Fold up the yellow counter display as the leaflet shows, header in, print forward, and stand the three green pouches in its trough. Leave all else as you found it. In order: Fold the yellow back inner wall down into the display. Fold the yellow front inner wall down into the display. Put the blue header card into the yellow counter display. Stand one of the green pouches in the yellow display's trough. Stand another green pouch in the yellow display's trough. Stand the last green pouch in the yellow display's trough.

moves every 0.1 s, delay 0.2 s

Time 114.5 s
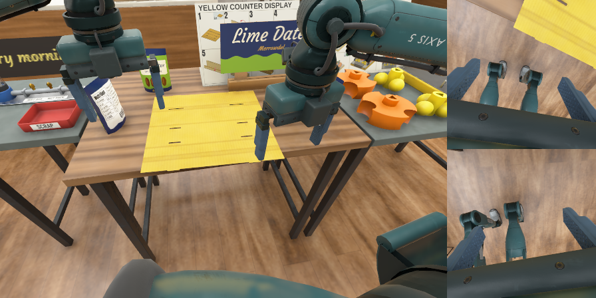C544 R535573322500600500595500532110e607530308 L460559332500600500595500532110e409522279

hold
R500498500 L500498500
R500491500e500491500 L500491500e500491500
R500483500e500482500 L500483500e500482500
R500477500e500477500 L500476500e500477500
R500473500e499476500 L500473500e501476500
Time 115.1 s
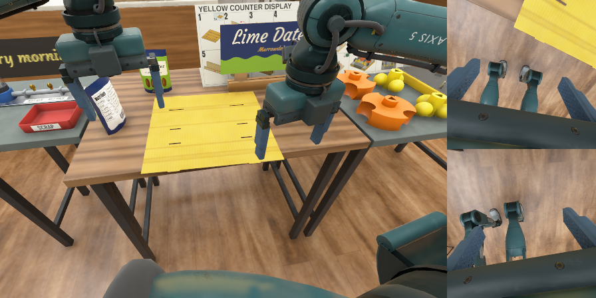C544 R535573322500600500595500532110e607531307 L460558332500600500595500532110e409523279

R500474500e499477500 L500474500e501477500
R500478500e500479500 L500479500e500479500
R500480500e500480500 L500480500e500479500
R500480500e500480500 L500480500e500480500
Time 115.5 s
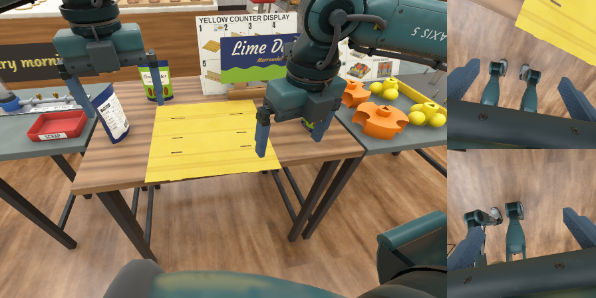C544 R535571322500600500595500532110e607529308 L460557332500600500595500532110e409521279

R500481500e500480500 L500481500e500480500
R500485500e501482500 L500486500e499483500
Re501488500 L500493500e498489500
hold
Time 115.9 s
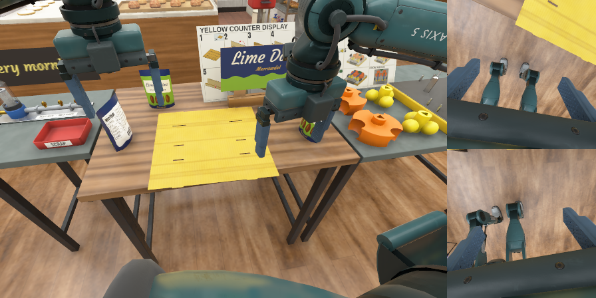C544 R535571322500600501595500532110e607530308 L460557332500600500595500532110e409522279

hold
hold
hold
hold
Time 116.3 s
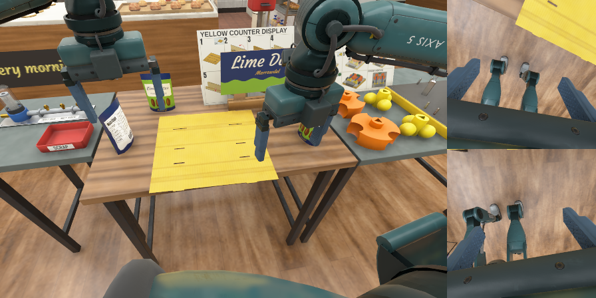C544 R535574322500600500595500532110e607530308 L460559332500600500595500532110e409522279

B506500493
B516499480
B529497465
B540495451
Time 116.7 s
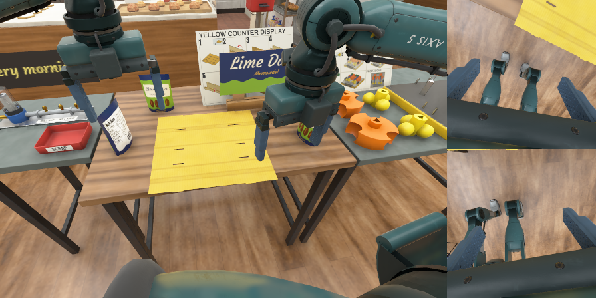C544 R535573322500600501595500532110e607530308 L460559332500600501595500532110e409522279

B549494439
B555493431
B559492427
B559492427
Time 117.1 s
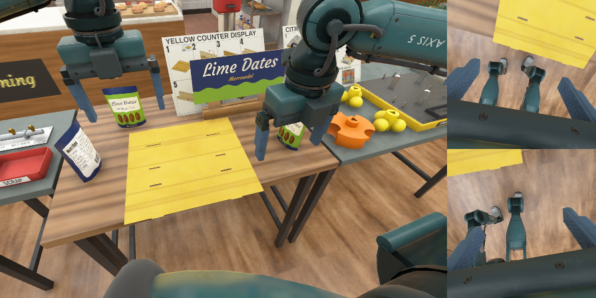C544 R535573322500600501595500532110e608530308 L460559332500600500595500532110e409522280

B556492430
B551493436
B544495445
B534497458
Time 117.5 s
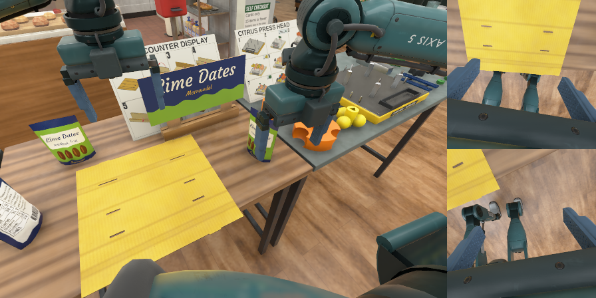C544 R535573322500600500595500532110e606530307 L460559332500600500595500532110e408522274

B522498473
B509499488
hold
hold
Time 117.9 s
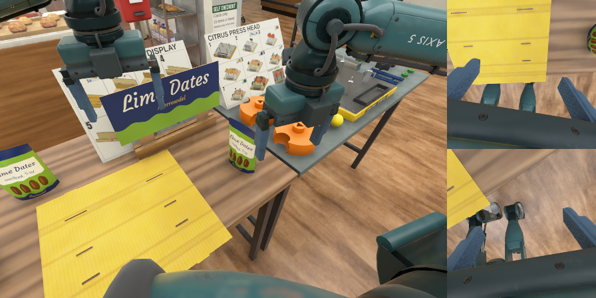C545 R535573321500600500595500532110e607530307 L460559332500600500595500532110e409522279

hold
hold
hold
hold
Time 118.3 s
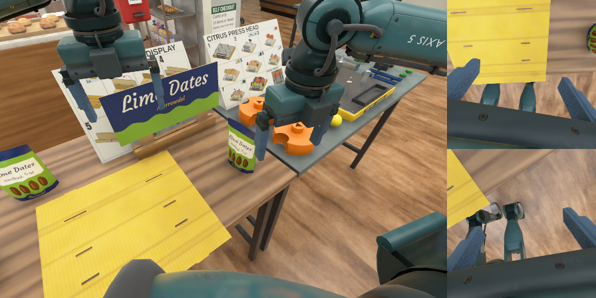C544 R535573322500600500595500532110e607530308 L460559332500600500595500532110e409522279

R480511501502498501500 L483514498500488500495
R460522502504497502500 L466529496499475501490
R450527502504496502500 L456537495499470500500
R451525503505496503500 L457535494499470500496
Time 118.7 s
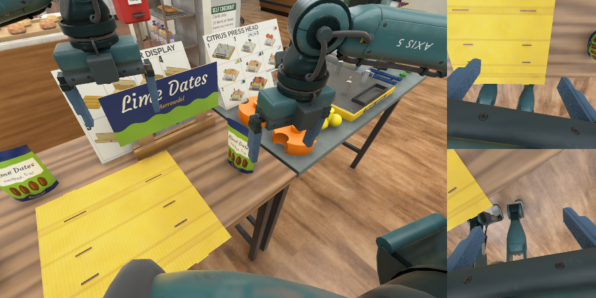C544 R529576322499600503594500533110e605530310 L455563332500600500590500543103e406523279

R452525503505496504500e458505523 L459534494499470501500
R451526503505496504500e457505520 L459535494499470501494
R451526503505496503500 L459535494499470501500
R451526502505496503500 L458535494499470501500
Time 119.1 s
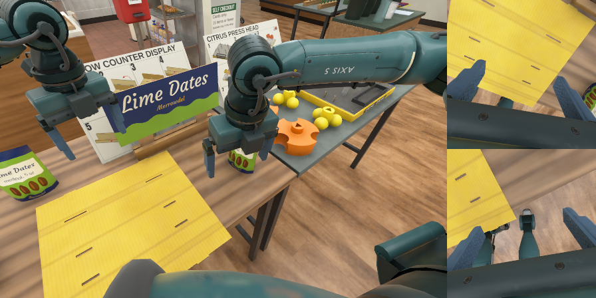C544 R509588324495599509592501539110e588532321 L437578330499600499563502578092e395531271

R451525503505496503500 L459534495499471501500
R451526503505496503500 L459535495499470500500
R451526503505496504500 L459535495500470500500
R451526503505496504500 L459534495500470501500
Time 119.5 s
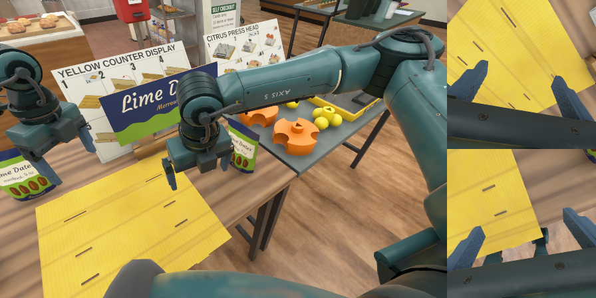C544 R488598325491598516590501544110e569536328 L420593328499600497524503597090e386537263

R451525503505496503500 L460534495499471500500
R452525503505496503500 L459534495499471500500
R452526503505496503500 L458535494499470500500
R452525504505496503500 L461534495499472500500
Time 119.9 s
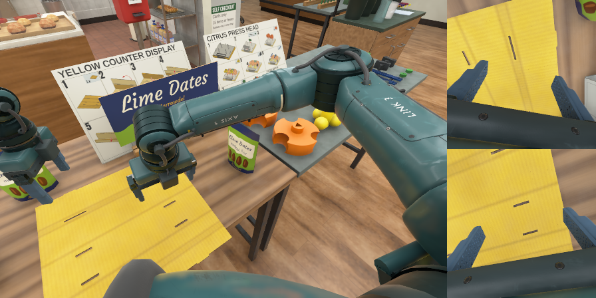C544 R468609327487597522587501550110e549542329 L402608326502600496480505598090e382544257

R451525504505496503500 L470532496500478500500
R453525504505497503500 L481528498500486501500
R464526503504497503500 L491517499500494501500
R477525502503498502500
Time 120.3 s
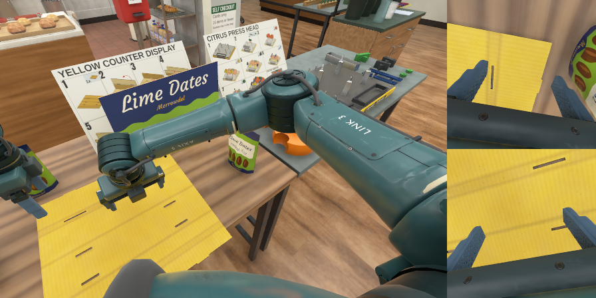C544 R445621329481594529583500555110e527552323 L387623324503600495444506583090e380552253

R489516502
L501499500500500500500
hold
hold
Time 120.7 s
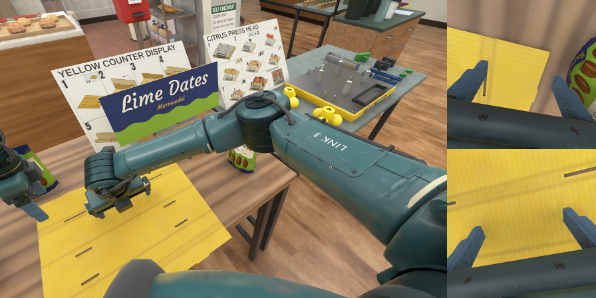C544 R439628329479593531582500557110e521556320 L386625324503600495443506582090e381552254

hold
R503504503 L500509498
R505509506500499500500 L499517497
R504512505 L499518497
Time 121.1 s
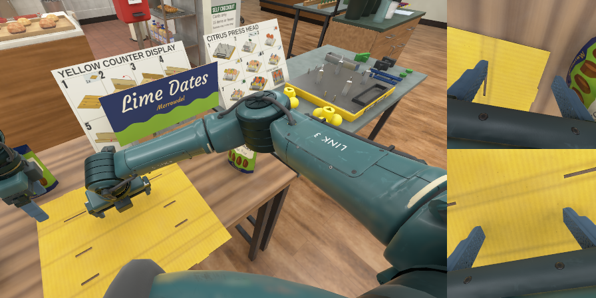C544 R439628330479593531582500557110e521556320 L386625324503600495443506582090e381552254

R502512502 L500512498
R500512500 L501509498
R500514500 L501508500e501500501
R500515500 L500506501
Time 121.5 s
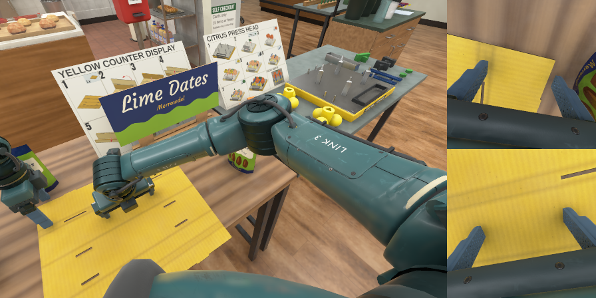C544 R440632331479593531582499557110e522558320 L386631323503600495443506582090e381555254

hold
hold
R500516501499501500500 L501501498
R499517502 L503500495
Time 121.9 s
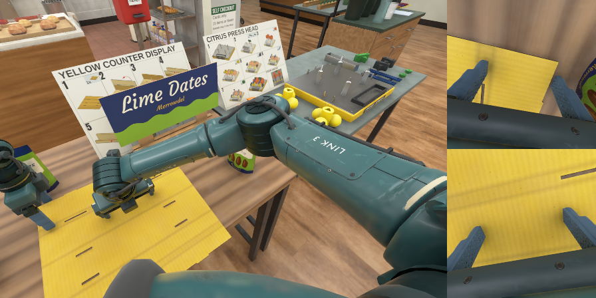C544 R440632332479592532582499557110e521558320 L386633323503600496443505582090e381555254

L502499496
R499518502499502499500 L501500498
L501497499
L501493499
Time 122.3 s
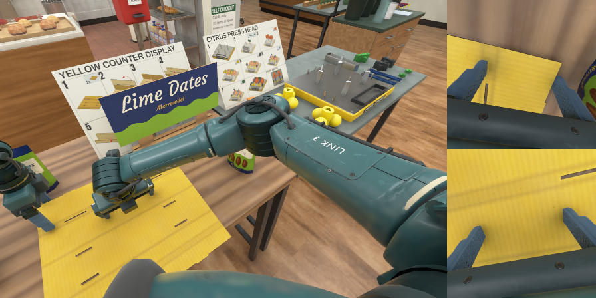C544 R439632332479592532582498557110e521558320 L387632322502600497443504582092e380555253

L499496501
L497502504
L497507504
L498509502
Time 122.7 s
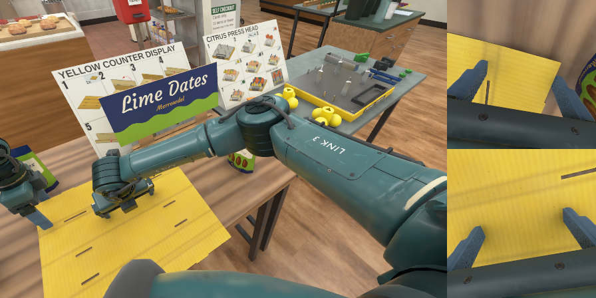C544 R439632332479592532582498557110e521558320 L386630323502600496443505582090e379554253

R498518503 L501508498
R498518503500503499500 L503504496
R498518504
R497518504501503498500 L502501498
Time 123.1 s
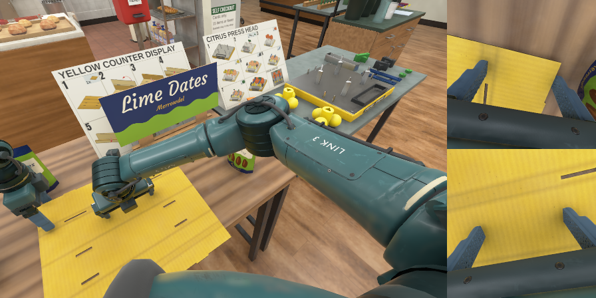C544 R439632332480593532582498557110e520558320 L386632323502600496443505582091e380555254

L502495497496500497500
R497518505501504498500 L503487496493500495500
L505478493492500494500
L508472490493500495500
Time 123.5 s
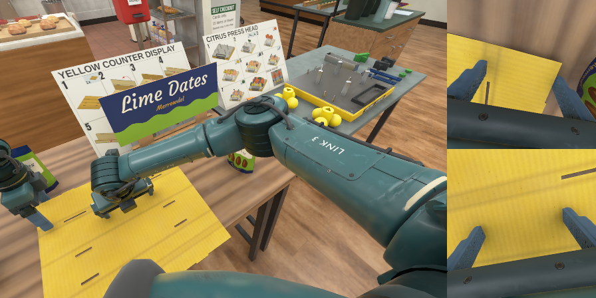C544 R439632332480593531582498557109e520558320 L387629322504600495443506582092e379554253

L512469484493500495500
L516468479494501495500
L520470472494501496500
L518473473496500497500
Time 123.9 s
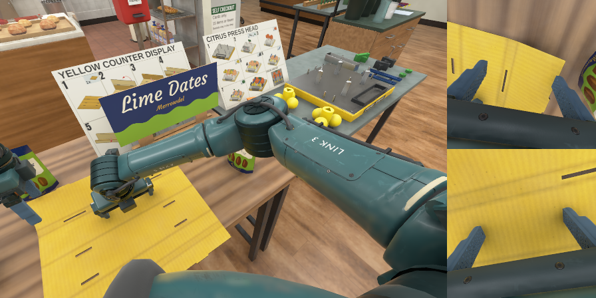C544 R439632332480593531582498557110e520558320 L390617317509599487443516581090e378550252

L512491483
L502507496499500499487
L497516503
L496517505499500499475
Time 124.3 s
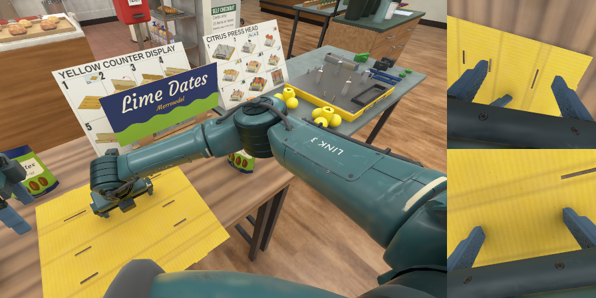C544 R439632332480593532583498556110e519558320 L396609308511598484444520581090e374546245

L496517505
L496517504499500500480
L497516504
L497516505500500499483
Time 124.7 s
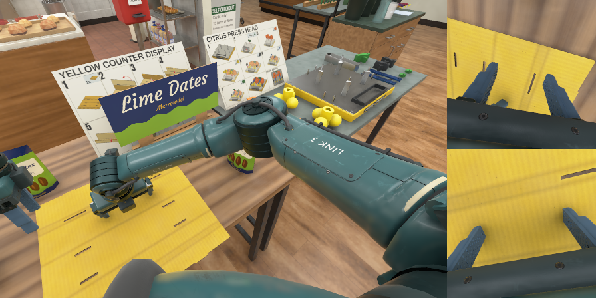C544 R439632332480593532583498556110e519558319 L395615310512598483444521580061e375548246

L496517505
L496516504500500500483e502502504
R501518503501502499500 L496516504
R502517501500501500500 L496516506501500500483
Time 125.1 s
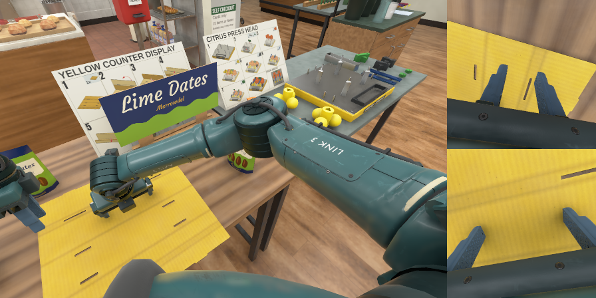C544 R439632332480593532583498556110e519558319 L395621311512598483444521580035e376551248

R502517500499500500500 L494514509505500503500
R503517499498499500500 L492511511510500507482
L494507507513500510500
L499505501515500511500
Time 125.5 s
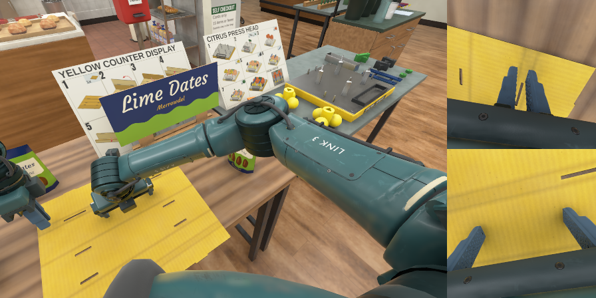C544 R439632332479592532583499556110e521558320 L393627313509599488444515581010e377552249

R503518499498499500500 L502504499516500511500
L502504498516500511500
L501505499515500511500
L501507500515500511500
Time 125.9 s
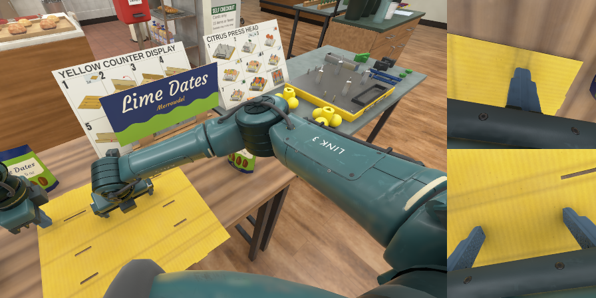C544 R439632332479592533583499556110e521558320 L393628314490599513444484581000e373551239

L500508500515500510500
R503515499 L500507500514500510500
R503502499 L500504501509500506500
R505489497
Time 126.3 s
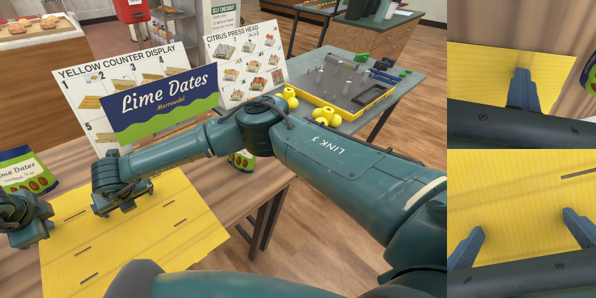C544 R439632332479592533583499556110e521558320 L393631313475591534448458574000e372554233

R512487486
R520493473498499500500
R525501466
R526503466499500499500
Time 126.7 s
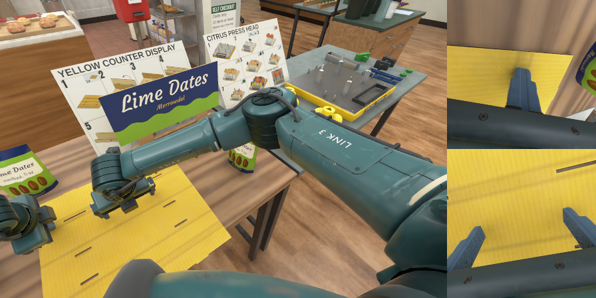C544 R443628327479593531582500557110e524555321 L394631313474589537449455573000e372554232

R526503466499500499500
R524502467499500499500
R519502474499500499500
R513503482498500499500
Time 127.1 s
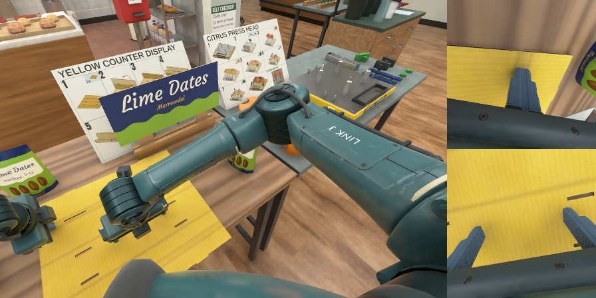C544 R455629311480593529582500557110e530555324 L393631313474589537449455573000e372554232

R506507492
R502511497
R500515500
R500516500
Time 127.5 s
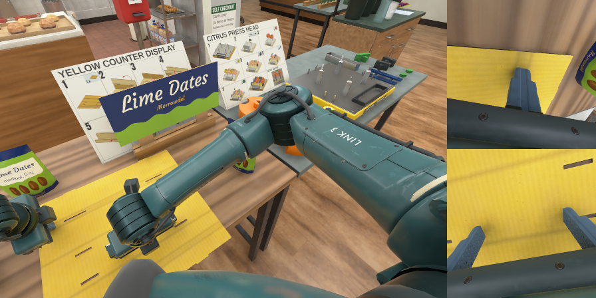C544 R458631306480594528582500557110e531556324 L393631313474589537449455573000e372554232

R500517500
hold
hold
hold
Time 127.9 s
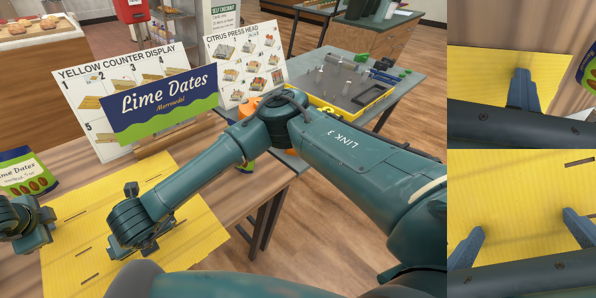C544 R457632306481594530582499557110e530557324 L393631313474589537449455573000e372554233

L499501501
hold
L498502501
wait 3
R500502500 L495490506495500497519
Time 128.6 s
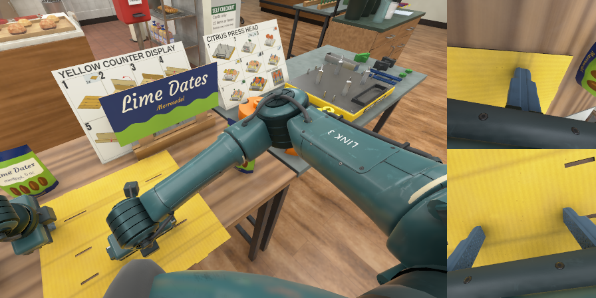C544 R458632306481594530582499557110e530557324 L393631313474589537449455573000e372554233

R498490503 L492480511490500494532
R489488515499500501500 L493481512489500492500
R480493527501500502500 L495490508491500493537
R475500533 L493496508491500494500
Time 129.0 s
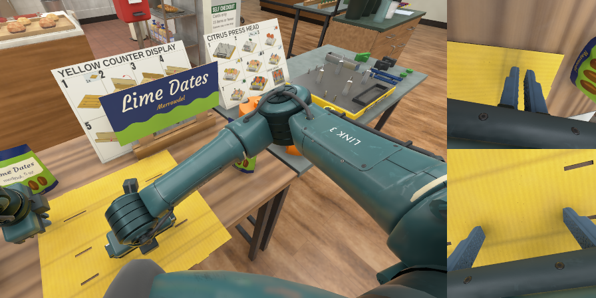C544 R457630307481594528582499557110e531556323 L391626315479593529446465577014e372552234

R474502534 L494497509491500494533
R474502535501500501500 L494497508491500494500
R475501532 L494496508492500494528
R481501526501500501500 L494496508492500494500
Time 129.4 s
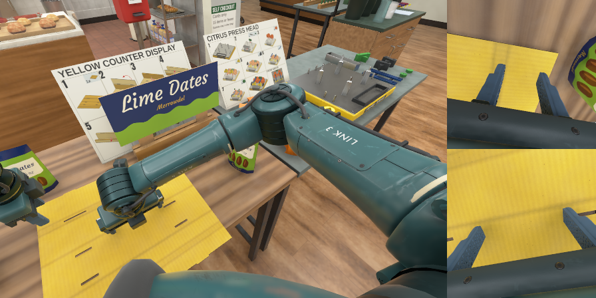C544 R447629321480594529582500557110e528555323 L389624319489598516444481580050e374550239

R487502517501500501500 L494497508491500494527
R494506508 L493503509490500494500
R498510502 L494508509491500494500
R500514500 L496508505494500496500
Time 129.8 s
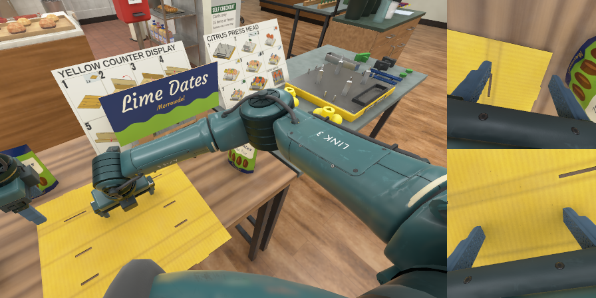C544 R440630331479593530582500557110e523556320 L387622322498600503443497582086e377550247

R500515500 L498503502498500498500
R500516500
hold
hold
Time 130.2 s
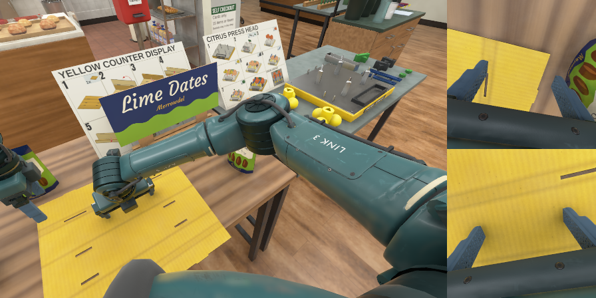C544 R440632332479592532582499557110e521557320 L385624324503600496443505582090e380552254

L499502501
L499503501
R500516500 L499511500e501501503
R500517500 L499519500
L500518500
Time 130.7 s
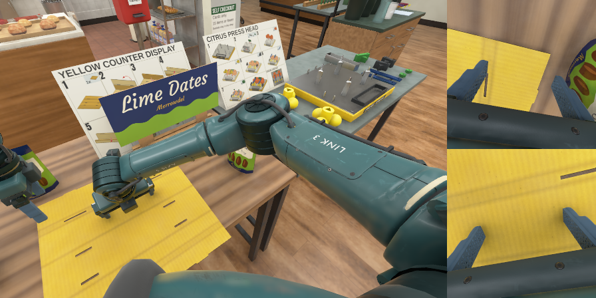C544 R440632332479592532582499557110e521557320 L385625324503600496443505582090e380552254

L500514500
L500510501
L499509501
L499506501
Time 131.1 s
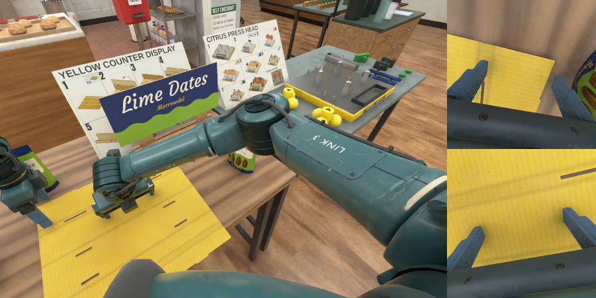C544 R440632332479592532582499557110e521557320 L385631324503600496443505582090e381555255

hold
hold
R499517501499501500500 L500502499
R499517502 L502501497
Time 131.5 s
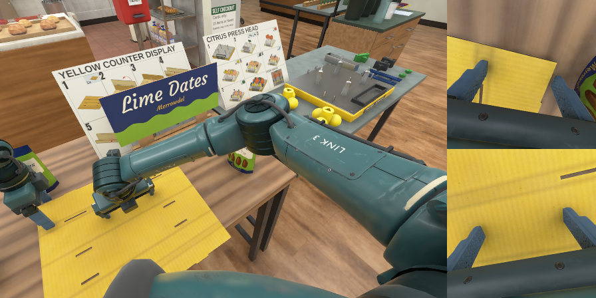C544 R440632332479592532582499557110e521557320 L385633324503600496443505582090e381555255

L503501496
L502501497
L501501497
L501501498
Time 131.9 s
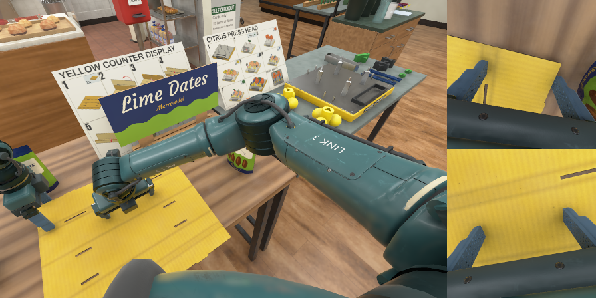C544 R440632332479592532582499557110e520557320 L386632323503600497443504582091e380555253

L501497498
L501494498
L501496498
hold
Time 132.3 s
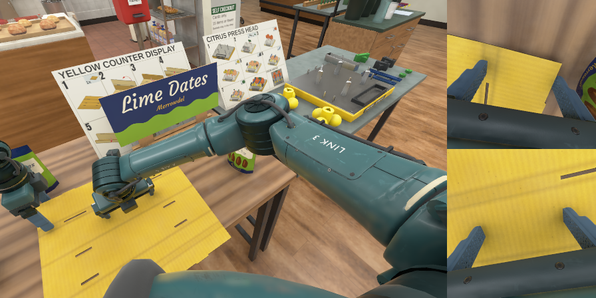C544 R440632332479593532582499557110e520557320 L386631322502600497443504582092e379554253

hold
L498504502
L496506505
L496508505
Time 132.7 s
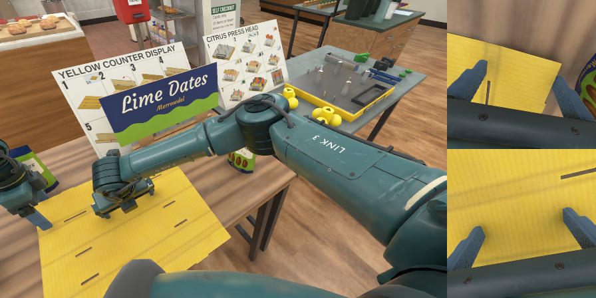C544 R440632332479593532582499557110e521557320 L386630322502600497443504582091e379553252

L498509503
R498517502500502499500 L502508498
R498517503 L504504494
R498517504500503498500 L502502495
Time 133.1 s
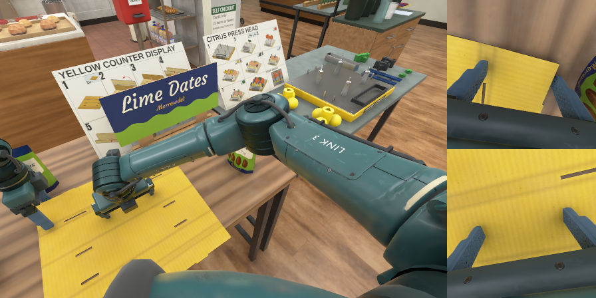C544 R439632332479592532582498557110e520557320 L386632323503600496443505582090e380555254

L502501496498500499500
L502496496495500497500
R498517505 L502490496493500496500
R498517505502504499500 L502493496
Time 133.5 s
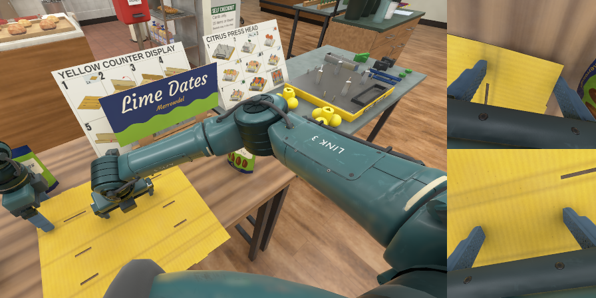C544 R439632332480593531582498557110e520557320 L386631322503600495443506582093e380554253

L502499497497500498500
hold
hold
L504490494496500497500
L507476489494500496500
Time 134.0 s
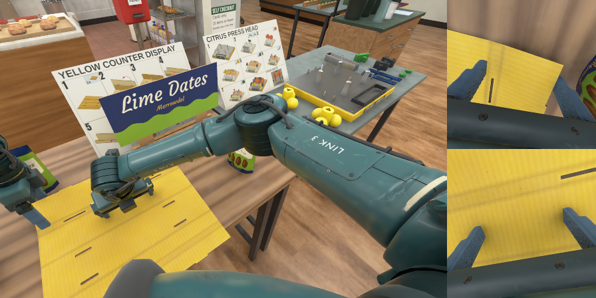C544 R439632332480593532582498557110e520557320 L387628322505600493443509582092e380553254

L511468484493500495500
L515466479494500495500
L520469473495500496500
L521475470496500497500
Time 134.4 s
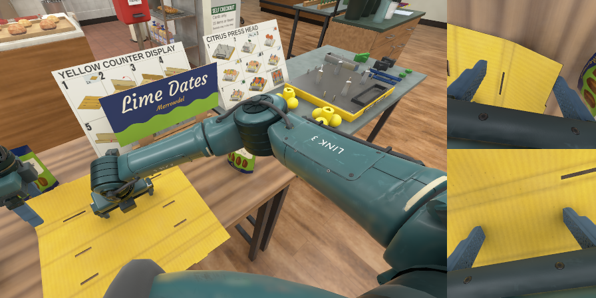C544 R439632332480593532582498556110e520557320 L389619319508599488443514581092e378550252

L514491481
R499517504501503498500 L503507495498500498486
L498516502
L497518503498501499477
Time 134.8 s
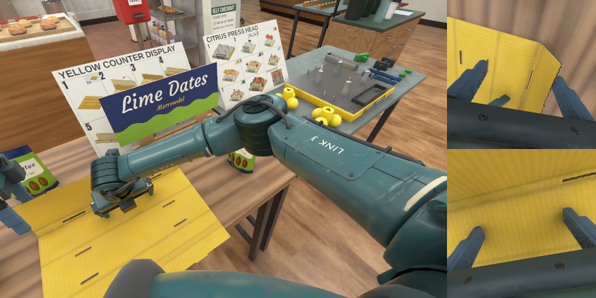C544 R439632332480593532583498556110e519557320 L396609309511598485444519580091e374546244

L497518503
L497518503499500499482
L497518504e503504507
L497518504499500499482e503503507
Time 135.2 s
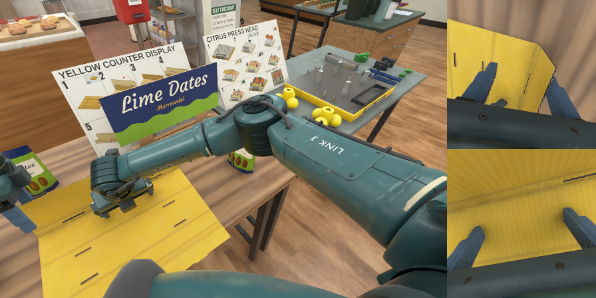C544 R439632332480593531583498556110e519557320 L395614310511598484444520581066e375548246

L497517504
L497518503499500500482
R500517503501502499500 L497519503499500500500
R501517502500501500500 L497518504500500500482
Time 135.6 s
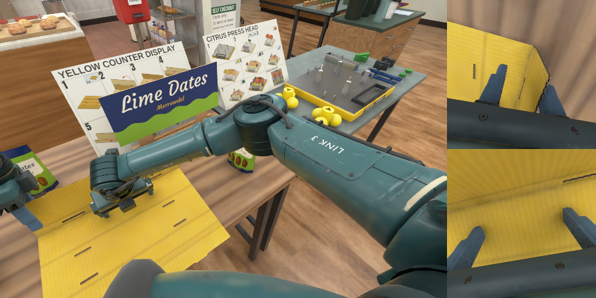C544 R439632332480593532582498556110e519557320 L394620311512598483444521580040e376549248

R501517500500500501500 L494516508505500503500
R502517499499499501500 L492513511510500507481
L495509507514500510500
L498507502516500512500
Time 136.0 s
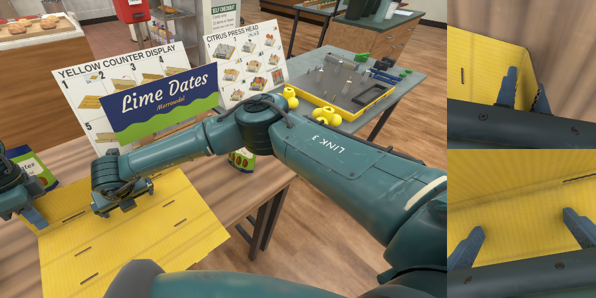C544 R439632332479592532583499556110e520557320 L393626313510598485444518581015e378552250

L498508502518500513500
L498510502518500512500
L498512502518500512500
L499514502517500512500
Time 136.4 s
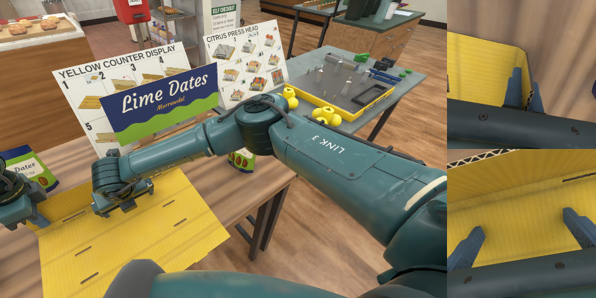C544 R439632332479592533583499556110e520557320 L392627314494599508443490582003e373550240

L499516501516501511500
R502515499 L500518501515501510500
R502502499 L500517501509501505500
R504489497
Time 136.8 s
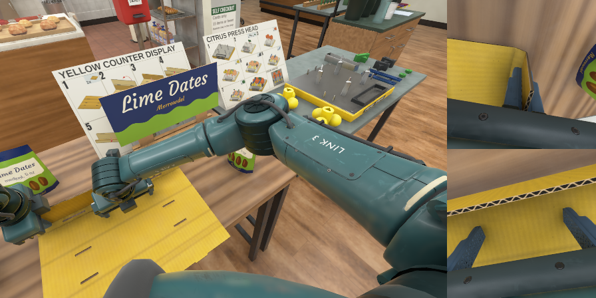C544 R439632332479592533583499556110e520557320 L392627314476592532448460575003e371552234

R512487486
R519493474498499500500 L501513499499500499500
R524502467
R525503467499500499500
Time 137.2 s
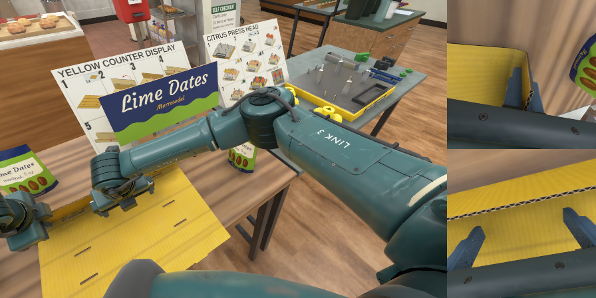C544 R443628327479593531582500557110e525554322 L392628314473589538449454573003e371552232

R525503467499500499500
R524503468498500499500
R518503475
R512504484499500499500
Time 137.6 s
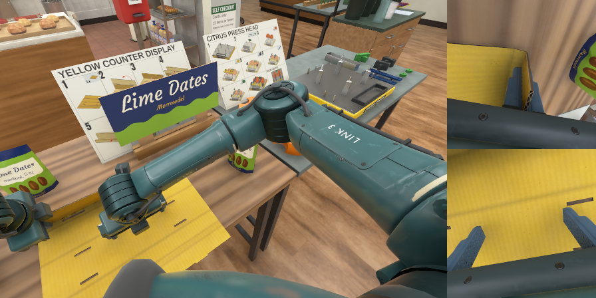C544 R452629315479593530582500558110e529554324 L392628314473589538449453572003e371553232

R506508492
R502512498
R499516500
R498516500
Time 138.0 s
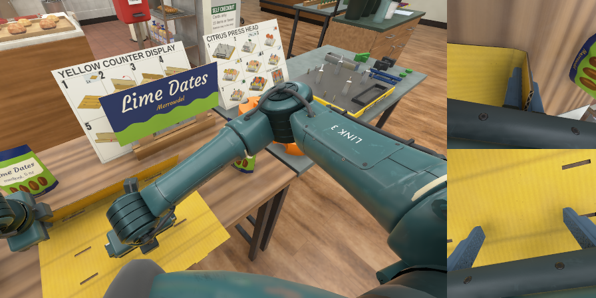C544 R458630306480594529582500558110e531555324 L392628314473588538449453572003e371553232

R498516500
hold
R499516500497500500500
hold
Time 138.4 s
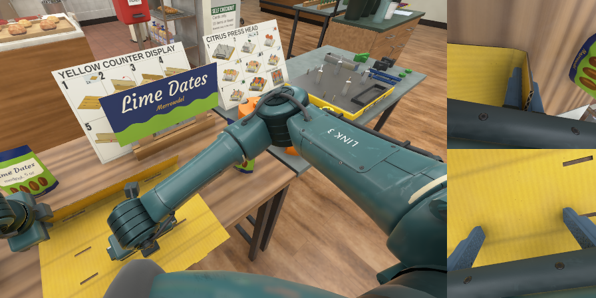C544 R458632307480593530582499557110e529556324 L392628314473588538449453572003e371553233

hold
R498515501 L504497495
L506482492
R498514501499501500500 L508469490
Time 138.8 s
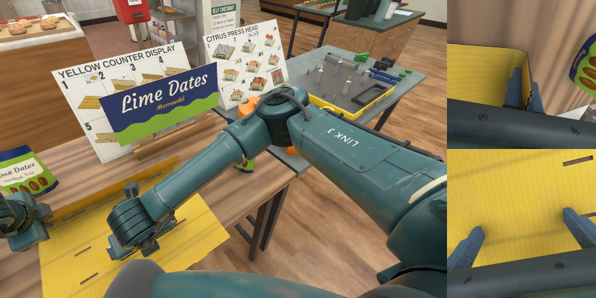C544 R458632306481594529582499557110e529556324 L392627313473588538449453572003e371552232

R498514502 L510465488e496484488
R497514503500502500500 L514470482498500498500
R496515504500502499500 L519476476
L522480471496501497500
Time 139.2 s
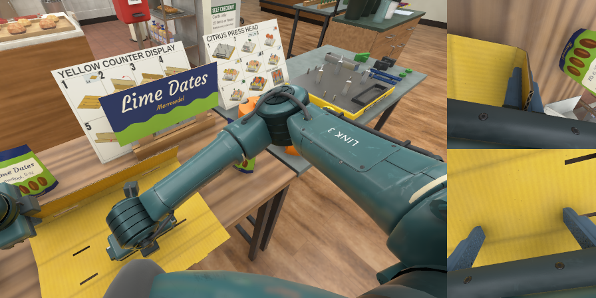C544 R458632306481594529582498557110e529556324 L395615310473588538449453572003e370548228

L520482473495501497526
R497514503500502500500 L508491491493500495500
R498515502500501501500 L494497510490500492500
R498514501 L487484518487500491500
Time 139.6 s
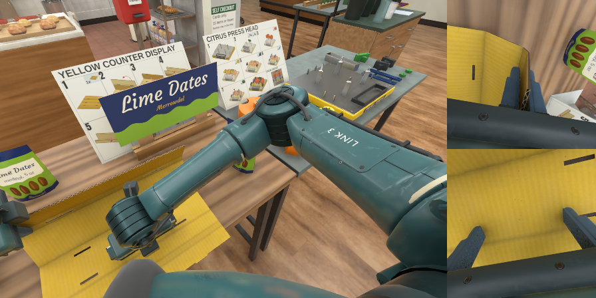C544 R458632306482594529582499557110e529556324 L402606300475591534448458574017e369545223

R499512501499500501500 L486467519486500490500
R499500501e504503501 L482468525485500489500
R499488500500500501500 L478483531485500489478
R502486496504500505500 L480509528485500489500e511500538
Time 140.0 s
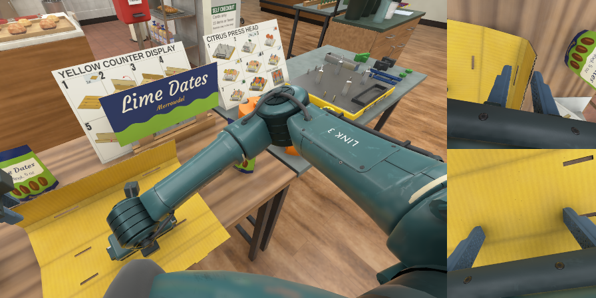C544 R458632306482594528582499557110e530556324 L396596308489598515444482581029e371540231

R508494490509500508500 L485532520485500490500e513507538
R510502486511500508500 L491548510485500490500
R509503487511500508500 L496553504485500490500
R506501491511500509500 L498555499485499490500
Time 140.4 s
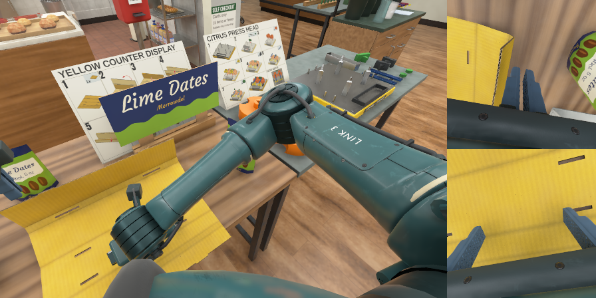C544 R460629303475590536582500557110e531555324 L390603317503600495443506582003e375541244

R504501494510500508500 L499551499486499490500
R502506497507500505500 L500532499491500494500
R500511499 L501512497496500498500
R500514500 L509505486494500496500
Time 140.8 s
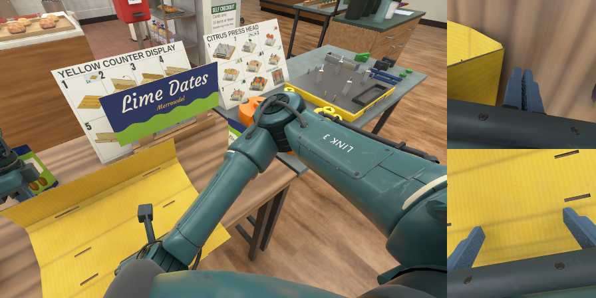C544 R462629299465580549582500558110e530559323 L390624317519595474446532578003e383552257

R500514500 L518504473490500493500
R499514501499501499500 L521490470492500494500
R499514502498502499500 L521475470
R498514503498502498500 L526480464
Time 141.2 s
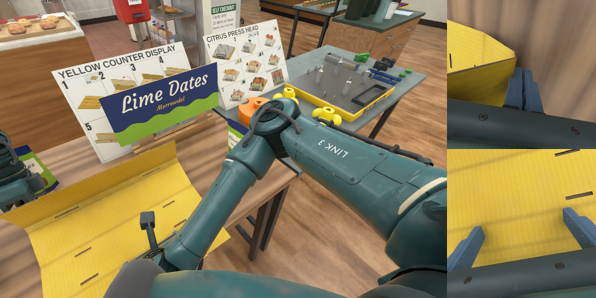C544 R462632300464577552582499558110e528561322 L395625310525590465449543574001e384555258

R498514503498503498500 L529491459
L528500461500500500500
L524504466501500501500
L516508477
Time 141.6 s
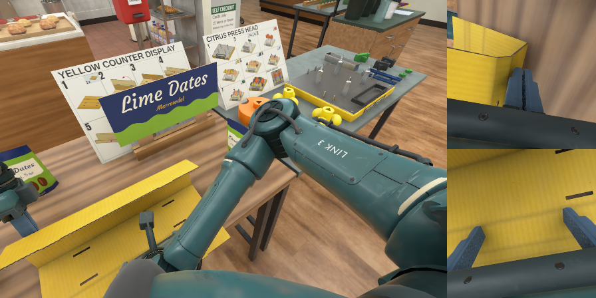C544 R462632300465578552582499557110e527561322 L405617296525590465449543574002e376551245

L507510490500500500500
R499514502498501499500 L492502510501500501500e501496505
R499514501 L481491526503500502540
R500514500497500499500 L473481536506500504540
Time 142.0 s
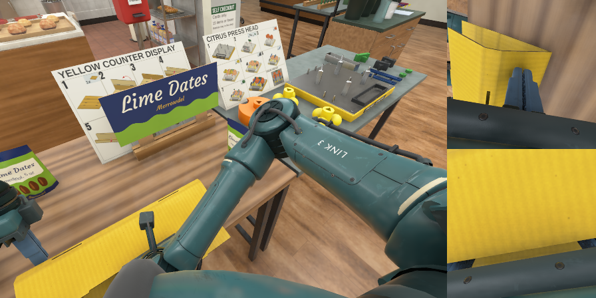C544 R462632300465577553582499557110e527561322 L409619290523592467448540575003e373551239

L473475537507500505540
L478468531508500506540
R500514500497500500500 L483461525508500506540
L490457513508500506540
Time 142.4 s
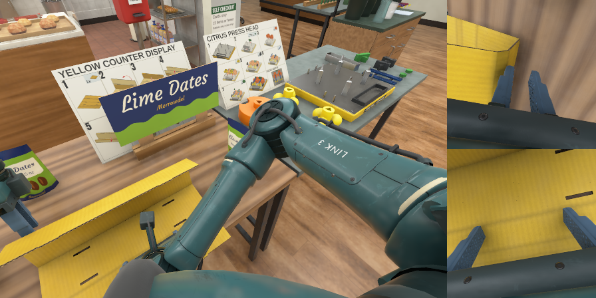C544 R462631300465577553582499557110e528561322 L400610303518595474446531578027e374548243

L496458505507500505533
L499474501504500503500
L500492501
L499501502500500500500
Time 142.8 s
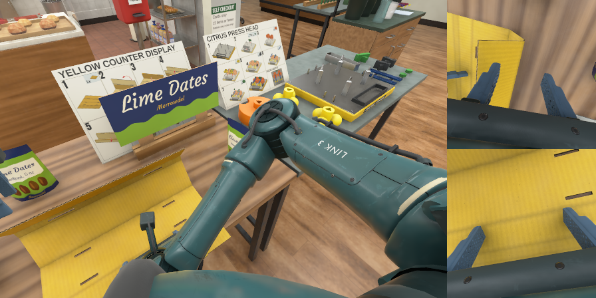C544 R462631300464577553582499557110e527561322 L397592307510598485444518581063e374541242

hold
L498501503
L490501514
L484504524500501500500
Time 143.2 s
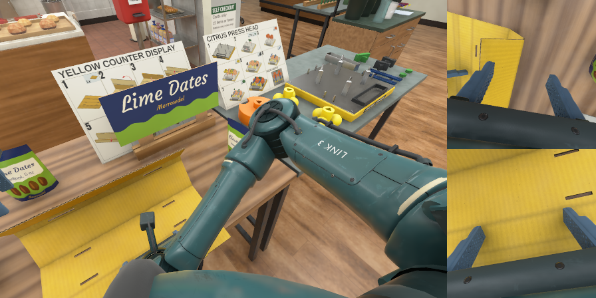C544 R462631300464577553582499557110e527561322 L397592307510599486444517581073e374540242

L491521514498501499500
L502538497496500498496e501510502
L508548487495500496500
L510545485495500496495
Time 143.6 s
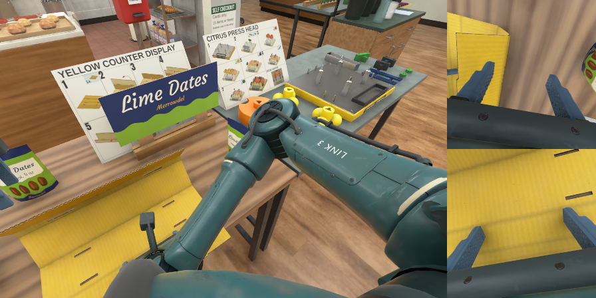C544 R462631300464577553582499557110e527561322 L394597312511598484445520581073e376541247

L512533482493500495500
L514519480492500495492
L515514479492500495500
L514515480493500495493
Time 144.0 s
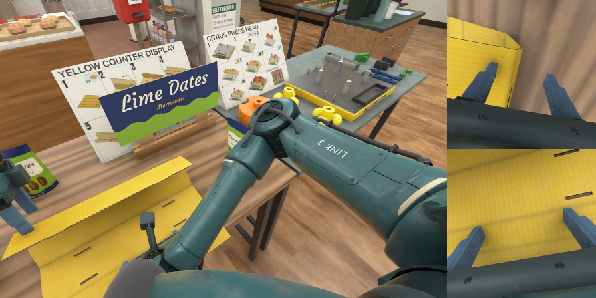C544 R462631300464577553582499557110e527561322 L398612306517595475446530579062e376547246

L509524487495500496500
L503533495497500498494
L499538500498500499500
L498535501498500499500
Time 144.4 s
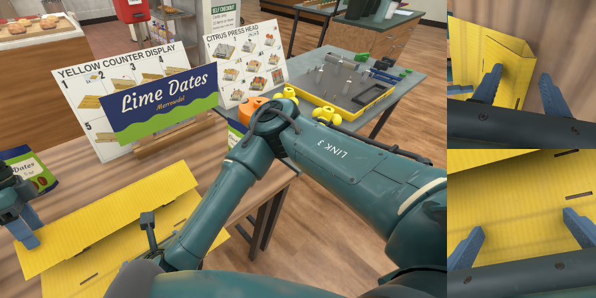C544 R462631300464577553582499557110e527561322 L403618299523591466449541575048e375550246

L499523500
L500510500499500499487
L500503499499500499500
L501501498499500499490
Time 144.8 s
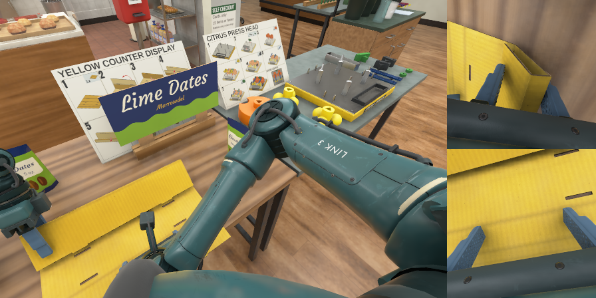C544 R462631300464577553582499557110e527561322 L403628299525590464449544574043e378555248

L503499494501500501490
L505496492503500503490
L506495490504500503490
L506494490505500504500
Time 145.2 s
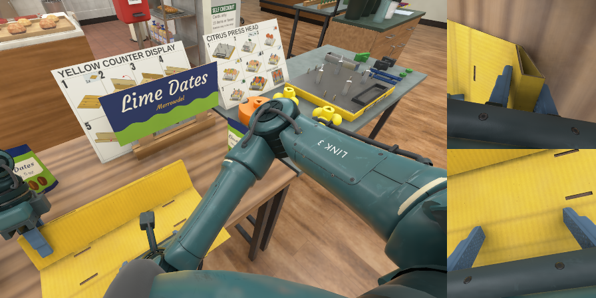C544 R462631300464577553582499557110e527561322 L404627297525589463449545574024e377555248

L504498493508500506500
L502501496511500508500
L502503496512500508500
L502504496512501508508
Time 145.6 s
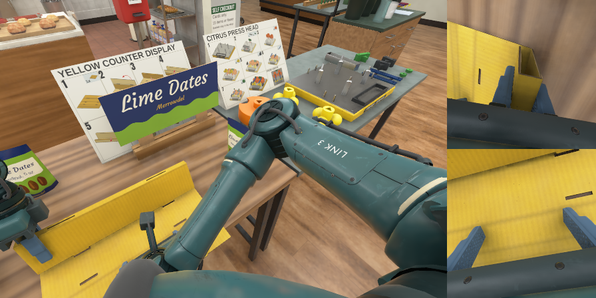C544 R462631300464577553582499557110e527561322 L407625294518594473446533578021e374553241

L502505497512501507500
L502506497511500507500
L501506497511500508500e497497487
R500512500 L501506497511501508500e497495488
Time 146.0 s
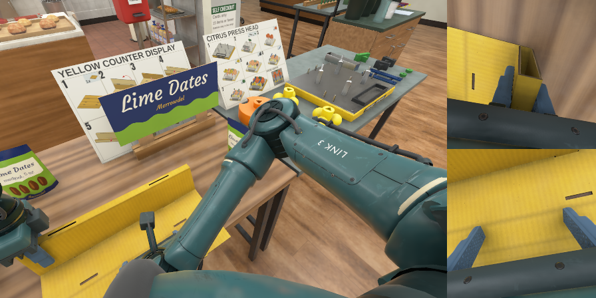C544 R462631300464577553582499557110e527561322 L407626293507599491444511582021e372551234

R500500500 L501504498507501505500e498498492
R500484501495500499500 L501504498503500502500
R495465507493500497500
R492454512491500494500
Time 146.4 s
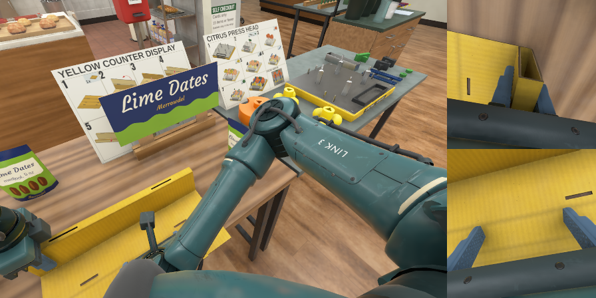C544 R463629299465579551582499557110e529559322 L408627291498600503443497582022e371550229

R489453516490500492500
R488456517489500492500
R486469518487500491500
R485483520485500489500
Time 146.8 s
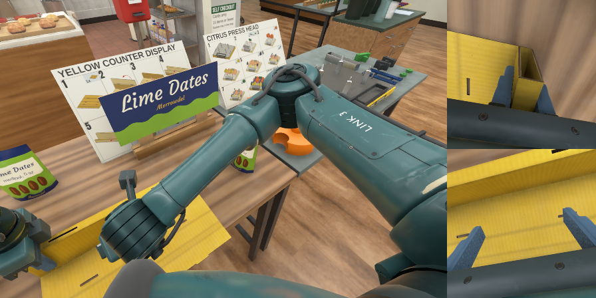C544 R459611305472587541582500557110e531547325 L408627291498600503443497582022e371550229

R484496521484500489500
R484504521485500489500
R484508521485500489500
R485509519486500490500
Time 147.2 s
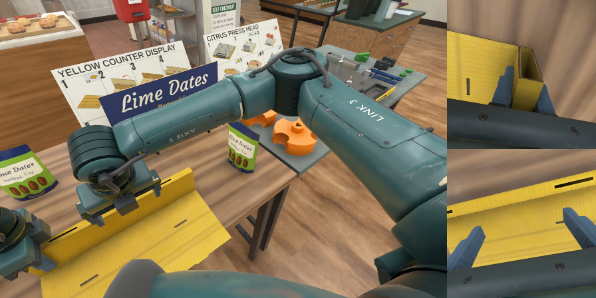C544 R453605313486597520582500557110e531542325 L408627291498600503443497582022e371550229

R491514512491500494500
R498519504
R501515500
R501507499 L500503500501500501490
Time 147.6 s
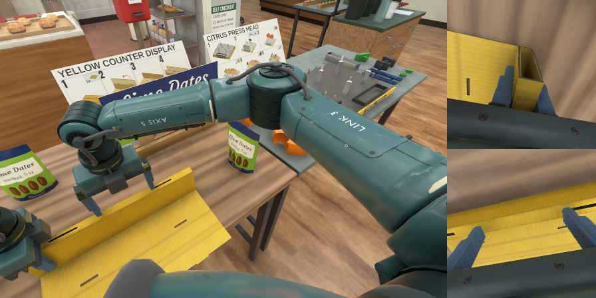C544 R448611319497600504582500557110e524547322 L408627291498600503443497582022e371550229

R501507499
R501508499
R501512499
R501516498
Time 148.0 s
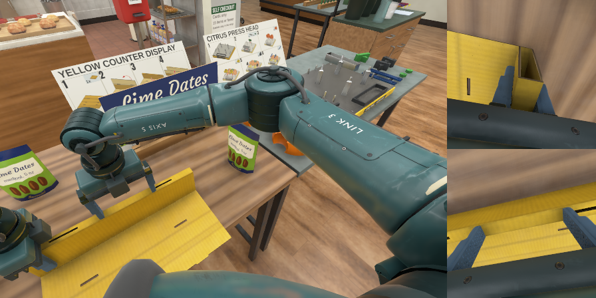C544 R448611319498600505582499557110e523547322 L408627291498600503443497582021e371550229

hold
R502517498
hold
hold
L498501502499500500523
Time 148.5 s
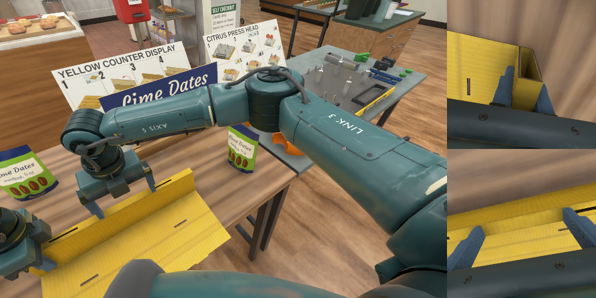C544 R448611320497600506582499557110e523547323 L408627292498600503443497582021e371551229

L497498503497500498500
L497493503
R502514497 L499485503
R504499495 L499471502
R507484489 L500459501
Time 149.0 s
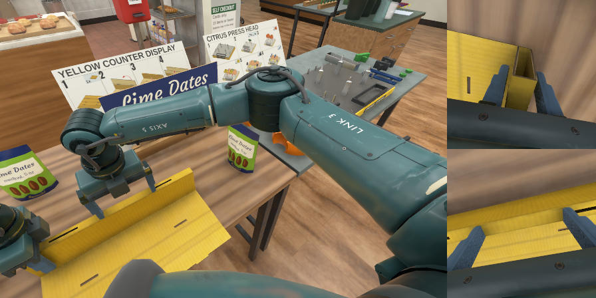C544 R448611320497600506582499557110e523547323 L407626292500600500443500582040e371550230

R514481477 L506455496
R520489467 L513458491
R515498476 L522466485
R506500492 L527474481
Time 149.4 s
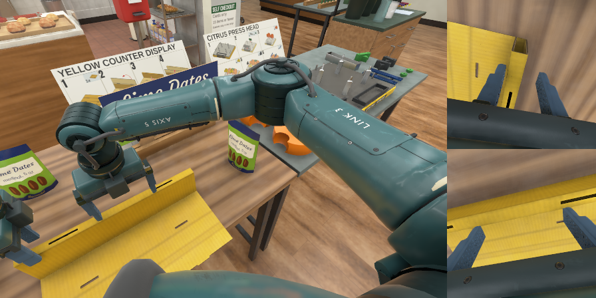C544 R452606314497600504582500557110e526544323 L409610291500600500443500582044e370545227

L519486486
R500501500
hold
hold
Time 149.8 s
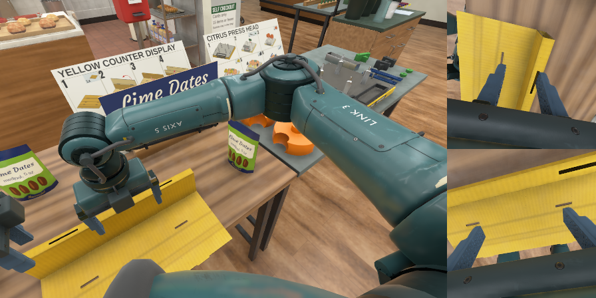C544 R455606308497600504582500557110e528544324 L417599285500600501443499582044e370542226

hold
hold
L501500499
hold
L501500500
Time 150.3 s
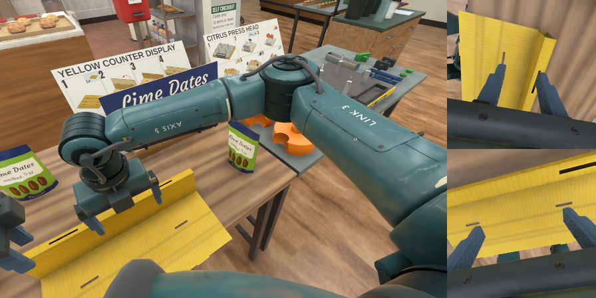C544 R455606308497600504582500557110e528544324 L418599285500600500443500582044e370542226

hold
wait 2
B499500503
B499500511
R500500500 B500500523
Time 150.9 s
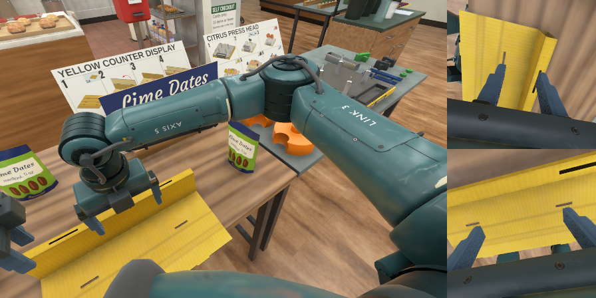C544 R455606308497600504582500557110e528544324 L418599284500600500443500582044e370542226

B500500536
B500500547
B499500557
B499500565
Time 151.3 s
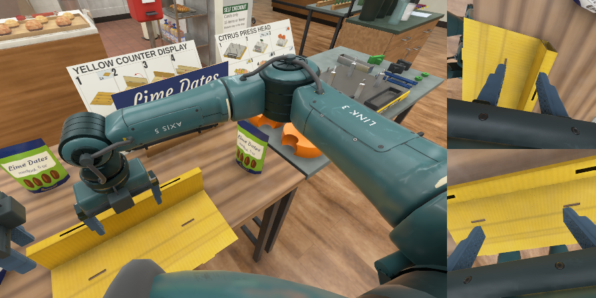C544 R455606308497600504582500557110e526544325 L418599284500600500443500582044e370542223

B499500571
B500500575
B500500579
B500500579
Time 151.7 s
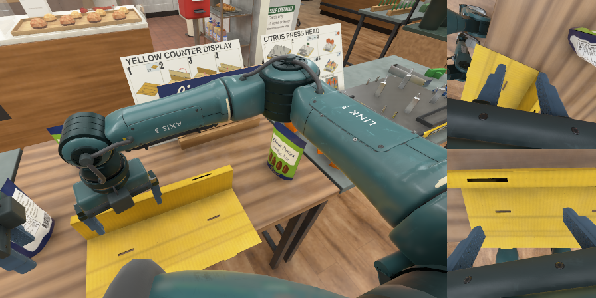C544 R455606308497600504582500557110e528544324 L418599284500600500443500582044e370542226

B499500578
B499500573
B499500568
B500500560
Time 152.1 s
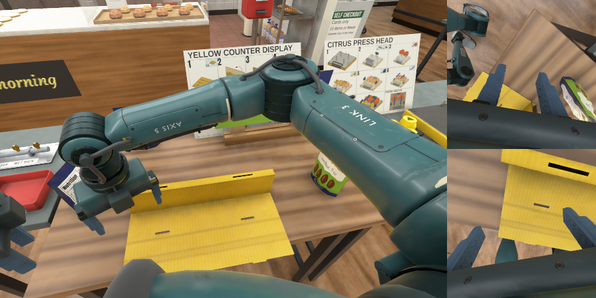C544 R455606308497600504582500557110e528544324 L418599284500600500443500582044e370542226

B500500551
B500500541
B499501530
B500501517
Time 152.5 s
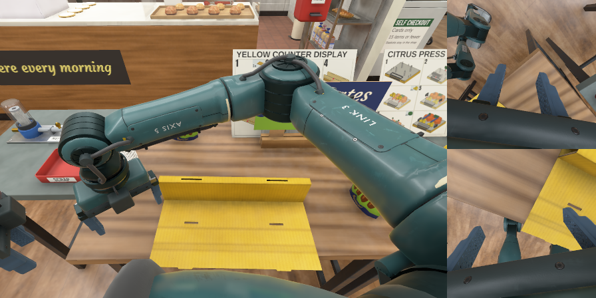C544 R455606308497600504582500557110e527544325 L418599284500600500443500582044e370542224

hold
hold
hold
hold
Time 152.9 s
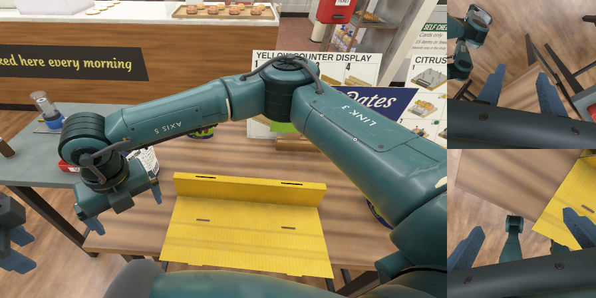C544 R455606308497600504582500557110e529544324 L418599285500600500443500582044e370542226

hold
hold
R520506505500506500500 L521502502503506501504
R541511510501512500500 L542504505506512502510
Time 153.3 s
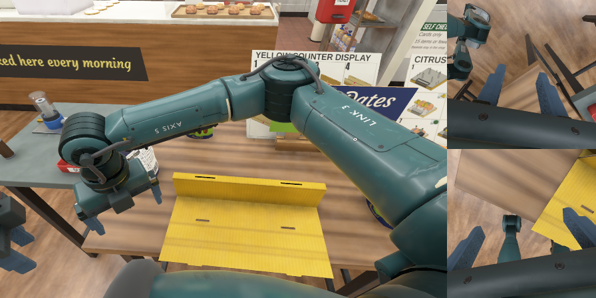C544 R455606308497600504582500557110e528544324 L418599284500600500443500582044e370542226

R551514513501515500500 L553504509509516503500
R550513512501516500500 L552503510511515503500
R548513511501515500500 L543503505507513502500
R549513512501515500500 L534502499501510501500e515501534
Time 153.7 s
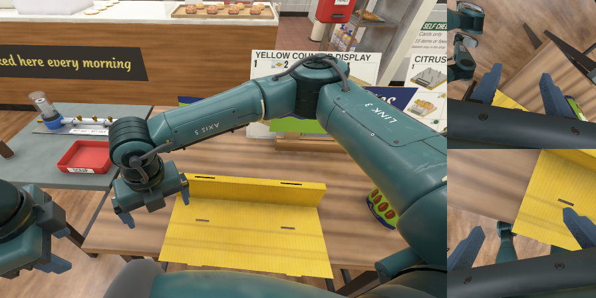C544 R472611311497600506591500542110e541545328 L435600287497599510458489590054e372544237

R550514512501515500500 L530501496498509500500e516499530
R549514512501515500500 L531501497498509500500e516498530
R549514512501515499500 L537501505500512501500e525502538
R549513512501515499500 L544502514502515501500e534502544
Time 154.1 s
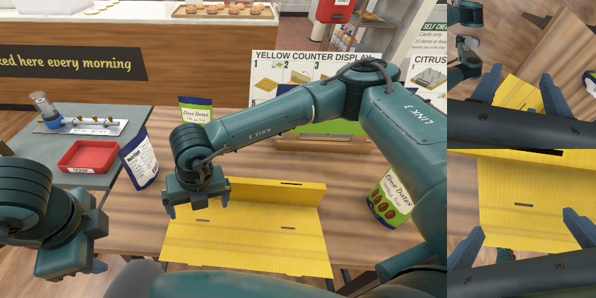C544 R493616316498600508598500520110e562547329 L450601287498599513473487595054e379545253

R550514512501515500500 L545507523503516501500
R548515511501515500500 L539513527505516501500
R536517509501511500500 L528528520505516500500
R522519506501507500500 L517541510504514499500
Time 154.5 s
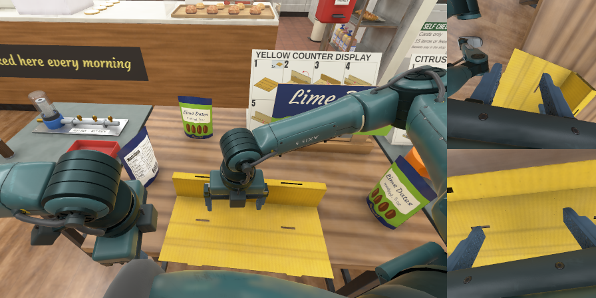C544 R516623321500600510600500495110e588549321 L470604295499598518497482598054e396546273

R511513503 L507544504503510499500
L502538501502506499500
L500523499
hold
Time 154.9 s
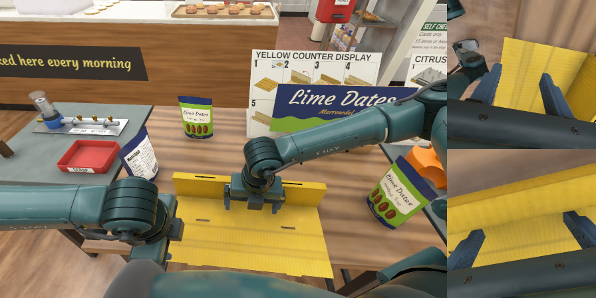C544 R523628323501599511599500489110e593551318 L475619298502598521511478597054e400554275

L499500500501500500500
R500500500500501500500 L500500501
hold
L500500500
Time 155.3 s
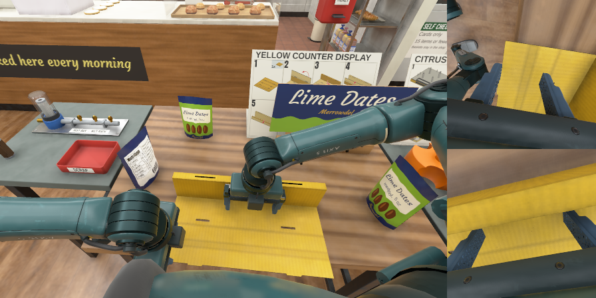C544 R523628323501599511599500489110e593551319 L475623297503597523513477597054e399557274

hold
hold
hold
L500499500
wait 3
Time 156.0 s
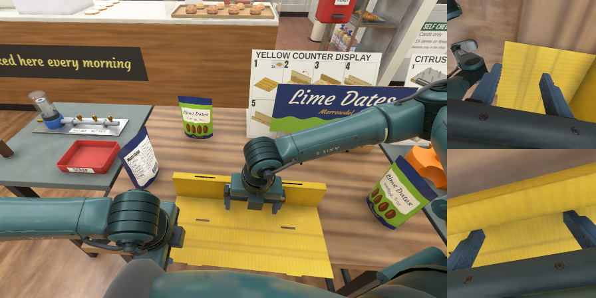C544 R523628323501599511599500488110e593551319 L475623298503597523512477597054e400557274

R501505503 L497514498500498500500
R501510505500499500500 L496527496
R501513503 L497526499500498500500
R500512501 L499516504
R500512498500499499500 L501507508500500500500
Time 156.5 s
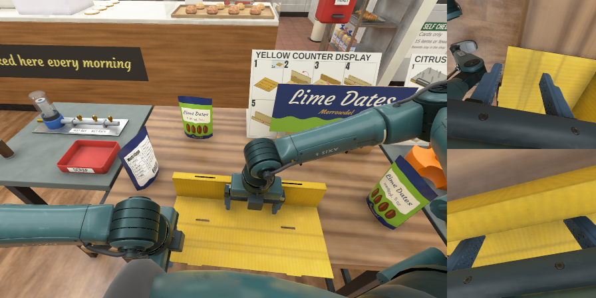C544 R523630324501599510599500489110e593552318 L474628297503597522511477597054e399560273

R500513497499498498500 L501501510
R500514495499497498500 L501493509
R500514494499497497500 L500485509
L501479511
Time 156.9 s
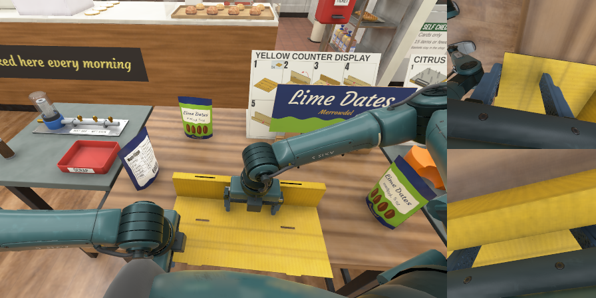C544 R523632325502599511599499489110e592553319 L474633300502598522510478597055e400562274

L501475515e499482505
L501472520
L502471525
R500515494497496497500 L503472529
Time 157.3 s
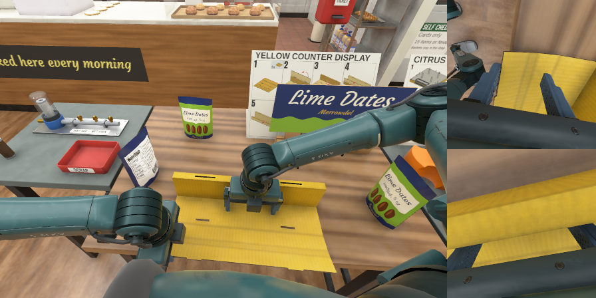C544 R523632325502599513599499489109e592553320 L474626301502598521510479597056e400558275

L503476532
L502491523
L500507509502499500485
L499515500
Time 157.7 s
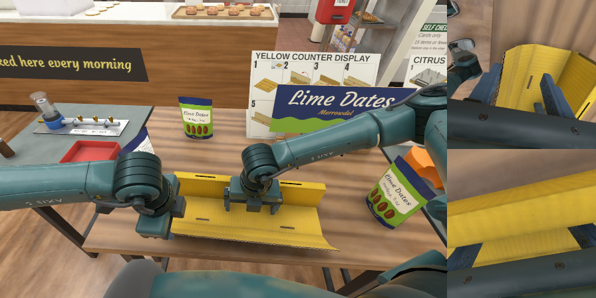C544 R523633325502599513599499489109e591553320 L475615309502598520511479597056e402551278

L499516499501500500477
R501514495497497498500 L499517499500500500500
R501514496498498499500 L499516499499499500480
R501514498498499500500 L499513498494499500500
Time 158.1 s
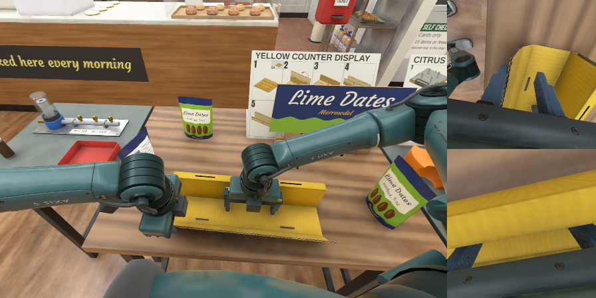C544 R523633325502599512599499489109e591553320 L475619309502598521511479597034e402554277

R501514499498500501500 L499511498490500501480
L499513497487500502500
L499518494485499502500
L498520493485499502500
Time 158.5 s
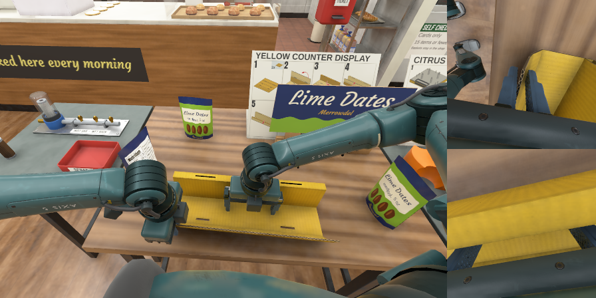C544 R523633325502599511599500489109e592553320 L475623308502599514511486598010e403556278

L499519496488499502500
L499514498492499501500
L499508499497499501500
L499497500505500500500
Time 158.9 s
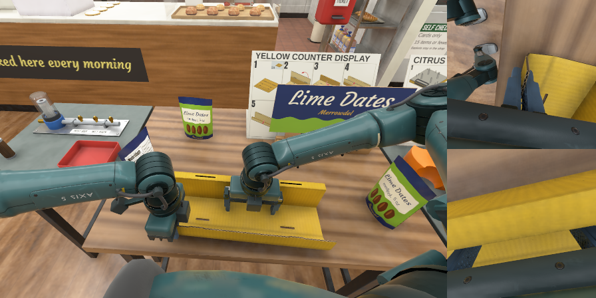C544 R523633325502599511599499489109e592553320 L475628306500600497511503599004e406559279

L499487499511500499513
L499482498510499499500
L500482500505499499500
L500490501498500500500
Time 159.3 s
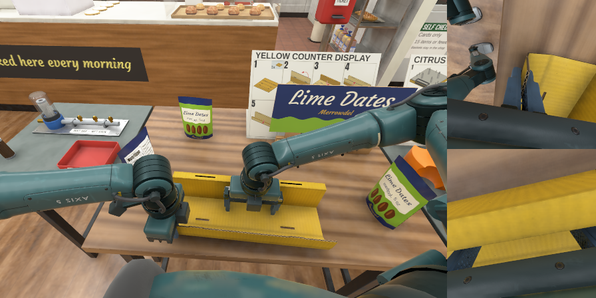C544 R523633324502599511599499489109e592553319 L474626305501600505511495599010e404557278

L500501499492500501483
L500509496489500501500
L499515492487500501500
L499519492484500502500
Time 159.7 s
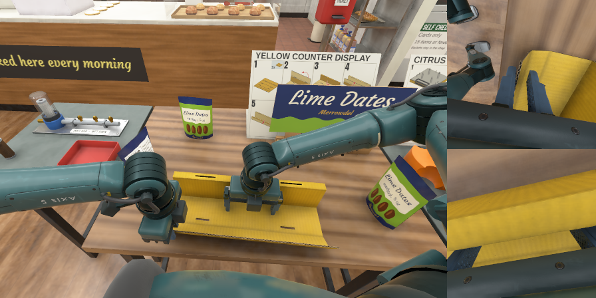C544 R523633325502599511599499489109e592553319 L474622305501600505511495599017e404555278

L499520491482500502500
L499518494480499503500
R501514500 L499516497478499503500
L499515500478500503500
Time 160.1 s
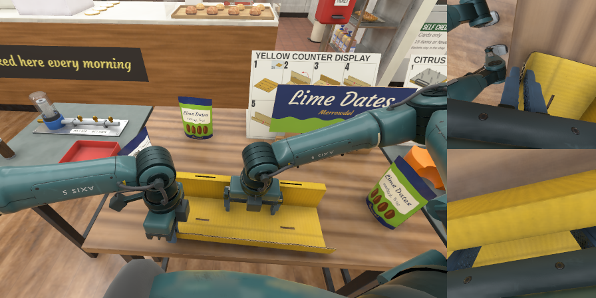C544 R523633325502599511599499489109e592553319 L474627303499599484511516598009e409559280

L499517501480500503500
L499516498486499502500
L498514496493499501500
hold
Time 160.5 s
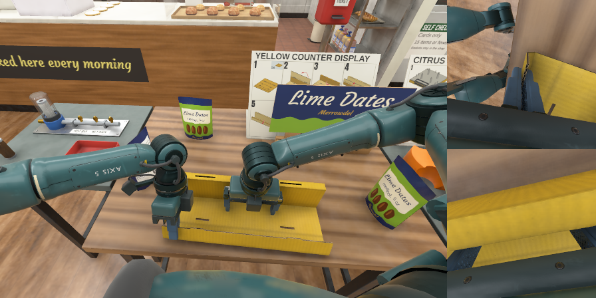C544 R523633325502599511599499489109e592553320 L474628305496592461510539592003e416561284

hold
hold
hold
R501514499 L499495504
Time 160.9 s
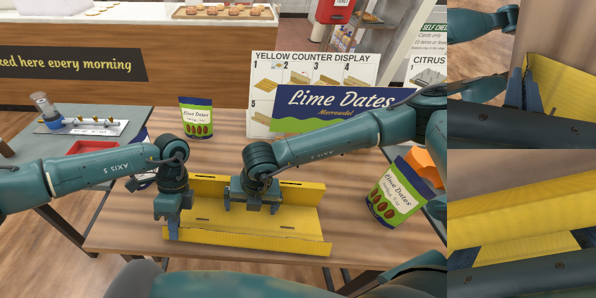C544 R523633325502599511599499489109e592553320 L474628304496590457510543590002e418562284

R501514498499499500500 L500480512498499501500
R501514497499499499500 L501477520
R501514495500498498500 L501483524
R501514494499497498500 L501487527502500500500
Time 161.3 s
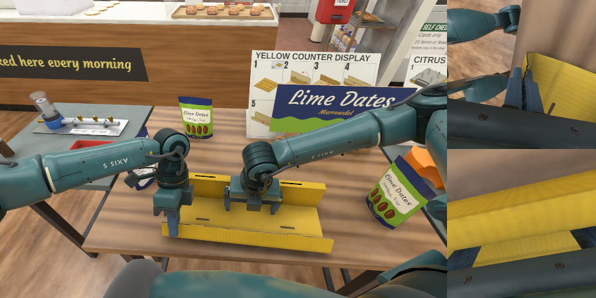C544 R523632325502599511599499489109e592553319 L475624306496589455510545589002e419560285

R501514494498497497500 L501489526505499500526
R501514495498497498500 L499493511510499500500
R501514497498499499500 L498497491514500499500
R501514498498499500500 L498493481516500499500
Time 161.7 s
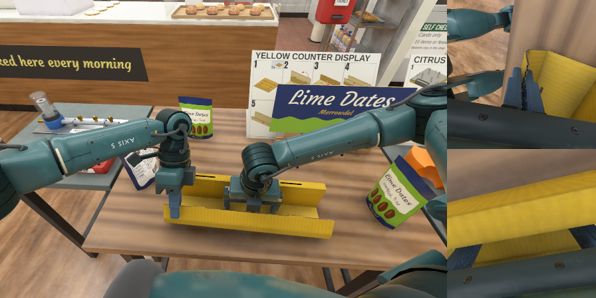C544 R523633324502599512599499489109e591553319 L475617314496590456509544589015e422556287

R501511499499500501500 L498485481517500498500
R501499499 L498484477518500498500
R501484500e503488500 L497491470518500498479
R499467504499500501500e505481500 L498506471518500498500e475495484
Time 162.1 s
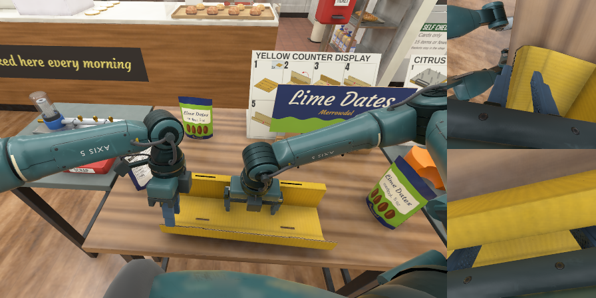C544 R523633324502599511599500489109e592553319 L475614308497597475510525596028e412552283

R497458506 L498519477518500498500
R495456508499500500500 L500528487516500498500
R493460510498500500500 L500531497514500499500
R488474518496500500500 L500532504514500499500
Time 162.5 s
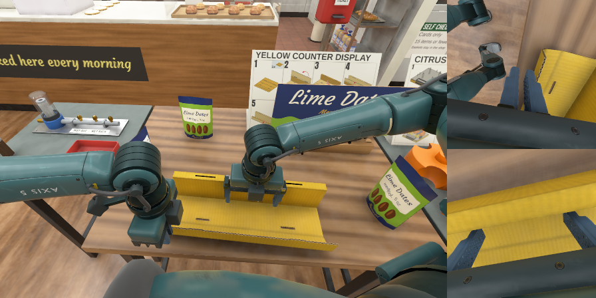C544 R522619326501600510599500489110e594545319 L473616296501600506511494599005e400552276

R484491524495500500500 L501529507515500498500
R488504517496500500500 L501518505510500499500
R495511506 L500505504
R500516501 L501491512505500500500
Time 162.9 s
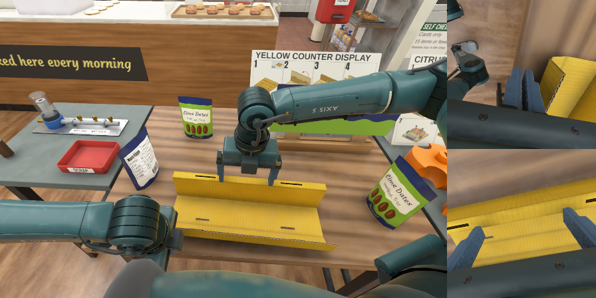C544 R518609332501600505599500489110e590542321 L474628297503597524510476596005e399558274

R500518500 L502483523509500499500
R502518500500498498500 L502481531508500499500
R504518500499496495500 L503484538505500499500
R504518500498495494500 L503495545502500500500
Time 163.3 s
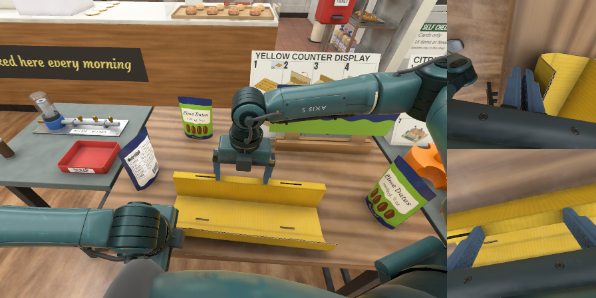C544 R516612335501600504599500489110e588544322 L474626303503594534510466594004e399558275

R505519499498496494500 L503507545499500500500
L502513537497500500500
L500515525496499500500
R505519498498499495500 L499513513495499501500
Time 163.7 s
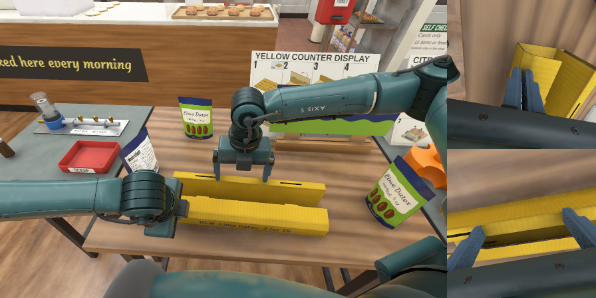C544 R516612335501600505600499492109e588544323 L476621318504593537510463592004e403555278

R504519498498500496500 L498509502495500501500
R503519498498501497500 L496500485
R502519498498502498500 L495491468499500501540
R501519498499503500500 L494487460499499501540
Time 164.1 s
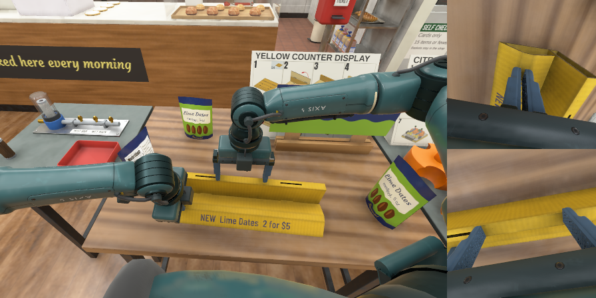C544 R516611335501600505600499493109e588544322 L477624323504595531510468594006e405555279

R501519498499504501500 L495487464498499500540e488490493
L498481482499500500540
L500480497500500500539
L501487503
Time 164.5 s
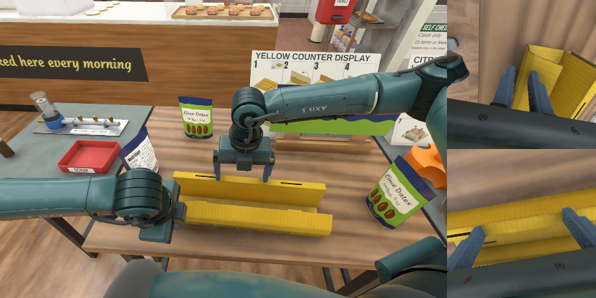C544 R517611335501600505600499492109e588544322 L475617308503595532510468594029e400551276

L500496502500500500500
hold
hold
hold
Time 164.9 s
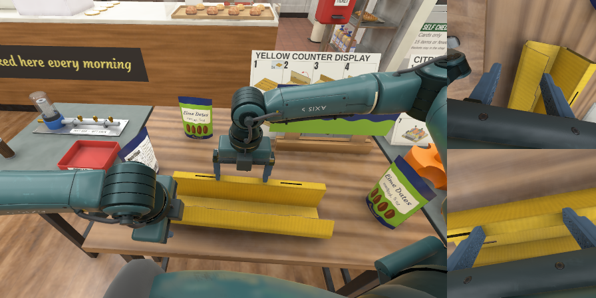C544 R516611335501600505600499493109e588544322 L475612308503594533510467594060e400549276

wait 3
L500502503
hold
L500502503
hold
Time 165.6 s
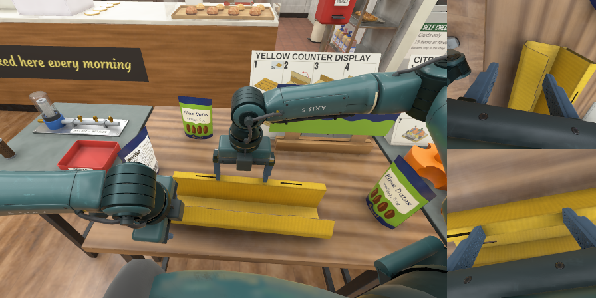C544 R516611335501600505600499493109e588544322 L475612308503594533510467594063e400549276

hold
L498503492500501500500
L497507485499502500500
L498519493493501500500
L500530507487500501494
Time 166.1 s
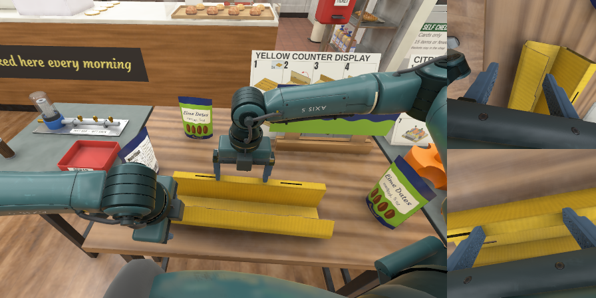C544 R516611335501600505600499493109e588544322 L475613307503594533510467594063e399549276

L501536514484500502500
L501537514484500502491
L501532515488500501500
L501525517492500501488
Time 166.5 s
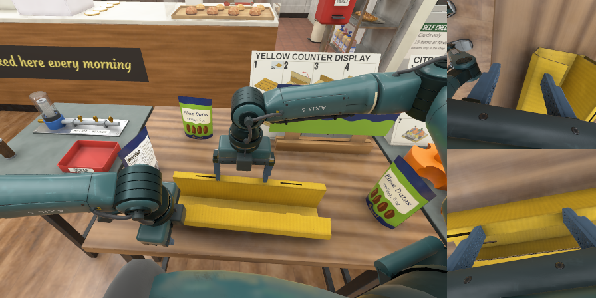C544 R516611335501600505600499492109e588544322 L474622308502598520511480597058e402553278

L501517520
L501513519497500500485
L501507514
L500503508500500500490
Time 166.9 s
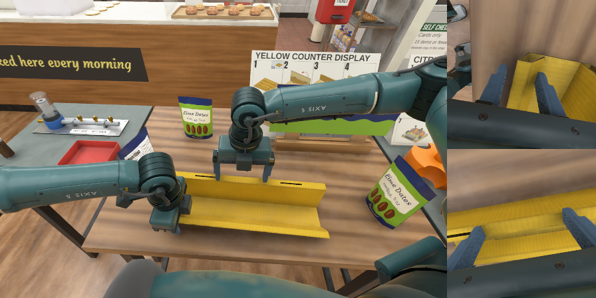C544 R516611335501600505600499493109e588544322 L475629315501599510512490599040e408557280

L500502503507500499490
L499502500513500499490
L499503499517500498490
L499503499518500498490
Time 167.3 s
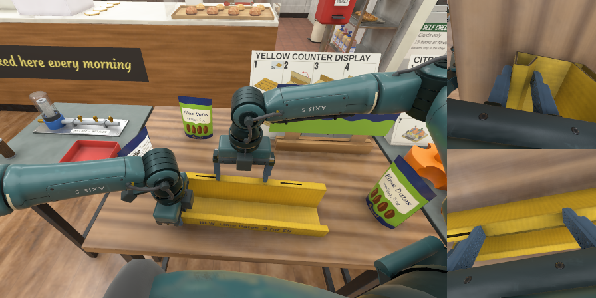C544 R516611335501600505600499492109e588544322 L476630319502599514512486598027e409557281

L500502499517500498490
L500502500515500498490
L500503502503500499490
L500504503489500501494e506491507
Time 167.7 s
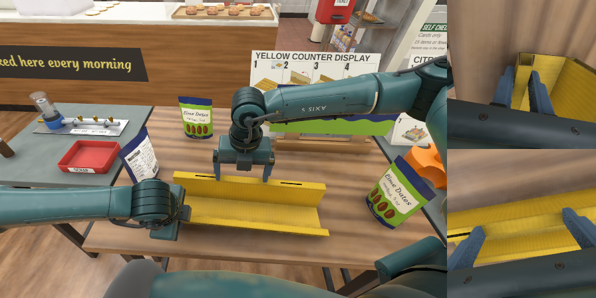C544 R516611335501600505600499492109e588544322 L475630318504592539511461591020e403559277

L500504505482500502500
L500505505481500502500
L499506505481500502504
L499506506481500502500
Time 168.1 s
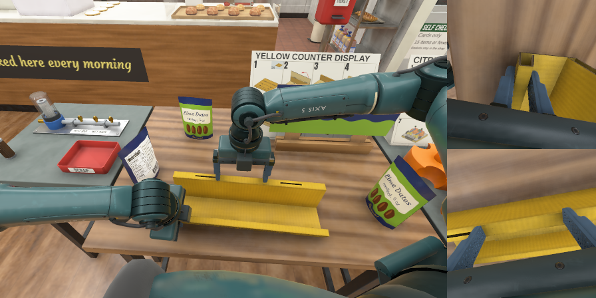C544 R516611335501600505600499492109e588544322 L475631318504594533511467594020e405558278

L499506506481499503500
R501516498 L499506506482499503500
R501504498 L499506506488500502500
R502492495498504501500
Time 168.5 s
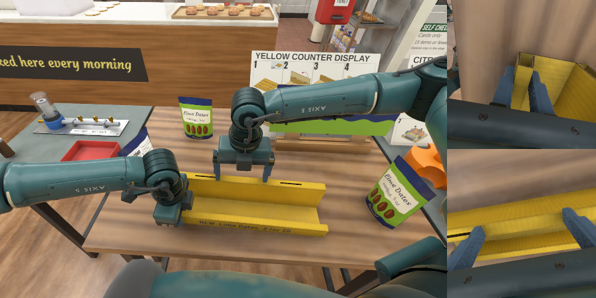C544 R516611335501600505600499492109e588544323 L476631318501600503512497599021e412557283

R505488481497503501500e508491497
R509491466496502501500
R511501459495502501500
R511509460494501501500 L499505500499499500500
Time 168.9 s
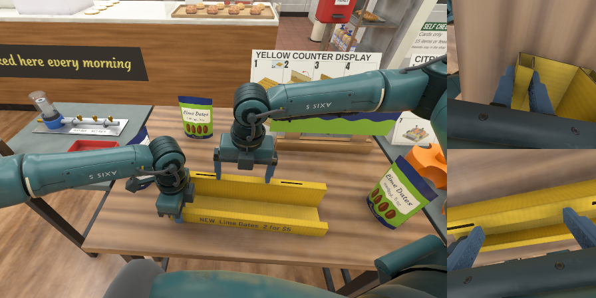C544 R517608331500600503599500489110e590542321 L476631319500600496512504599020e414557283

R508523471
R505534483497500500500
R502534493
R500526499
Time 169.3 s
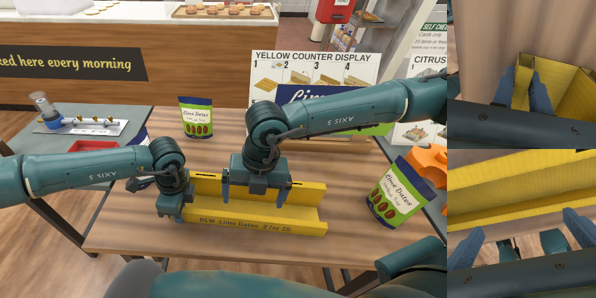C544 R521612315499600496599500488110e595544318 L476631319500600497513503599020e414557283

R499516501
R500508501 L499505500499499500490
R500508501
R500509501
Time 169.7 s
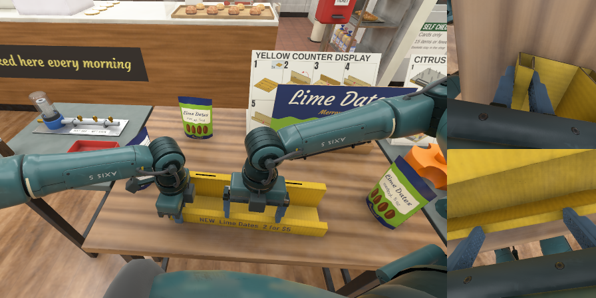C544 R522622314500600495599500488110e594549319 L476631319500600497513503599020e414557283

R500513501
R500516502
R500517502
hold
hold
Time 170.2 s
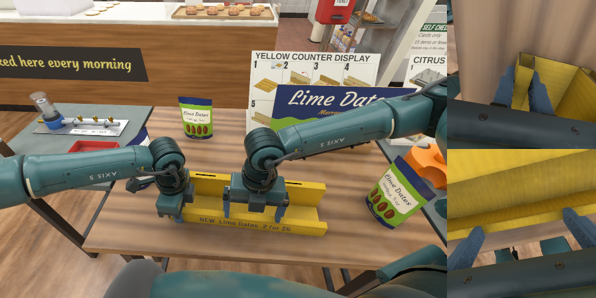C544 R522622314500600496599500488110e594549319 L476631320500600497512503599020e414557284

R500511501
R500506501
hold
R500507501
R500508501
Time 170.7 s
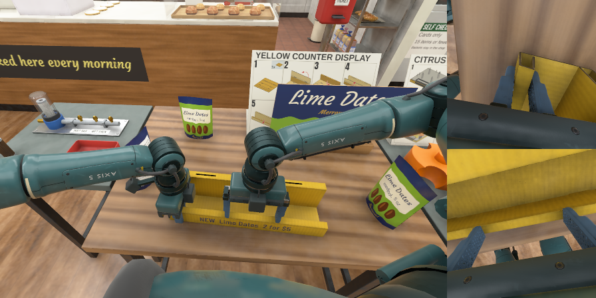C544 R522622314500600495599500488110e594549319 L476631319500600497512503599019e414557283

R500509501
R500515502
R500520502
R500521502
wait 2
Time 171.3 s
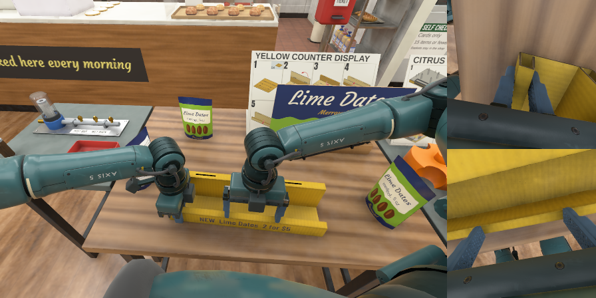C544 R522623314500600496599500488110e594549319 L476631320500600497512503599019e414557284

R500507501e500500500
R500496500e501494500 L500505500499499501510
R500493500
R500495500
R500504500 L499501499499500500490
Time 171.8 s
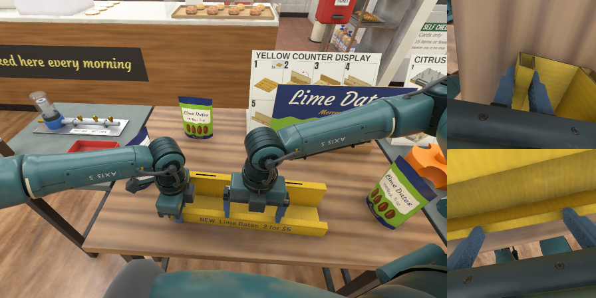C544 R522622313500600495599500488110e594548318 L476631319500600497512503599024e414557283

R500510501
R500509501
R500507501 L500501499499499500490
L500501499499500500490
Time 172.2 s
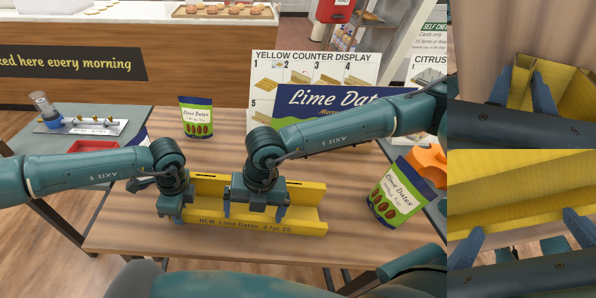C544 R522622313499600494599500488110e594548318 L476632319499600497512503599027e414557283

R500509502 L500501499499500500490
R500514502
R500519503
R500521503
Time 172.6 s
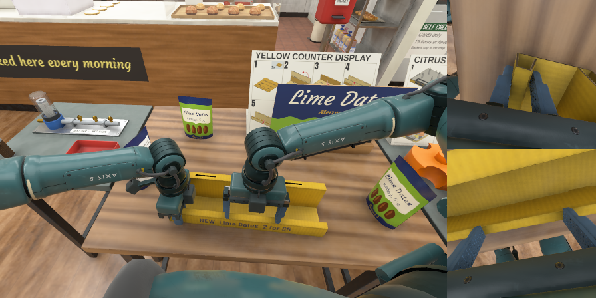C544 R522622313500600495599500488110e594548319 L476632319500600497512503599025e414557283

hold
hold
R500506503
R500492504
R498476511501500500500
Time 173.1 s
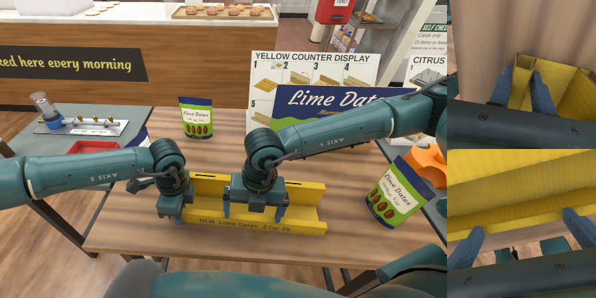C544 R522623314500600495599500488110e594549319 L476632320500600497512503599025e414557284

R495465517503500500500
R493467526504500500500 L500502500498500500490
R492476532504500500500 L500502500498500500490
R490491537504500499500e488491507 L500502500499500500490
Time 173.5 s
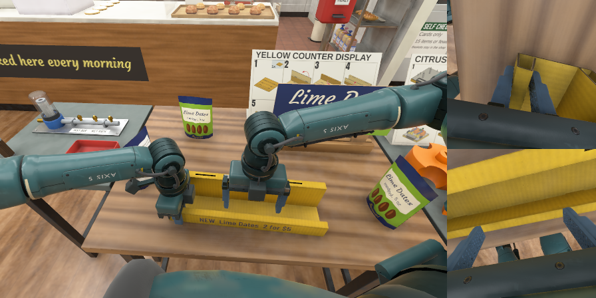C544 R521614317500600496599500487110e594545318 L476631319500600497512503599023e414557283

R489504538504500499500 L500502500500500500490
R493512525503500500500 L499502500506500499490
R498514509 L499501499513500499490
R500516500 L500500497516500498492
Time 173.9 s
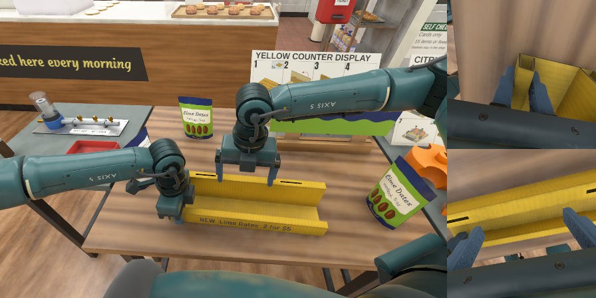C544 R517609332501600502599500487110e590542321 L476632319500600497512503599020e414557283

R500517499 L500499497517500498500
R500518499 L500499497517500498500
L501498497517500498510
L501497496517500497500
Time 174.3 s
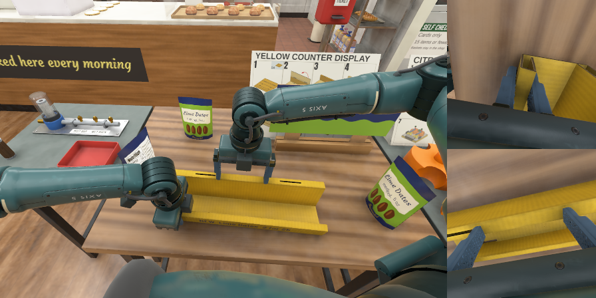C544 R517612335501600504599500487110e588543322 L475632319502598520512480597016e408557280

L501498496514500498500
L500501497501500500500
L500503499487500501500
L500503501481500502500e511487511
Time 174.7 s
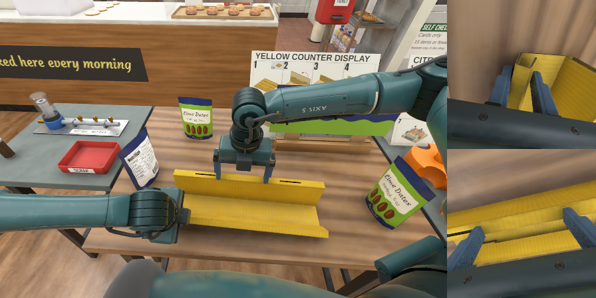C544 R517612335501600505599500487110e588543322 L475631319505589545510454588027e403559277

L500503503480500502500
L500502504480500502500
L500502503481500502500
L500502502488500501500
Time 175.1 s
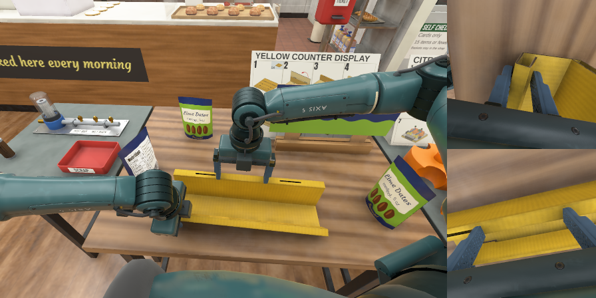C544 R517612335501600505599500487110e588543322 L475631319503596526511474596027e406555280

L500503500
L500503499498500500500
L499503497
L499500490
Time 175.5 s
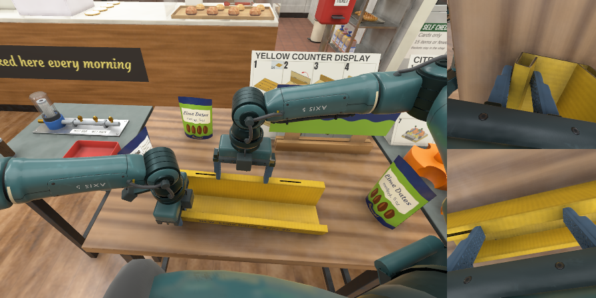C544 R517612335501600505599500487110e588543322 L476631319501600509512490599027e410555282

L498498482500500500512
L498495478
L497492477501500500519
L498483479505500499500
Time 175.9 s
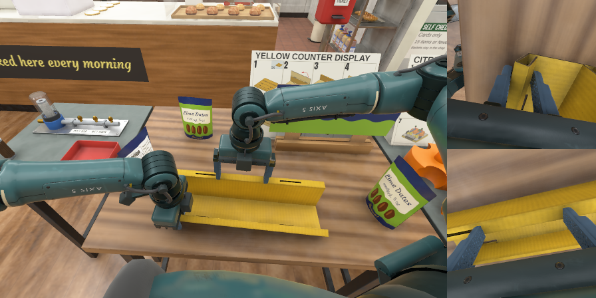C544 R517612335501600505599500487110e588543322 L475630315501600510512490599032e408554281

L498473483510500499504
L498467485513499498500
L499467491514499498506
L500478505509500499500
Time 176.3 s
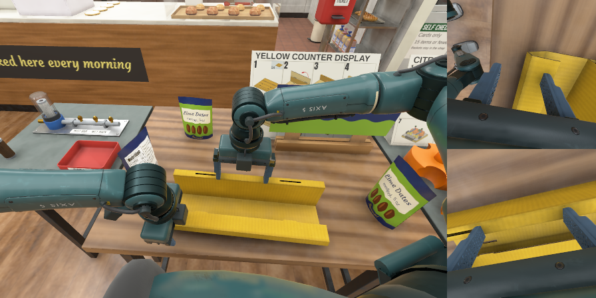C544 R517612335501600505599500488110e588543322 L474623307502598519512481597057e403550278

L502490518
L502497516
L501499508
hold
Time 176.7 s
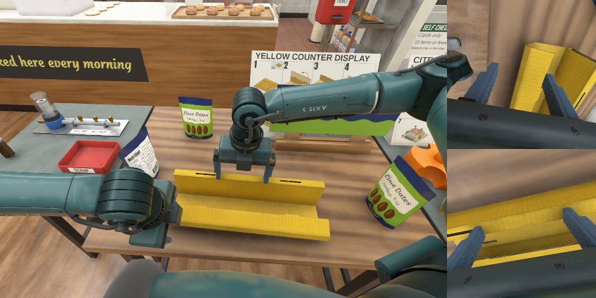C544 R517612335501600505599500488110e588543322 L474613309504594533511467594063e400545277

L499501502
R500516499 L499501499499500500465
R500504499 L498498489493500501500
R500492499 L496497480488500501460e498491499
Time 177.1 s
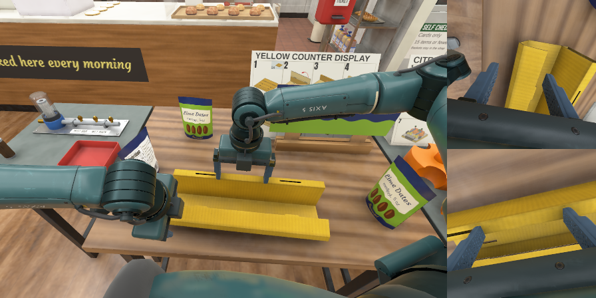C544 R517612335501600505599500488110e588543322 L475612309504595532511467594063e400545277

R500490502 L496506477491500501460
R500494504 L497519478496500500464
R500501505 L499529488499500500500
R500503504 L500532498
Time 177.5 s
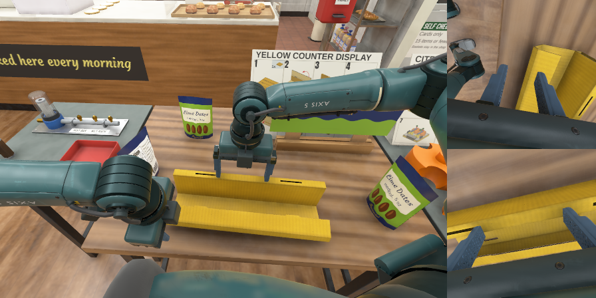C544 R517609335500600503599500487110e589542321 L473612302503598522512478597035e399543276

R500506501 L501531504504500500500
R500511500 L501526508508500499500
R499516500 L502508517510500499500
R500517500500500499500 L502490525510500499500
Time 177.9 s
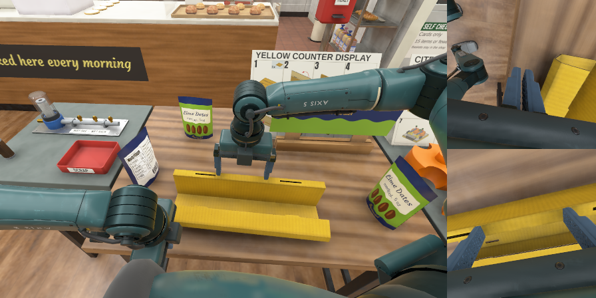C544 R517610336500600503599500487110e589543321 L473625299502597523511477597005e400551275

R502518499499498498500 L504481532508500499500
R503518499499496495500 L504484536505500499500
R504518499499495494500 L504495540
R505519498498496494500 L503505541499500500500
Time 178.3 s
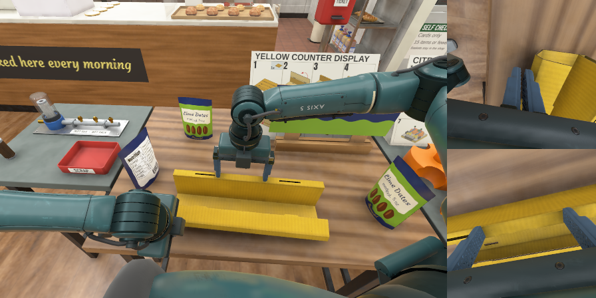C544 R517612337501600504599500487110e588544323 L474624309504593536511464593005e401552277

L502510533497500500500
L501511523497500500500
R504519497498499494500 L500510513496500501500
R504519497498500496500 L499508503495500501500
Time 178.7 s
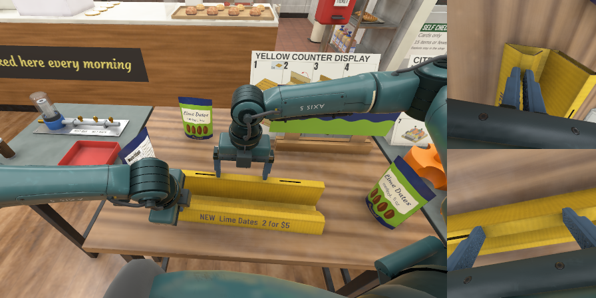C544 R517612338501600505600499491109e588544323 L476623324504594534511465593006e406552281

R503519497498501497500 L498499487e495494498
R502519498498502498500 L496490470500500500540
R501519498498503500500 L495486461500500500540
L495484465500500500540
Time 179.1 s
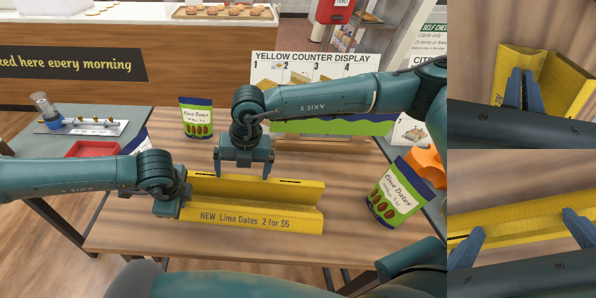C544 R517611337501600505600499491109e588544322 L476622322504595531511469594005e405549280

R500519498498504501500 L498480481500500500540
L499480496501500500540
L499488502
hold
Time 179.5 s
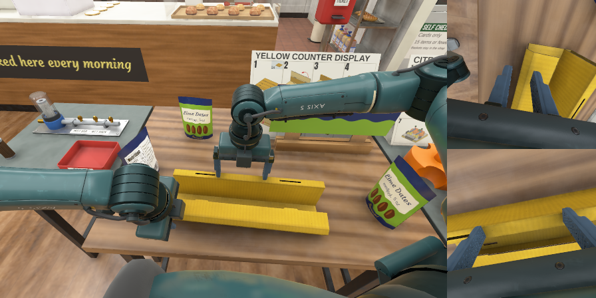C544 R517611337501600505600500491109e588544322 L474616311504595532511468594032e401546278

L500501502
hold
L500503502
L500513501
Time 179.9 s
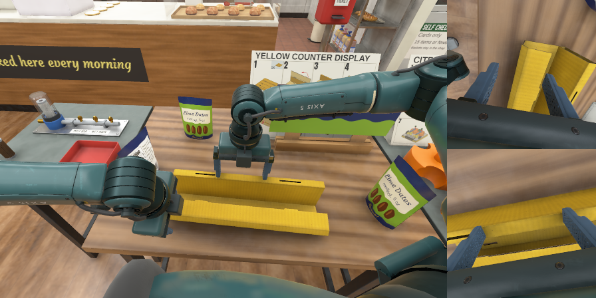C544 R517611337501600505600500491109e588544322 L474612311504594533511467594063e400544277

L500524501499500500500
L500530503493500500500
L500531506487500501494
L501530508485500501500
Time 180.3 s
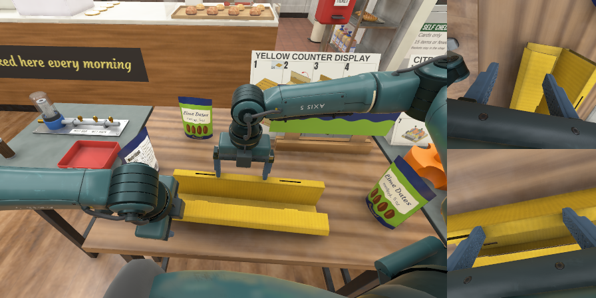C544 R517611337501600505600500491109e588544322 L474617311504595532511468594063e401547278

L501531507484500502488
L501523509489500501500
L500512511494500501488
L500505514497500500500
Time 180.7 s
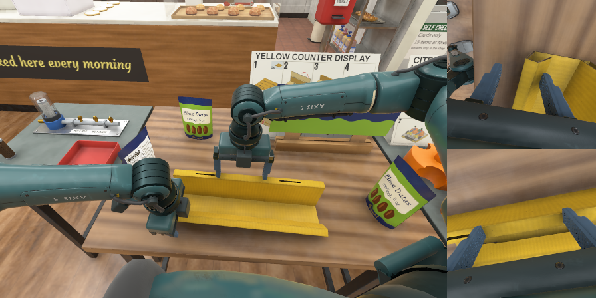C544 R517611337501600505600500491109e588544322 L475630314501599512512488599052e408554281

L501503513498500500485
L501502510
L501500507501500500490
L500499504507500499490
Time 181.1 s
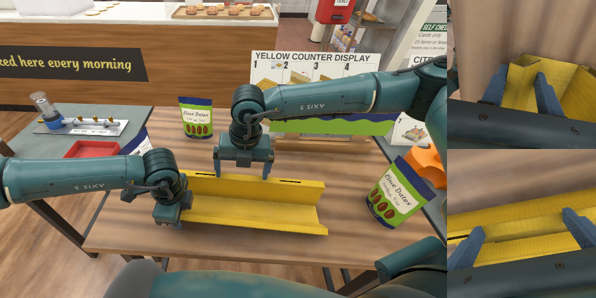C544 R517611337501600505600500491109e588544322 L475631319501600509512491599036e410554282

L500500500514500499490
L499500499517500498490e487496493
L499500499518500498490
L500500500518500498500
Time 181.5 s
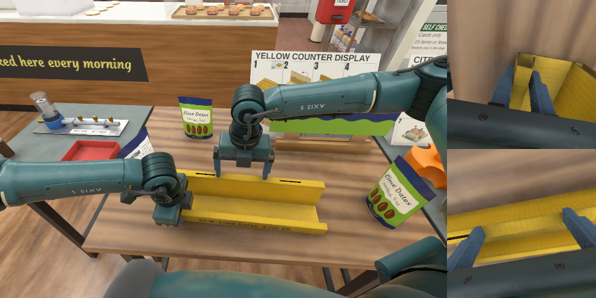C544 R517611337501600505600500491109e588544322 L475631320502598519512480597022e408554281

L500500500515500498492
L500501501502500499500
L500502503489500501496
L500503504483500502500
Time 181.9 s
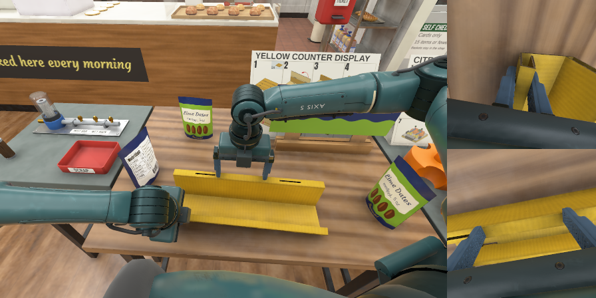C544 R517611337501600505600500490109e588544322 L475631319505589545511455589017e404555278

L500503505481500502500
L500504505481500502500
L499504506482500502500
L499505506483499502500
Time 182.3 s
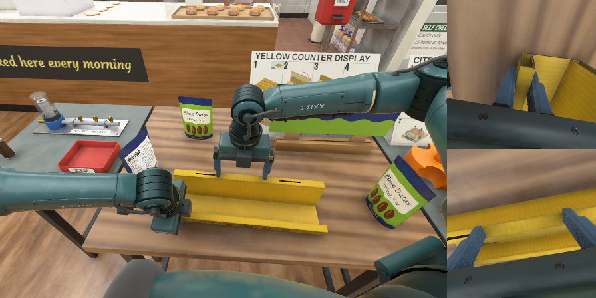C544 R517612337501600505600500490109e588544323 L475631319503597525512475596017e407553281

R500516498 L499505506484499502500
R501504498 L500504506490500501500
R501492495 L500504505496500500500
R505488480497502501500e509492496
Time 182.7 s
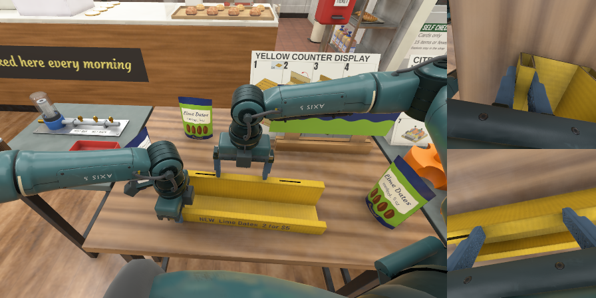C544 R517611338501600505600500490109e588544323 L476631320500600499512501599017e414553285

R509490464496501501500
R511500457495500500500
R510508459495500500500
R508523470496500500500
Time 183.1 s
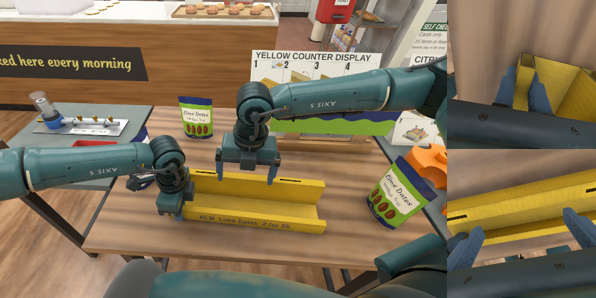C544 R519608326500600500599500488110e593542319 L476631320500600497512503599017e415553284

R505535482497500501500
R502534492
R500526498
R499515500
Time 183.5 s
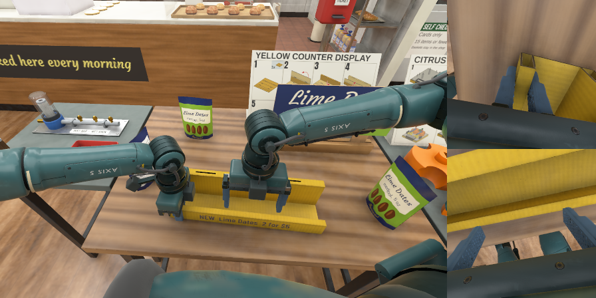C544 R522617315499600495599500488110e595546318 L476631320500600497512503599017e415553284

R500508501 L500503499498500500490
hold
R500507501
R500510501
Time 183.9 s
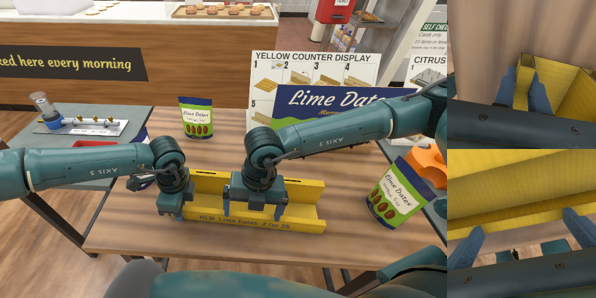C544 R522623315500600495599500488110e594550318 L476632321500600497512503599017e415554284

R500514501
R500515501
Re497503501
hold
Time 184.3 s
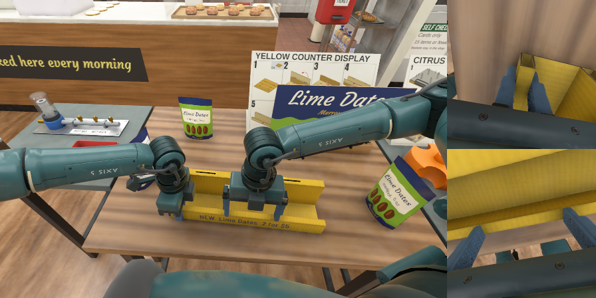C544 R522623315500600495599500488110e594550319 L476632321500600497512503599017e415554285

hold
L499501498501499500527
L499498496503499500500
L500492498
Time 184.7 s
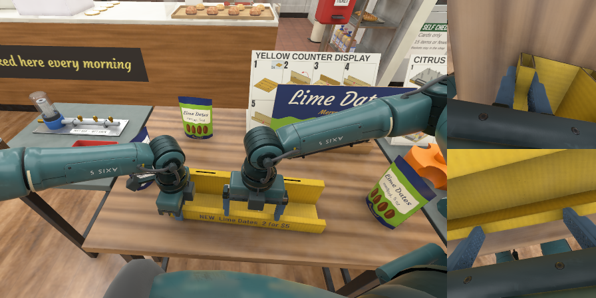C544 R522623315500600496599500488110e593548319 L476631321500600498512502599017e415553285

R500511501 L500485500
R500492502499502500500 L497472499
R502471503499504500496 L492461495
R510457510501509501500 L481463485e476474488
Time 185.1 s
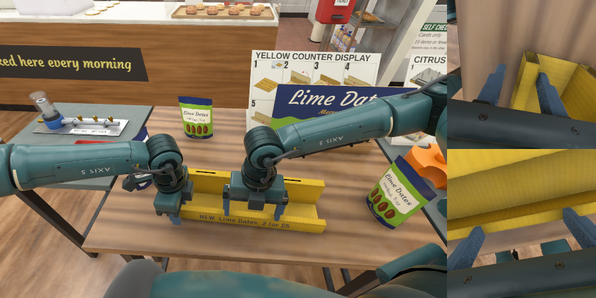C544 R522623315500600495599500488110e594548319 L475626319500600500511500599044e413551284

R522458517501514500489 L470474473
R531466525500517499500 L464480469
R536474530500518499494 L463482469
R538477531501518499500 L464481469
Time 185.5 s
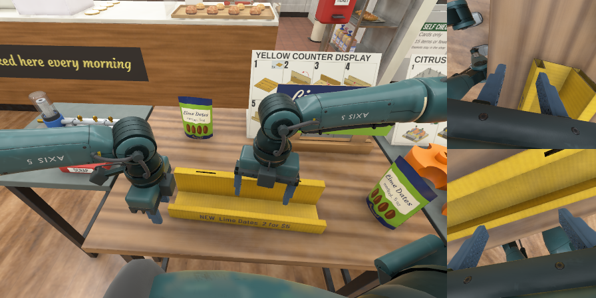C544 R528607320499600496596500472099e600542315 L466613311500600501512499599044e403542279

R539477532501519499494 L464481469
R539477532501519499500 L464481469
R538478532500518499494 L463482469499500500500
R538478531500518499500 L463482469
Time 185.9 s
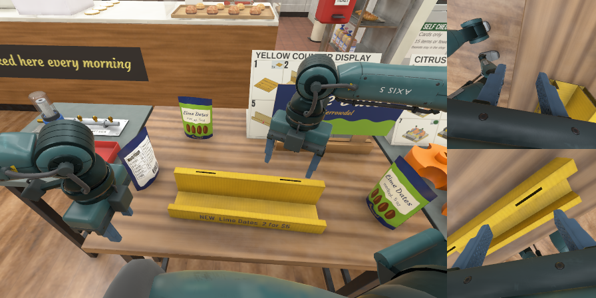C544 R545596333498600496585500447087e612539304 L450604299500600501512499599044e387537264

R539478532501518499494 L463482469e476492448
R539478531501518499500 L463481470e480495446
R539477531501518499494 L464481470e483499443
R538477532501518498500 L463481471499500500500e488501442
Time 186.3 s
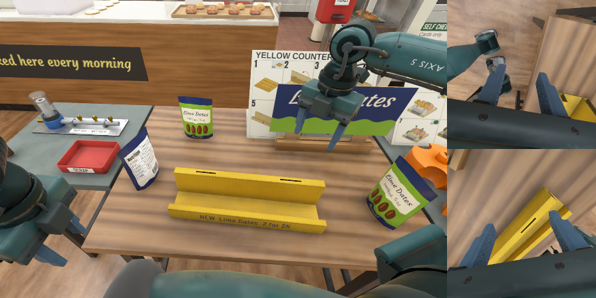C544 R561586345498600497568499426074e617538298 L434596285500600501512499599044e375533243

R539477532501518498493 L462481471
R538478532501518499500e496492504 L462481472
R538478532501519499494 L462481471500500500500
R538477532501518499500 L464481469
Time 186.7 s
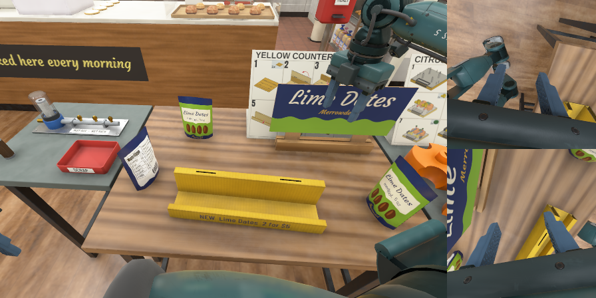C544 R578576358498600498546499411061e618537297 L418588273500600500512500599044e369534218

R538477532501518498494 L467483469
R538478532501518498500 L480490480
R538481532501519499496 L493497493
R533496528501519499500
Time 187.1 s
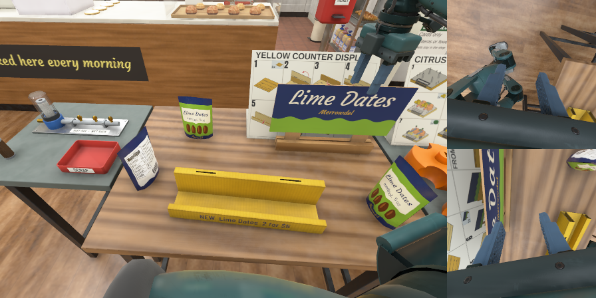C544 R595567371499600499520499402049e614533301 L404580260501600501512499599044e371540195

R526510522501518498500
R515512513500511498500
hold
R500501501501501499500
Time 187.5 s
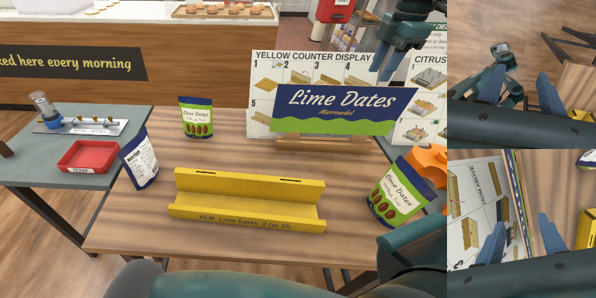C544 R608566381499600499493499400045e605530309 L403580260500600500512500599044e372540192

hold
hold
hold
hold
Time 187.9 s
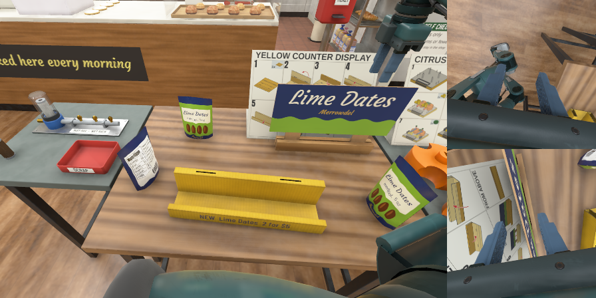C544 R608566381500600500492500400045e606530309 L403580260500600500512500599044e372540193

L499499499
hold
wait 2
R497517501
R494533501500500500485
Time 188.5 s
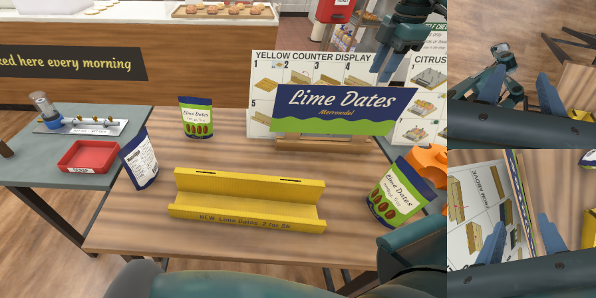C544 R608566381500600500492500400045e606530309 L403580260500600500512500599044e372540192

R496541500
R498538500500500501468
R499529500
R500519500
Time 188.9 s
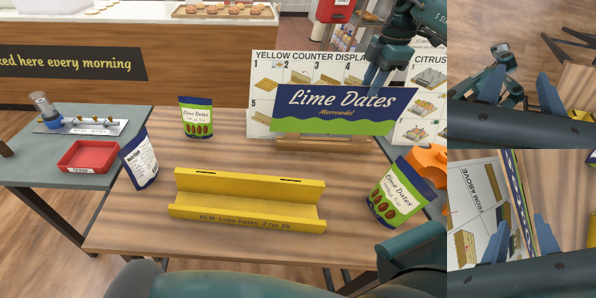C544 R607580382501600500492500400030e608534308 L403580260500600500512500599044e372540192

R500509500
hold
hold
R500500500500500500488
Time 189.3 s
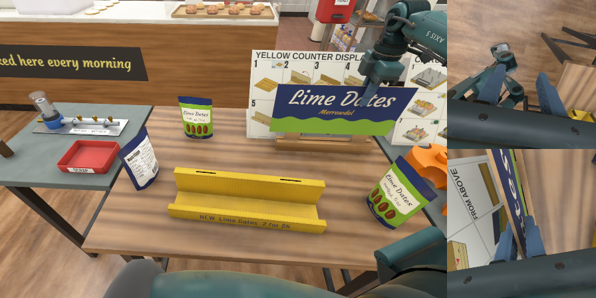C544 R607586382500600500492500400012e609538307 L403580260500600500512500599044e372540192

hold
hold
hold
hold
hold
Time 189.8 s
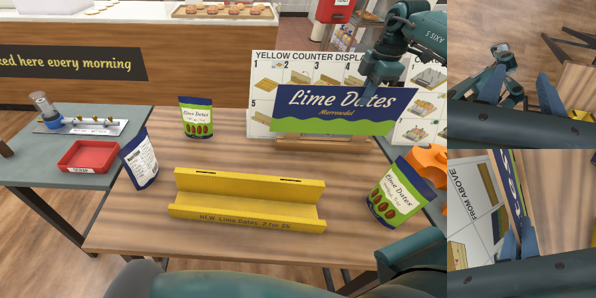C544 R607586382500600499492499400003e609538308 L403580260500600500512500599044e372540192

R500478501
R500455501e496482502
R497445499e495479502
R492450495e497481500
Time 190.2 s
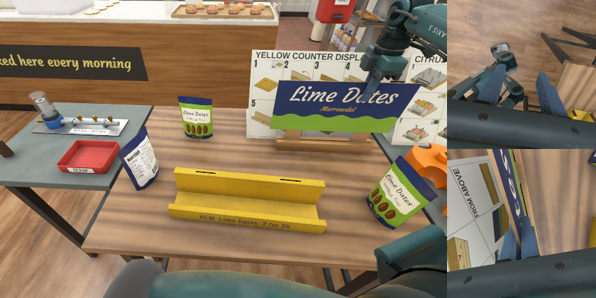C544 R607578381499600499492499400003e607534308 L403580260500600500512500599044e372540192

R479468485
R465486474
R458496468500501500500
R456497467
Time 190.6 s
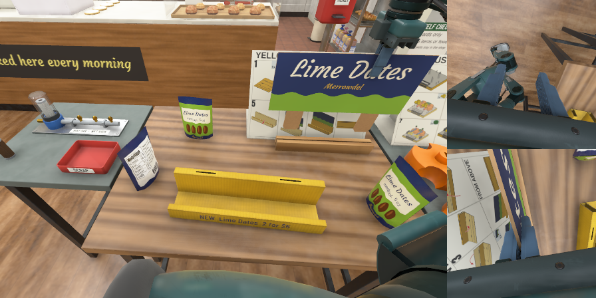C544 R600564378500600500492500400002e608529307 L403580260500600500512500599044e372540192

R456497467499501500500
R456497467
R456498467499501501500
R455498467499502501500
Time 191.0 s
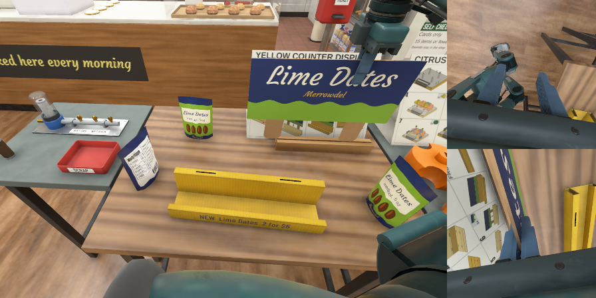C544 R582562364501600501490501400002e613531302 L403580260500600500512500599044e372540192

R455498467
R455497467499501501500e494493505
R456497467499501501500
R455497467
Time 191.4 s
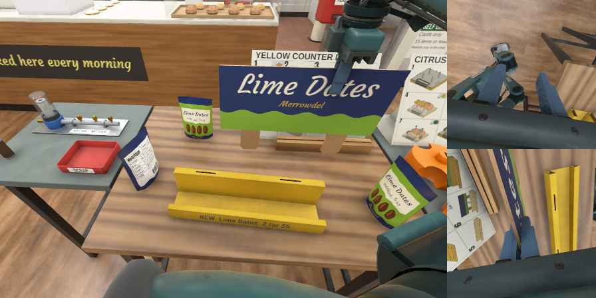C544 R563561351501600501489501401002e613531302 L403580260500600500512500599044e372540192

R455497468499501501500
R458499469
R466505475500501500500
R477511483
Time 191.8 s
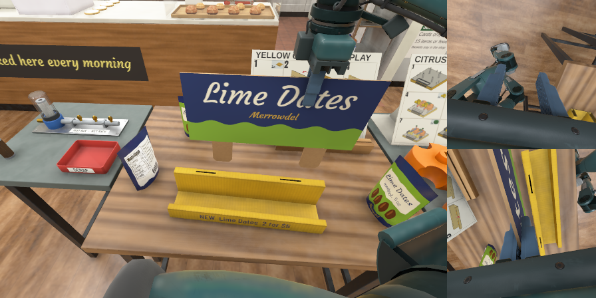C544 R544559338500600500487500401002e608528306 L403580260500600500512500599044e372540192

R488509491
R496504497499500501500
hold
hold
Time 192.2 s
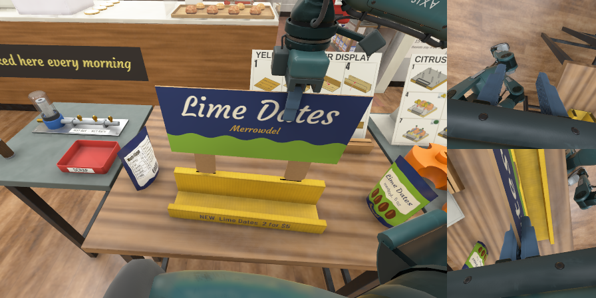C544 R535562332500600500486500401002e604527310 L403580260500600500512500599044e372540192

hold
R500500502
R499501505e499496500
R498502506
R498503504
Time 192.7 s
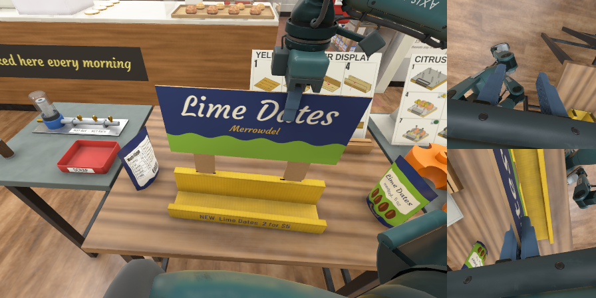C544 R535562332500600500486500401002e604527310 L403580260500600500512500599044e372540192

R500504502
R500505500
R500506500
R500506500
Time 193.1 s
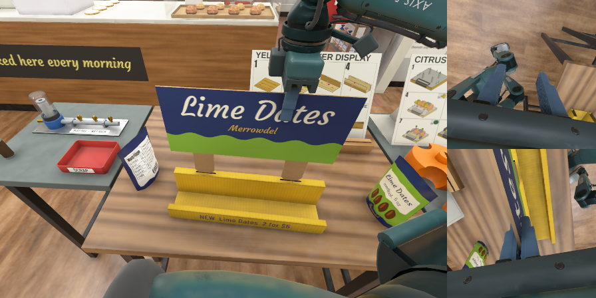C544 R535564334500600500486500401002e603527310 L403580260500600500512500599044e372540192

R500500500
hold
hold
hold
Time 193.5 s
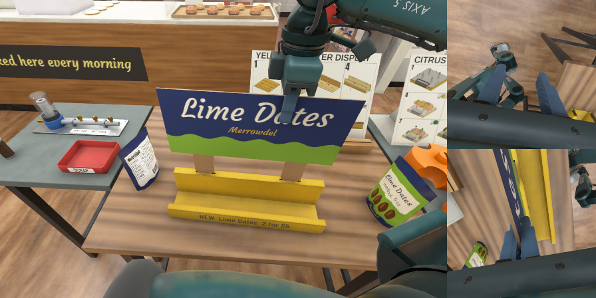C544 R535565334500600500486500401002e603527311 L403580260500600500512500599044e372540192

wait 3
R501500501
R501500502
R500500500
R499501497
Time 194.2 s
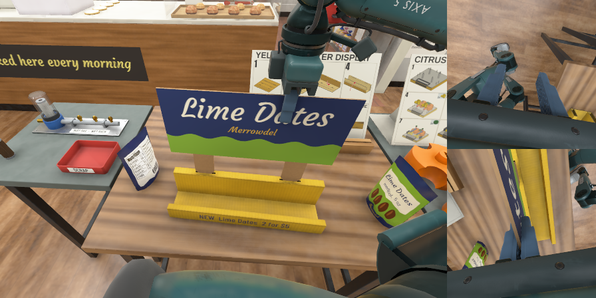C544 R535565334500600500486500401002e603527310 L403580260500600500512500599044e372540192

R500501498
hold
R500502502
R500504501
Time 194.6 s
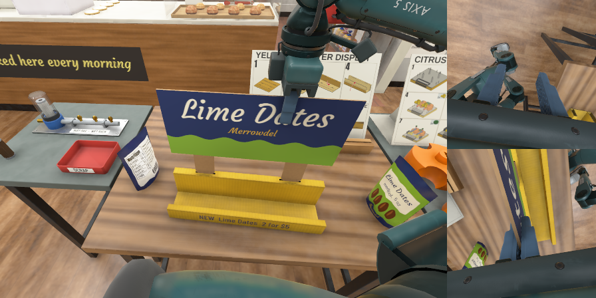C544 R535565334500600500486500401002e603527310 L403580260500600500512500599044e372540192

R500504500
hold
hold
R500502500
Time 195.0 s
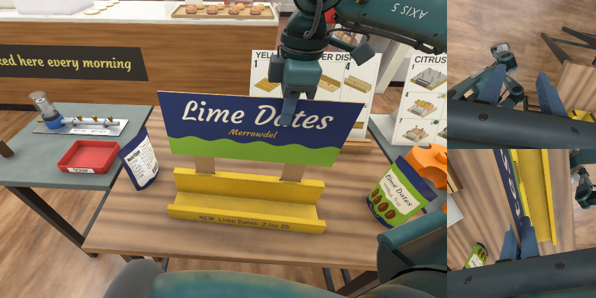C544 R535566334500600500486500401002e604527310 L403580260500600500512500599044e372540192

R500508500
R500516500
R500523501499500500500
R500527503498500501500
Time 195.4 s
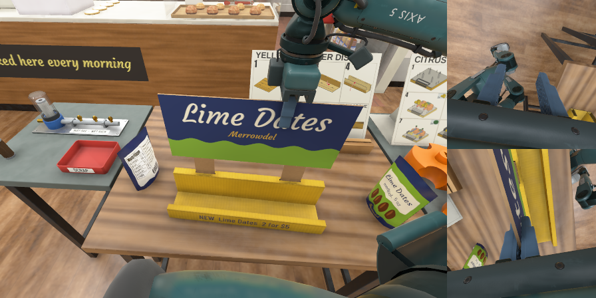C544 R535569334500600500486500401002e604528310 L403580260500600500512500599044e372540192

R501526503497500501500
R501521503497501501500
R500514502498500500500
R500508501499500500500
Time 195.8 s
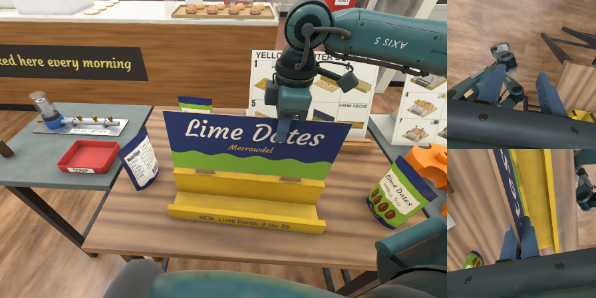C544 R535579335499600497486496401002e605532310 L403580260500600500512500599044e372540192

hold
R500501500500500500516
hold
hold
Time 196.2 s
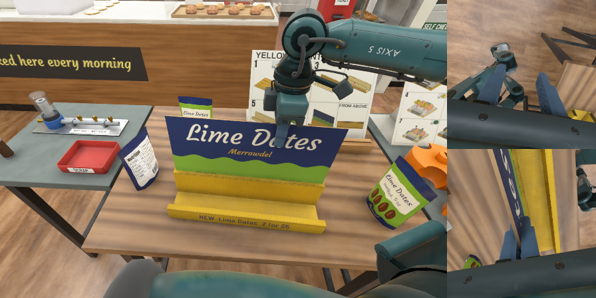C544 R535582335499600495486495401002e605534311 L403580260500600500512500599044e372540192

hold
hold
hold
R500483500500500500512
R500467500
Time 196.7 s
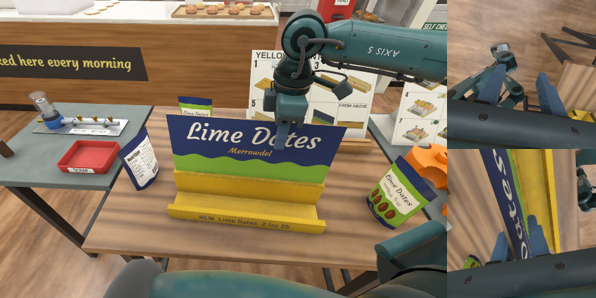C544 R535582335499600495486495401018e604534311 L403580260500600500512500599044e372540192

R500460500e496482500
R500461500e494483501
R500461501e494484501
R500464501e493487502
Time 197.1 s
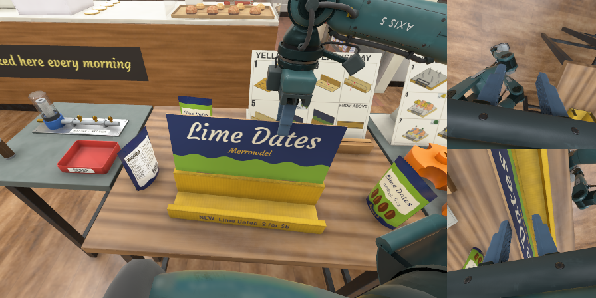C544 R535569335499600495486495401030e604530311 L403580260500600500512500599044e372540192

R500477500
hold
hold
hold
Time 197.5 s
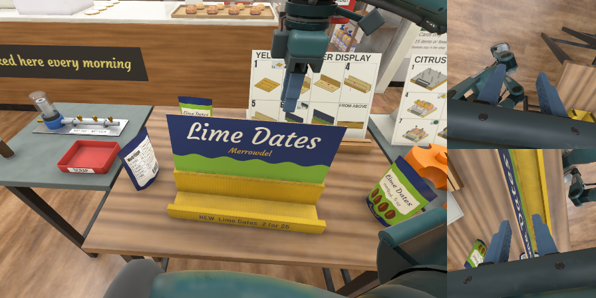C544 R535557335499600495486495401030e602524311 L403580260500600500512500599044e372540192

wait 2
B500502494
B500505485
B501508473
B501512463
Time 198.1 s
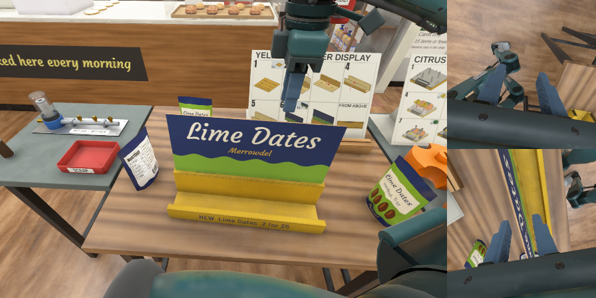C544 R535557335499600495486495401030e602524310 L403580260500600500512500599044e371540193

B501515453
B502518444
B502520436
B503522430
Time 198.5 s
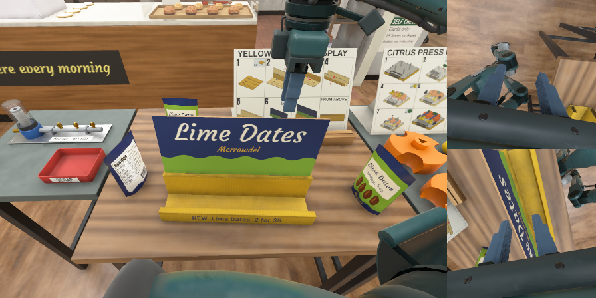C544 R535558335499600495486495401030e601524311 L403580260500600500512500599044e372540192

B503523425
B503525420
B503525419
B503525419
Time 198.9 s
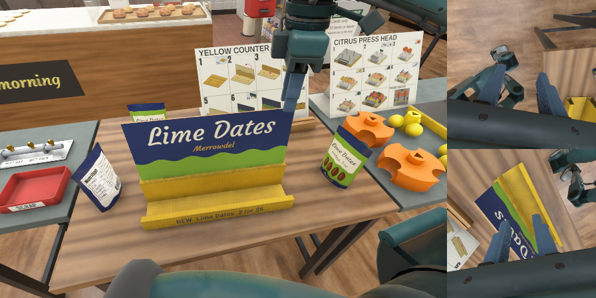C544 R535557335499600495486495401030e602524311 L403580260500600500512500599044e372540192

B503525420
B503524422
B503523427
B503521433
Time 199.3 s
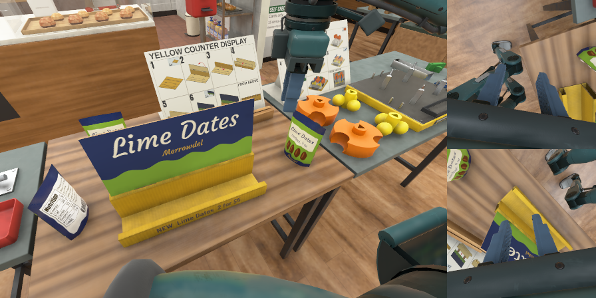C544 R535557335499600495486495401030e603524308 L403580260500600500512500599044e370540196

B502519441
B502516448
B501513458
B501510468
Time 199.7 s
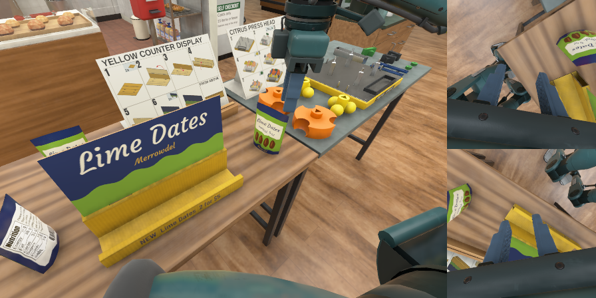C544 R535557335499600495486495401030e602524309 L403580260500600500512500599044e371540194

B500506479
hold
hold
hold
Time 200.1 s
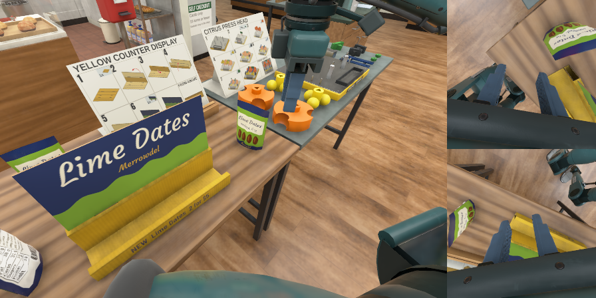C544 R535557335499600495486495401030e602524311 L403580260500600500512500599044e372540192

hold
hold
hold
R496509518502505499503
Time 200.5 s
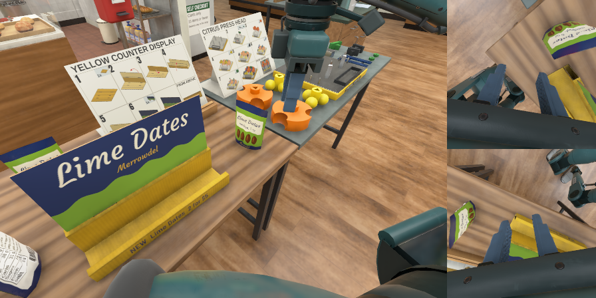C544 R535557335499600495486495401030e602524311 L403580260500600500512500599044e372540192

R493519536504510499506
R491524544504511498500
R491523544504512498504
R490523544505512498500
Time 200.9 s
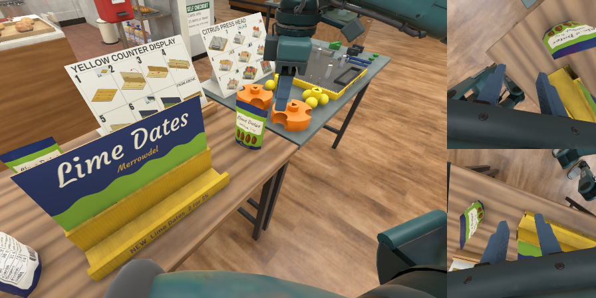C544 R534562345500600498477498403036e599525313 L403580260500600500512500599044e372540192

R491523544505512499503
R491523544505512498500
R491523544505512498503e474503512
R490523544506511498500
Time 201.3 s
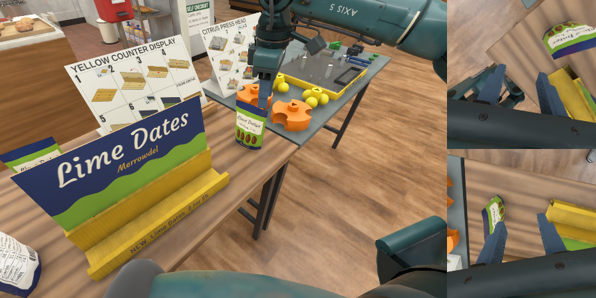C544 R530572363503600504461504408043e590528319 L403580260500600500512500599044e372540192

R491523544506511498504
R491523544505512499500
R492522542505511499500
R495514526504507499500
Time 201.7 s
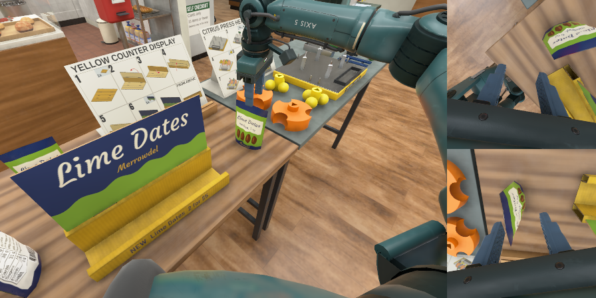C544 R527581382508599509446512417050e578530325 L403580260500600500512500599044e372540192

R498505510
hold
hold
R499500500
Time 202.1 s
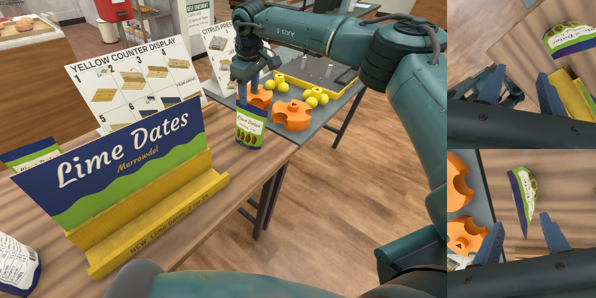C544 R526586391510599512439516422050e568533328 L403580260500600500512500599044e372540192

hold
R499499500
hold
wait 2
R502513502500503500500
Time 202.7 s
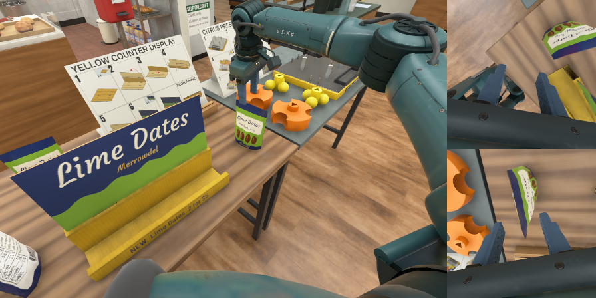C544 R525586391510599513439516422050e568533327 L403580260500600500512500599044e372540192

R505525503500505500486
R505532502
R502529501500501500471
R501522500
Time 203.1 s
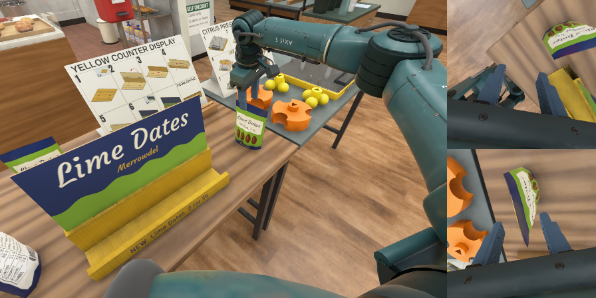C544 R526593392510599512436516425046e568536328 L403580260500600500512500599044e372540192

R500515500
R500508500
hold
hold
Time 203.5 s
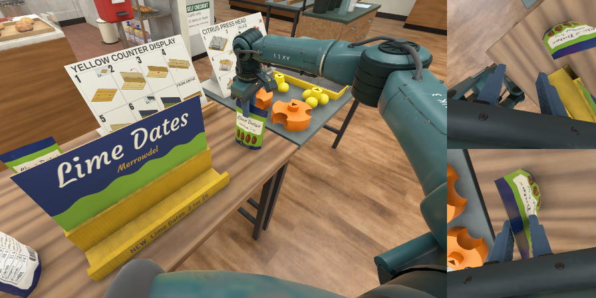C544 R527601392510599512436516425021e568540328 L403580260500600500512500599044e372540192

hold
R500499500500500500495
hold
hold
R500500500500500500495
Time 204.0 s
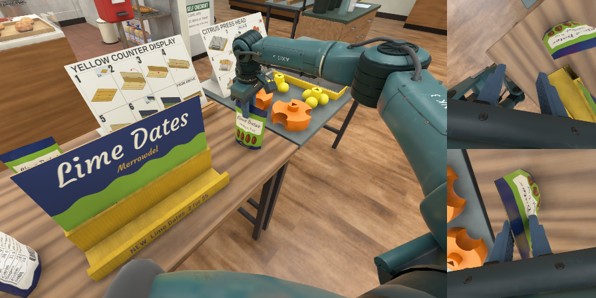C544 R527601392510599512436516425018e568540328 L403580260500600500512500599044e372540192

hold
R500500500500500500495
hold
R500500500500500500505
R499496497500498500500
R498489492500494500505
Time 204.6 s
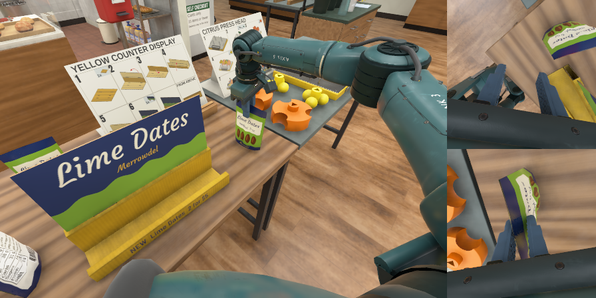C544 R527601392510599512436516425016e568540328 L403580260500600500512500599044e372540192

R495481484500488500500
R492477473501480500500
R489478463502474500505
R488482456502469499500
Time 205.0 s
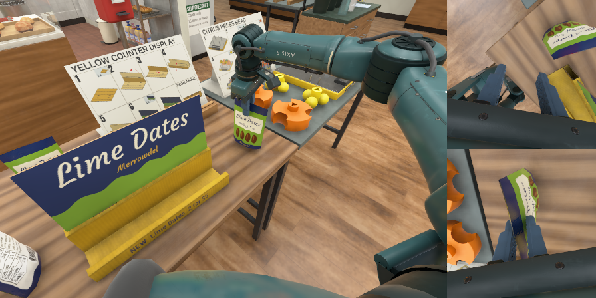C544 R525596387509599514446516417015e571538327 L403580260500600500512500599044e372540192

R487485454501467499500
R485487455501467500505e519490492
R481488457501467500500
R476487458502466500500
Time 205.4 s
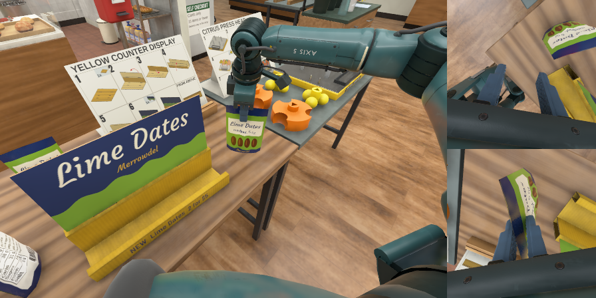C544 R519589369502598519488520403014e582534324 L403580260500600500512500599044e372540192

R468488461502465501500
R461491466501465501500
R458496472501468501500
R459502479501474501500
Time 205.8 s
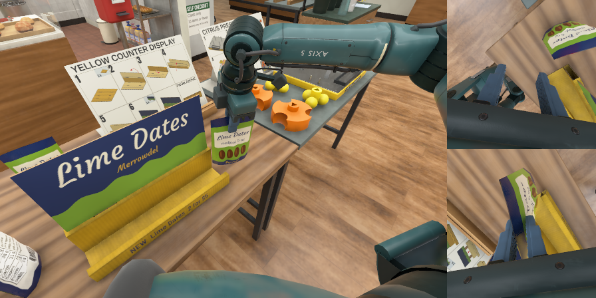C544 R507584352492597521536523409014e585531322 L403580260500600500512500599044e372540192

R466506486501483501500
R476507493500491501500
R487506497
R495502499
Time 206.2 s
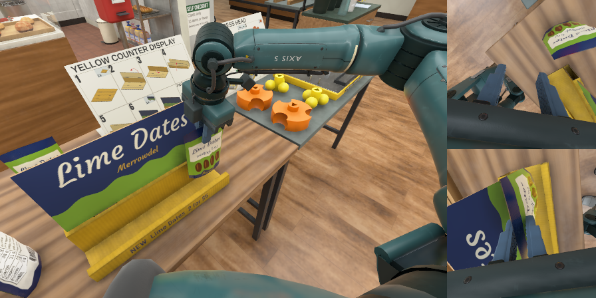C544 R492586345485597518564524427014e575532326 L403580260500600500512500599044e372540192

hold
R500500500501500500505
hold
R501500500500500500500
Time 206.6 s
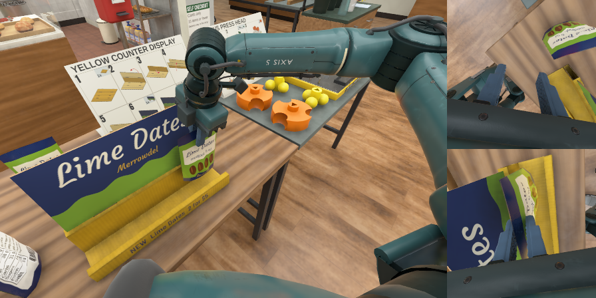C544 R489587344484597518564524428014e572533327 L403580260500600500512500599044e372540192

R501499500
hold
hold
hold
hold
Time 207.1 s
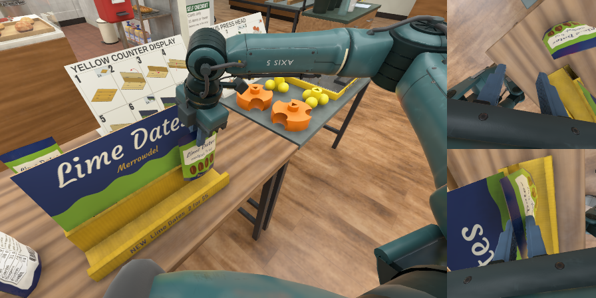C544 R489587344484597518564524428013e572533327 L403580260500600500512500599044e372540192

hold
R501500500
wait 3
R502510499
R504521498500501500500e502506500
R504527499
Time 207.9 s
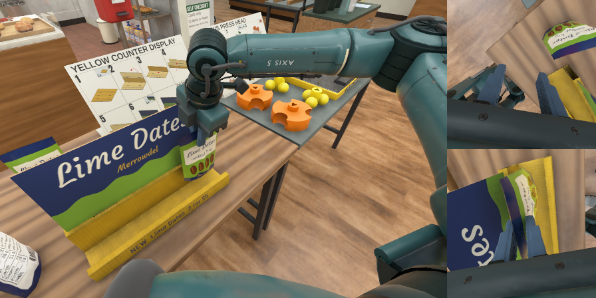C544 R490587344484597518564524428013e573533327 L403580260500600500512500599044e372540192

R502525499
R501520499
R501513500
R500506500
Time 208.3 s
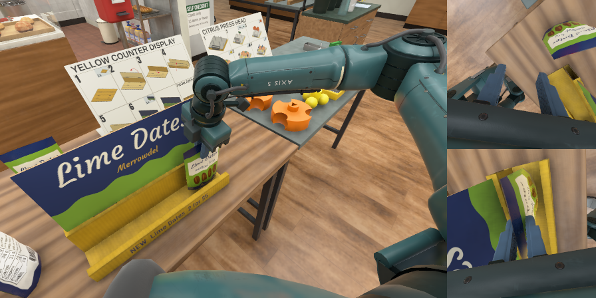C544 R491599344484597518564524427013e573537327 L403580260500600500512500599044e372540192

R500501500500500500517
hold
R500499500
hold
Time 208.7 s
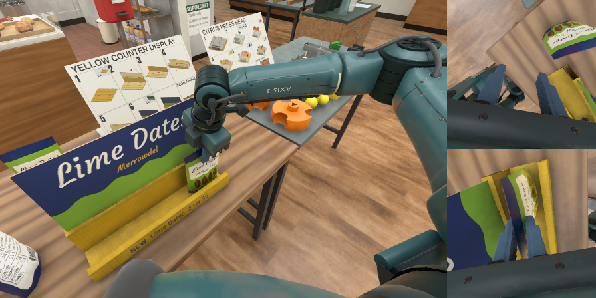C544 R491601344484597518564524427018e573538327 L403580260500600500512500599044e372540192

hold
hold
R500478500500500500505 L495503513502513499503
R504458500 L490506525504527497506
R520460498498500498500 L488508530505533497500
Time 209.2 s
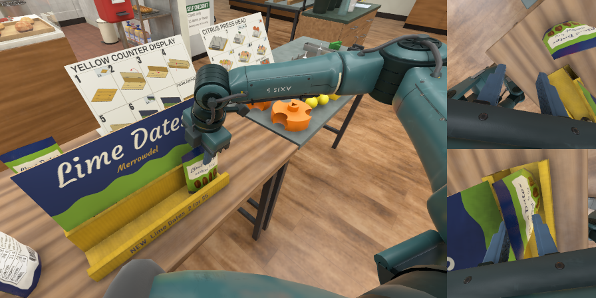C544 R491600344484597518564524427030e573537327 L403580260500600500513500599044e372540193

R539476495495500495500 L489507530505532497500
R551485494494500494500 L489507531505533497500
R554490493494500494500 L489507530505533497500
R555492492494500494500e540495480 L489507530505533497500
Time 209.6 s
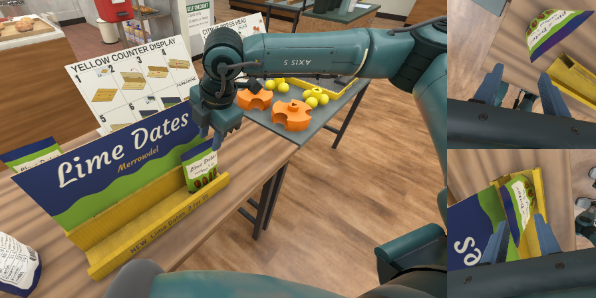C544 R499586343487598515565520426035e580532324 L398583271505600505552493585050e371539198

R556492493493500494500 L489506528505531497500
R556492493493500494500 L493504517504519499500
R552493493494500494500 L498502506502507500500
R533495495496500496500
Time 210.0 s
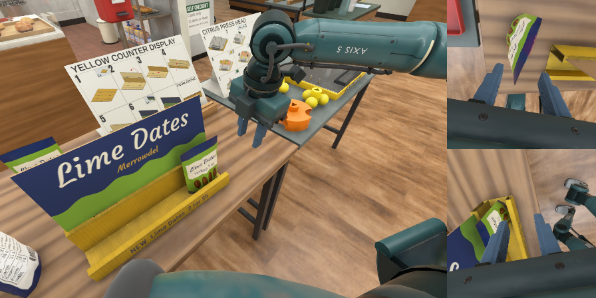C544 R525582339495600505566507425035e601531313 L393586285514599507586485549050e369538208

hold
R501500501
hold
hold
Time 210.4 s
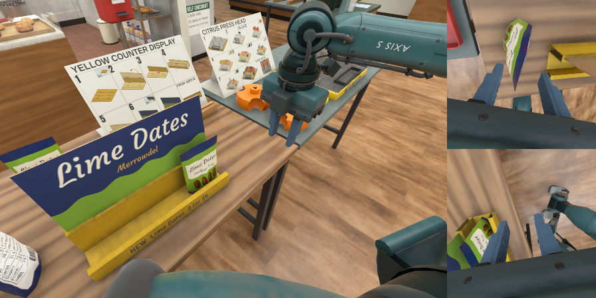C544 R536580337499600500566501425035e606532309 L393586285514599508587484546050e369538208

hold
hold
L500499499
hold
hold
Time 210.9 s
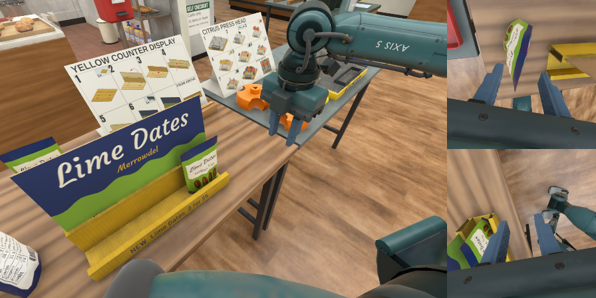C544 R537580337500600500566500425035e606532310 L393586285514599508587484546050e369538208

hold
L502513501500501500500
L503526501500501500486
L502531501
L501529500500501500472
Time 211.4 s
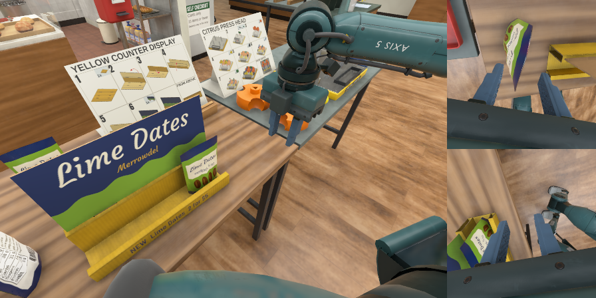C544 R536580337499600500566500425035e606532310 L394589285514599508588484546050e369539208

L501523500
L500515500500500500500
L500507500
hold
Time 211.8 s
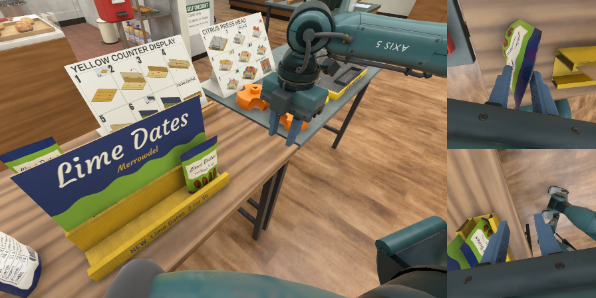C544 R537580337500600500566500425035e606532310 L394600286514599507588484545021e369540209

hold
hold
L500500500500500500495
hold
L500500500500500500495
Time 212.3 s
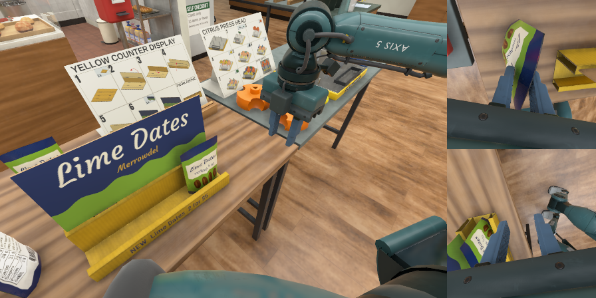C544 R536580337500600500566500425035e606532310 L394601286514599507588484545021e369540209

hold
L500500500500500500495
hold
L500499500500500500505
hold
L503495500500498500505
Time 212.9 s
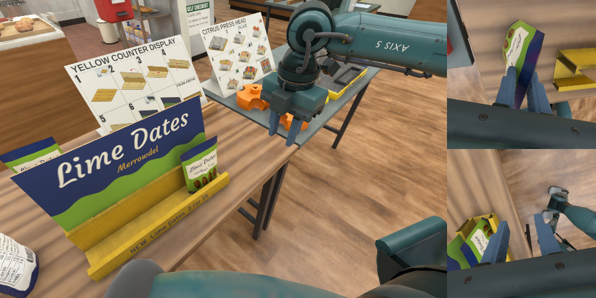C544 R537580337500600500566500425035e606532310 L394601286514599507588484545016e369540209

L509488499500493500500
L519480498500486499505e501494497
L531474496501477499500e501492498
L541473495501470499500
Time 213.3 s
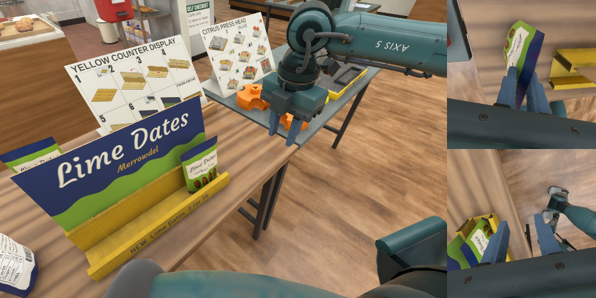C544 R537580337500600500566500425035e606532310 L397598285513599508584484551014e369540208

L547475495501466499505
L550478497501464499500
L551482499501463499500
L551486505501463499500e504480549
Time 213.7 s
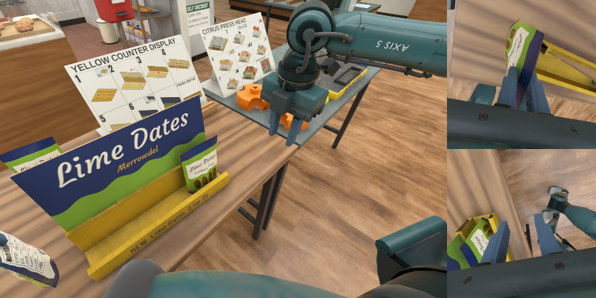C544 R537580337500600500566500425035e606532310 L417586283508598516549482585014e369536213

L547490513501464499500e510477560
L543495521501464499505e518475566
L540498527502464500500
L538498532502464501500
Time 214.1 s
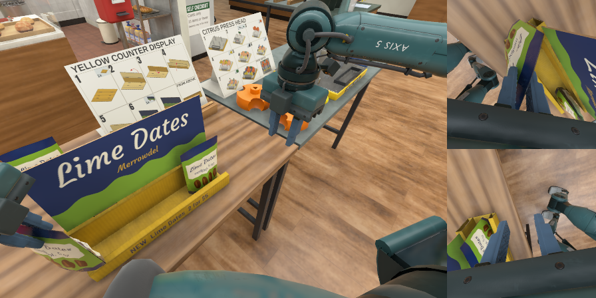C544 R536580337500600500566500425035e606532310 L436582286501598520506480598013e372529230

L538496535502464501500
L536497538502467500500
L533500540502472500500
L529504541502480500500
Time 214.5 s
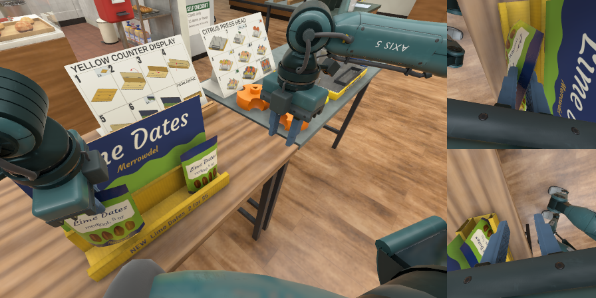C544 R536580337500600500566500425035e606532309 L452581300489597520457477587013e386521258

L524509540501489501500
L516512534e526505521
L509512525501499500500
L504508514
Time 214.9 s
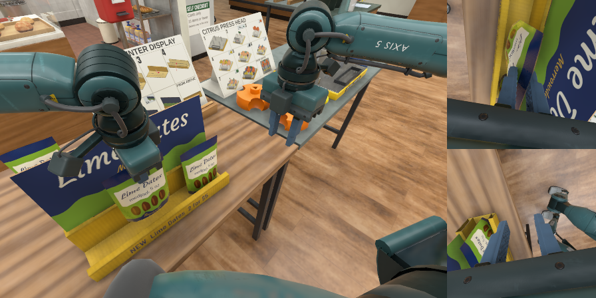C544 R536580337500600500566500425035e606532310 L464584316484597517436476573013e403520275

hold
L500500501
L499500500
hold
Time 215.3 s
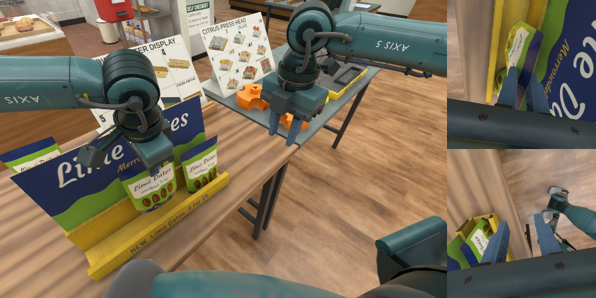C544 R536580337500600500566500425035e606532310 L466586322484597518436476573013e408522279

hold
L500511499
L501522499
L501527499
L500525500
L500520499
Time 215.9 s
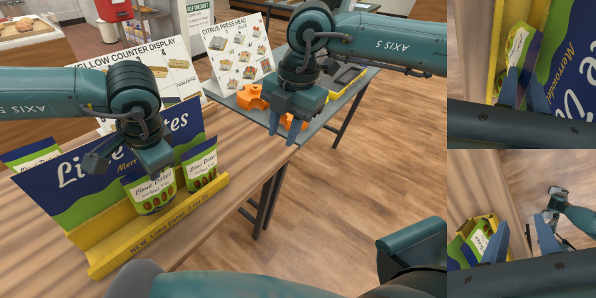C544 R537580337500600500566500425035e606532310 L466591321484597518436476573013e408525279

L500512500
L500505500
L500502500500500500517
hold
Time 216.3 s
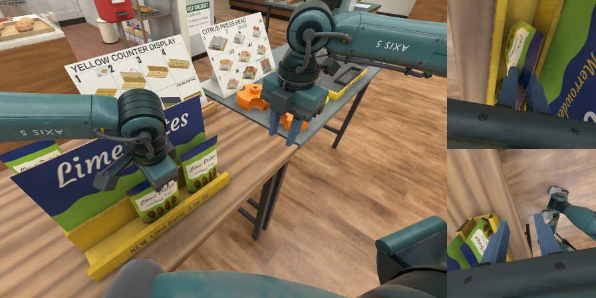C544 R537580337500600500566500425035e606532310 L466600321484597518436476573013e408529281

hold
hold
hold
hold
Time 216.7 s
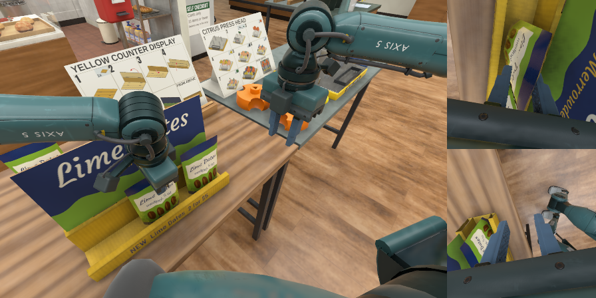C544 R537580337500600500566500425035e606532310 L466600321484597518436476573030e408529281

L500477500500500500506
L500455500
L500444501
L500445501
L497446502499500499500e500473490
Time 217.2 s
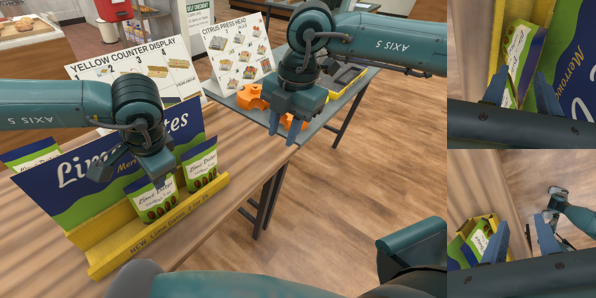C544 R537580337500600500566500425035e606532309 L466591321484597519436476573036e408525279

L491449503499500499503
L477459506
L462472510499500500500
L452485513498500499500
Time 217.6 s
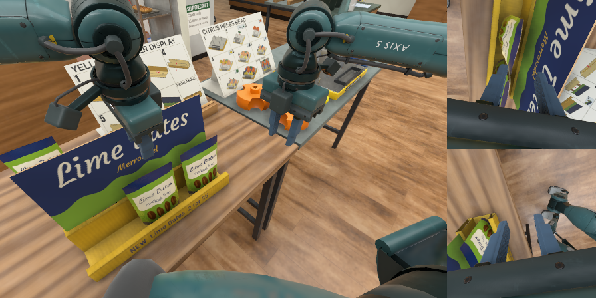C544 R536580337499600500566500425035e606532310 L464568322485597518436477573039e407514275

L449494514499501499504
L448501514499501499500
L448504514
L448506515499500500500
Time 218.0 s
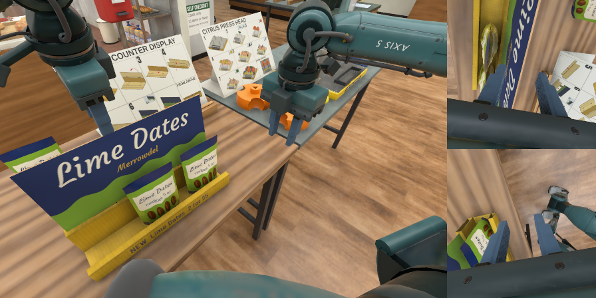C544 R537580337499600500566500425035e606532310 L443560328487598516437479574043e395515266

L448507515499500500504
L448507514
L448508514500500500500
L448507514
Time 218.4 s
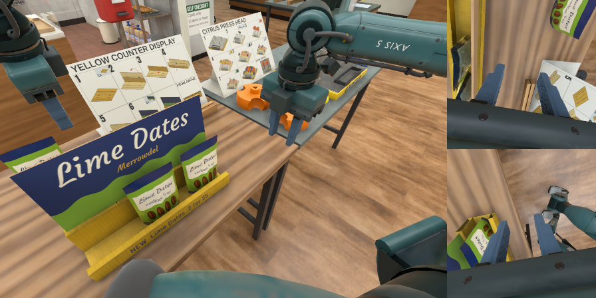C544 R537580337499600500566500425035e606532310 L424562333488598515437481575047e390518263

L448507514499501500503e497505499
L449508514499501499500e499505501
L450511514
L453519513
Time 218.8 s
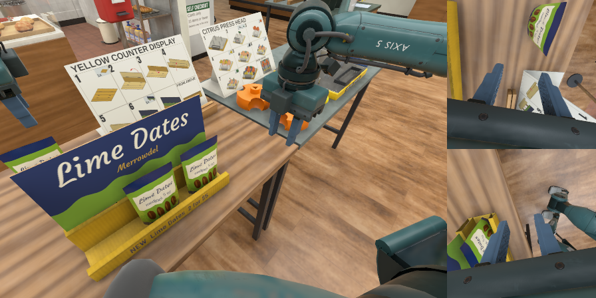C544 R537580337499600500566500425035e606532310 L399566340489598513437483576050e387523261

L460527511500500500500
L475539507499501500500
L490545503
L498532501
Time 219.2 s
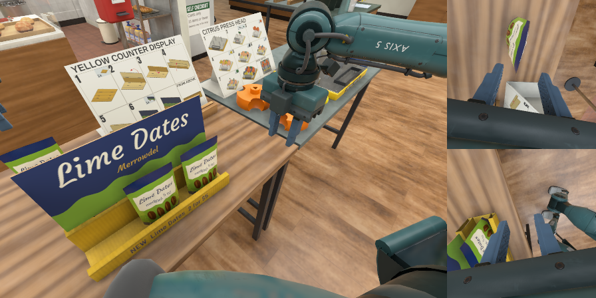C544 R537580337500600500566500425035e606532310 L382573345490599513437484576050e388527263

L500512500
hold
hold
L502512502500504500500
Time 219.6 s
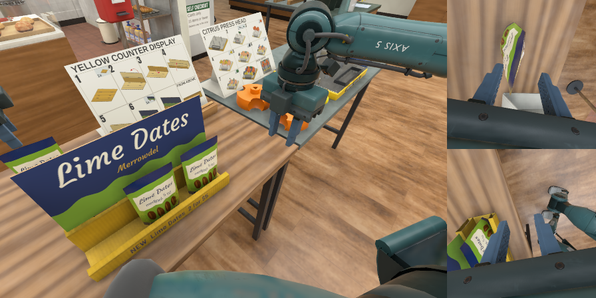C544 R537580337500600500566500425035e606532310 L379586346490599512437484576050e388533264

L504525504500508500486
L504532504500506500500
L502529502500502500475
L501522500
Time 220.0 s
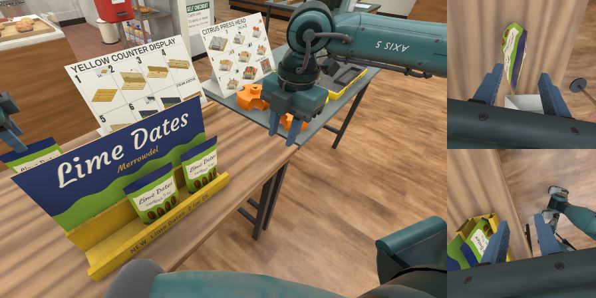C544 R537580337499600500566500425035e606532310 L380591347491599513442484580046e388536265

L500515500
L500507500
hold
hold
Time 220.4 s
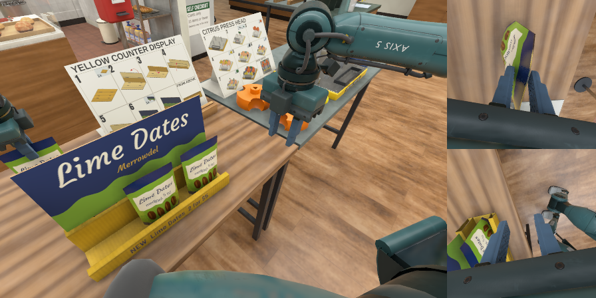C544 R537580337500600500566500425035e606532310 L381601347491599513443484581021e388540265

L500500500500500500495
hold
L500500500500501500495
hold
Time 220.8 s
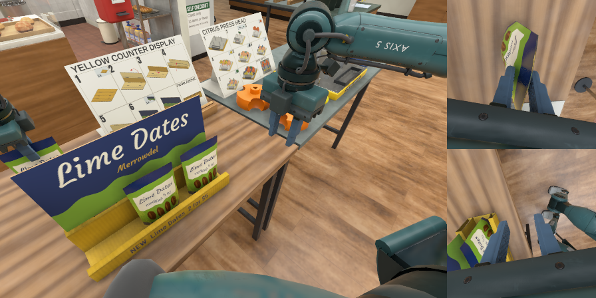C544 R536580337500600500566500425035e606532310 L381601347491599513443484581018e388540265

L500500500500500500495
hold
L500499499500500500505
L503494494
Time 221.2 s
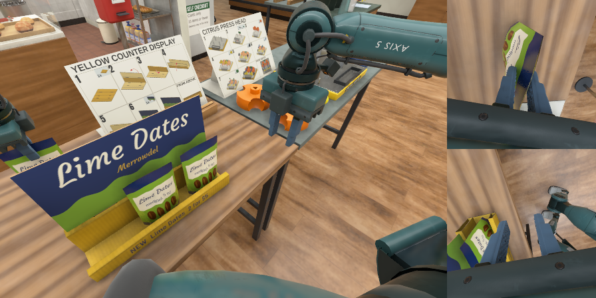C544 R536580337500600500566500425035e606532310 L381601347491599513444484581016e388540265

L506487488500500500505
L511480477
L514477466500500499500
L517479457500500499505
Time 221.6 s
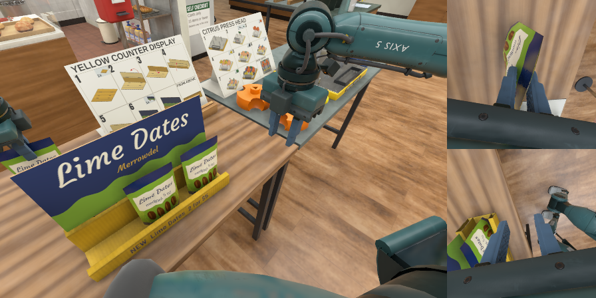C544 R537580337500600500566500425035e606532309 L382598344491599513444484581015e386539262

L520483451e480488460
L520486449
L520487449499500499505
L519488449
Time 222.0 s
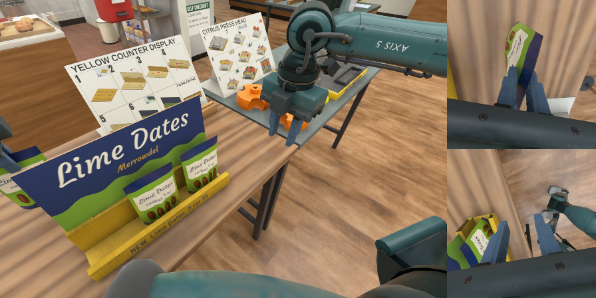C544 R537580337500600500566500425035e606532310 L390590325491599514444483581014e377534247

L518489449
L518490448
L520491449500499500500
L524491452500498500500
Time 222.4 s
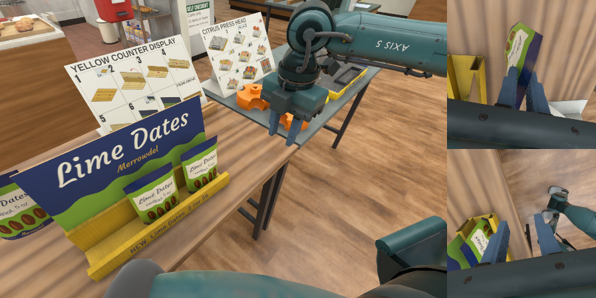C544 R537580337499600500566500425035e606532310 L397585304491599514444484581013e371533230

L529490458500497500500e499499477
L537489469501497501500e501492495
L544488480501497501500
L548490496501497501500
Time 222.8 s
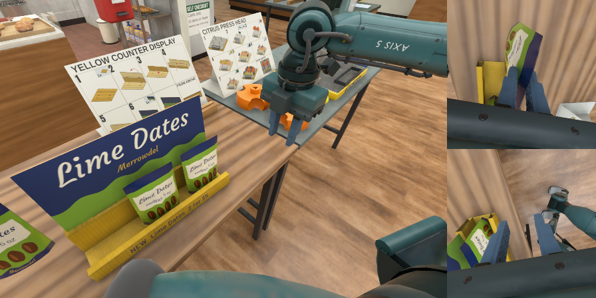C544 R537580337500600500566500425035e606532310 L407581285490598514442482579013e369534216

L548494509501497501500
L545501522502497502500
L541507530e521485561
L532513533501498501500
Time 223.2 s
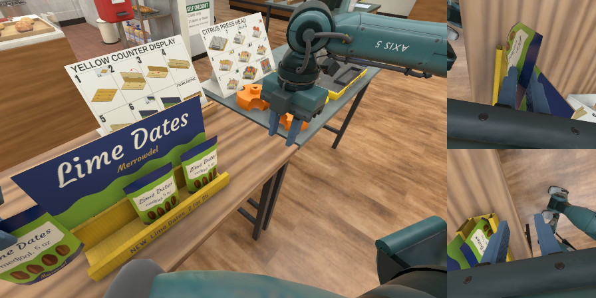C544 R536580337500600500566500425035e606532310 L429578286486598517438478576013e374526236

L524517533502498501505
L515517525502498501500
L509513517
L503507508
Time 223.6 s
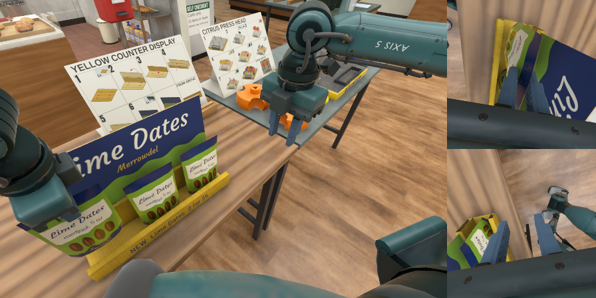C544 R536580337500600500566500425035e606532310 L440584297484597518437476574013e381524252

L500502503
hold
hold
hold
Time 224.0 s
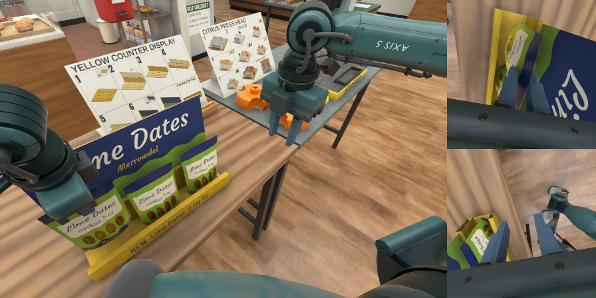C544 R537580337500600500566500425035e606532310 L442587300484597518436476573013e383526257

hold
L500510500
L500522500
L500528500
L500526500
L500519500
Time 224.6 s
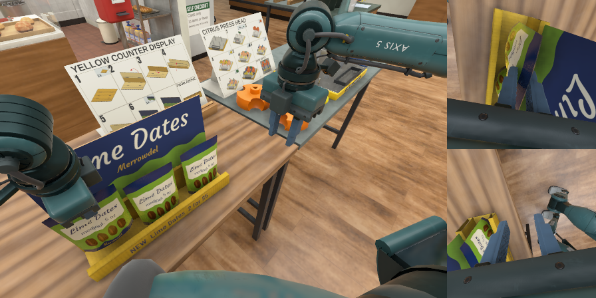C544 R537580337500600500566500425035e606532310 L441591301484597518436476573013e383528257

L500512500
L500505500
L500502500500500500517
hold
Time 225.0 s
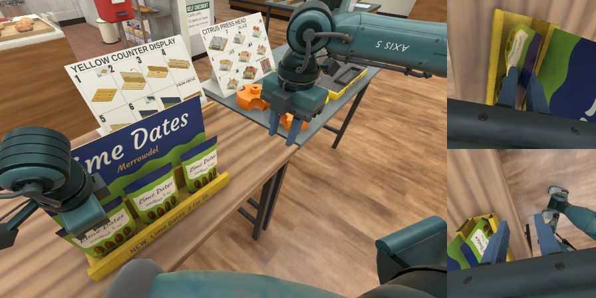C544 R537580337500600500566500425035e606532310 L441600301484597518436476573013e383533259

hold
hold
hold
hold
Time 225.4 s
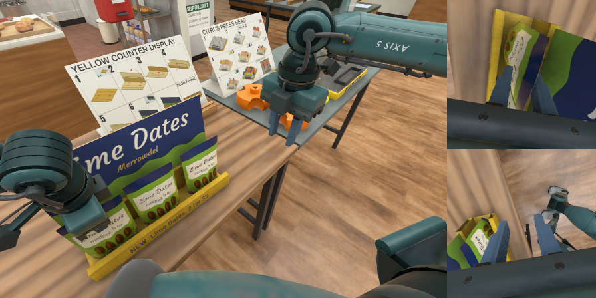C544 R537580337500600500566500425035e606532310 L441600301484597518436476573030e383533259

L500480500500500500506
L501462499e499478494
L505455494e502474495
L511459487e503477497
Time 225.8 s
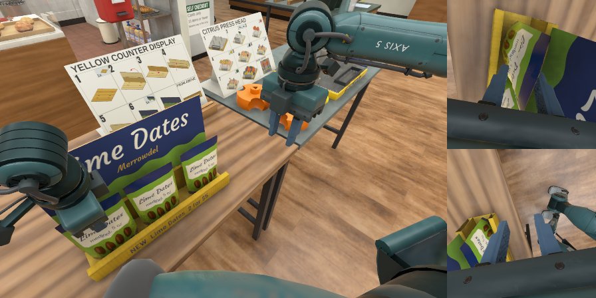C544 R537580337500600500566500425035e606532309 L442593301484597518436476573036e383529257

L516463481e506478500
L519465477
L520466475
L520467475
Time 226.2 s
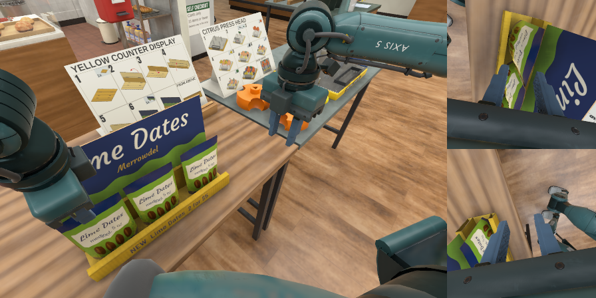C544 R537580337500600500566500425035e606532310 L447578294484597518436476573036e385522257

L520467476500499500500
L518469477
L511481486
L504493495
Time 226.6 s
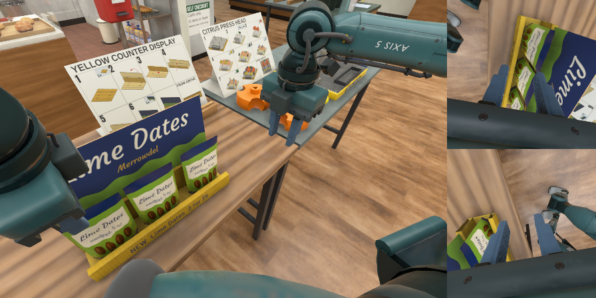C544 R536580337500600500566500425035e606532310 L456562282484597519436475573036e391509258

hold
hold
hold
hold
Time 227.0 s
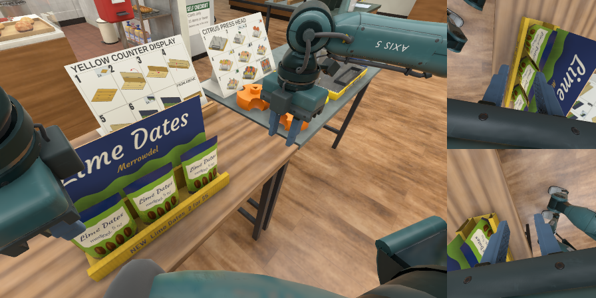C544 R536580337500600500566500425035e606532310 L457560281484597519436475573036e391508258

L500501501
hold
hold
hold
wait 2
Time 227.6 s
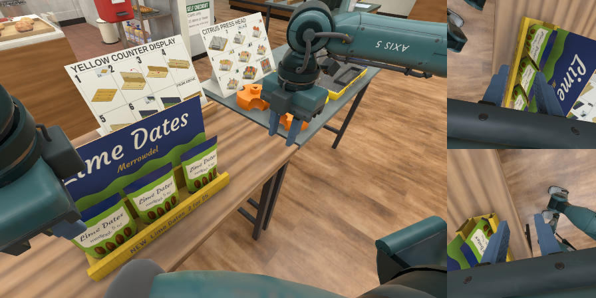C544 R537580337500600500566500425035e606532310 L457561281484597518436476573036e391508258

hold
hold
hold
hold
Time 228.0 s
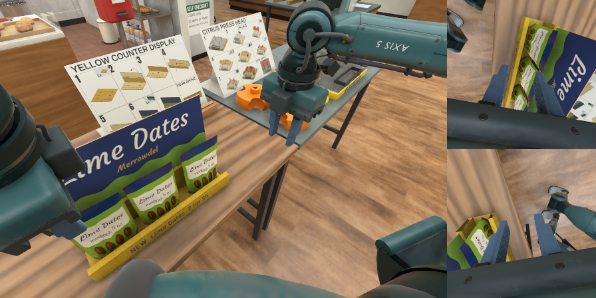C544 R537580337500600500566500425035e606532310 L457561281484597518436476573036e391508258

hold
hold
hold
hold
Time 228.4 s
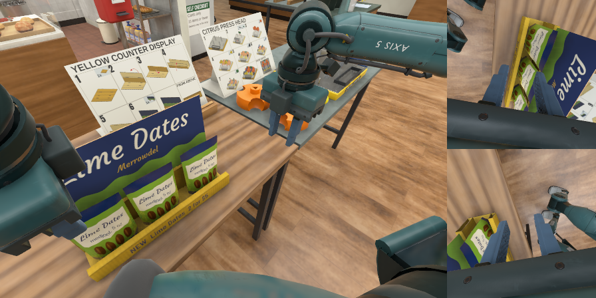C544 R537580337500600500566500425035e606532310 L457561281484597518436476573036e391508258

done
